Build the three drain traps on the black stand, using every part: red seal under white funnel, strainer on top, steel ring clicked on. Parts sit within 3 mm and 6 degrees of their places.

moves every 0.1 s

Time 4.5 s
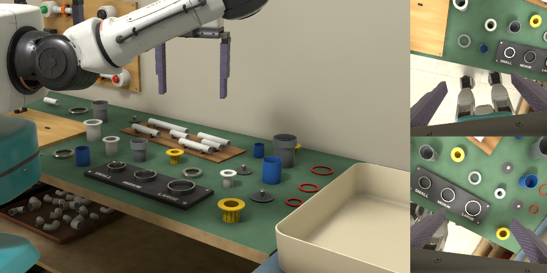C519 R493574540500600500596500472128e512512468 L410557570500600500596500472128e336500573

hold
B501500495
B505500483
B510500467
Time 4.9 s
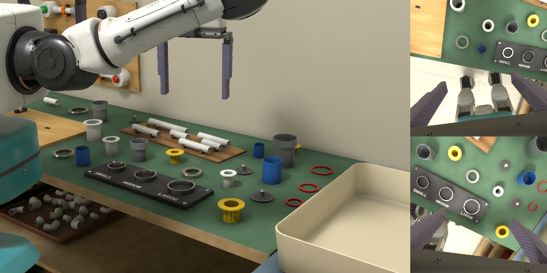C519 R495574538500600500595500469128e512512466 L413557570500600501595500469128e338500575

R501501500 B515499452
L502500500 B519499441
R501500499 B521499434
B521499431
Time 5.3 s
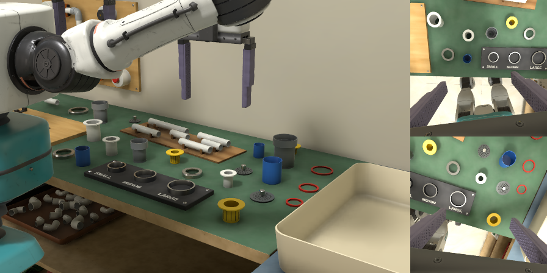C519 R506574523500600500588500452128e510513451 L432557570500600500588500452128e357500588

B520499433
B518499440
B515499450
B511499463
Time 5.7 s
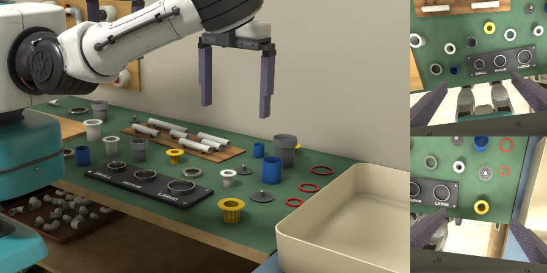C519 R515575508500600500578500438128e505513435 L450557567500600500578500438128e380500598

L499500500 B507500479
hold
R499500502 L498500501
hold
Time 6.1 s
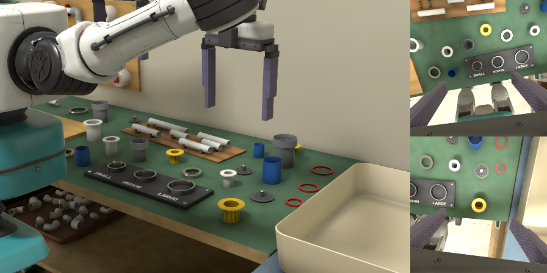C519 R515574507500600500577500436128e504512432 L451557566500600500577500436128e385500599

R500500500
L501500500
hold
hold
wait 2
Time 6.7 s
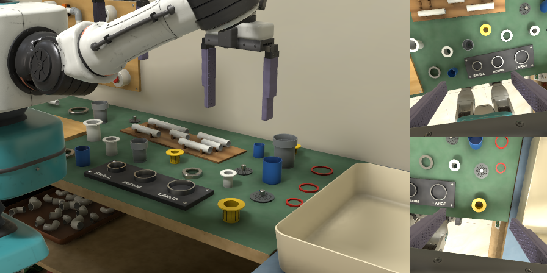C519 R515574506500600500577500436128e504512432 L451557566500600500577500436128e385500599

R502500499501501500500
R504501498501502500500
R507501496502504500500e498504494
R509502495503505500500e497505491
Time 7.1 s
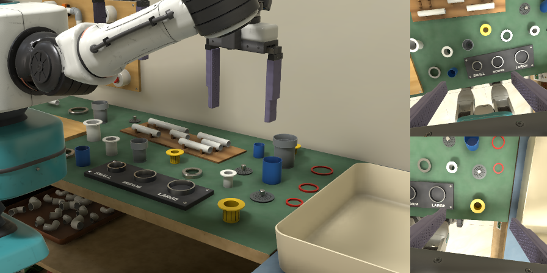C519 R517575505500600503574502433128e504514431 L451557566500600500577500436128e385500599

R510503494503506501500e498509490
R511504494504506501500e498512489
R512505494504507501500e498514488
R513506494505507502500e498516488
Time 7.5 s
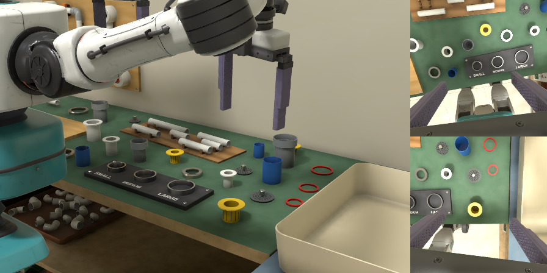C519 R522577503499600509567508426128e503519426 L451557566500600500577500436128e385500600

R513509495505508502500e499519489
R512511497505508502500e500522490
R511513499506507503500e500523491
R510515502506506504500e502526494
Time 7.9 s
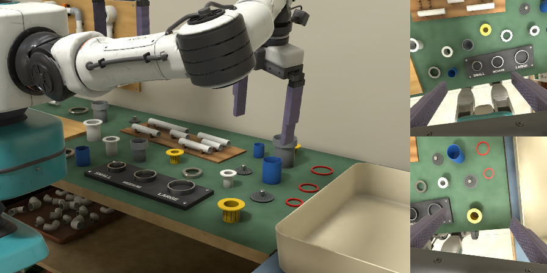C519 R528582502495598519558518420128e503529421 L451557566500600500577500436128e385500599

R508516506506505504500e504528498
R506518510505504504500e505526501
R505518515505503503500e508525505
R503518520505502503500e508527509
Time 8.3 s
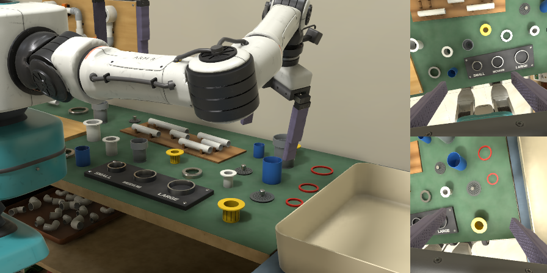C519 R530590507491596527552528419128e505540422 L451557566500600500577500436128e385500600

R501517524505500503500e511528514
R499516528504499502500e512521518
R498512532503497501500e513515522
R496510534502496500500e513513525
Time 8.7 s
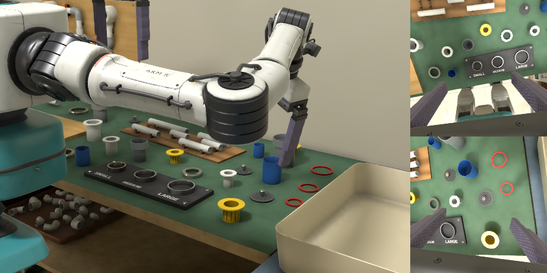C519 R530595518487594531553533422128e510550430 L451557566500600500577500436128e385500599

R496508535501496499500e513509527
R496506535500495497500e512505527
R496503535500494496500e512500530
R495500534500494495500e511495530
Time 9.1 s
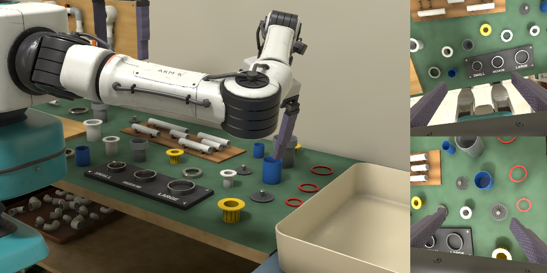C519 R528598533488594530560532426128e516553443 L451557566500600501577500436128e385500599

R497498531499494493500e509492527
R498496528498495492500e508489528
R499494526498495492500e507487528
R501493524498495491500e505485524
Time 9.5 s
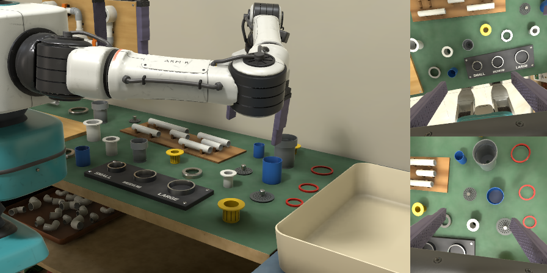C519 R527596547497596526570521431128e519548455 L451557566500600500577500436128e385500599

R503492520498496491500e504483522
R504491517498497491500e502483519 Le499499501
R504491515498497492500e501486517
R505491512498497492500e500484514
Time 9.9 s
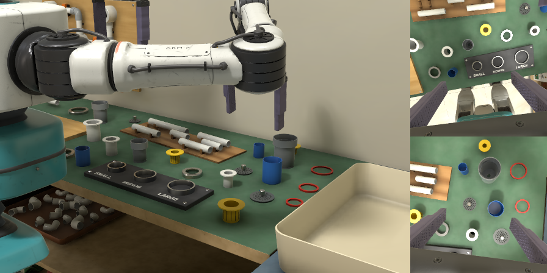C519 R529592555508597523575509435128e520541464 L451557566500600500577500436128e385500599

R505492510498498493500e499484511
R505492508499499494500e499487509
R504493505499499495500e500493506
R503496503499499496500e500495504
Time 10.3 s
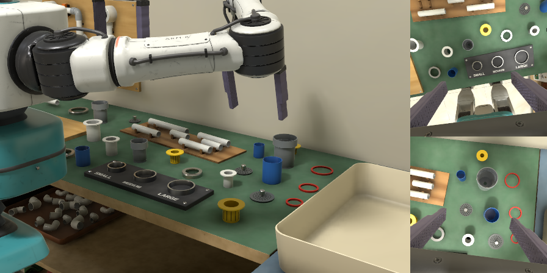C519 R531589557516596521577501436128e520536469 L451557566500600500577500436128e385500599

R501499502e499495502
Re499497500
hold
hold
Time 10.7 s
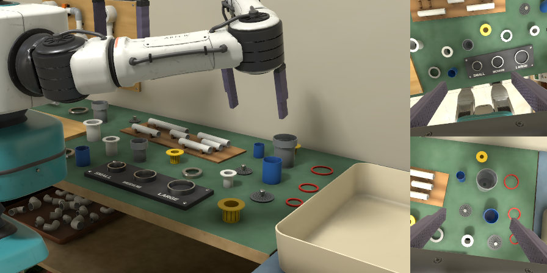C519 R531589558517596521577500436128e520535469 L451557566500600500577500436128e385500599

hold
R508507507499502501460 L501513505500504500460
R516515515498503502460 L502527509500509500460
R523523523497504503460 L504540515500512500460
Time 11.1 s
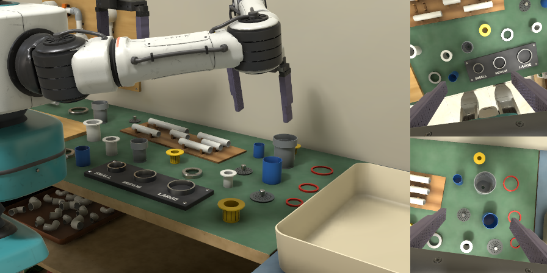C519 R536593562516597518575500434126e520535473 L452565569500600500571500429122e385504602

R528526527496505503500 L505547517500514500500e502523516
R530528528496505503462 L504550517500516500460e502524515
R529527527496505503500 L504550517500516500470e501526513
R523522522497505502500 L504551518500516500500e501529512
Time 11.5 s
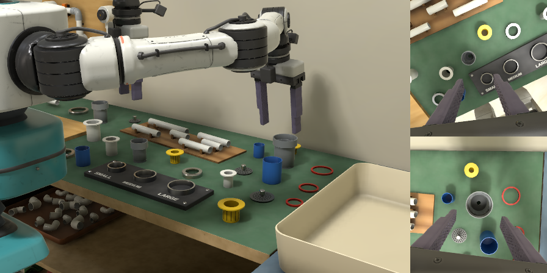C519 R548605574511599511570500428084e516539493 L454587576500600500552500415060e386515608

R516514516499503501500 L505550518500516500500e502528510
R509507508500501500500 L504549517500516499500e502528509
R503502503 L504547516500515499500e502527507
L504538514500512499500
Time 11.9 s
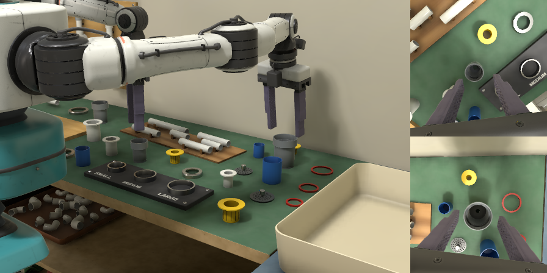C519 R551608577510599510569500427077e513541502 L456608584500600500531500405060e387527612

L503527510500509500500
L501514505
hold
L500499500501500499500
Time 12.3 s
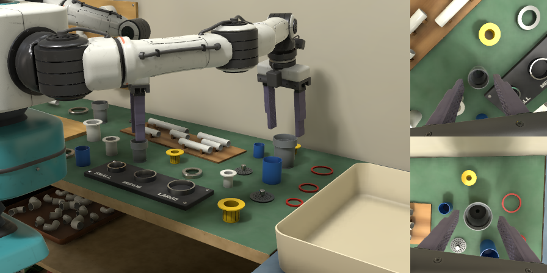C519 R551608577510599510569500427077e513541501 L456613586500600500525500403060e388532612

hold
hold
R500507500
R500514501
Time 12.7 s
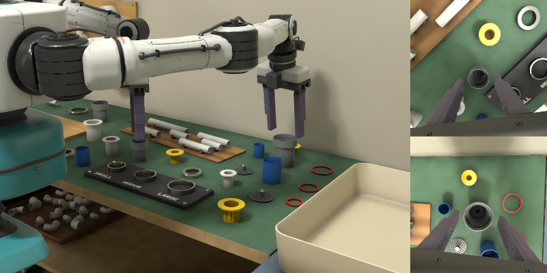C519 R551610577510599510569500427077e513542501 L456613586500600500525500403060e388531613

R500516501
R500513501
R500511500
R500509500
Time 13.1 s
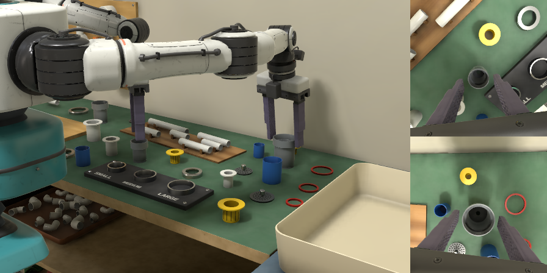C519 R551615577510599510569500427077e513545502 L456613586500600500525500403060e388531613

R500505500
R500503500
hold
hold
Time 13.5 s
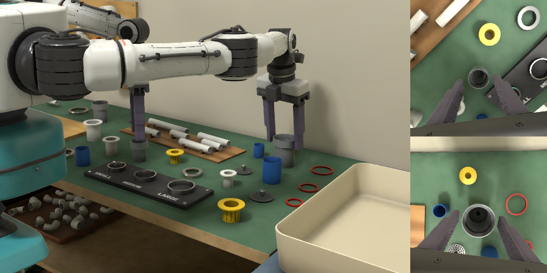C519 R551616577510599510569500427077e513545502 L456613586500600500525500403060e388531613

hold
R500500500500500500481
hold
hold
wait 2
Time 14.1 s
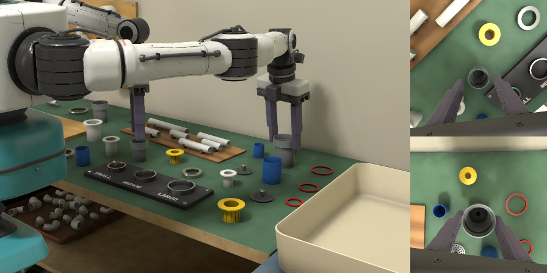C519 R551616577510599510569500427062e513545502 L456613586500600500525500403060e388531613

R500500500500500500494
R500493500
R500481500
R496468498 L500500500
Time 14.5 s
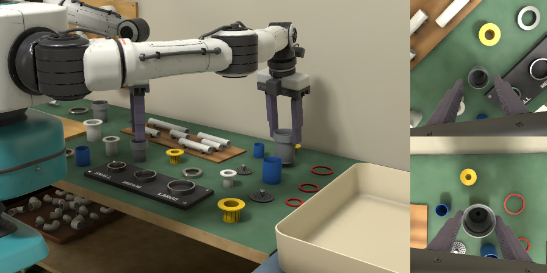C519 R551611577511599510569500427062e513544502 L456613586500600500525500403060e388531612

R488460492
R480465486500497500500
R474480481499490501500
R468493478499486501500
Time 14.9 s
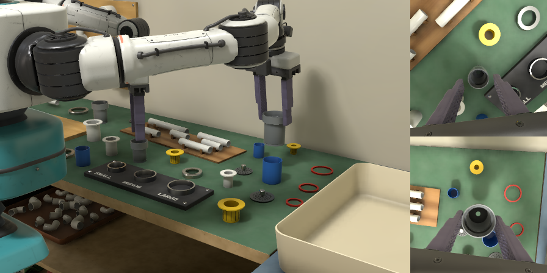C519 R542599570510599511575500434062e517537492 L456613586500600500525500403060e388531612

R462498474499485501500
R458500471500485501500
R457500470500486501500
R457501470499486501500
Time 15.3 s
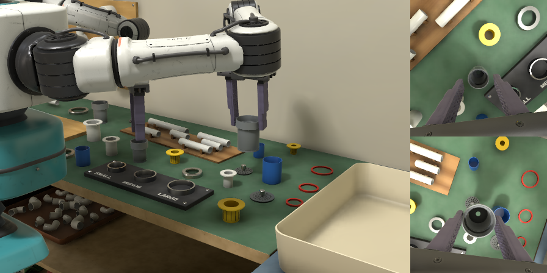C519 R524599558508599513587500451062e520538476 L456613586500600500525500403060e388531612

R457501471499485501500
R457501471499485501500
R456500470499486501500
R456500470499486501500
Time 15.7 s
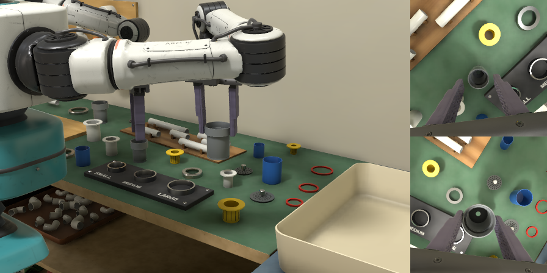C519 R507599547505599514595499469062e520539465 L456613586500600500525500403060e388531612

R457501470499485501500e498497481
R460503472500486501500
R464505476500487501500
R474510483499490501500
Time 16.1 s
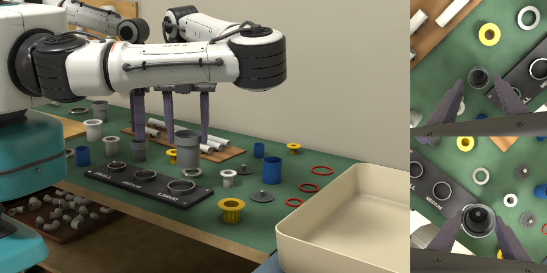C519 R489600534502599515600499491062e519539457 L456613585500600500525500403060e387532612

R486515491
R494514496
R497509498
R499504499
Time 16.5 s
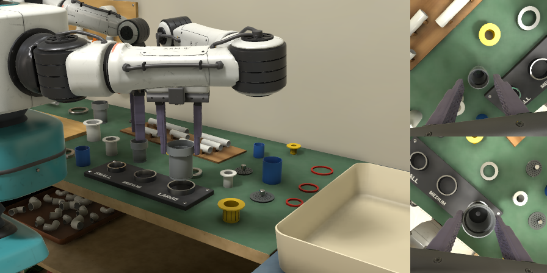C519 R486605532501599514600500493062e519541456 L456613586500600500525500403060e387532612

hold
hold
hold
R500508500 L501507500
R500515500 L501514501
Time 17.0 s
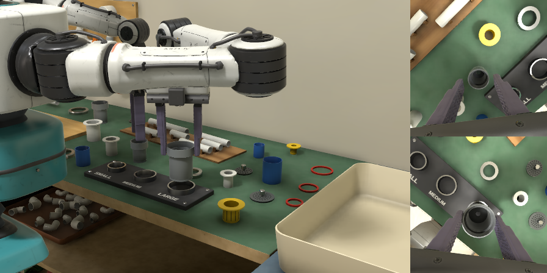C519 R486607532501599514600500493062e519541456 L457614586500600500525500403060e388532612

R500513500 L501516501
R500508500 L500513500
R500507500 L500510500
R500508500 L500508500e503501499
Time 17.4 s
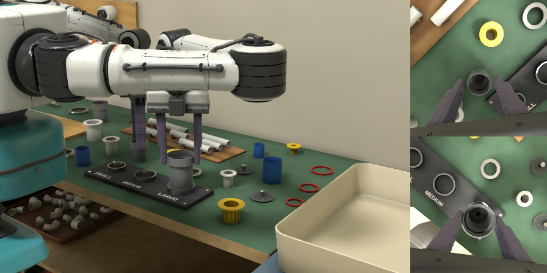C519 R486611532501599514600500493062e520543456 L457620586500600500525500403060e388536613

R500507500 L500506500
R500504500 L500504499
hold
hold
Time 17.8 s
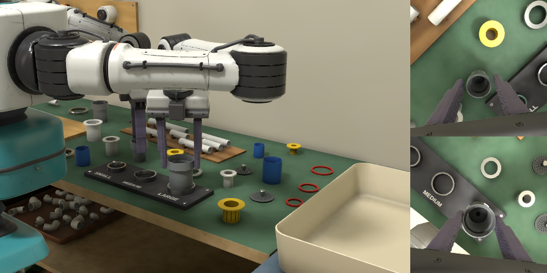C519 R486613532501599514600500493062e520543456 L457622586500600500525500403060e389536612

hold
R500500500500500500514 L500499500500500500481
hold
hold
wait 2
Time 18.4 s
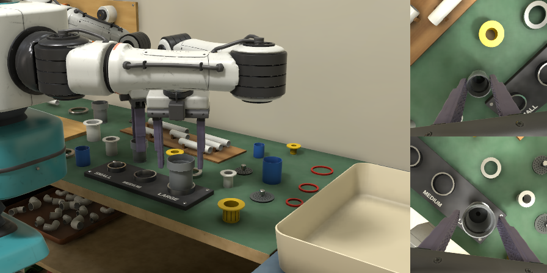C519 R486613532501599514600500493076e520543456 L457622586500600500525500403045e389536612

hold
R501493501 L500494500500500500494
R501480501 L500482500
R504472506501502500467 L498470497
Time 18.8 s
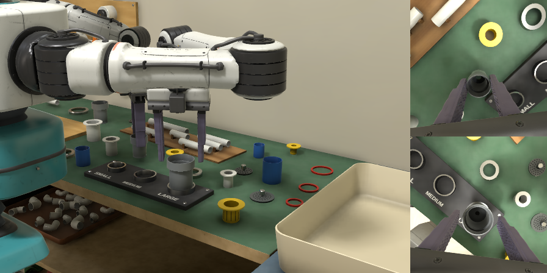C519 R487608533501599514600500493076e520542456 L457617585500600500525500403045e388534612

R511475513501505499500 L495462490
R516484520501509498500 L490466479e496477497
R518494522502514498500 L484479467
R520501524504517498500 L480493460
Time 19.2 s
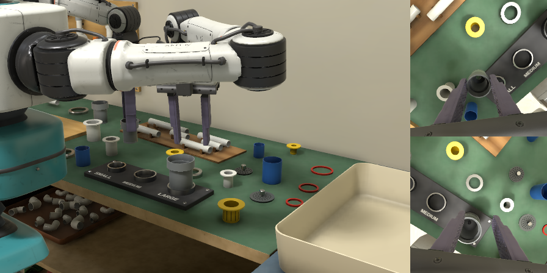C519 R494602541506599516597498476044e520540461 L451605575501600501525501403045e387526612

R522505527504517497500 L479502458
R524506529503517497500e501498520 L484509467
R525506530504517497500 L491514483
R525505530504517497500 L497514494
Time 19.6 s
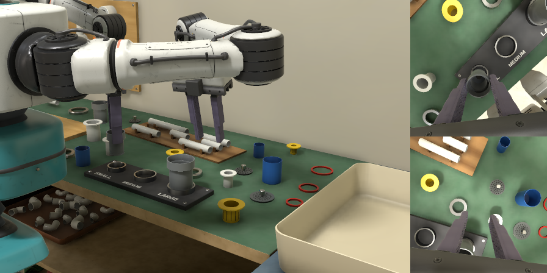C519 R503604552513597518589496455043e520540470 L446608564500600501525501403045e389526610

R525506529503518497500 L499509497
R525506530504518497500 L500504499
R525506529504517496500
R525505529504517496500
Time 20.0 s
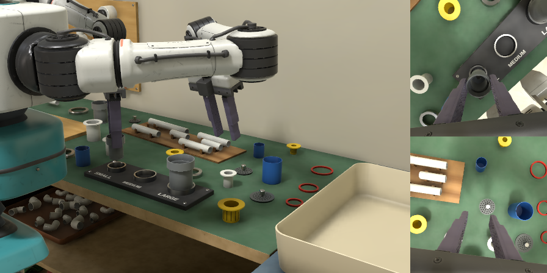C519 R515607567523596518571495430043e519541481 L445611563500600500525500403045e389527610

R525505529504517497500
R524505529504517497500
R524505529504517497500 L500500500
R525505529504517497500
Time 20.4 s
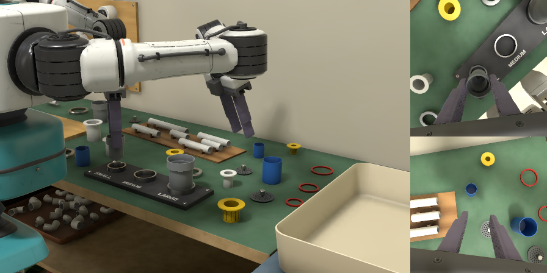C519 R526610579531594515550497414043e516543493 L445611563500600500525500403045e389527610

R525506529504517497500
R523506527503517497500
R519505522503516497500
R514509517503512497500
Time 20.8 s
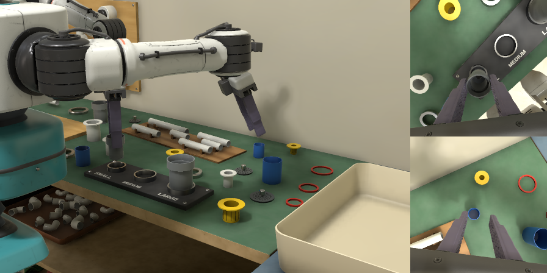C519 R535612590538592510527499404043e510545507 L445611563500600500525500403045e389527610

R510516512
R506516507501501499500
R503508503
hold
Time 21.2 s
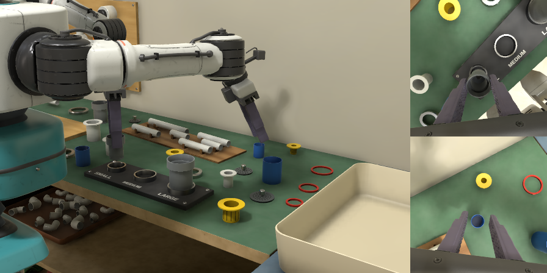C519 R537617593539591510525500403043e508548511 L445611563500600500525500403045e389527610

hold
hold
R499507500 L500508501
R499513500 L499515501
R499513500 L499514500e502504500
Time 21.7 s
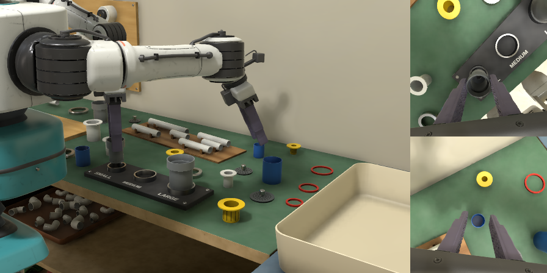C519 R537619593540591510525500403043e508549511 L445613563500600500525500403045e390529611

R500509500 L500508500
R500505500 L500507500
R500503500 L500508500
L500506500
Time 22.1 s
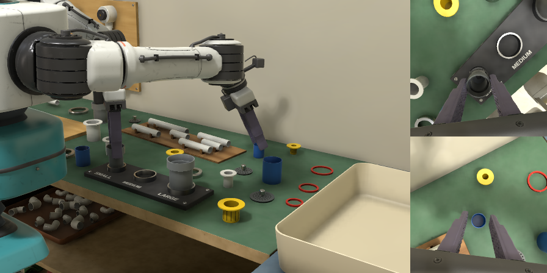C519 R537623593540591510525500403043e507550511 L445618563500600500525500403045e390530611

L500504500
hold
hold
hold
R500500500500500500481 L500500500500500500514
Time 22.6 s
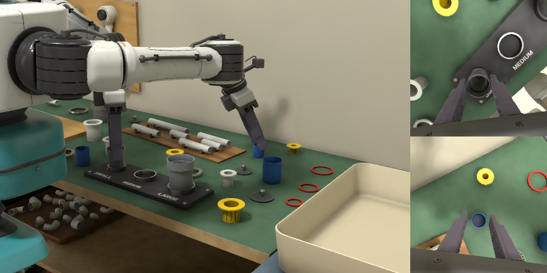C519 R537623593540591510525500403043e507550511 L445619563500600500525500403045e390531611

hold
hold
hold
hold
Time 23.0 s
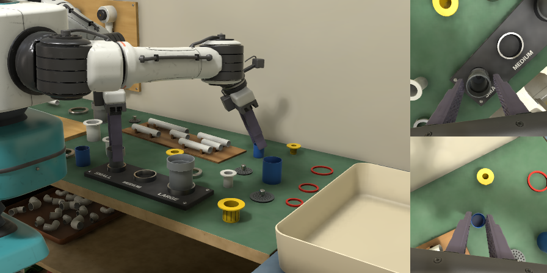C519 R537623593540591510525500403028e507550511 L445619563500600500525500403059e390531611

hold
R500492500 L500493500
R500479500500500500493 L499480502
R495467498500500500504 L496474514500499500509
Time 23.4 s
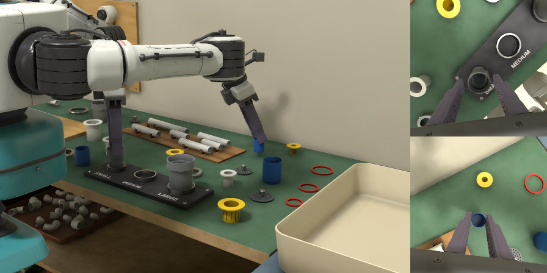C519 R537617593540591510525500403028e508548511 L445613564500600500525500403059e389529611

R485460494 L491480533500498499500
R476464493500496500500 L488489546500497498500
R470478492499489500500 L485496552501496498500e461499515
R463490489499484501500 L485500553501496499500e462499512
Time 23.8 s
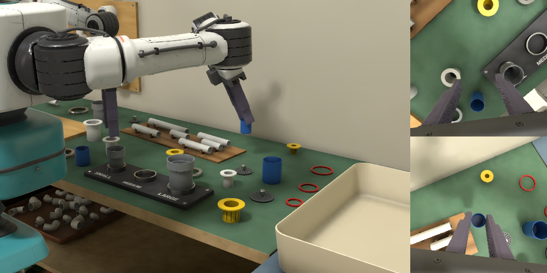C519 R526604589539591515536500407028e511541506 L439609584503600501530500405068e374527617

R455494486500483501500 L486501553501497499500
R450494484500484500500 L485501553501497499500
R448495484499484500500 L485501553502496498500
R448496484499484501500 L485501553502496498500
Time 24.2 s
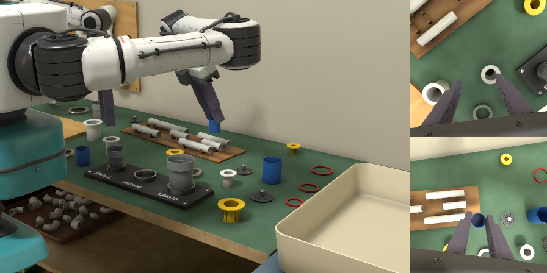C519 R504601583534591524558500418028e514539499 L433609607506600502535500406068e359529621

R448496484499484501500 L486501553501497498500e475502502
R448495484499484501500 L486501553501497499500e478502501
R447495484499484501500 L486500553502496498500
R447495484500483501500 L485501553502496498500
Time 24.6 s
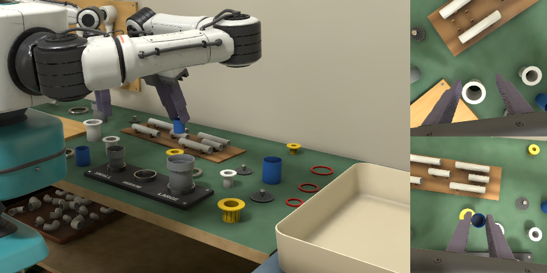C519 R481599575527591531576500435028e514538499 L427610630508600503540500408068e348531622

R447495484500483500500 L485500554501496498500
R447495484499484500500 L486501553501497499500
R448496484499484501500e491492517 L486501553502497499500e498503500
R451496484500484501500 L486501553502496498500e499501500
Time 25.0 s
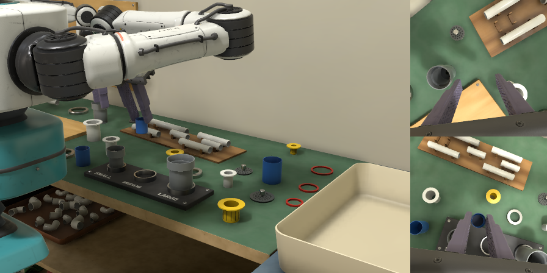C519 R459597568519591537590500455028e511535504 L420610654510599505544500410068e345534622

R456497486500484500500 L486500552502496498500
R466502490499488500500 L488501546501497498500
R480510494499494501500 L491501536501498499500
R490512496 L495500522
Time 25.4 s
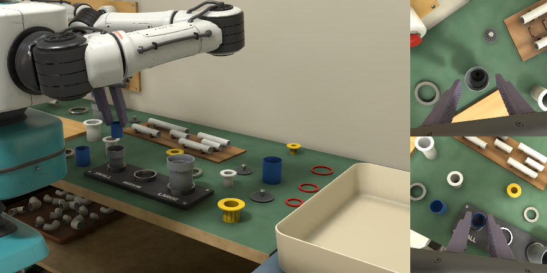C519 R446598565513591538595499469028e507535511 L416610671512599505548499412068e347536623

R496508498 L498499508501499500500
R498504499 L500499502
hold
hold
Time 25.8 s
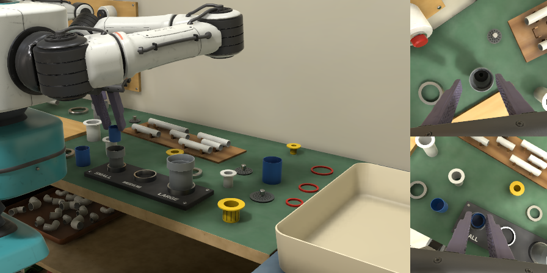C519 R445601564513591539595500469028e507536512 L415610673512599506548500413068e348537623

hold
R500508500 L501503498
R500515500 L502505497
R500517500 L502506497
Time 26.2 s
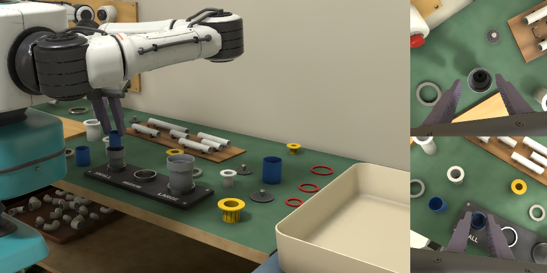C519 R445605564513591539595500469028e507538512 L416611672512599506548500413068e348537623

R500514500 L501505497
R500514500 L500509498
R500515500 L500514500
R500512500 L500514500
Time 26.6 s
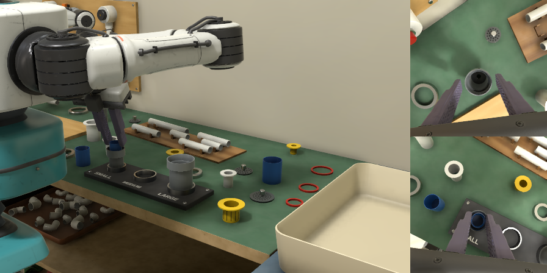C519 R445610564513591539595500469028e507542512 L416615672512599506548500413068e348539623

R500507500 L500511500
L500507500
L500504500
R501500500
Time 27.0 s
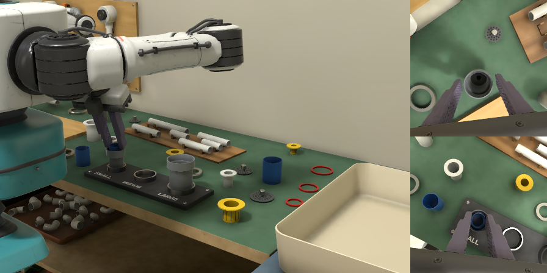C519 R445612564513591539595500469028e507543512 L416619672512599506548500413068e348540623

hold
L500500500
hold
R500500500500500500514 L500500500500500500481
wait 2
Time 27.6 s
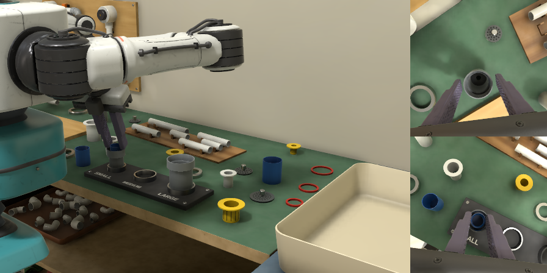C519 R445612564513591539595500469040e507543512 L416619672512599506548500413068e348540623

hold
hold
hold
R501498500 L500498500
R505490499 L500486500500500500494
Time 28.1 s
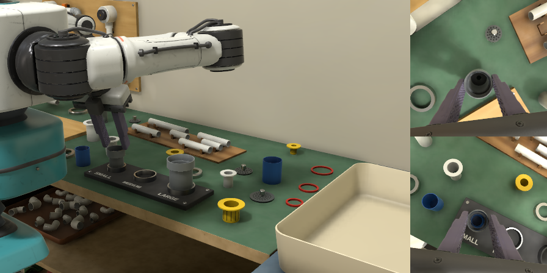C519 R446612564513591539595500469042e507543512 L416619672512599506548500412053e348540623

R513483498500500500518 L501472498e498486499
R527488496497503501500 L504462490e496480498
R540498494495505503500 L508460479
R548503494494506504500 L514472466
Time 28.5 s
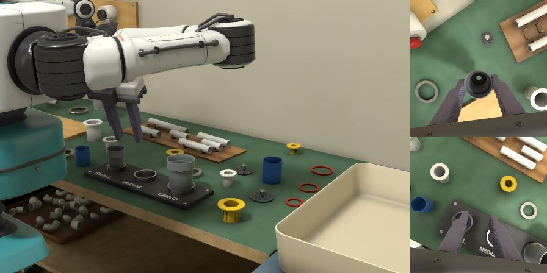C519 R457608563512593535594501465042e513540501 L418604667512599507548500413053e346533622

R550504493494506503500 L518486455
R550504493494506503500 L519495451
R550503493494506503500 L520497450e504492499
R551503493494506503500 L520498449e508491499
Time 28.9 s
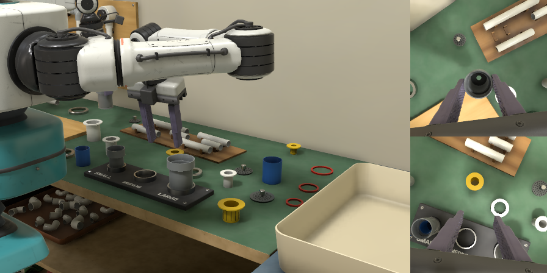C519 R478609559509596525590502457060e519541484 L426600647512599507549500413053e345530622

R551503493495506502500 L520497449e511492499
R550504493495506502500 L520498450e514493499
R550504494494506502500 L520498450e518492498
R550503494494506503500 L520497450
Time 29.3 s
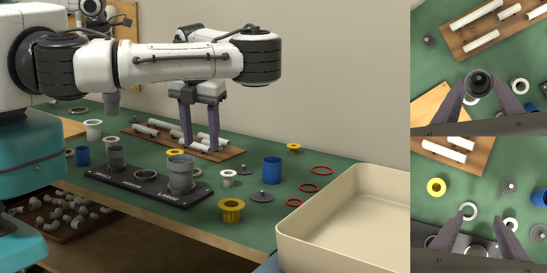C519 R500611557507598516586502449060e520542475 L434599625512599507549500413053e351526621

R550503493494506503500 L520497450
R550503493495505502500 L520497449
R550503493495505502500 L520498450
R549503494494506502500 L520498450e533490491
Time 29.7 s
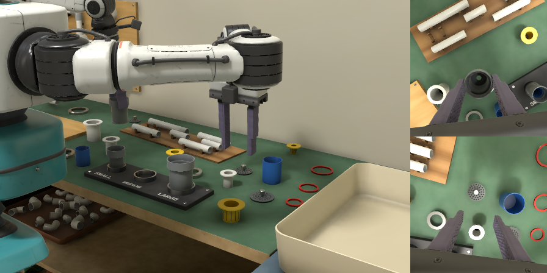C519 R523612553503600507581502442060e520543473 L443598603512599507549500413053e363523619

R546503494494506502500 L520497450e535489488
R537502495496504502500 L520497450e536491486
R526502496497503501500 L520497449e537493484
R514501499 L520497450e538493481
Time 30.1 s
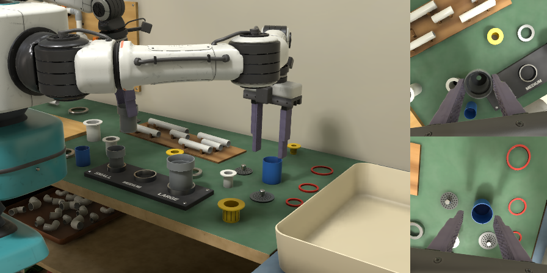C519 R539613551499600500577501436060e520543478 L452597580512599507549500413053e379519613

L520497450e538494478
L520498450e537495475
L519500451
R500499500 L518511456
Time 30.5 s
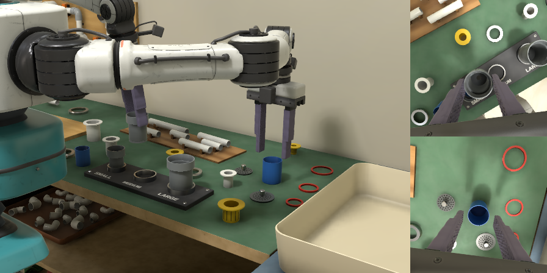C519 R540613551500600500577500436060e520543479 L460596559512599507549500413053e396516602

L514522464
L508525479
L503521493
L501514499
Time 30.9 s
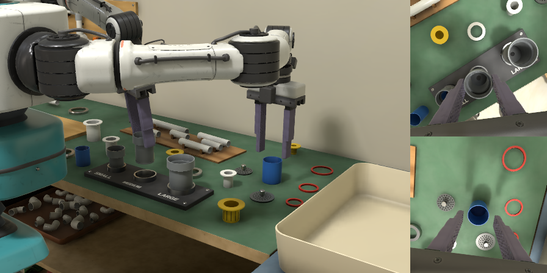C519 R540613551500600500577500436060e520543479 L464605548512599507549500413053e405521596

L500508500
hold
hold
hold
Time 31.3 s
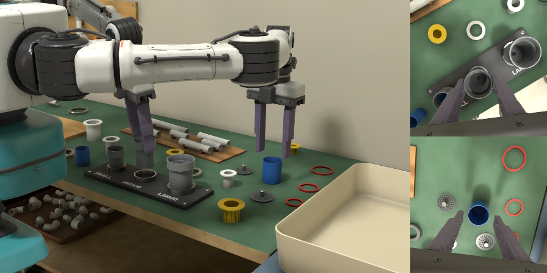C519 R540613551500600500577500436060e520543479 L464608548512599506548500413053e405522596

R500508500 L499508501
R500514501 L499515501
R500514501 L499514501e502503499
R500509500 L500508500
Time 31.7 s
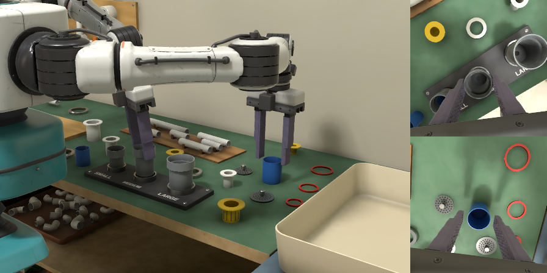C519 R540618551500600500577500436060e520545479 L464613549512599507548500413053e406524596

R500505499 L500507500
R500503500 L500508500
L500506500
L500504500
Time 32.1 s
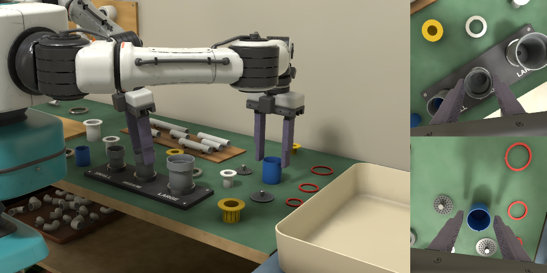C519 R540619551500600500577500436060e520545479 L464615549512599506548500413053e406525596

hold
hold
hold
R500500500500500500481 L500500500500500500514
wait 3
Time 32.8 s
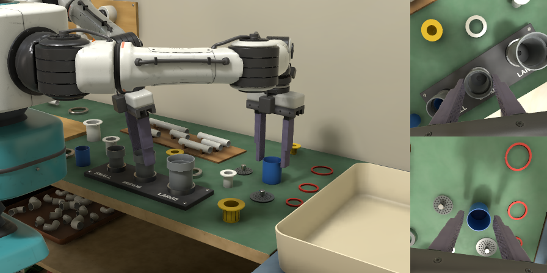C519 R540619551500600500577500436047e520545479 L464616549512599506548500412059e406526596

hold
R500500500500500500493
R500493500 L499493501
R500482500 L499482501
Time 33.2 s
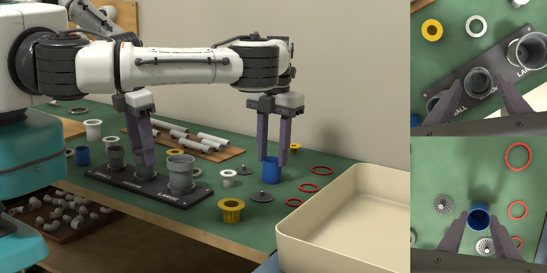C519 R540618551500600500577500436045e520545479 L464615549512599506548500412067e406525596

R497469499 L493474505500501501500
R491460496 L481473513500503502500
R480460493500498500500e500480487 L470482521499505502484
R468469489500495500500e501485484 L462495526499506503500e465495527
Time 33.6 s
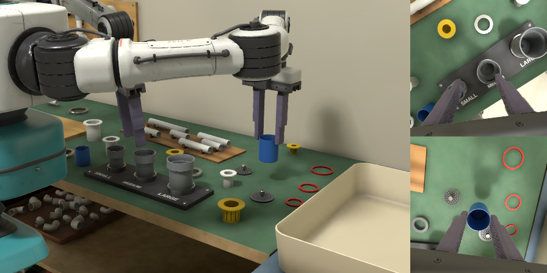C519 R535603550500600501578500437045e520538476 L456605554511599506545500411067e398520602

R460479485499494500500e501492482 L459504528498507504500e463500526
R456486483499494501500e500495483 L459507528498507504500e462503524
R454488483499494501500 L458508528499507505500
R454488484500494501500 L458508528499507505500
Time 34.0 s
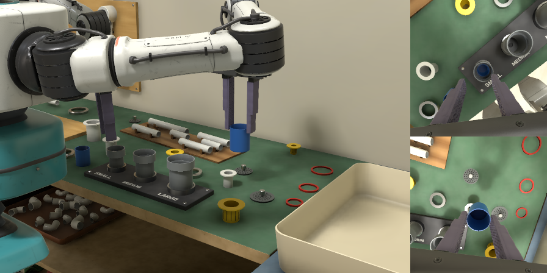C519 R517595543501600500583499444045e520535468 L439607566506600502535500406051e380521613

R454488484500493501500 L459509528499507504500
R454488484499493501500 L462510527499507504500
R454489484499494501500 L470513521499505504500e471507508
R455490484499494501500 L483517512
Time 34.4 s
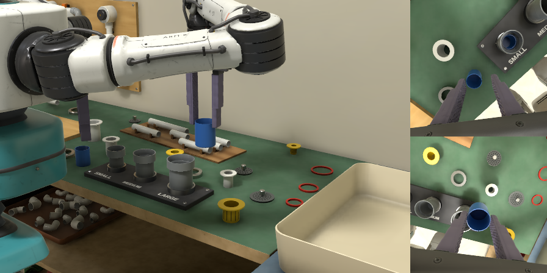C519 R497590536501600500588499453045e520534465 L422612577501600500526499403051e363525620

R464496487500495501500 L493515505
R479506492500497502500e499497500
R490511497e500501499
R496508499
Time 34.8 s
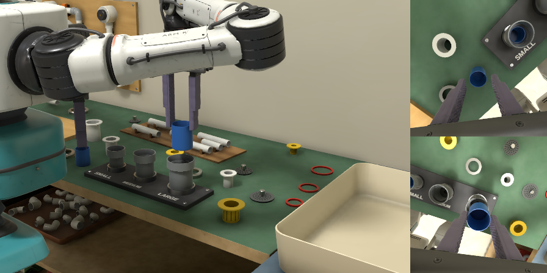C519 R487591532500600500590500457045e520533465 L421616579500600500525500403051e362527620

R498504500500500500500
hold
hold
hold
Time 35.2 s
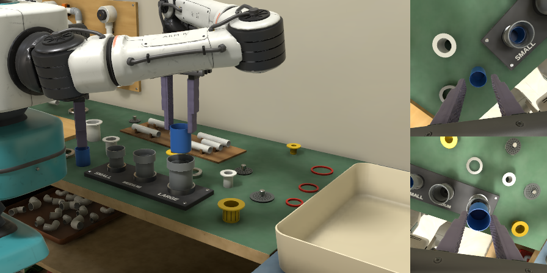C519 R486592532500600500590500457045e520533465 L421615579500600500526500403051e362527620

R500508500 L500508501
R499515499 L500514501
R500516499 L500513501
R500514500 L500509500
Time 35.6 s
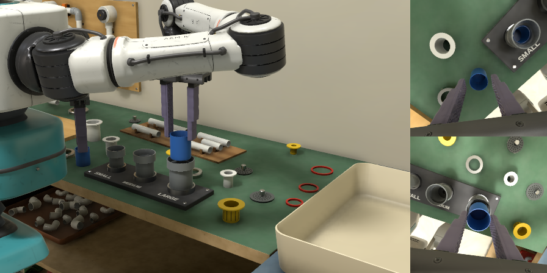C519 R486597532500600500590500457045e520535465 L421620579500600500526500403051e363529621

R500518500 L500506499
R500522500 L500503500
R500521500
R500516500
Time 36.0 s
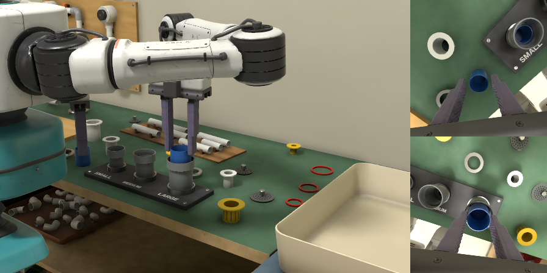C519 R486605532500600500590500457045e520539465 L421621579500600500526500403051e363530621

R500510500
R500506500
hold
hold
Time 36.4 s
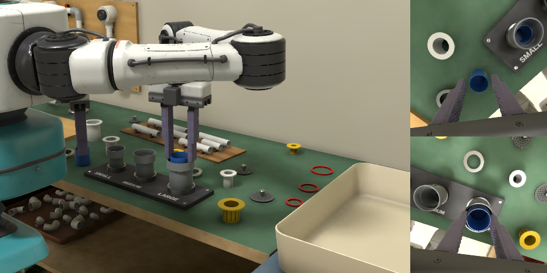C519 R486609532500600500590500457045e520540465 L421621579500600500526500403051e363530621

hold
R500500500500500500514 L500500500500500500481
hold
hold
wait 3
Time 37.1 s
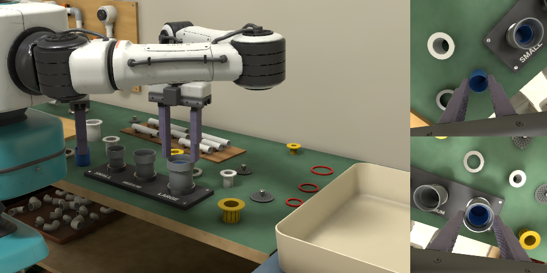C519 R486609532500600500590500457059e520540465 L421621579500600500526500403037e363530621

hold
L500500500500500500493
R503495501 L500493500500500500504
R509485504 L500480500
R521485508501502499511 L504467497
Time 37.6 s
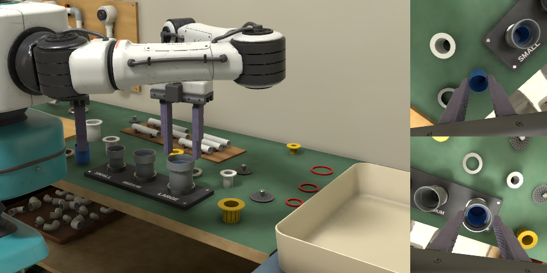C519 R488606533500600500590500457059e520539465 L421617579500600500526500403036e362528621

R534494514503506498500e500496496 L511458492e506476493
R545502518504509497500e500499496 L522461484e521476489
R549505519504509497500e500501500 L534472476e537482486
R550506520503508496500 L540482472e545489483
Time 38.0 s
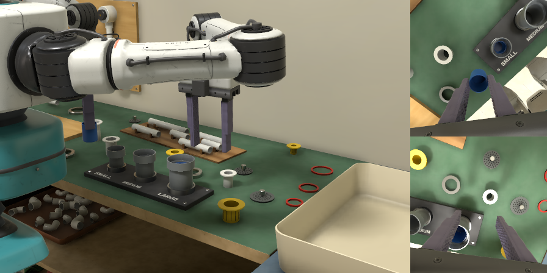C519 R506605540503600505585499447070e520539463 L430602573500600500526500403036e371519616

R550506521504508496500 L543486470e547492479
R550506520504508496500 L543488470e544495477
R550506520504508496500 L544488470e542496474
R550506520504508497500 L543489470e539498472
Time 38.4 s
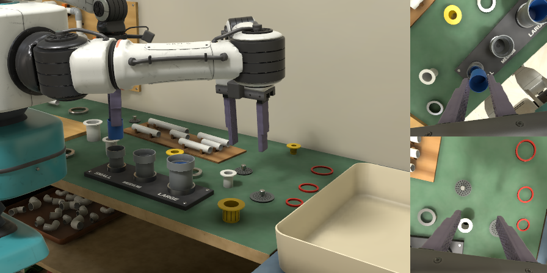C519 R525607547508599508579498438070e520540467 L446597561499600500526500403036e391516606

R550505521504508497500 L543489471e537499470
R550505521504508496500 L535495476
R550506521504508496500 L521506486
R550506521504508496500 L509511494
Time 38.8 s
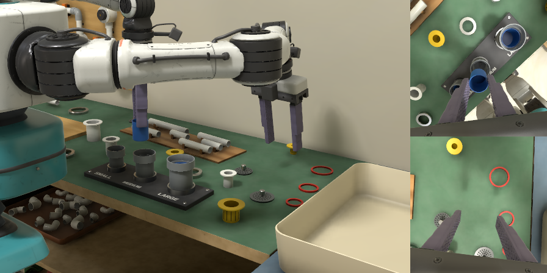C519 R549610557514598512570499428070e520542476 L463594549499600500526500403036e404518595

R550505521504508496500 L504508498
R547508520504508496500 L502504499500501499500
R542514518504507496500
R531520514503505496500 L500501500500500500500
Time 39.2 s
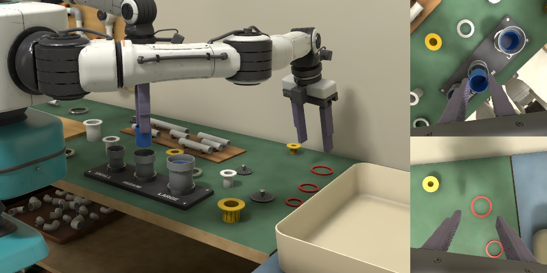C519 R570614565520597515561500421070e517545490 L464597549500600500525500403036e405519594

R517523508
R506519504501501499500
hold
R500502501
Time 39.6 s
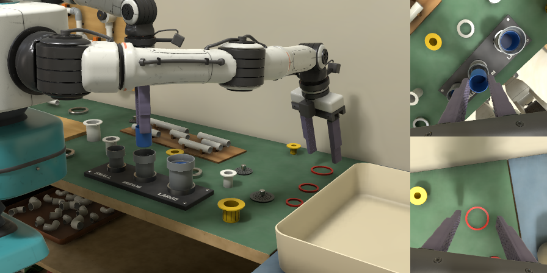C519 R574621567522596516559500419070e516549495 L464597549500600500525500403036e405519594

hold
hold
R500509501 L500507500
R500518501 L500514501
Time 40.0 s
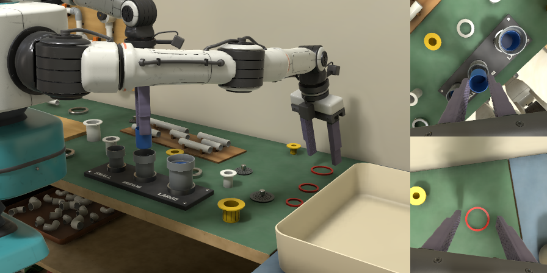C519 R574623567522596516559500419070e516549495 L464599549500600500525500403036e405519594

R500520501 L500515501
R500516500 L500512500
R499509500 L500514499
R500506500 L500518500
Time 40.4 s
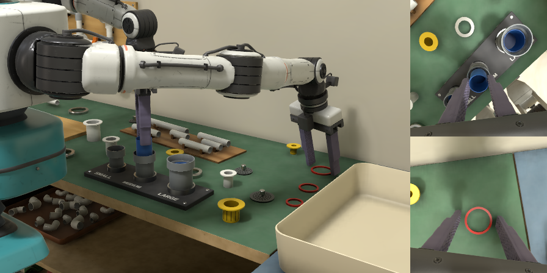C519 R574629567522596517559500419070e515553497 L464605549500600500525500403036e406523595

L500518500e503506499
R500502500 L500513500
L500508500
L500505500
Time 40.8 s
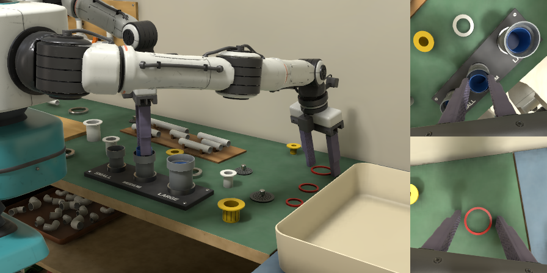C519 R574630567522596516559500419070e515553497 L464611549500600500525500403036e407525595

hold
hold
hold
R500501500500500500481 L500500500500500500514
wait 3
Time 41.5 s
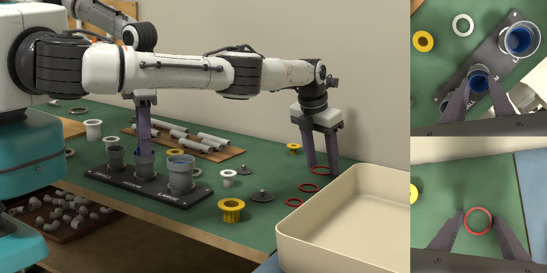C519 R575630567523596516559500419055e515553497 L464611549500600500525500403038e407525595

R499501501
R499501501500500500494
R500493501 L499495503
R500480500 L495485509
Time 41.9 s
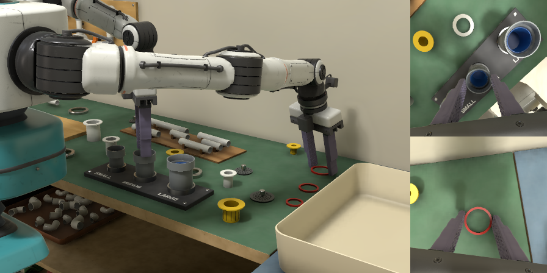C519 R574629567523596516559500419055e515553496 L464610549500600500525500403050e407525595

R495466498 L488484520501500497520
R487458495 L481493534502500494500
R479463492500496501500 L476502544502500493500e457494533
R472476489500489501500 L474505547501500493500e452496532
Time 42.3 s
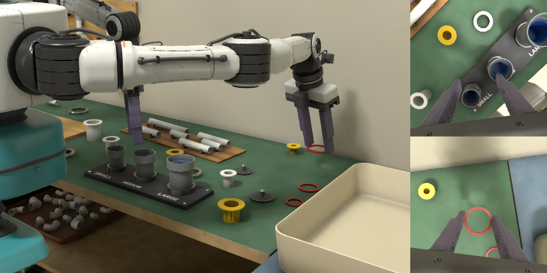C519 R571615566523596517559500420055e518545488 L458606560506600502525500403070e394521606

R464487486500484501500 L474504547502500494500
R456491483500483501500 L474504547502500494500
R451492481500483501500 L474504547502500494500
R449492481499483501500 L474504547502500493500e445504516
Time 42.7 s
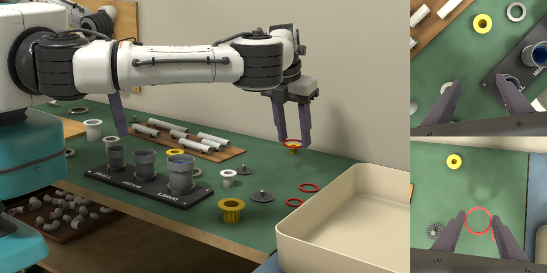C519 R551608558518596522578500437055e521543470 L445608583518598504525500403070e371523617

R449492481499483501500 L473504547502500494500
R449493481500483501500e498495473 L474504547502500494500
R449493481500484501500 L474504547502499494500
R448492481499484501500 L474504547503499493500
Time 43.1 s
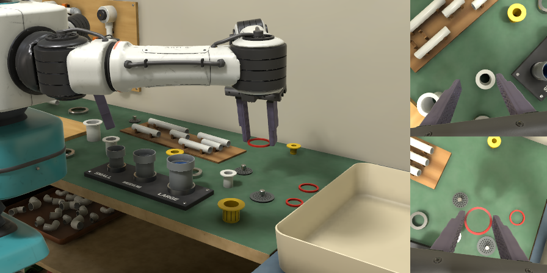C519 R529605550512596526591500458055e520541457 L434610604528596506525499403070e346527621

R448492480499483501500 L474504547503500493500
R449493480499483501500 L474504546502500494500
R449492481500483501500 L477503541502500495500
R449492481500483501500 L483502532502500496500e471506491
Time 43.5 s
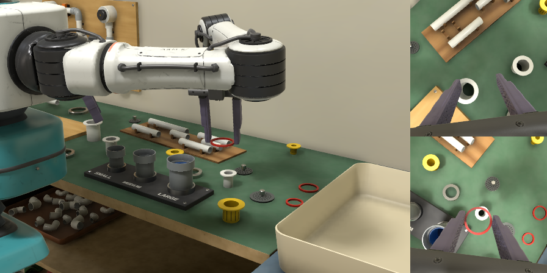C519 R507601541506596528598499482055e518541449 L423612623537592509525500403070e324534618

R452493481499483501500e497495491 L489501519501499497500
R458495484499483501500 L496500508
R468500488500487501500
R480508493500494501500
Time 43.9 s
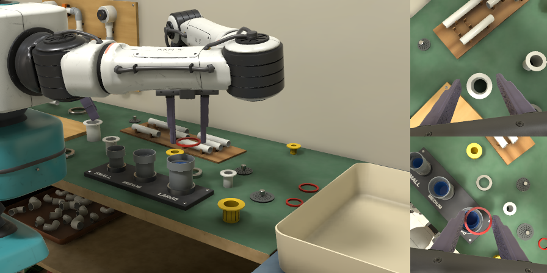C519 R489599534499596528600499504055e517540446 L420612628540591510525500403070e320535617

R490511496
R495509498
hold
R499501500
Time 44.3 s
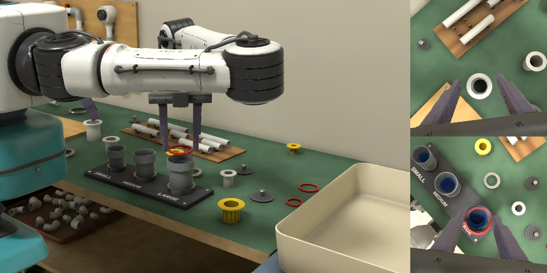C519 R486603533498596528600500506055e517541445 L420612628539591510526500403070e320535617

hold
hold
hold
R501508500 L499507500
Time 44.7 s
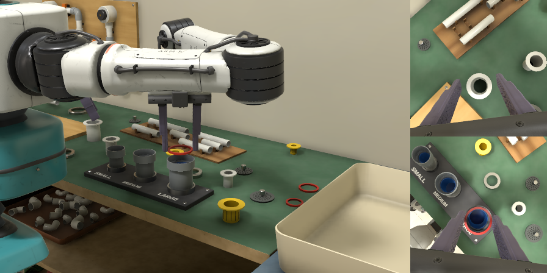C519 R486603533498596528600500506055e517541446 L420612628540591510526500403070e320534617

R501514500 L499514501
R501512501 L499513501
R500507500 L500507500
L500504500
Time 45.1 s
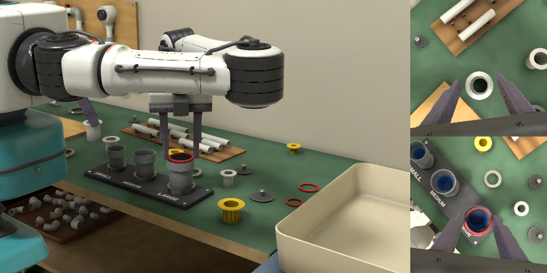C519 R486608533498596528600500506055e517542446 L420617628539591510526500403070e321536617

L500502500
hold
hold
R500500500500500500514 L500500500500500500481
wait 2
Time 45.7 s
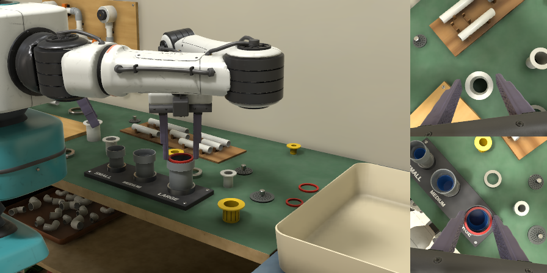C519 R486608533498596528600500505055e517543445 L420617628539591510526500403069e321536617

hold
L500500500500500500494
hold
R502493501 L500492500
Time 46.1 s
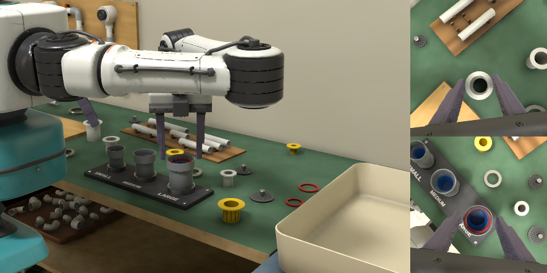C519 R486608533498596528600500505069e517543445 L420617628539591510526500403055e321536617

R507481501 L500478500
R513479501499503500492 L504466495
R519487502498509501500 L510459486
R527498503497514502500 L518464474500503500500e516482503
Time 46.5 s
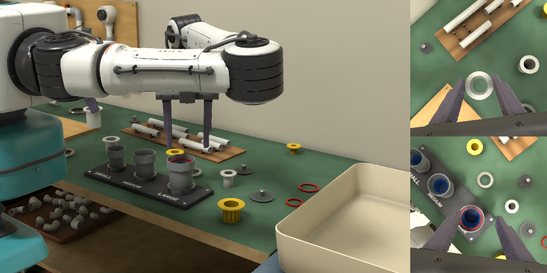C519 R490601534499596527600500502069e517541445 L421607627540591510526500403055e321533616

R535504503496516502500 L526477463500507500500e525482506
R539507503496517502500 L531487457500508500500e534483507
R540508504496518502500 L533492454500508500500e538485507
R540508504496518502500 L533493454500508500500e541486505
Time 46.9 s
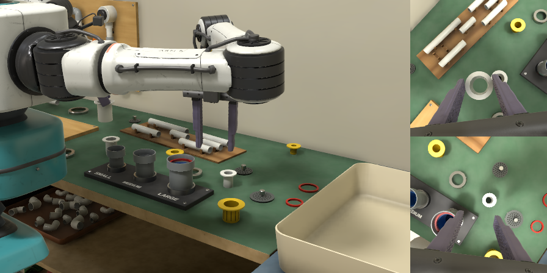C519 R507603535501598520596504474061e517541447 L434597608540591507515501401055e334525619

R540508504496517501500 L532493454499507500500e543488503
R540508503496517501500 L532493454499507499500e544487499
R540507503496517501500 L532493454499507499500e546487496
R540507503496518502500 L532493455499507500500e547488493
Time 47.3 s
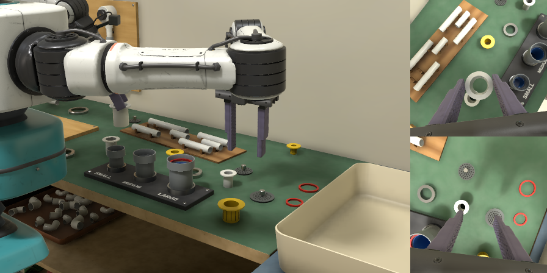C519 R525607537503599513586504450061e519541453 L448594588540591502505500400055e354519619

R540507504497517502500 L533493455500507500500e548490490
R540508504496517501500 L533494455500507499500e547492486
R539507504496517501500 L532493454500507499500e545492483
R538507504496517501500 L532492455499507499500e544494480
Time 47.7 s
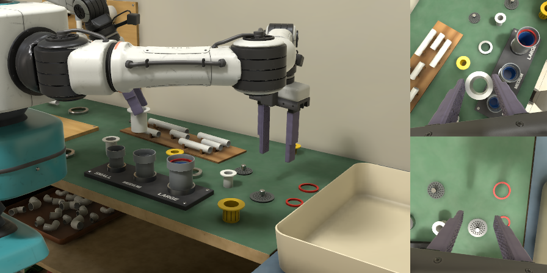C519 R542610538502600506570503429061e520542462 L462591568540592498494501400055e376514613

R536507503496518501500 L532493455499507499500
R532510503497516501500 L532493454500507499500
R528514503497513501500 L532493454500507499500
R521519502498509500500 L532493455500507500500e537499470
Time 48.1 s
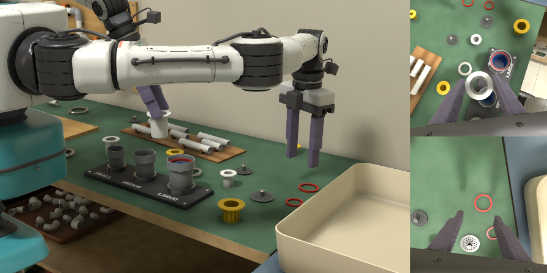C519 R556614539499600501551501414061e520543473 L476588548540591494484501401055e394514602

R513523502 L531494456499508500500e534501469
R506519500 L525499464499506499500
R502509500 L515508478
L507511491500501499500
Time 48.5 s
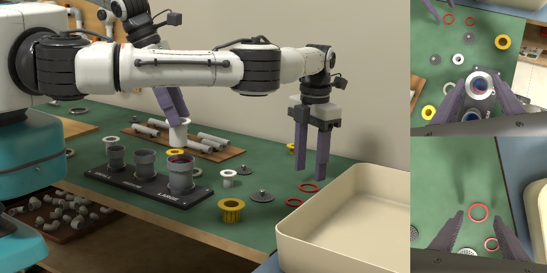C519 R560622540500600500548500412061e520546477 L486587533539592490476500403055e407515591

L503508497
L502504499
hold
hold
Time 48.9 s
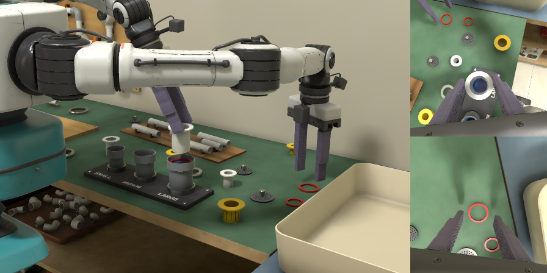C519 R560622540500600500548500412061e520546476 L488590532539591490476500403055e408517590

hold
R500509501 L499508500
R500518501 L499515500
R500520500 L500516500
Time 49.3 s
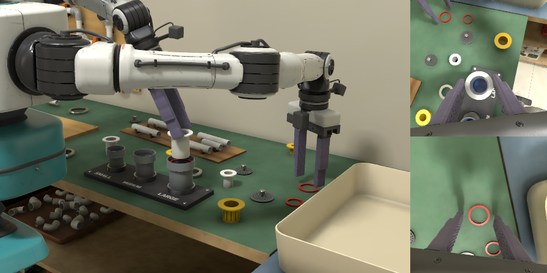C519 R560627540500600500548500412061e520548477 L488594532539591490476500403055e408518590

R500515500 L500514500
R500510500 L499519500
R500506500 L500523500
R500503500 L500521500e504506498
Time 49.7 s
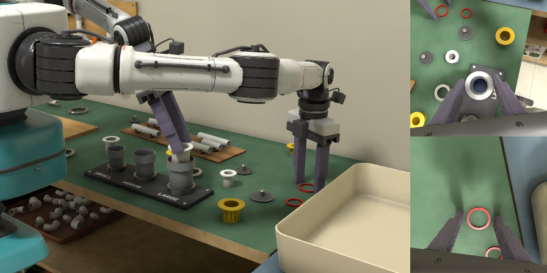C519 R560631540500600500548500412061e520550478 L488603532539591490476500403055e410522590

R500501500 L500517500
L500511500
L500506500
hold
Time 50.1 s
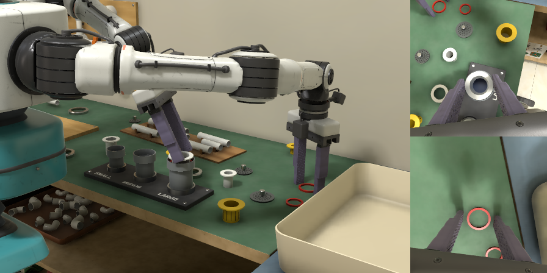C519 R560631540500600500548500412061e520550478 L488607532539591490475500403055e411524590

hold
L500500500
hold
R500501500500500500481 L500500500500500500514
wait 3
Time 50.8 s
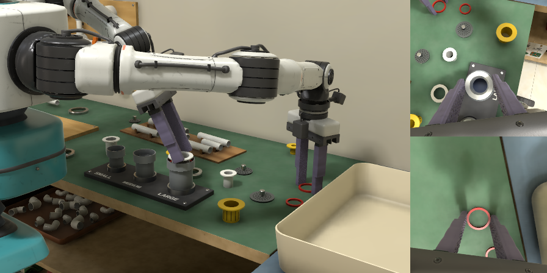C519 R560631540500600500548500412046e520550478 L488607532539591490475500403061e411524590

hold
hold
R500498500500500500494 L500498501
R500487500 L498488503
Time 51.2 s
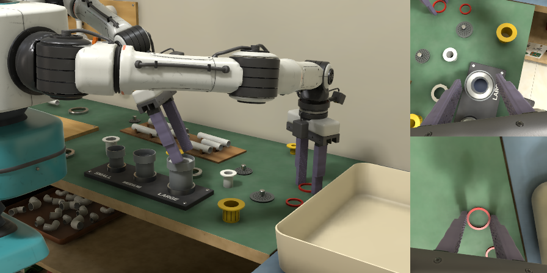C519 R560631540500600500548500412045e520550477 L488607532539591490476500403069e411524590

R499474501 L494478508500499500492
R491462501 L485482519500496503500
R481458502500499500500 L476493530500493506500
R468468503500495501500 L470502538500491508500e477493521
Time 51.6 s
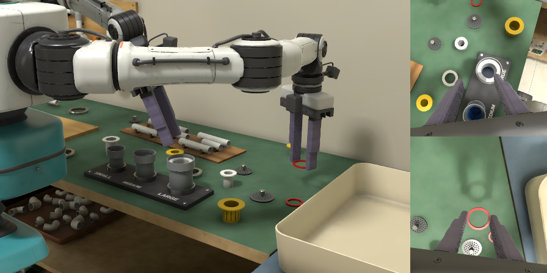C519 R554614541501600501550500413045e520544474 L480601542535593493483499402061e404520596

R458482503499490501500e500489487 L467506542500491509500e475495522
R451490504499489501500 L466508543500491509500e473499523
R448493505500489501500 L466509543500490508500e473500521
R448494504500490501500 L466508543500490508500e472499519
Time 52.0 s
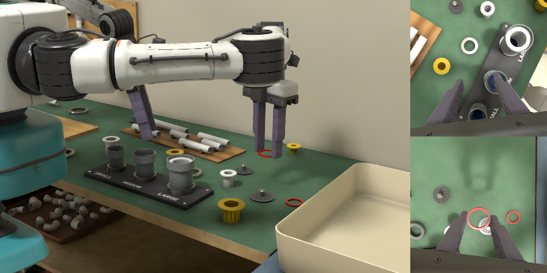C519 R533610542501600500563500422045e520541468 L465604561524597497498497400061e393519605

R447494504500490501500 L466507543500491509500e472501518
R447494505500490501500 L466508543500491509500e472502516
R447494506500490501500 L466508543500491508500e472502514
R447494505499490501500 L466507543501491508500e472502513
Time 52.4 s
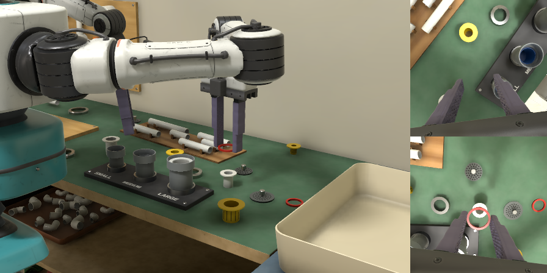C519 R510607545501600500574500433045e520539469 L450607580513599499512497401061e379519613

R448494505499490501500 L466507542501491509500e474503511
R448494505500491501500 L468509539500491509500e477504509
R448494504500491501500 L473511535500491508500e482505507
R448493505500490501500 L482515524e490507505
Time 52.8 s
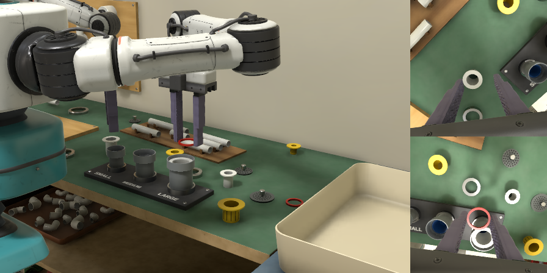C519 R487604547501600500583500444045e520537477 L437611596501600500525499403061e369521617

R448493505500490501500 L490519512501498502500
R450495504500490501500 L496513504
R456498504500490500500
R470504503500494500500 L501500500
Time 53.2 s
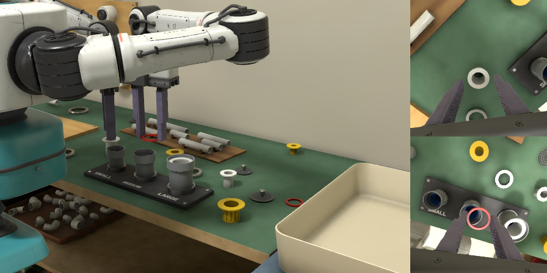C519 R467602549501600500590499457045e517535491 L436616597500600500525500403061e368524618

R484511502500498501500
R493511500
R497506500
hold
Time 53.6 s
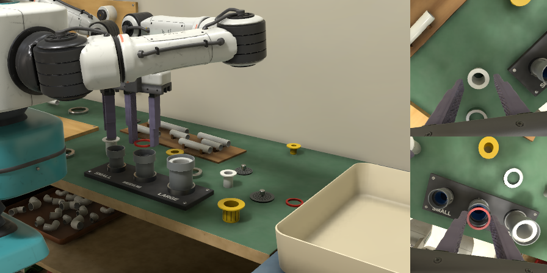C519 R464606549500600500590500457045e516537494 L436616597500600500525500403061e368524618

R500501500
hold
hold
R500508500 L500507500
R500515499 L501514501
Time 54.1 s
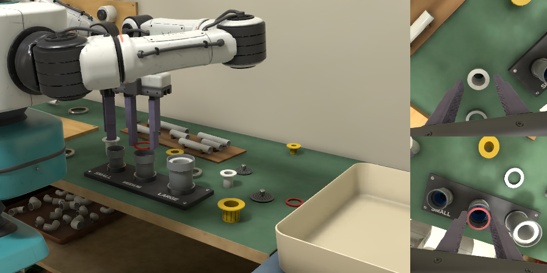C519 R464607549500600500590500457045e516538494 L436617597500600501525500403061e368524618

R501513499 L501513501
R501506500 L500507500
L499504499
hold
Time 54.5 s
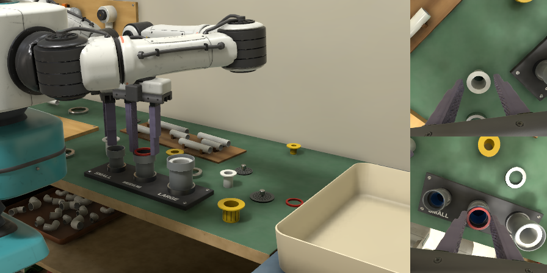C519 R464611549500600500590500457045e516540494 L436621598500600500525500403061e369526619

L500501500
hold
hold
R500500500500500500514 L500500500500500500481
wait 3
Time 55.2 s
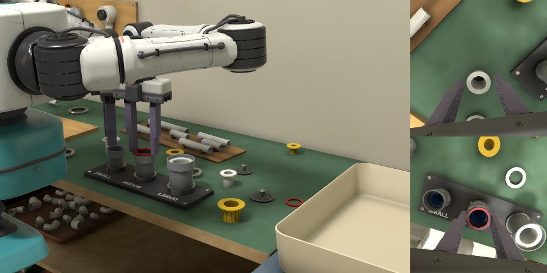C519 R464611549500600500590500457057e516540494 L436621598500600500525500403055e369526619

hold
hold
R500498500
R502487499 L500500500500500500494
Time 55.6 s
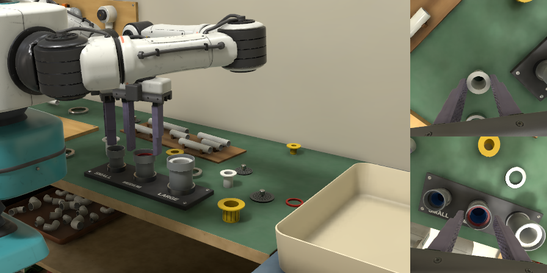C519 R464611548500600500590500457059e516540494 L436621598500600500525500403046e369526619

R506477498500500500493e501485493
R515475496500503500500
R523481493500508500500 L500497500
R527490491500512500500 L500485500
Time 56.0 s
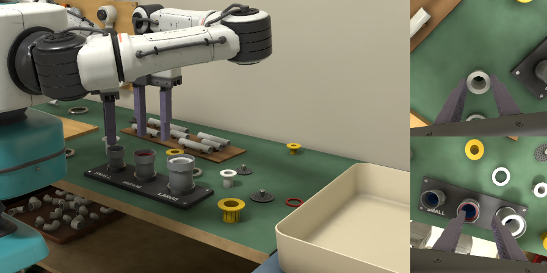C519 R471601546500600500587500450052e517535488 L436620598500600500525500403046e369526619

R529497490500515500500 L501471498
R534502489500517500500 L506461491e500479494
R539504487500518499500 L512458481e509476490
R541504486500517499500 L519466468e522479486
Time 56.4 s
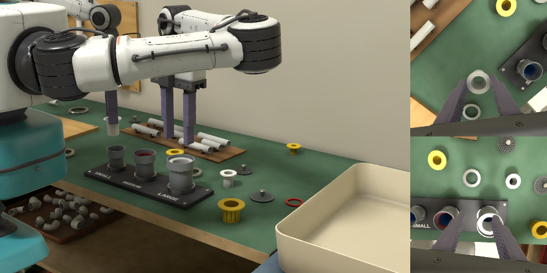C519 R487602541500600501571500430052e520536475 L440603592501600501525500403046e369518616

R540504487499517500500 L524478457
R540504487499517500500 L526486453
R541504487500517499500 L527488453499500500500
R541504487500517499500 L527489452e536492476
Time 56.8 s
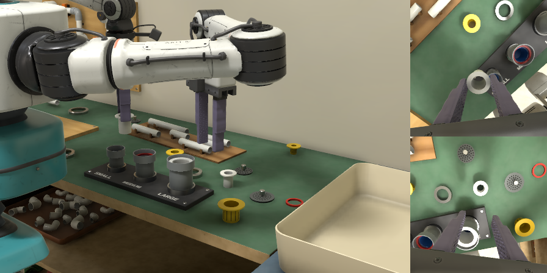C519 R505603535500600500551500414052e520538463 L451597571500600500525500403046e385514608

R540504486500517500500 L527489452e536492472
R540503486500517500500 L528489453e534494470
R541503487500517499500 L526491456e531497470
R541504487500517499500 L518500469
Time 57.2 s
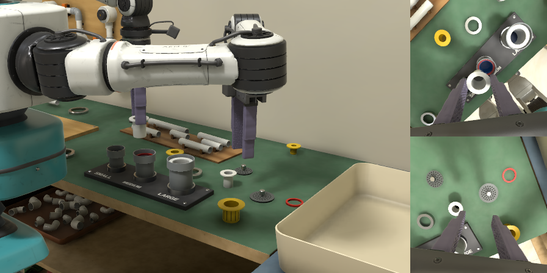C519 R522605529500600500527500404052e519540455 L462593552500600500525501403046e400511595

R540504487500517500500 L510509484
R540503488500517500500 L504510493
R539503488500517499500e499498496 L502506497
R531504489500517499500 L501503499
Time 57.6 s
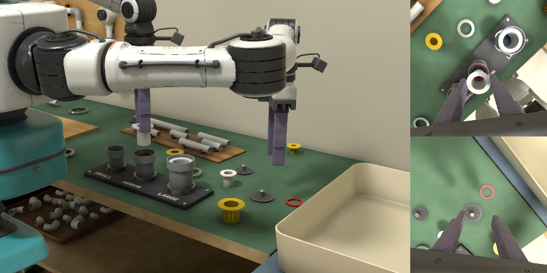C519 R539606523499600500501500400052e519540452 L464596549500600500525500403046e404513592

R524507492500516499500 L500501500
R521521494500510499500
R520533494500504499500
R513533496
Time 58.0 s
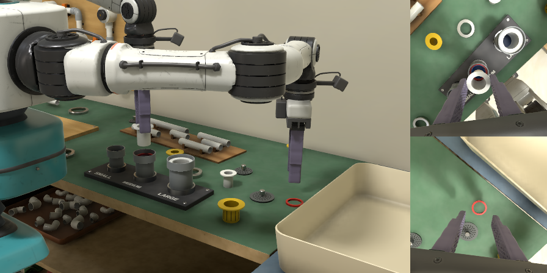C519 R548617520500600500488500401052e519542452 L464596549500600500525500403046e404513592

R505525499
R500514500
hold
hold
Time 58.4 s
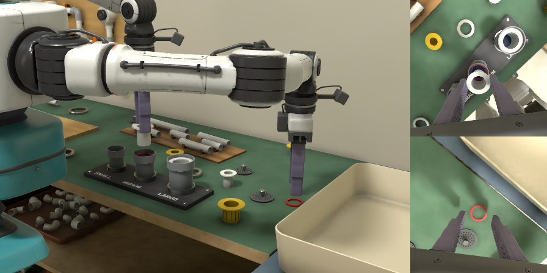C519 R549622520500600500488500401052e519545452 L464596549500600500525500403046e404513592

hold
R500509501 L500508500
R500518501 L500516500
R500520500 L500516500
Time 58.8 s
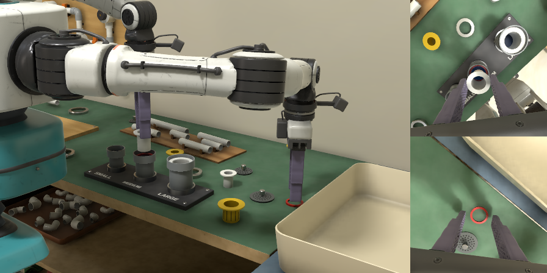C519 R549627521500600500488500401052e519546453 L464601549500600500525500403046e405514592

R500515499 L500512501
R500509500 L499515500
R500506500 L499519500
L500517500
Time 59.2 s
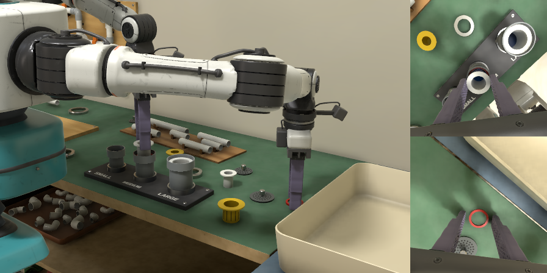C519 R549630520500600500488500401052e519547453 L464607549500600500525500403046e406518592

R500501500 L501513500
L500509500
L500505500e501499498
hold
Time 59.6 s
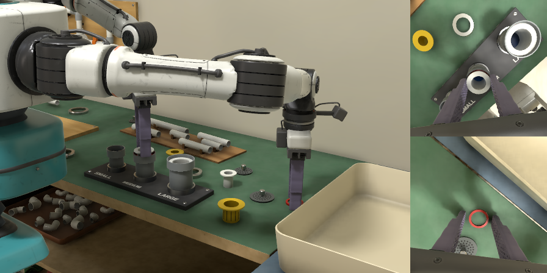C519 R549631520500600500488500401052e519547453 L464611549500600500525500403046e407520592

hold
hold
R500501500500500500481 L500500500500500500514
hold
hold
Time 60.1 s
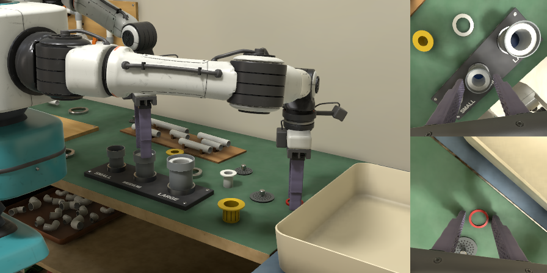C519 R549631520500600500488500401052e519547453 L464611549500600500525500403060e407519592

hold
hold
hold
R500493501 L500494504
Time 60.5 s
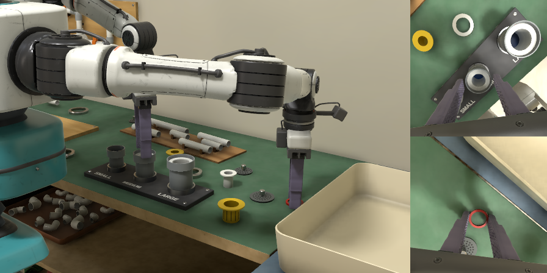C519 R549631520500600500488500401038e519547453 L464611549500600500525500403060e407519592

R500479501500500500494 L501484509
R499463501 L502481522500500500493
R496453501e499484496 L502486539e492498509
R488455504500498501500 L503492550e482501519
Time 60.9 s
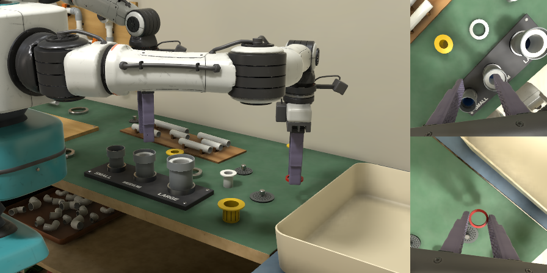C519 R547614521501600501489501401038e519543452 L465604561500600500525500403059e403517596

R478466509499493501500 L503495554e481505521
R466479514499489500500 L503496554e482505518
R457489518500486500500 L503496553e486505513
R452494519500484501500 L503495553e489506511
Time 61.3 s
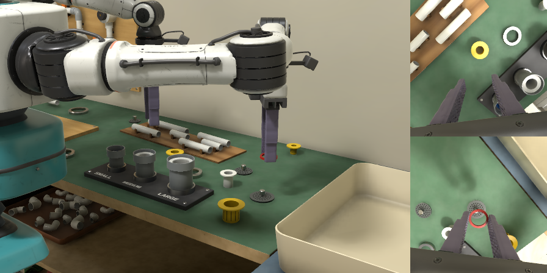C519 R532606527501600500506500400038e519539453 L466602585500600499525499403053e396520604

R449495520500484501500 L503495552e491506509
R448495521500484501500 L503496546
R448495521500484501500 L502497535
R449496521500484501500 L502498521
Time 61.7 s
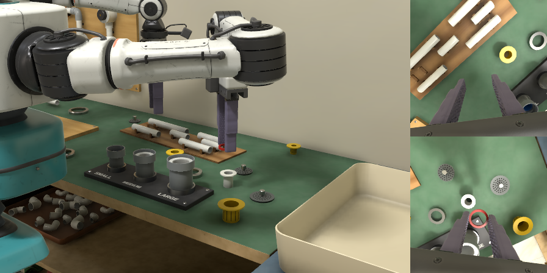C519 R512604536500600500528500404038e520538461 L467601601500600499525499403053e393523607

R449496521500484500500 L501499509
R449496521500484501500
R449495521500484501500
R449495521501484501500
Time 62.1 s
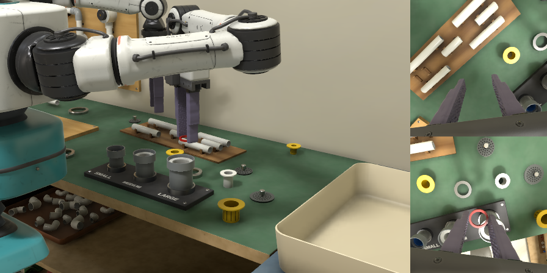C519 R489602545500600500550499413038e520536477 L467600604500600500525500403053e393523607

R449495520501484500500e492493541
R448496520500484500500e488491545
R448495521500484501500e485492545
R450496521500484501500
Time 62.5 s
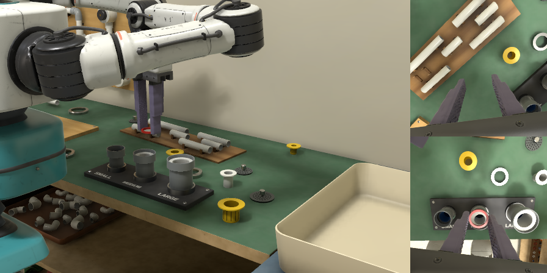C519 R467600554501600500570499428038e515533496 L467600604500600500525500403053e393523607

R453496520500484501500
R457502517500486501500
R465512514501489501500
R476519510501493500500
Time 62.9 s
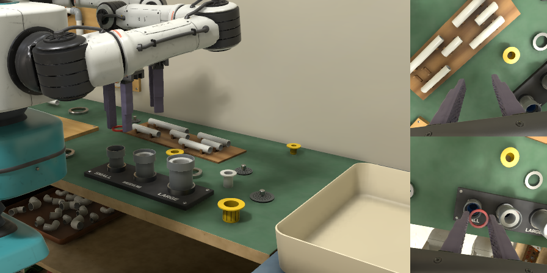C519 R447602562500600500584500445038e506533513 L467600604500600500525500403053e393523607

R488521505
R496517502
R500511501
R500505500
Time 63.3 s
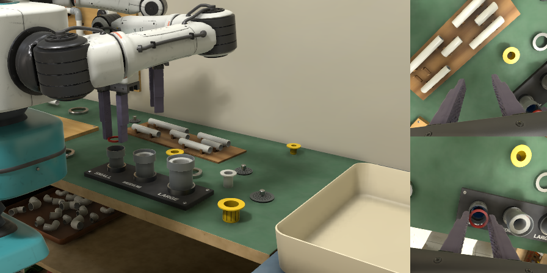C519 R445609563500600500584500446038e504537516 L467600603500600500525500403053e393523607

hold
R500500500
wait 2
R500508500
R499515500
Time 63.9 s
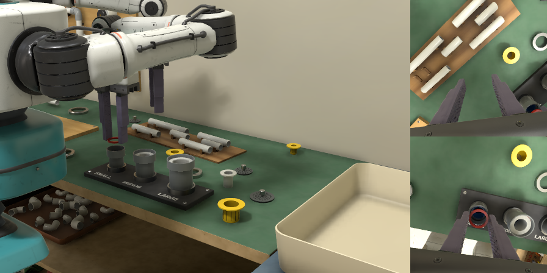C519 R445610563500600500584500446038e504538516 L467600603500600500525500403053e393523607

R499513500
R500506500
R500502500
hold
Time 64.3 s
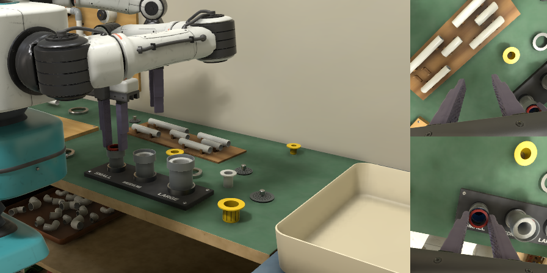C519 R445614563500600500584500446038e504540517 L467600604500600500525500403053e393523607

hold
hold
R500500500500500500514
hold
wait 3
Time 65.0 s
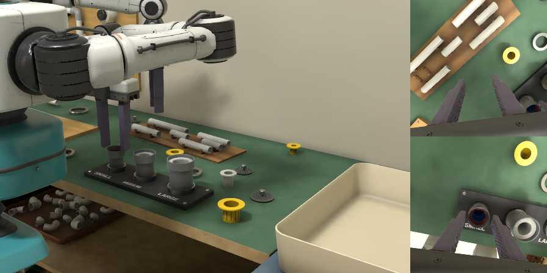C519 R445614563500600500584500446052e504540517 L467600604500600500525500403053e393523607

hold
R501493499
R503481498
R510474492500500500518
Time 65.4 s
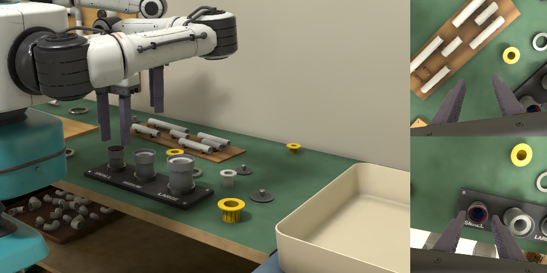C519 R446608562500600500584500446062e504538516 L467600604500600500525500403053e393523607

R521475481
R530481472e522489463
R536491468e524494455
R538498466e522500451 L504501495500502498500
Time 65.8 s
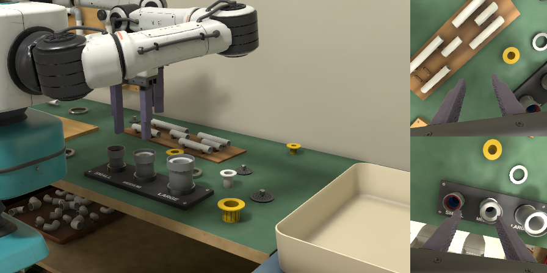C519 R459602550500600501584500446070e513534501 L468600603500600500525500403053e393523607

R538500466 L511503486500505495500
R538500466 L519505477499508492500
R538500466 L525506469499511490500e505502497
R538500466 L529507465499512489500e508503495
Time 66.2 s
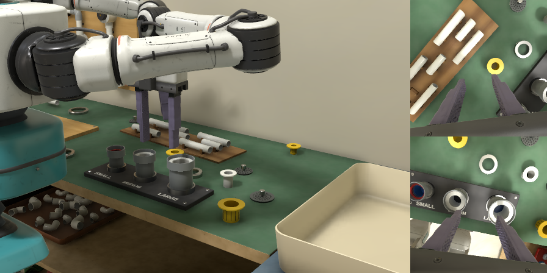C519 R474602537500600501584501446070e520536477 L475602594511599498514497401053e394524606

R538499466 L530507464498512488500e508506496
R538499466 L529507464498512487500
R538500466 L529507463498513487500
R538500466 L529506463499513488500
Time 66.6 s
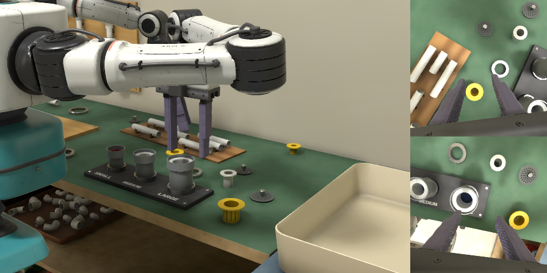C519 R493601520500600501584501446070e519539452 L489606576530595491491494401053e398528605

R538500466 L530506463499513488500e512510492
R538501466 L529506463498513487500
R538504467 L529507463498512487500
R531516472 L529506463498512487500
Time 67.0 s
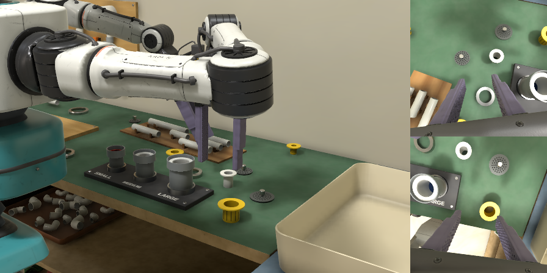C519 R509603506500600501584501446070e511542432 L502609560544588482471495404053e404534601

R521532481 L528506463498512488500e513516489
R511537491 L526506466498512488500
R504531497 L523506471499512488500
R500520500 L517509478499509491500
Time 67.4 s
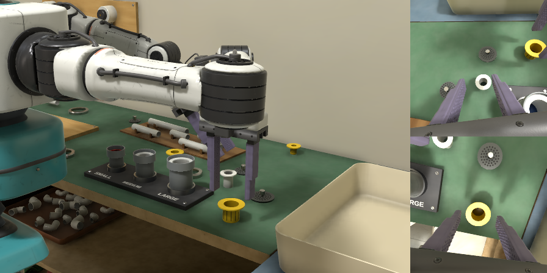C519 R513617502500600500584500446070e508544427 L513611546554579471454499411053e409542596

L510516485
R500501500 L506516493
L502508497500500499500
hold
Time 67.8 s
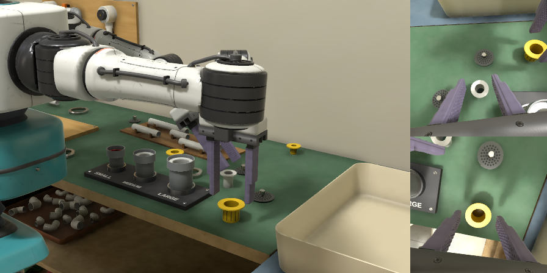C519 R513618502500600500584500446070e508545427 L515616543555578470452500412053e411547594

hold
L500500501
hold
L500501500
L500507501
L500513501
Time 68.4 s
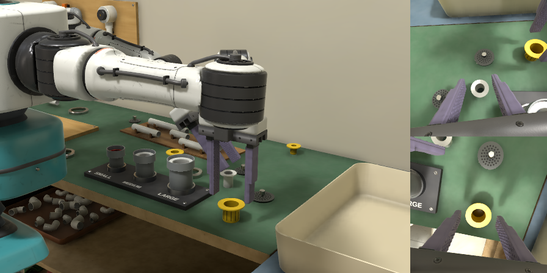C519 R513618502500600500584500446070e508545427 L515617543556578470452500412053e411548594

L499513501
L499508500
L500504500
L501502500
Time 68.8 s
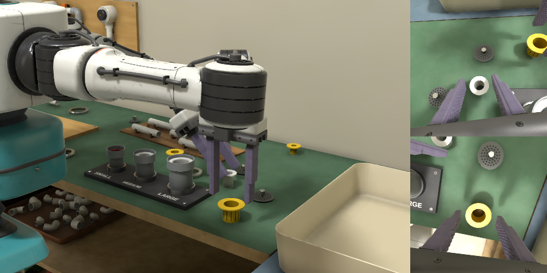C519 R513618502500600500584500446070e508545427 L515621543556578470452500412053e411550594

Le501497499
L500500500
hold
hold
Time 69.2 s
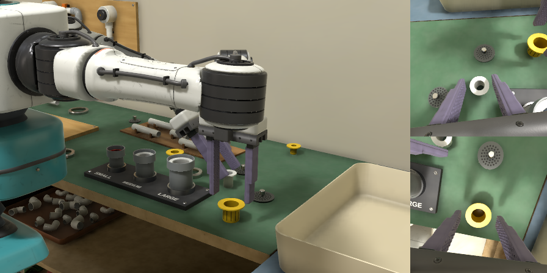C519 R513618502500600500584500446070e508545427 L515622543556578470452500412053e411550593

L500500500500500500481
hold
hold
hold
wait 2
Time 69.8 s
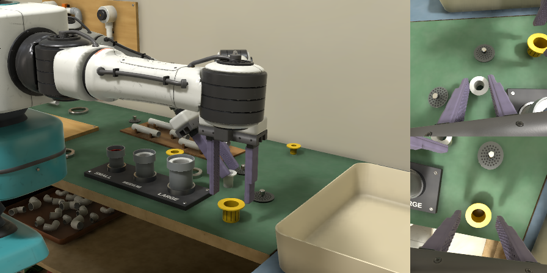C519 R513618502500600500584500446070e508545427 L515622543556578470452500412038e411550593

L500498500
L500487500500500500494
L499473500
L495461501
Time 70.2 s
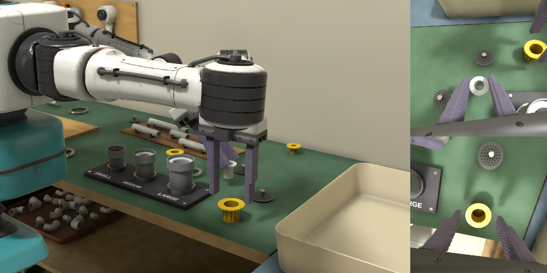C519 R513618502500600500584500446070e508545427 L514614543556578470452500412038e411547594

L488456504e489470512
L474462508
L461474511
L453485513
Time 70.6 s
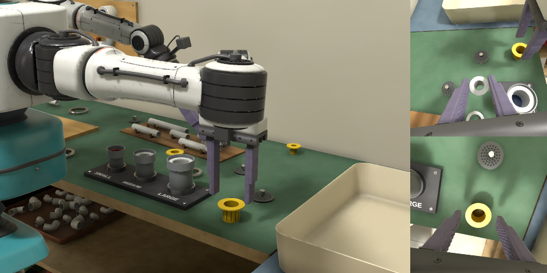C519 R513618502500600500584500446070e508544427 L504600546556577471453501412038e402534603

L450491513e461484527
L449494513e458486525
L449495514e457489522
L449495514
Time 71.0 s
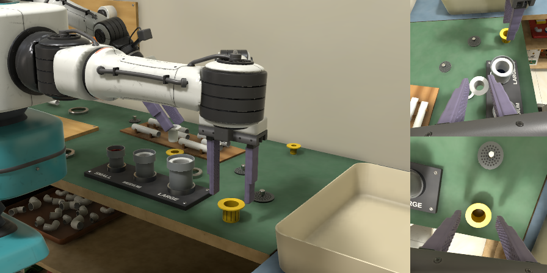C519 R513618502500600500584500446070e508544427 L479596553556577470453501412038e384528614

L449494514
L449495514
L449495514e447497511
L450500514e447499507
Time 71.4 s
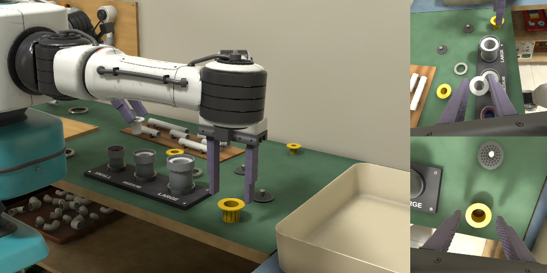C519 R513618502500600500584500446070e508544427 L460593558556577470453501412038e362526620

L455505513
L471512508
L487517503
L496515501
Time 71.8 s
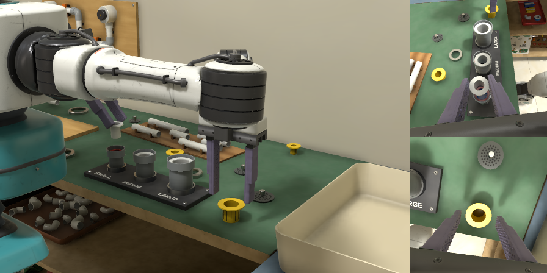C519 R513618502500600500584500446070e508544427 L447598562556577470452500412038e347530622

L498508501
hold
L500501500
hold
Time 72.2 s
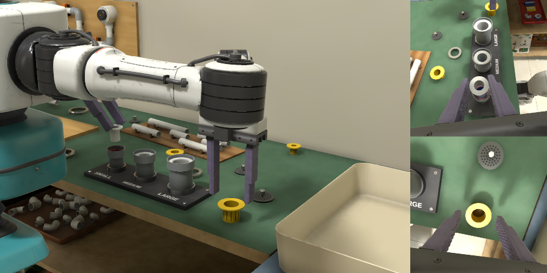C519 R513618502500600500584500446070e508544427 L446600562556578470452500412038e347531622

hold
R500507500 L500508500
R500514500 L500515500
R500513501 L500514500
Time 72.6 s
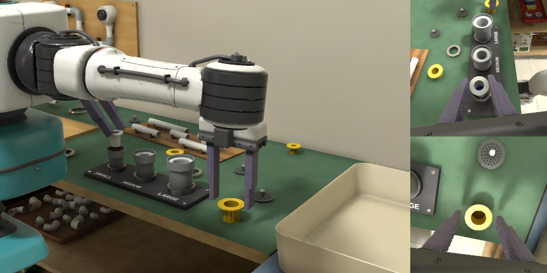C519 R513621502500600500584500446070e509545427 L446603562556578470452500412038e348533622

R500507500 L500510500
R500504500 L500512500
L500515500
R500501500 L500513500
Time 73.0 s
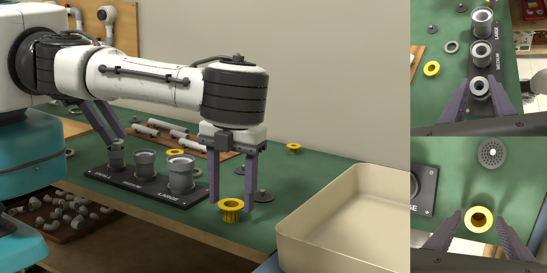C519 R513623502500600500584500446070e509545428 L446609562556578470452500412038e349536623

L500510500
L500506500
L500504500
hold
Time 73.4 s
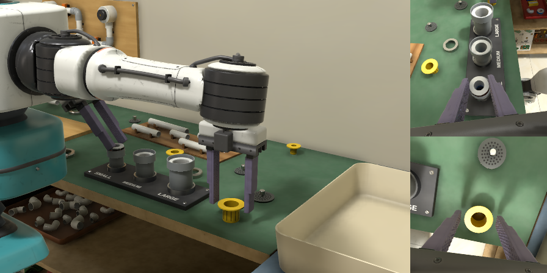C519 R513623502500600500584500446070e509545427 L447612562556577470452500412038e349538623

hold
hold
R500500500500500500481 L500500500500500500514
hold
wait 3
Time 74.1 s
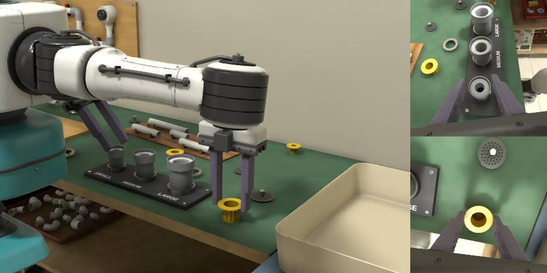C519 R513623502500600500584500446055e509545427 L447612562556577470452500412052e349538623

hold
R500493500 L502495501e503491499
R500479500500500500494 L507486503e504486499
R497466503 L510485505501497503509
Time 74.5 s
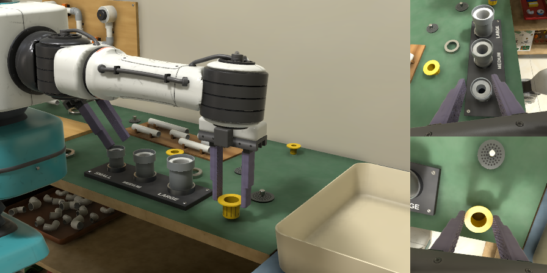C519 R513619502500600500584500446054e508544427 L448609563556577470452500412052e350535623

R491457510 L511493507501492508500
R483459519500498501500 L514500510501488511500
R475468529499496501500e516489533 L517504512501488512500
R469476536499495500500 L519505512501488512500
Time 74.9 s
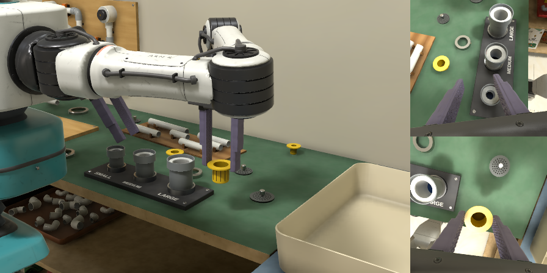C519 R506603510500600500586500449054e513541435 L454608567547586479466496406061e362530621

R467480538500495500500 L520505512502488512500
R466482538500495501500 L520504512502488511500
R466483538501495501500 L520504512502488511500
R472490532501496501500 L519504513502488511500e534493485
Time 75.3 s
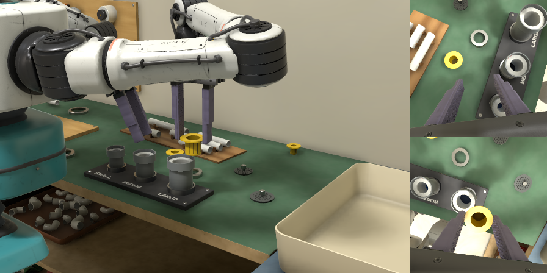C519 R491594526500600499589499455054e519536458 L463610572534593489485493401061e377527617

R483502519 L519504512502488511500
R492509509501499500500 L519504511501488511500
R496508504 L519504511501488511500
R498504502 L519503511502488512500
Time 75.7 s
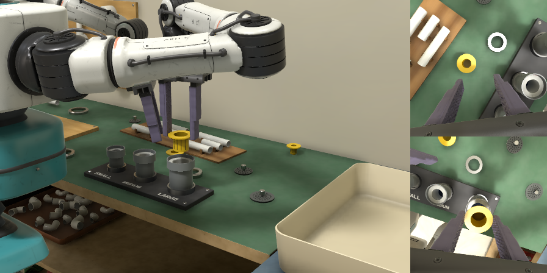C519 R486596532500600500590500457054e520536465 L471612577519598495504494400061e391527609

L518503510502488512500
L515505509502488510500
L513507509502489509500
L511511507501493506500
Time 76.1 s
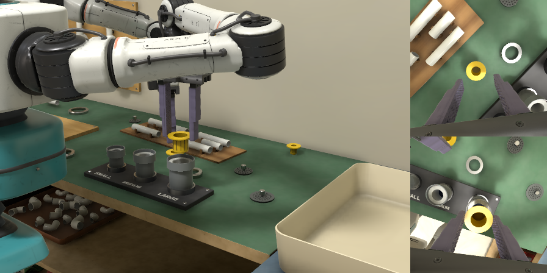C519 R486596532500600500590500457054e520536465 L478614581503600500522499403061e405531599

L508518504501497503500
L505516503
L502508502
L501501501500500499500
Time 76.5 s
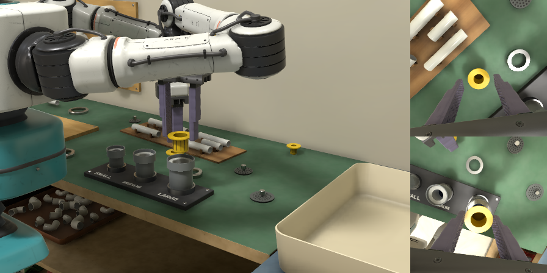C519 R486596532500600500590500457054e520536465 L480619582499600500525500403061e408535596

L500500500
hold
R500504500e500498499 L500504500e501499499
R500512500 L500511500e502501498
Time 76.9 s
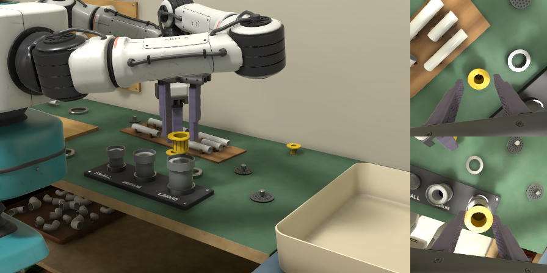C519 R486597532500600500590500457054e520535465 L480620582500600500525500403061e408535596

R500514500 L501513499e503506498
R500512499 L501510500
R500511500 L500505501
R500514500 L499503500
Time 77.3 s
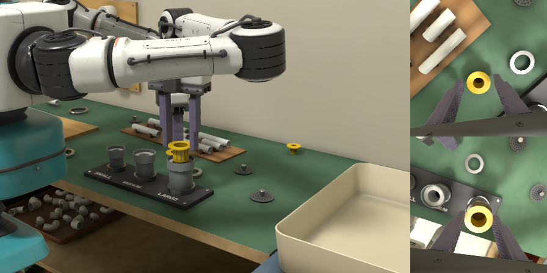C519 R486603532500600500590500457054e520537465 L480624582500600500525500403061e409537596

R500514500
R500512500
R500509500
R500505500
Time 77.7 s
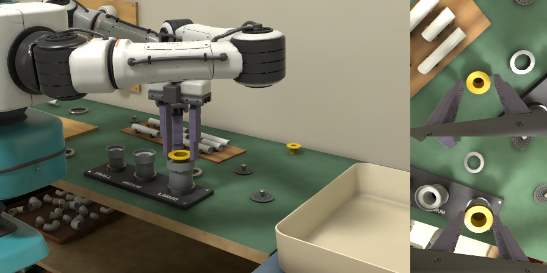C519 R486608532500600500590500457054e520540465 L480625582500600500525500403061e409537596

R500502500
hold
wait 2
R500500500500500500514 L500500500500500500481
hold
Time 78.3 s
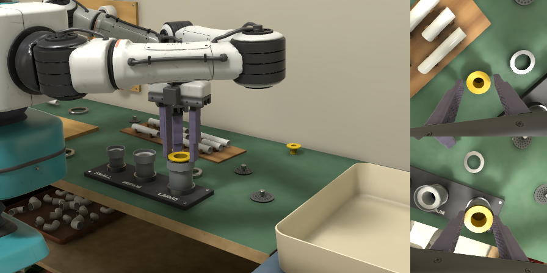C519 R486609532500600500590500457054e520540465 L480625582500600500525500403061e409537596

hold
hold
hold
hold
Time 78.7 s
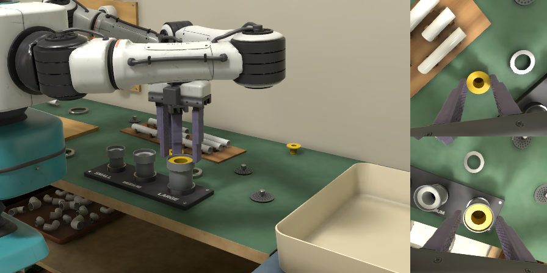C519 R486609532500600500590500457068e520540465 L480625582500600500525500403046e409537596

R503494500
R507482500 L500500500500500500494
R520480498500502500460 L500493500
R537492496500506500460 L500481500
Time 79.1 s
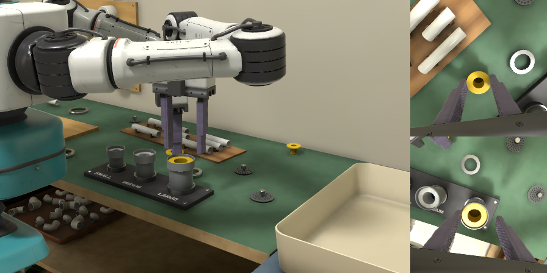C519 R490603532500600500590500456068e520538463 L480624582500600500525500403046e409537596

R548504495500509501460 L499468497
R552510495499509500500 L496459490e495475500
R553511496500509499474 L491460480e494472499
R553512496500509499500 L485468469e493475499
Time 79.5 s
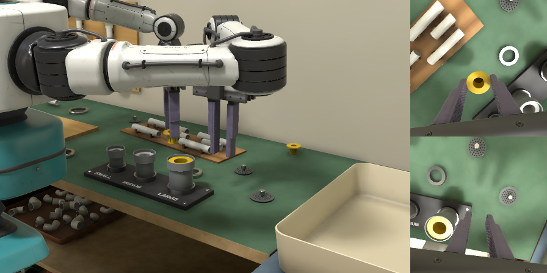C519 R512606530499600500583501445028e519541455 L478608578501600500525500403047e406527597

R550518495500508499500 L481477461500500501504e494477497
R543527496500507499500 L479482457
R531531497500505499500 L479484456499500501504
R515530500 L479486456
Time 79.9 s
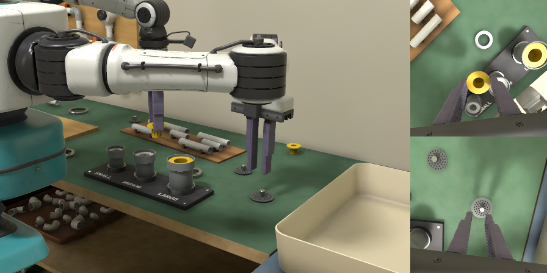C519 R530616528499600500577501436025e519544454 L469599560500600501525501403046e404518595

R504521501 L483493465
R500510501e500500499 L490504479
Re500497499 L496509490
L498508496
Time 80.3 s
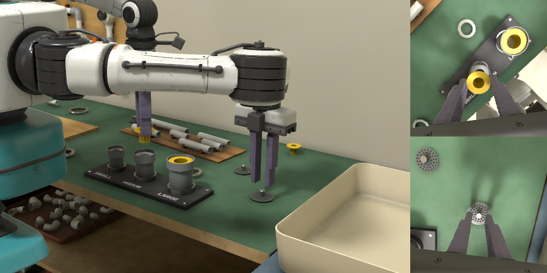C519 R532622528500600500577500436025e519545455 L464599549500600500525500403046e405516593

R500499500 L499504498
hold
hold
hold
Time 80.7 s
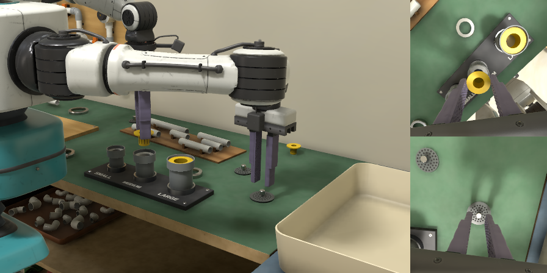C519 R531622528500600500577500436025e519545454 L464600549500600500525500403046e405517593

R500508500 L500508500e501500499
R500516500 L500516500
R500516499 L500516500
R500512499 L500513501
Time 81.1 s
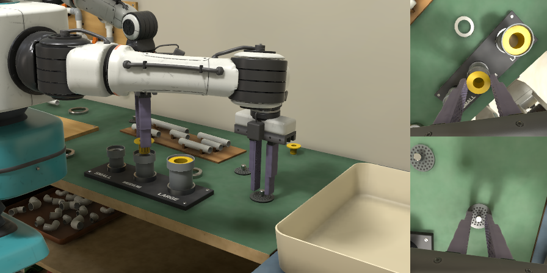C519 R532627528500600500577500436025e519546455 L464605549500600500525500403046e406518593

R500509500 L500513500
R500507501 L500513500
R500505500 L500510500
L500506500
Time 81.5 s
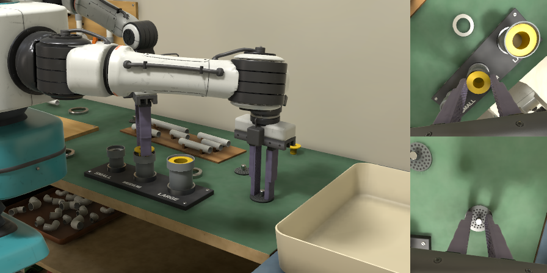C519 R532630528500600500577500436025e519547455 L464611549500600500525500403046e407521593

R500501500 L500503500
hold
hold
R500501500500500500483 L500500500500500500514
hold
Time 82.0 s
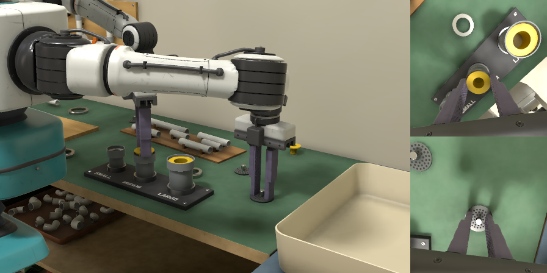C519 R532630528500600500577500436023e519547455 L464611549500600500525500403046e407522593

hold
hold
R500499500500500500496 L500498501
R500489500 L497490506
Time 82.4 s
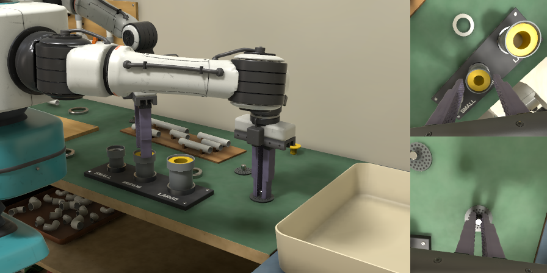C519 R532630528500600500577500436011e519547455 L464611549500600500525500403060e407522593

R499476500 L493482514500500499523
R493463500 L487487528501498498500e477487518
R486458501500499500500 L481497541502495497500e469489524
R474463503500496500500 L477502547502494496500e463494528
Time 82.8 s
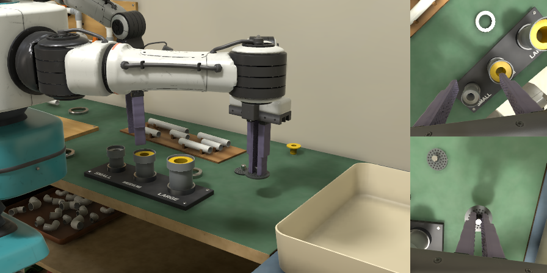C519 R527614528501600501578500437011e519543453 L457606563504600502530501405083e398517601

R462472504499493500500 L476502549502495497500e460497527
R455479504499492501500 L477502549502496497500e460499524
R453484504499492501500 L477502548502496497500e460500521
R453485505500492501500 L477502548502495497500e459501518
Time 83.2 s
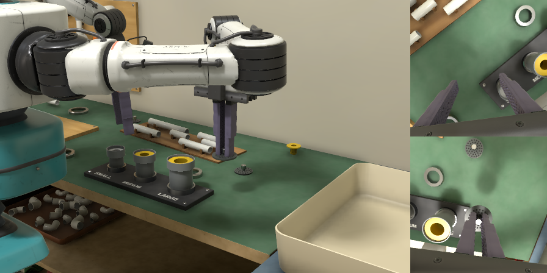C519 R508605530501600500585499447011e519540455 L447607584509599505536501407083e380516612

R453486504500492501500 L476503549503495497500e459502515
R453486504500492501500 L476502549503496497500e459504513
R457489504500492501500 L477502548502496497500e459506511
R471499503 L477503548502495497500e460507508
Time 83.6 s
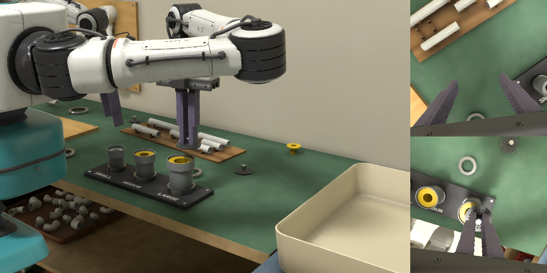C519 R489599532501600500590500457011e520537463 L437608605514599508542502409083e361518618

R485509501 L477502549502495497500e462507505
R494510500 L477502549503495497500
R497506500 L477502548503495497500
L476502548502495497500
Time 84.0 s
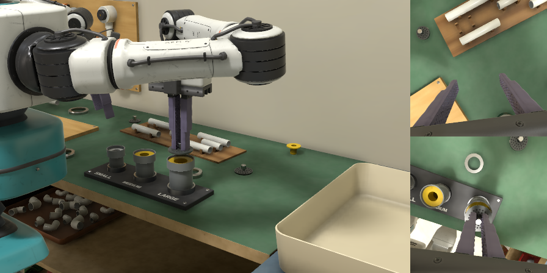C519 R486603532500600500590500457011e520538465 L427609627518598513549502413083e344522620

L476502549502495497500e471510499
L476502549502496497500e475509498
L477502549503496497500e477508497
L477503548503495497500e480509497
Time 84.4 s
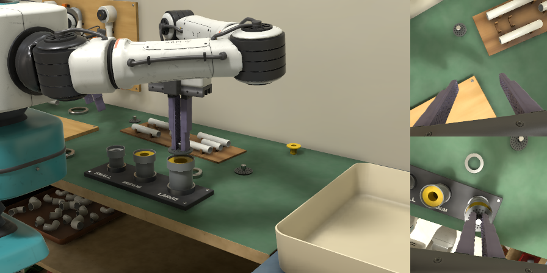C519 R486603532500600500590500457011e520538465 L416610648522596516555502416083e332527619

L477502548502495497500e483508497
L477502549502495497500e485508497
L476502549503495497500e489508498
L477501549503495496500e492509499
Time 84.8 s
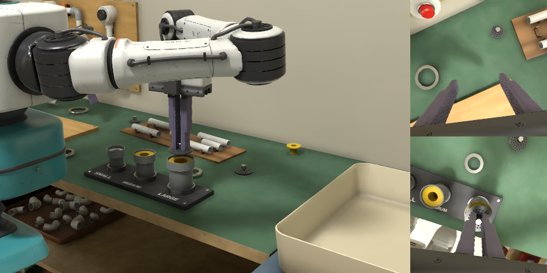C519 R486603532500600500590500457011e520538465 L406611669525594521561501421083e326530618

L477502548502495496500e496508500
L476502549502495497500e501507501
L477503548503495497500e505508503
L479508545503495497500e508511504
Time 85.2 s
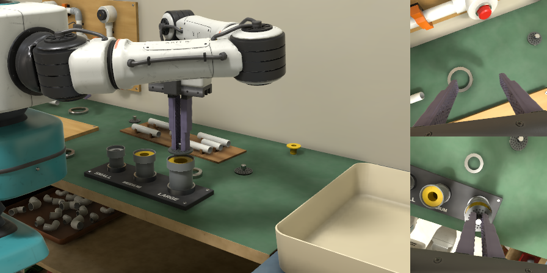C519 R486603532500600500590500457011e520538465 L397612688528593524566500425083e327534619

L481513540503496497500e511514506
L487519526e509513504
L494521512e507511503
L499514504e503505500
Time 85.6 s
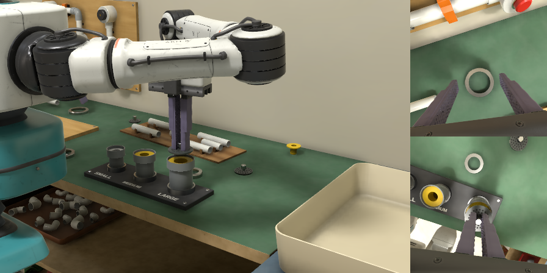C519 R486603532500600500590500457011e520538465 L391619700530591527568500427083e331540621

hold
hold
hold
R500508501 L500507500
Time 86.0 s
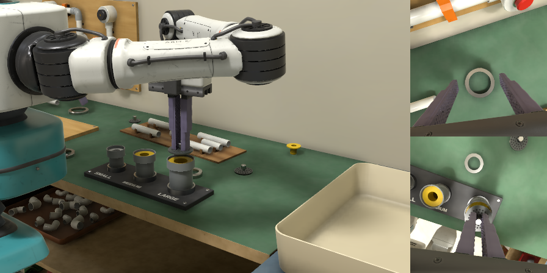C519 R486603532500600500590500457011e520538465 L392621700530591528568500427083e331540621

R500515501 L500514499
R500513501 L500516499
R500507500 L500513500
R499504500 L500511500
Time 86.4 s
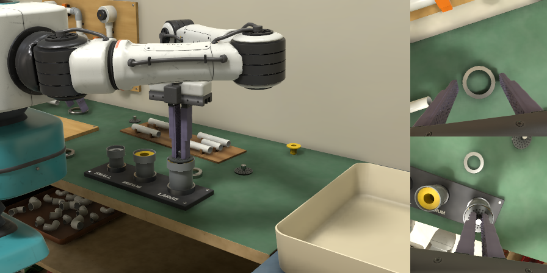C519 R486608532500600500590500457011e520540465 L392627700530591528568500427083e332543621

R500503500 L500509500
L500507500
L500504500
hold
hold
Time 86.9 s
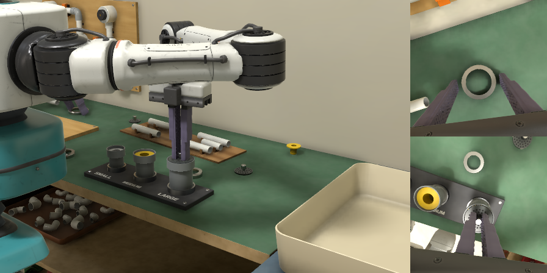C519 R486609532500600500590500457011e520540465 L391629700530591528568500427083e333544621

R500500500500500500514 L500502500500500500481
hold
hold
hold
L501502499
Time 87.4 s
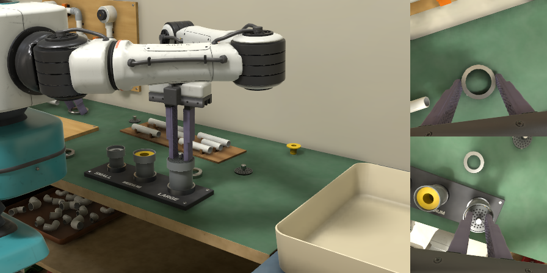C519 R486609532500600500590500457025e520540465 L391629700530591528568500427068e332544621

hold
R501494501 L501494499499500500494
R502483502 L501480499
R510482509e499490506 L503465495
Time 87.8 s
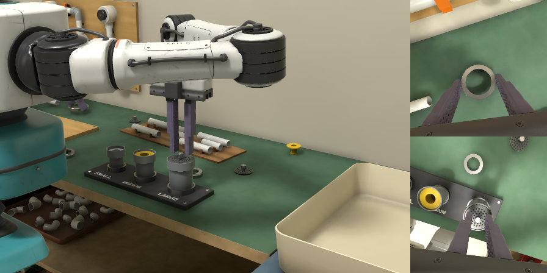C519 R487604533500600500590500457025e520539465 L392624699530591528568500427068e332543621

R523492521500502500500e500494511 L508457485
R532502529500503500500e500499516 L515464474500502500500
R535509531500503500500 L522479463500507500500e486485494
R535512532500503499500 L526491456499510500500
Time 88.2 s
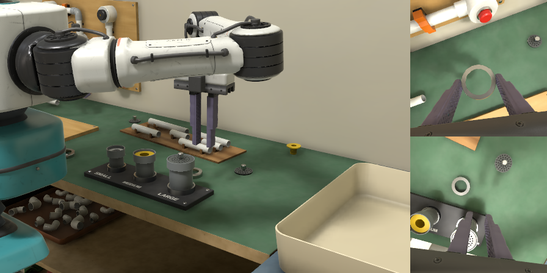C519 R501605545499600500588501453025e520538471 L399611686532591526563500423068e325535618

R535512532500504499500 L528494452499510500500
R536512532500504499500 L528496451499509500500
R536513532501503499500 L528496451500509500500e497495498
R533517530501503499500 L529495451500509500500e501492499
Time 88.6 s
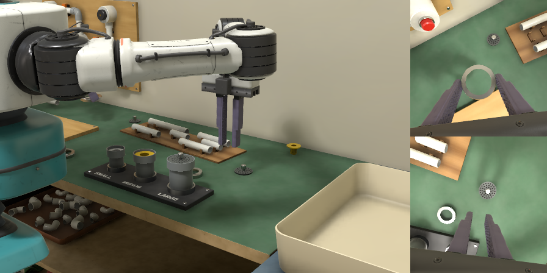C519 R514610557499600499586500449025e519541483 L410609668534591523554501416068e322532617

R530523526501503499500 L529496450499509500500e506492501
R522525520501502499500 L529496450499509500500e509493502
R512524511 L528496451499509500500e512494503
R504518504 L528495451499509500500e515494504
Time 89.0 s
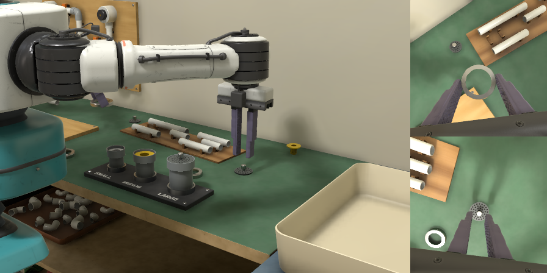C519 R524621566500600499585500447025e517545491 L424607644537591517541501409068e326529618

L528495451499508499500e518490503
R501502500 L528496450499508499500
L528496451500509500500
L528496451500509500500
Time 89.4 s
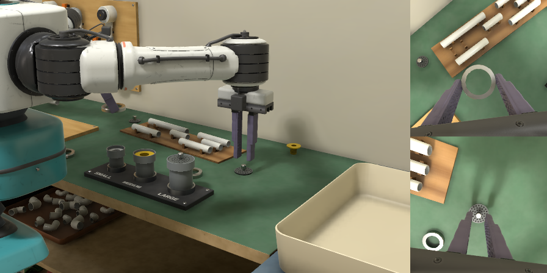C519 R524622566500600500585500447025e517546491 L436605622539591512529501404068e336525619

L528496451499509500500
L528495451499509500500e534490501
L528495450500509500500e537489499
L528496450500508499500e539489496
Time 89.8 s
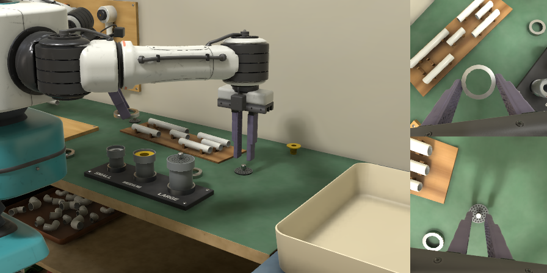C519 R524622566500600500585500447025e517546491 L447603603540592508518501402068e351521620

L528496450499508499500e540491494
L528495451499509500500e541492492
L527495451500509500500e542494489
L527496451500509499500e542495486
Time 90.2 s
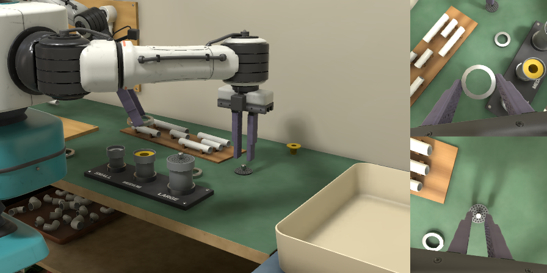C519 R524622566500600500585500447025e517546491 L460601579540592502503500400068e370517616

L528496451500508499500e541496484
L528495451499508500500e541497481
L528495451499509500500e540499478
L528495451500509499500e538500476
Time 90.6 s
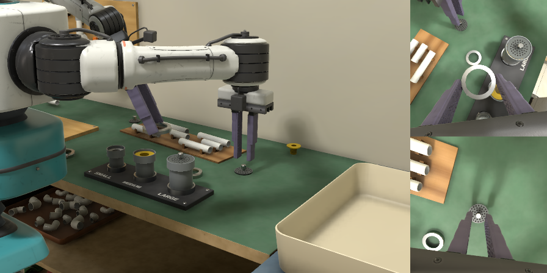C519 R524622566500600500585500447025e517546491 L472599557540592496490500400068e388516607

L527495451500509499500e537502474
L526496452499509499500e534503473
L526497454499509499500
L521501463500507499500
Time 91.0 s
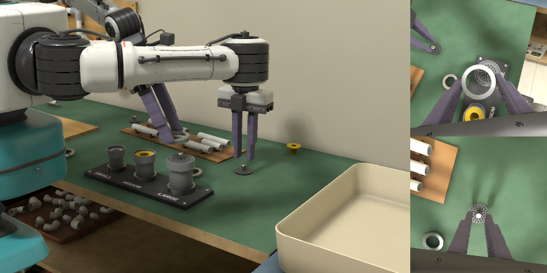C519 R524622566500600500585500447025e517546491 L482598539539591491479500402068e403517595

L512509478
L506511490
R499500500 L503508496
L501504499
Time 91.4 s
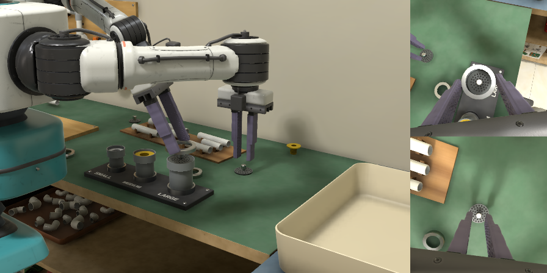C519 R524622566500600500585500447025e517546491 L486602532540591490476500403068e409520590

hold
hold
L500500500
hold
L500504500
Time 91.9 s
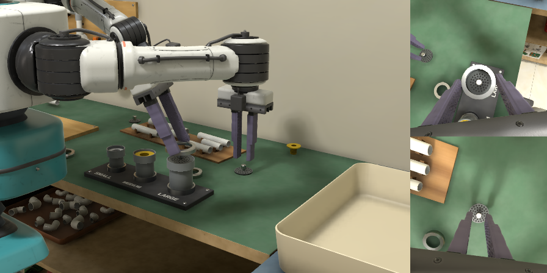C519 R524622566500600500585500447025e517546491 L486602532540591490476500403068e409520590

L499512501
L499515500
L500512500
L500508500
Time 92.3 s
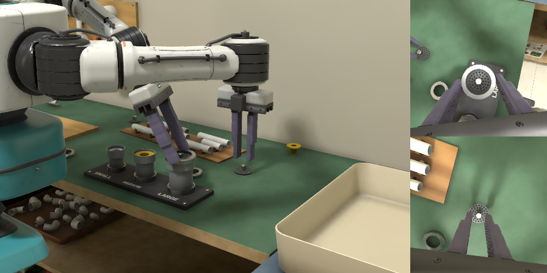C519 R524622566500600500585500447025e517546491 L486608532540591490476500403068e410523590

L500505500
L500503500
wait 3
L500500500500500500510
L500500500500500500509
hold
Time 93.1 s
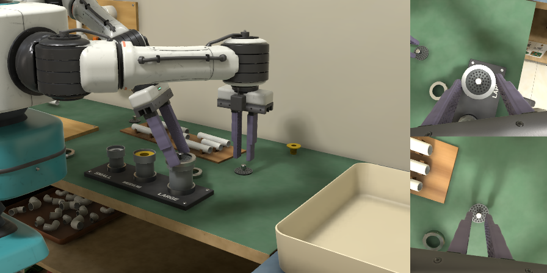C519 R524622566500600500585500447025e517546491 L486609532540591490476500403068e410523590

hold
hold
hold
L502497500
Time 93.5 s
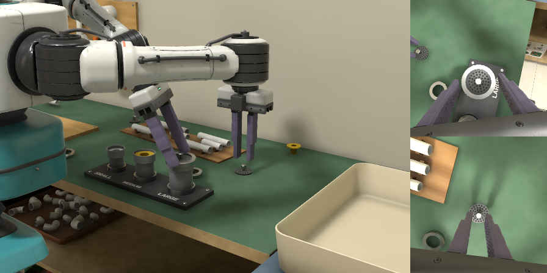C519 R524622566500600500585500447025e517546491 L486609532540591490476500403077e410523590

L505492499
L506490498e501495496
L505493498e501495496
L503496500
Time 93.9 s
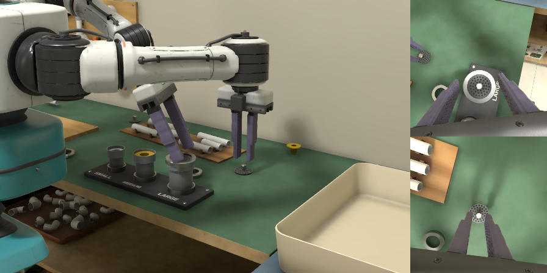C519 R524622566500600500585500447025e517546491 L488606532540591490476500403077e411522589

L501498500
hold
hold
L500501500500500500473
hold
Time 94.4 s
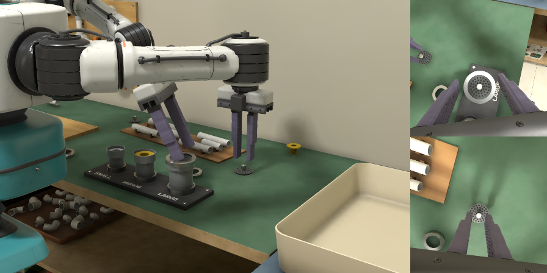C519 R524622566500600500585500447025e517546491 L488605532540591490476500403077e411522589

hold
hold
hold
hold
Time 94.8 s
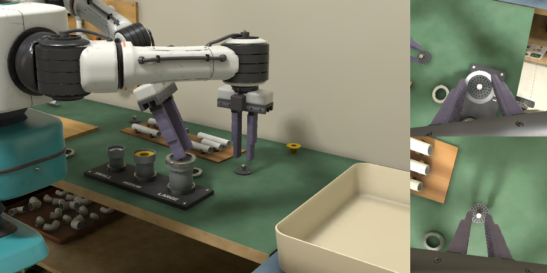C519 R524622566500600500585500447025e517546491 L488605532540591490476500403050e411522589

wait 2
L500501500
L500503500
R500505500 L500505500
R500512500 L500506500
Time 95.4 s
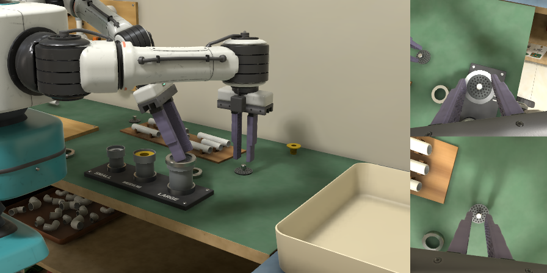C519 R524622566500600500585500447025e517547491 L488606532540591490476500403050e411523589

R500516500 L500506500
R501514500 L500509500
R501511500 L500512500
R501509500 L500514500
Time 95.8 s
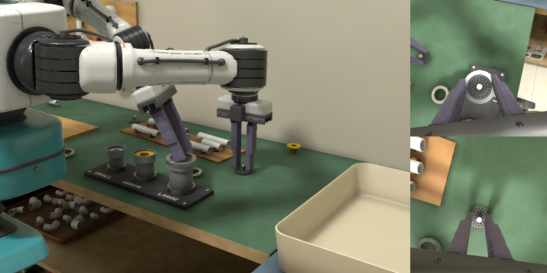C519 R524628566500600500585500447025e517549492 L488607531541591490476500403050e411523589

R501507500 L499516500
L499517500
R501503500 L499518500
hold
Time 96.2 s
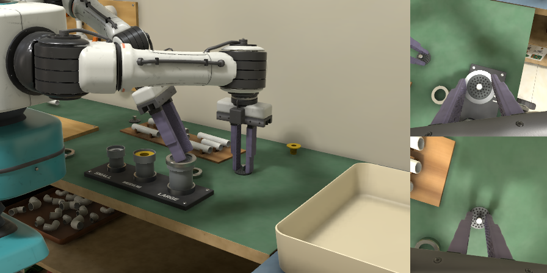C519 R524630566501600500585500447025e517550492 L488607531542590490476500403050e411523589

hold
L500517500
hold
R502501501500500501483
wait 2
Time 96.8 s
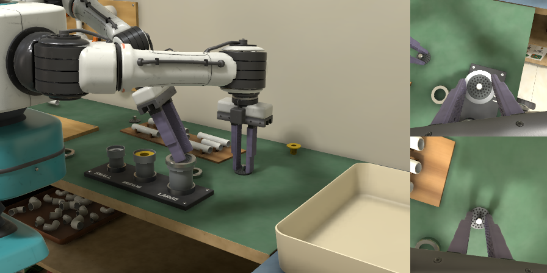C519 R524630566500600500585500447024e517550492 L488607531541591490476500403050e411523589

R501501500
hold
hold
L500509500
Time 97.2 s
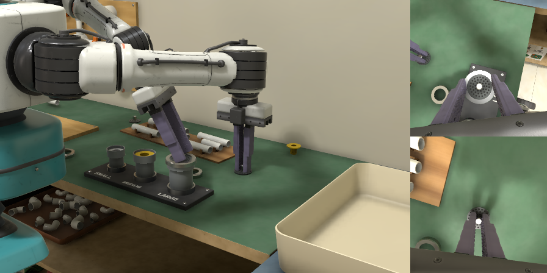C519 R524630566500600500585500447011e517550492 L488607531541591490476500403050e411523589

R502502500500500500496 L499496501
R501494500500500500504 L492485506500499503500e493490505
R500482500 L480479516500496503500e483482513
R495468499 L467486525499493505524e476483520
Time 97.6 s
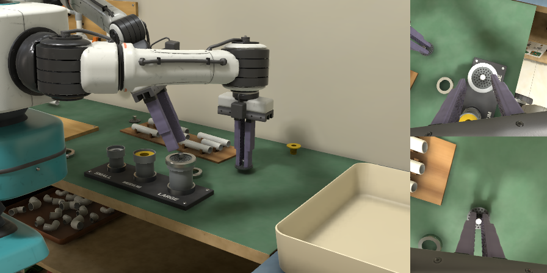C519 R524624566500600501585500447011e517548491 L482601536537592492480499402050e407519592

R488459497 L459498531499491506500e472488524
R477461494 L456506534500491507500e471493525
R463472489499498500500 L455509534500491507500e469494524
R455483486499496500500 L455509535499491507500e467496523
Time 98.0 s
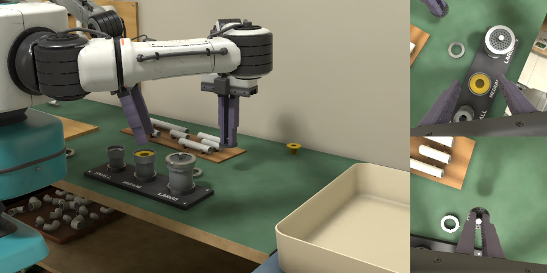C519 R511610562501600500586499448011e518541488 L463603551530595495494497400074e394515603

R451489486499496501500 L455508534499490507500
R450490486499497501500 L455508534500490508500
R450491486499497501500e499492502 L455509534500491508500
R450491486500497501500 L454509534500491507500
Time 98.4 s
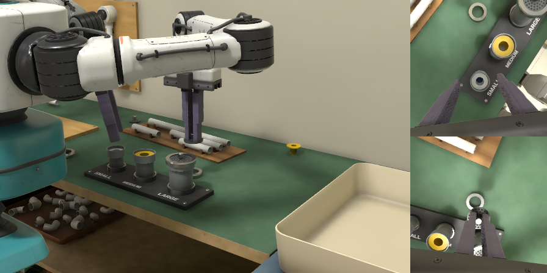C519 R490605556501600500588499453011e518538486 L444607566520598498509496400074e378515612

R450491486500497501500 L455508534500491507500e461500513
R450491486499497501500 L455508534500490507500e460500510
R451492486499497501500 L455508534500490507500e458503509
R460498489500497501500 L455508534500491508500e457506508
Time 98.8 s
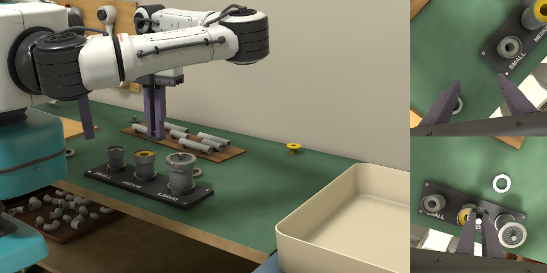C519 R469602550501600500590499457011e517535491 L424610581511599500523497403074e359516618

R476507494 L455507534500491508500e457507505
R490511497 L458510531500491507500e460509502
R496508499 L463515527500492506500e468511501
R498504500 L472520520500494505500
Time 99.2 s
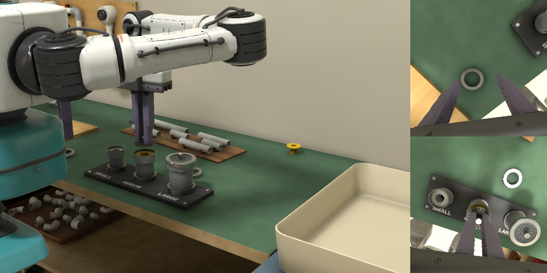C519 R464605549500600500590500457011e516536494 L407615593502600499535499407074e341520619

R499502500 L485523512
L494520505e500514503
Le501508502
L500502500
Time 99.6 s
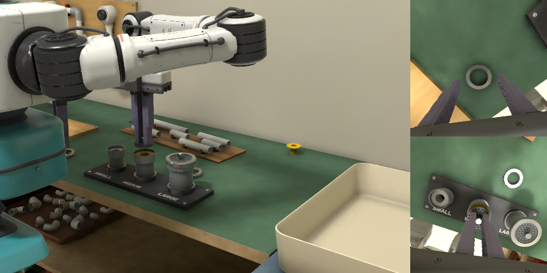C519 R464605549500600500591500457011e516537494 L404622595500600500537500407074e339525620

hold
hold
R501508500 L501507500
R501515500 L501514500
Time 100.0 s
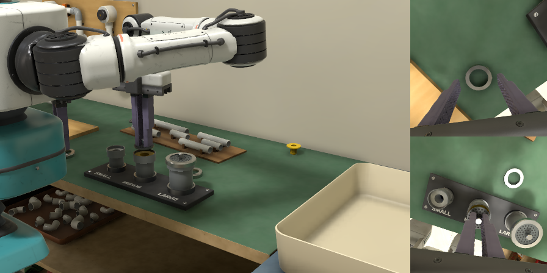C519 R464608549500600500591500457011e516537494 L404624595500600500537500407074e339526620

R501513500 L500515500
R500507500 L500513500e503511502
R500504500 L500511499e502513502
R500503500 L500510500e500512502
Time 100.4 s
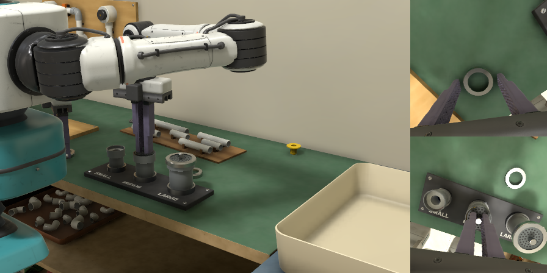C519 R464611549500600500591500457011e516539494 L404629595500600500537500407074e341530621

L500507500e501508501
L500504500
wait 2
R500500500500500500514 L500501500500500500481
hold
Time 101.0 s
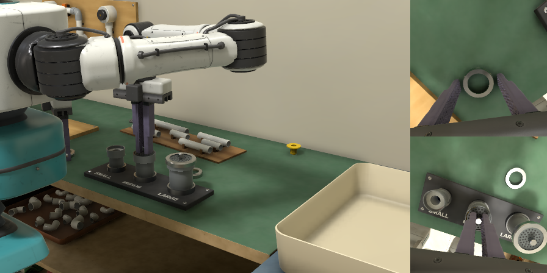C519 R464611549500600500591500457011e516540494 L404631595500600500537500407074e341532622

hold
hold
hold
hold
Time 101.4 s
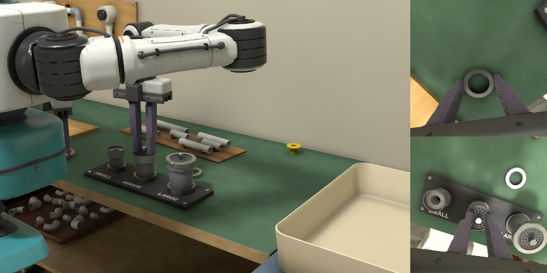C519 R464611549500600500591500457025e516540494 L404631595500600500537500407059e341532622

R501494501 L500494500500500500494
R504482502 L500481500
R515479508501501499528 L504467497
R532487517504503497500 L511458492
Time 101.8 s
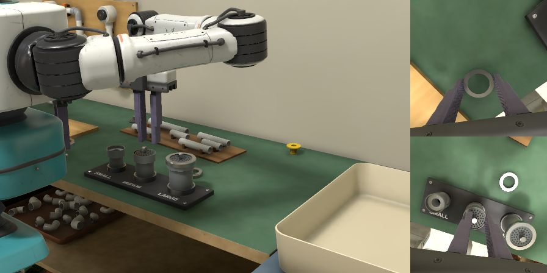C519 R469604551501600502590500456025e516537493 L405620594501600500537500407059e339529621

R544498523507504496500 L521462484
R549503525508503495500 L532474475e541479497
R549505526507503495500 L539485470
R549505526507504495500e502500492 L542490468
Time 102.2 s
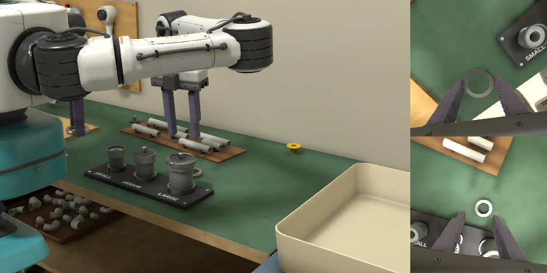C519 R490606562508599512587499452053e518538487 L419610583499600501537501407059e355520619

R549505526507504495500 L542492467
R550504526507504495500 L542492467
R550504526508503495500 L542492468e548495483
R549504526508503495500 L542492468e546495479
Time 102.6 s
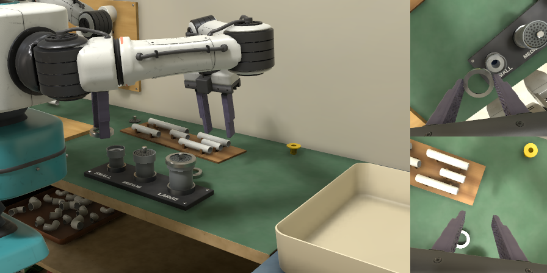C519 R512607573515596521585498447053e518539486 L438606569499600501537501407059e378518613

R549504526508504495500 L542491468e543497477
R549505527508504495500 L542491468e541499475
R549504527507503495500 L541492469e539502473
R549504527507503495500 L541493469e536501470
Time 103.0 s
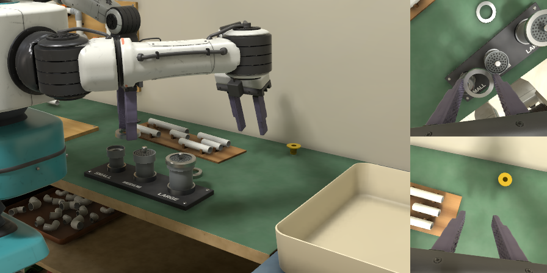C519 R533609584523593530582498442053e518542489 L456603555499600500537501407059e397517602

R548504527508504495500 L533499474
R548503527508504495500 L520507484
R546506526508504495500 L509511494
R543511525508503495500 L504509499
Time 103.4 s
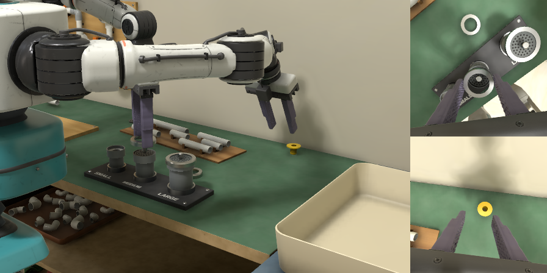C519 R554612595531587538578500437053e515546496 L464605549500600500537500407059e406520594

R533516519506502496500 L502504499
R518521511
R506518506 L500500500
R500509503
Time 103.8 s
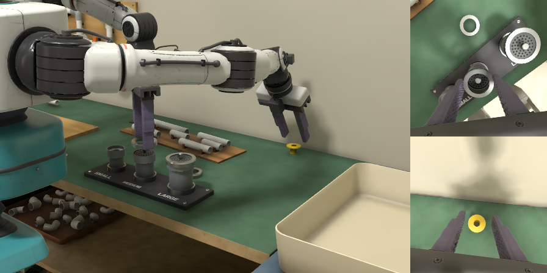C519 R562619599533585540577500437053e512551502 L464606549500600500537500407059e407521593

hold
hold
hold
L499508500
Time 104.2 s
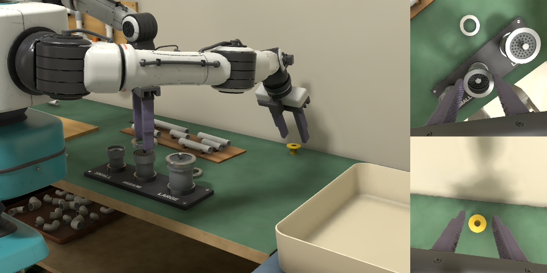C519 R562619599533585541577500436053e512552502 L464606549500600500537500407059e407521593

L499515500
L499514500
L500509501
L500506500
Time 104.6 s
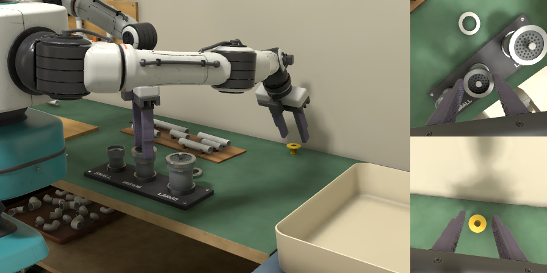C519 R561619599533585541577500436053e512552502 L464612549500600500537500407059e407523594

L500505500
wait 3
L500500500500500500510
L500500500500500500509
hold
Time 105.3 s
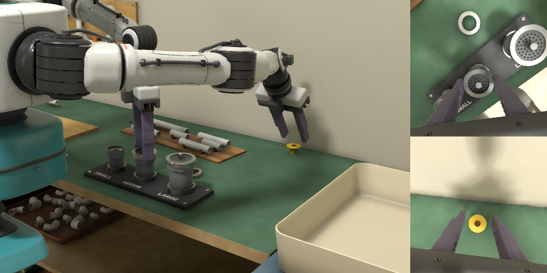C519 R561619599533585541577500436053e512552502 L464613549500600500537500407059e408524594

hold
hold
hold
L500497500
L500492500
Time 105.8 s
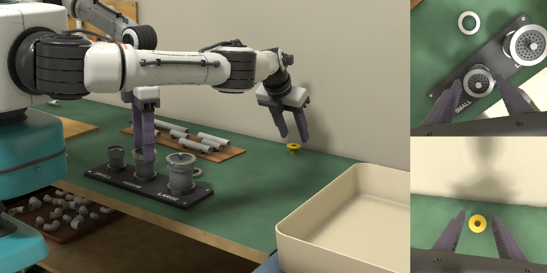C519 R561619599533585541577500436053e512552502 L464613549500600500537500407068e408524594

L500490500
L500492500
hold
L501499500
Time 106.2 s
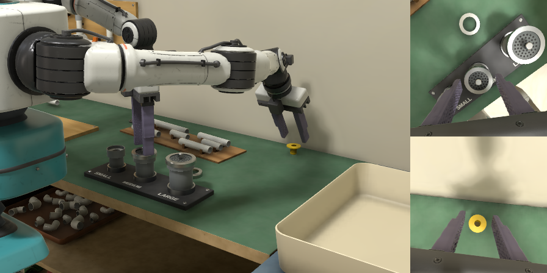C519 R561619599533585541577500436053e512552502 L464609549500600500537500407068e407523594

L500500500500500500473
L500500500
hold
hold
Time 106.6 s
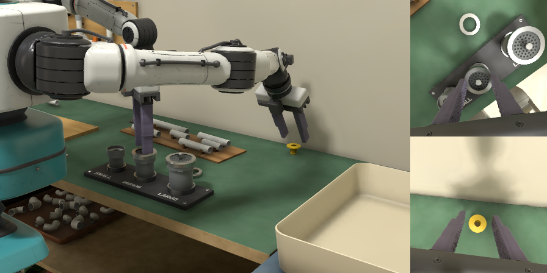C519 R561619599533585541577500436053e512552502 L464609549500600500537500407049e407523594

hold
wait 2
L500502500
L500504500
L500506500
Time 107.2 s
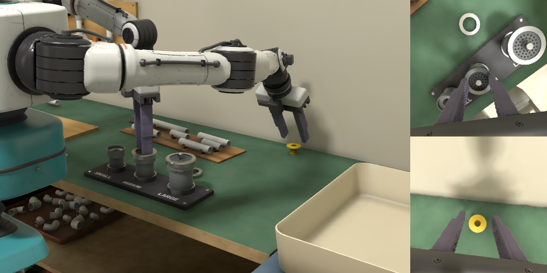C519 R561619599533585541577500436053e512552502 L464610549500600500537500407041e407523594

R500501500 L500507500e501500499
R500507500 L500508500
R500513499 L500511500
R501513500 L500513500
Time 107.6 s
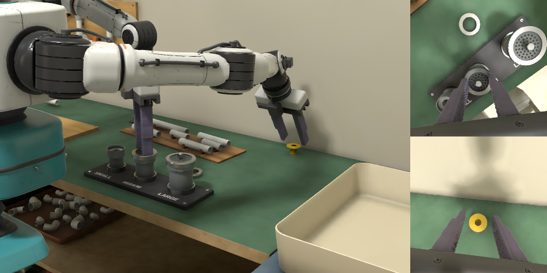C519 R561622599534585541577500437053e512553503 L464610549501600500537500407041e407523594

R501509500 L499515500
L499516500
R501503501 L499517500
hold
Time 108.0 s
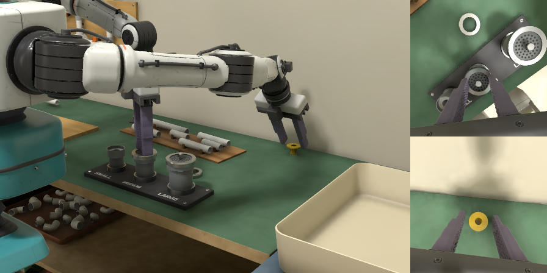C519 R561624599534585541577500436053e512554503 L464611549501600501537500407041e407523594

R501502501
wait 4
R502502501
R502503501
hold
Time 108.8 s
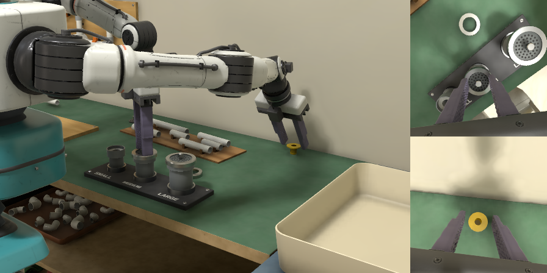C519 R561624599534585541577500436053e512554503 L464611549501600501537500407041e407523594

hold
hold
R501501501500500500481
hold
R502502500
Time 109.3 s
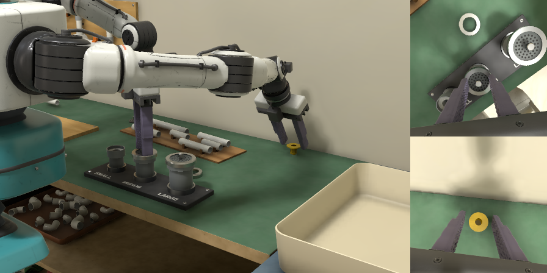C519 R561624599534585541577500436053e512554503 L464611549501600501537500407041e407523594

R502502500
hold
hold
R501495501 L499510500
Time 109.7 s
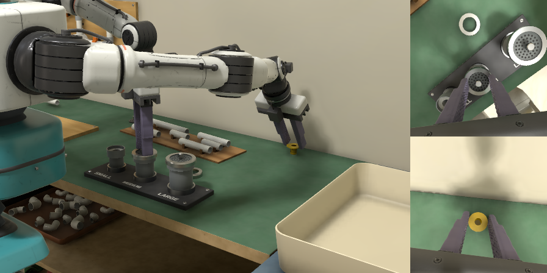C519 R561624599534585541577500436038e512554503 L464610549501600501537500407041e407523594

R501482501500500500494 L499498501
R496469499 L498486510500499500500
R487460495 L496478525501497498500
R474463492 L493483538502495496485e475486519
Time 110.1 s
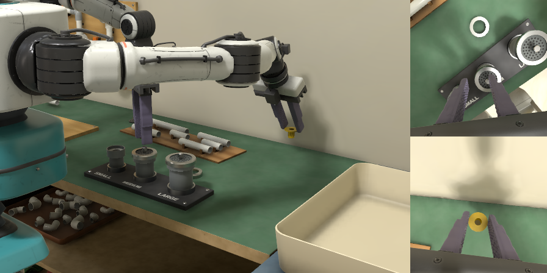C519 R559612598534585541577500436038e514548499 L463605554501600501539501408041e404520597

R462478489499499501500 L491495548503495496500e472491522
R454490486499498501500 L491502553503494496500e471497523
R451495485500498500500 L492505553503494496500e471501522
R449498484 L491505553503494496500e472502519
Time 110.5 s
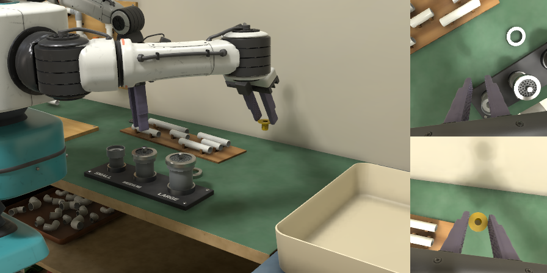C519 R538605592534584542579499438038e518543490 L459605579508599506548501412026e391518607

R449498484499498501500 L491505553503494496500e472502517
R450498485499498501500 L491504553504494496500
R449498485499498501500 L491504553504494496500
R450498485 L491505553504493496500
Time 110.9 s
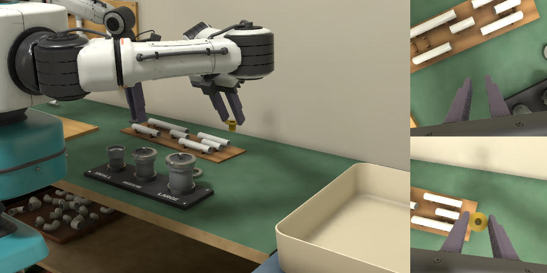C519 R518603586532585543580500440038e518541486 L456606599513599511555502416026e378520614

R450498485500499501500 L491505554503493496500
R449497485500498501500 L491504553503494496500e477505509
R449497485499498500500 L491504554504494496500e479504507
R450497485499498500500 L491504553504494496500e481506506
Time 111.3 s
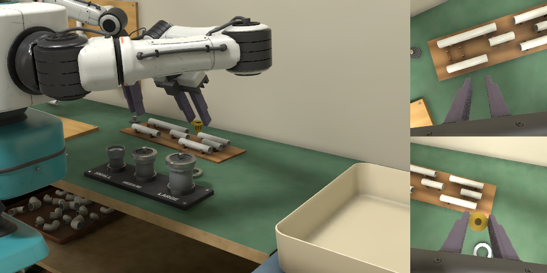C519 R497602580531585543581500442038e518540489 L452608622518597517563502422026e368523618

R450497485 L490505553504494496500e482509506
R450497485500498501500 L491504553504494495500e484508505
R450497485 L491504553504494495500
R450497485499498500500 L491504553503494496500
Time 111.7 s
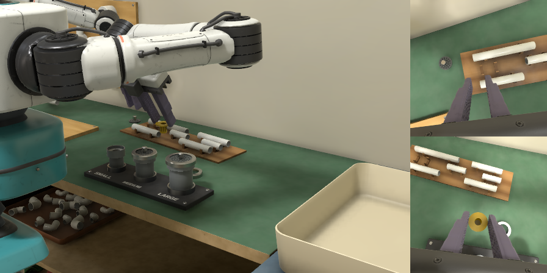C519 R472600572530585544583500444038e514539498 L447610649523594524570501429026e361527620

R450497486499498500500 L491504554503494496500
R451497486 L491507551504494496500
R451498485500498501500 L492513546504494496500
R460503488 L494518535503495497500e502511501
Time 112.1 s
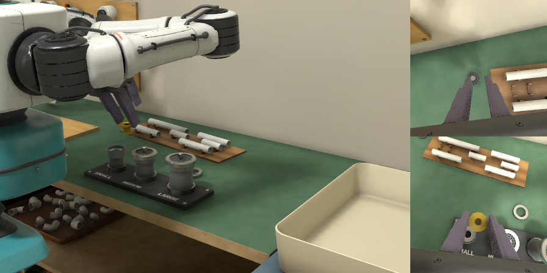C519 R453599567529585545584500446038e505537514 L444614668525592529576500435026e359533622

R477510493 L497522519
R491512497 L500518507
R497509499
R498505499
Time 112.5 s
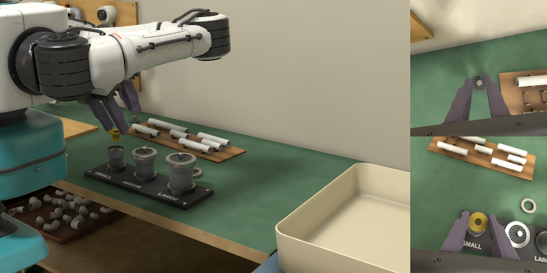C519 R446603565528585545584500446038e501539520 L443620673525592531577500436026e361536622

R499502499 L500500499
hold
hold
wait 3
R499499500
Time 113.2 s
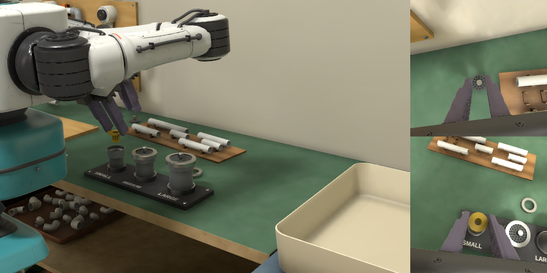C519 R446603565528585545584500446038e501539520 L443621673525592531577500436026e361536622

hold
hold
hold
R500507500 L500508500
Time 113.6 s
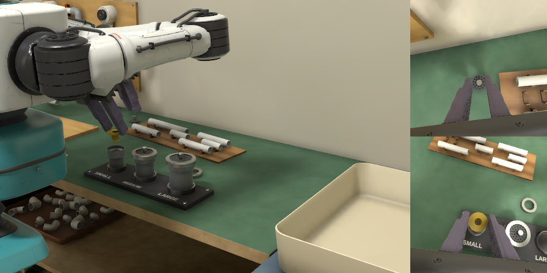C519 R446603565528585545584500446038e500539520 L443621673526591531577500436026e361536622

R500514499 L500515500
R500514500 L500516500
R500511500 L500512500
R500511500 L500508500
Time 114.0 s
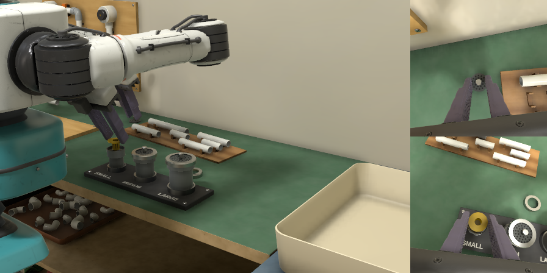C519 R446608565528585545584500446038e500542521 L443626673525592531577500436026e362539622

R500511500 L500507500
R500508500 L500505500
R500505500
L500502500
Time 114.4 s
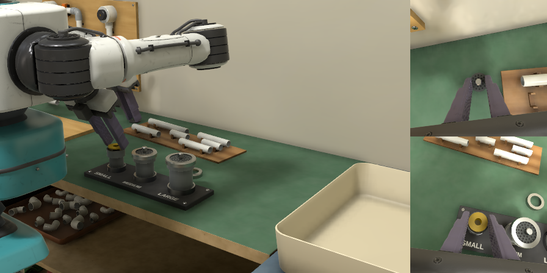C519 R446612565528585545584500446038e500544521 L443628673526591531577500436026e362541622

hold
hold
R500500500500500499514 L500502500500500500482
hold
R500500500500500500500
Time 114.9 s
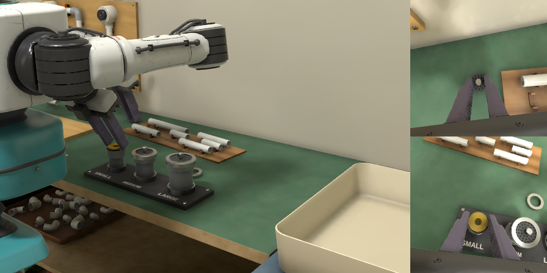C519 R446612564529585545584500446038e500544521 L443628673526591531577500436013e362541622

L500502500
hold
hold
R502494501 L500495500500500500496
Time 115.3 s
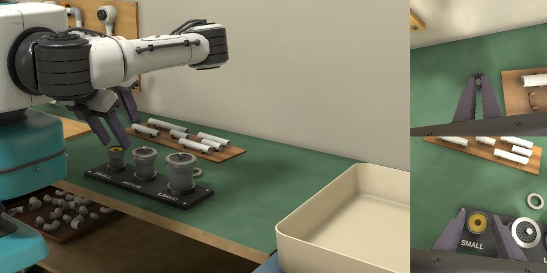C519 R446612564529585545584500446052e500544521 L443628673526591531577500436011e362541622

R505483501 L500482500500500500504
R511480500497498501514 L501467496e492481499
R518487498493495502500 L500459486e491476499
R526497498490493504500 L500464474499502500500e486476498
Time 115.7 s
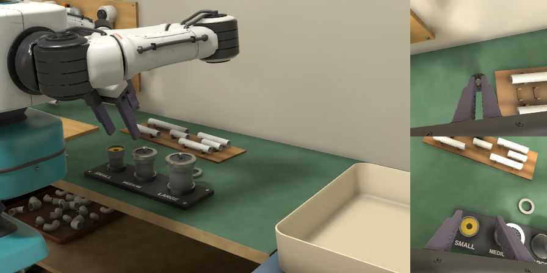C519 R452605564525588540587498451066e505539515 L443614669526591532577500436011e359534622

R533504498489492505500 L501477460499506500500
R537507497488492505500 L501488451500508500500
R539509497487491505500 L501493448500508501500
R539509497487491505500 L501495447499508501500
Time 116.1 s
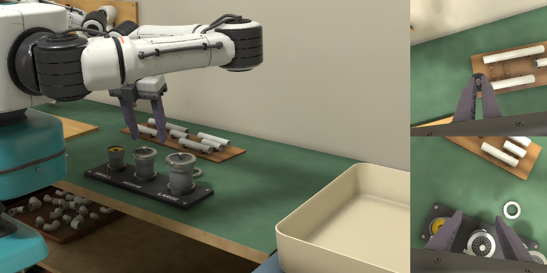C519 R468608563513596525593498462066e515540497 L443608648529591529569501428011e352527621

R539509497487491505500 L502496447499507500500e495490498
R538508497487490505500 L501496447499507500500e500488497
R536507497487490504500 L501496447499507500500
R532511497489492503500 L501496447499507500500
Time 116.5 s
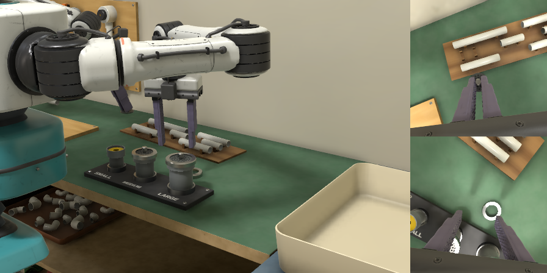C519 R484612562503600507597499476066e517541490 L444607625532591525562500421011e351523620

R527516498491494503500 L502496447500507500500
R520520498494496502500 L501496447500507501500
R511522499 L502495447499507500500e515490496
R504517500500499499500 L501496447499507500500e518489495
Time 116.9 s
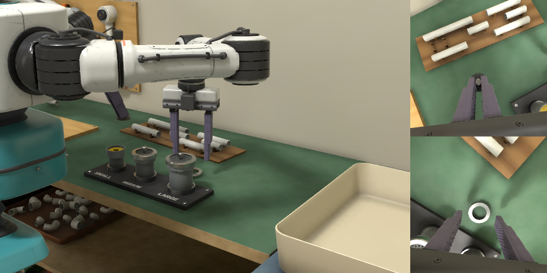C519 R492621561499600500598500481066e517545491 L444605601535591522553500415011e356519619

R501508500 L501496447499507500500e522490494
L501495447500507500500e525491493
L501495447500507500500e528491491
L501496448499508500500e530491488
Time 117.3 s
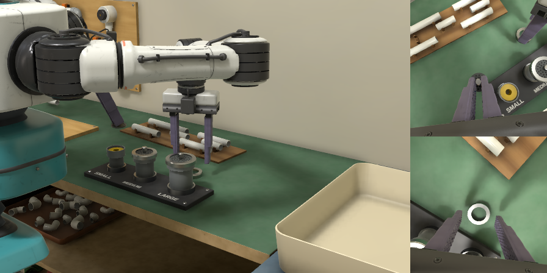C519 R492622561500600500598500481066e517546491 L445603581537591519545500411011e368515615

L501497450499508501500
L501502460499506500500
L501510476
L500512489499501500500
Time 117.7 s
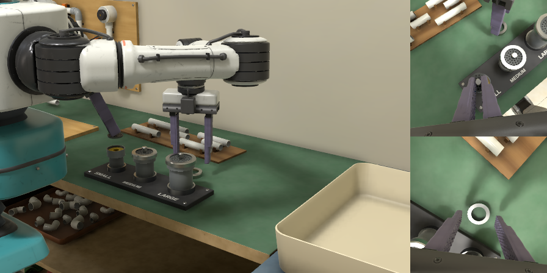C519 R492622561500600500598500481066e517546491 L445604564538591515538500407011e380514611

L500509496
L500504498
hold
hold
hold
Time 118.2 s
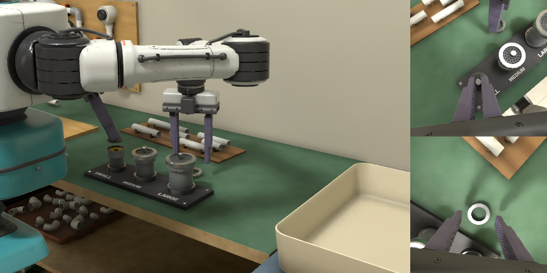C519 R492622561500600500598500481066e517546491 L445606563538591515537500407011e381515611

R500507500 L500508501
R501514500 L500515501
R501516500 L500513501
R500513500 L500507500
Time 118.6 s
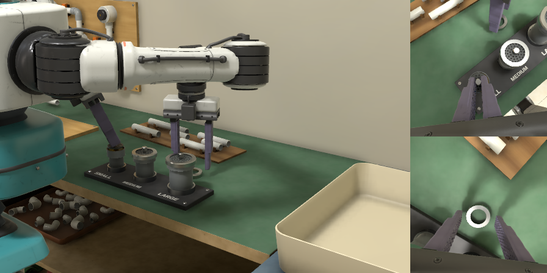C519 R492626561500600500598500481066e517548491 L445611563538591515537499407011e383518611

R500511500 L500504500
R500510500 L500503500
R500507500 L500502500
R500504500
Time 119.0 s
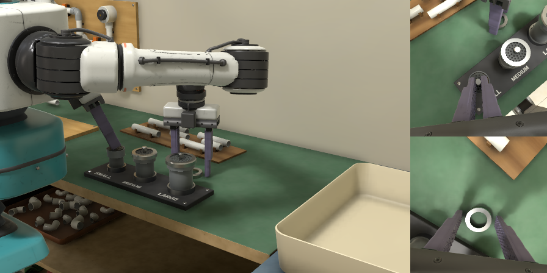C519 R492630561500600500598500481066e517550491 L445612563538591515537500407011e383519611

hold
hold
R500500500500500500481 L500500500501500500514
hold
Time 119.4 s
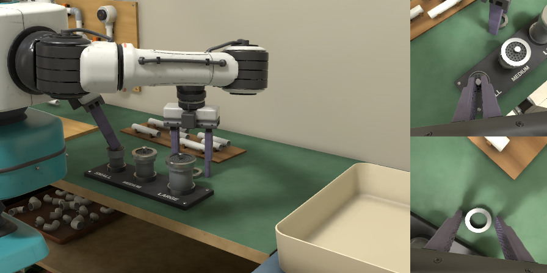C519 R492631561500600500598500481066e517550491 L445612563538591515537500407011e384519611

L500500500500500500500
hold
hold
hold
R500498500500500500493 L500498500
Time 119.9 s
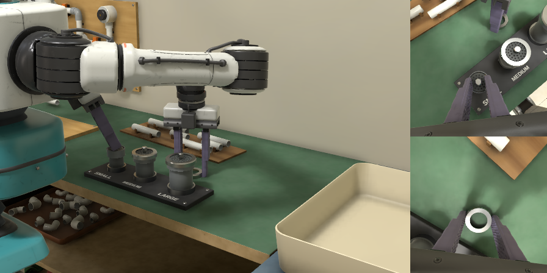C519 R492631561500600500598500481051e517550491 L445612563538591515537500407025e384519611

R500487500500500500504 L498487502e492488499
R499473500 L494475505500500500535
R496460500 L481472514499500503500
R489455500 L468475524497500507500
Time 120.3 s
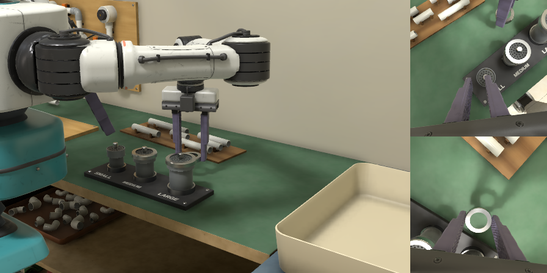C519 R491618561500600501598500481051e517545491 L439602568535593514537500407025e375513612

R474461501 L461479530497500508500
R461472502e493481518 L459481531497500508500
R453481502e490485524 L458482532497500508500
R449487502 L458483532497500508500e441505500
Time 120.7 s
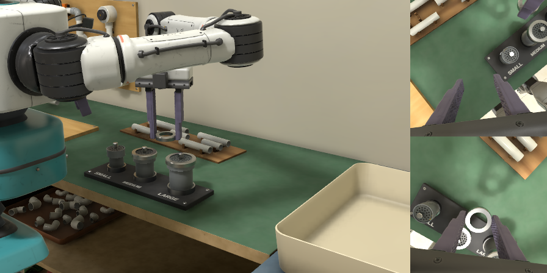C519 R473606562501600500598499481051e515538497 L421594581524597509537499407060e348513617

R448490502 L458483531497500508500e446507496
R449491503 L460483530497500508500
R449496503 L467487525498500507500
R453501502 L477491518499500506500
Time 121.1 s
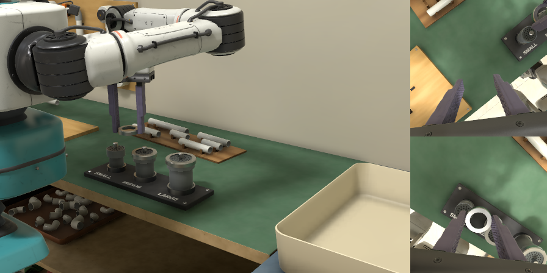C519 R451603563501600500598499481051e507535511 L406587593515599505537499407060e326517615

R470509501 L488495510
R487514501
R496513500
R499508500
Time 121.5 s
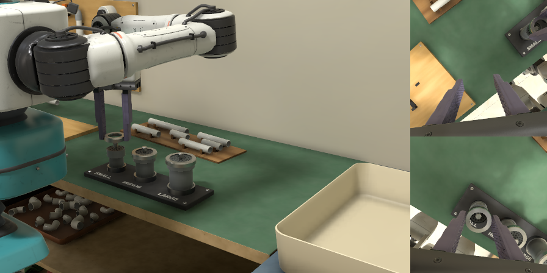C519 R445608563500600500598500481051e504537516 L404586594513599505537500407060e324518614

hold
hold
hold
R500507500
R500515500
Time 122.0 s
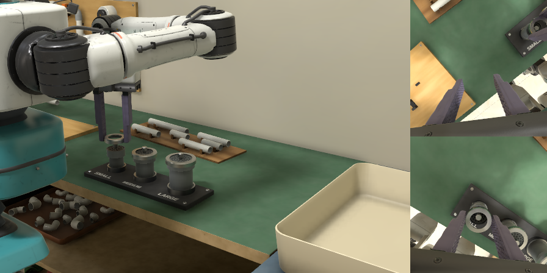C519 R445609563500600500598500481051e504538517 L404586594513599505537500407060e324518614

R500514501
R501510500
R501506500
R500504500
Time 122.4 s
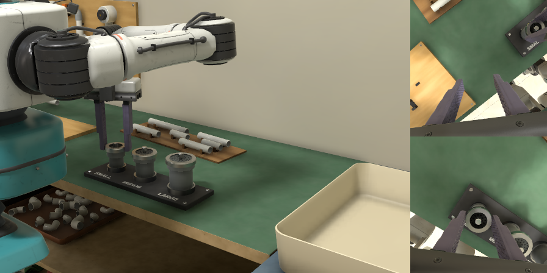C519 R445614563500600500598500481051e504541517 L404586594513599505537500407060e324518614

hold
R500501500
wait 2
R500500500500500500510
R500500500500500500509
hold
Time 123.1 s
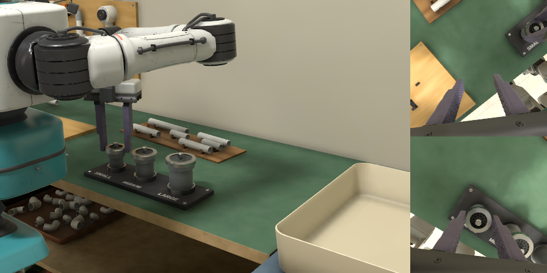C519 R445615563500600500598500481051e504541517 L404586594513599505537500407060e324518614

hold
hold
hold
R500499500
R500495500
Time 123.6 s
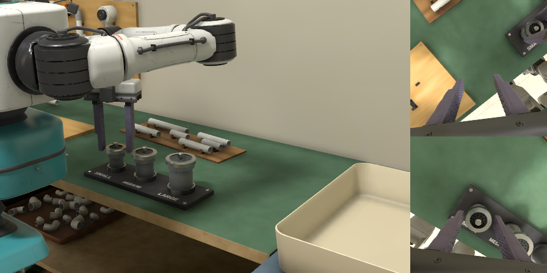C519 R445615563500600500598500481060e504541517 L404586594513599505537500407060e324518614

R500490500
R500491500
R500494500
hold
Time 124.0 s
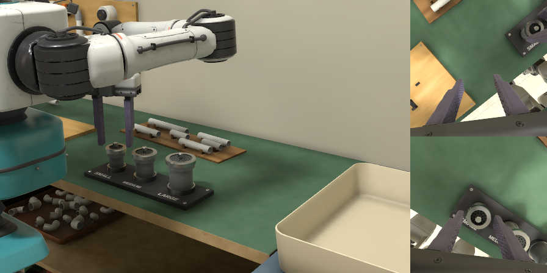C519 R445612563500600500598500481060e504539517 L404586594513599505537500407060e324518614

hold
R500500499500500500473
hold
R500500500
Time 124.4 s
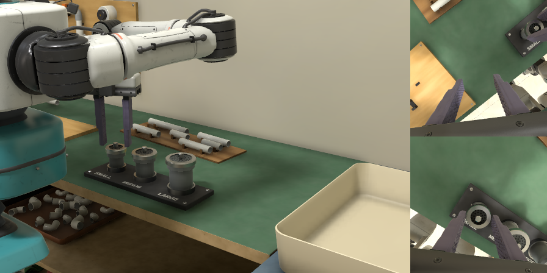C519 R445611563500600500598500481041e504539516 L404586594513599505537500407060e324518614

hold
hold
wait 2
R500502500
R500505500
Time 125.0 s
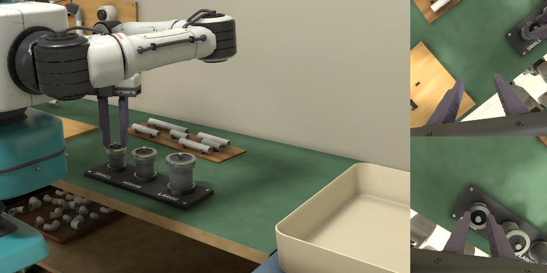C519 R445612563500600500598500481033e504539516 L404586594513599505537500407060e324518614

R500506500
R500506500
R500508500
R500511500
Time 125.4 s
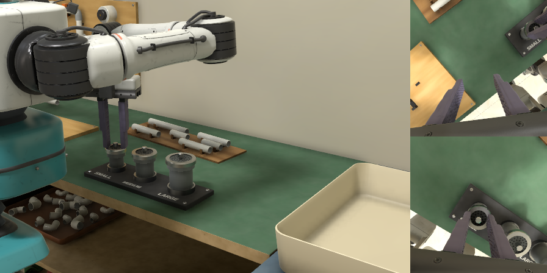C519 R445613563500600501598500481033e504540517 L404586594513599505537500407060e324518614

R500513500
R500515500
R501516500
R501517500
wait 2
R500504500
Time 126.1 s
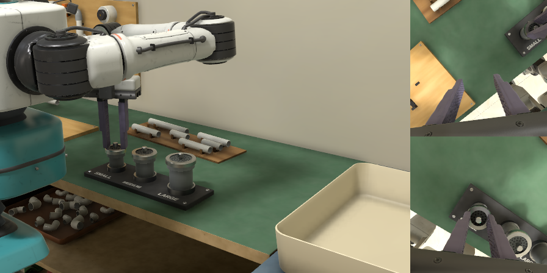C519 R445613563500600501598500481033e504540517 L404586594513599505537500407060e324518614

R499489499
R495469494502500500500
R490454488505500499527
R485454482507500499500
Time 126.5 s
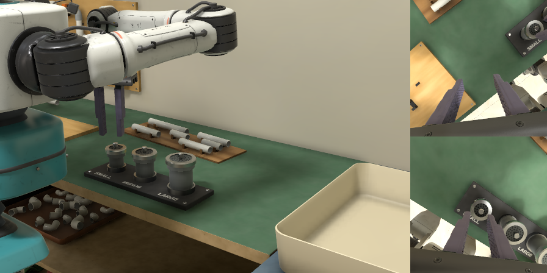C519 R443602560501600504598500481033e504534515 L404586594513599505537500407060e324518614

R482459480507500499500e498470494
R484469483506500499500 L500501500
R488478487504500499500
R494489493502500499500
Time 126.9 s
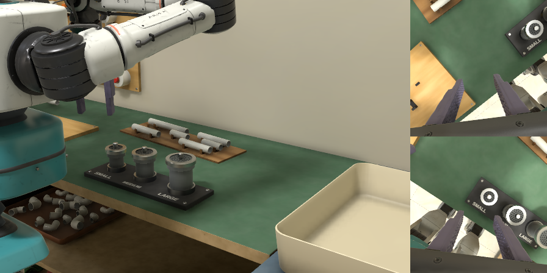C519 R436587553503599513598500481060e503524514 L404586594513599505537500407060e324518614

hold
hold
hold
R500500500
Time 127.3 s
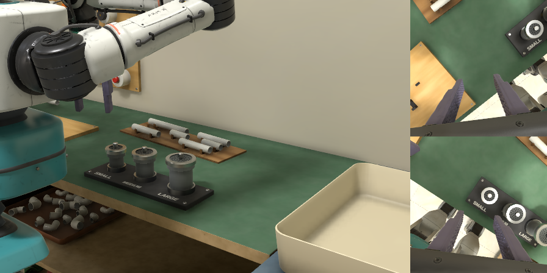C519 R436587553503599514598499481060e503523514 L404586594513599505537500407060e324518614

hold
hold
hold
hold
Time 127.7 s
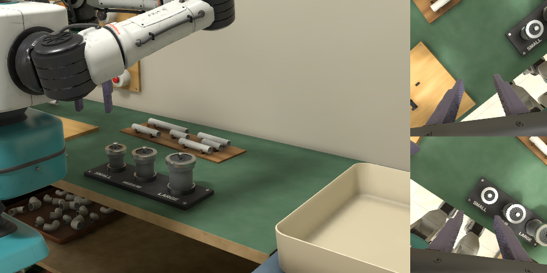C519 R436587553503599514598500481060e503523514 L404586594513599505537500407060e324518614

hold
hold
hold
hold
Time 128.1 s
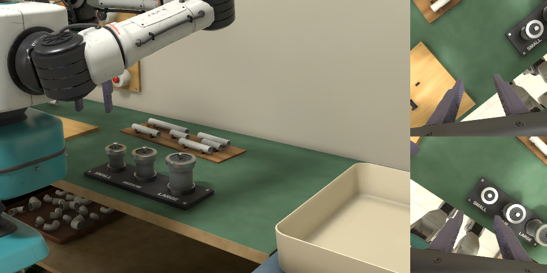C519 R436587553503599514598500481060e503523514 L404586594513599505537500407060e324518614

done
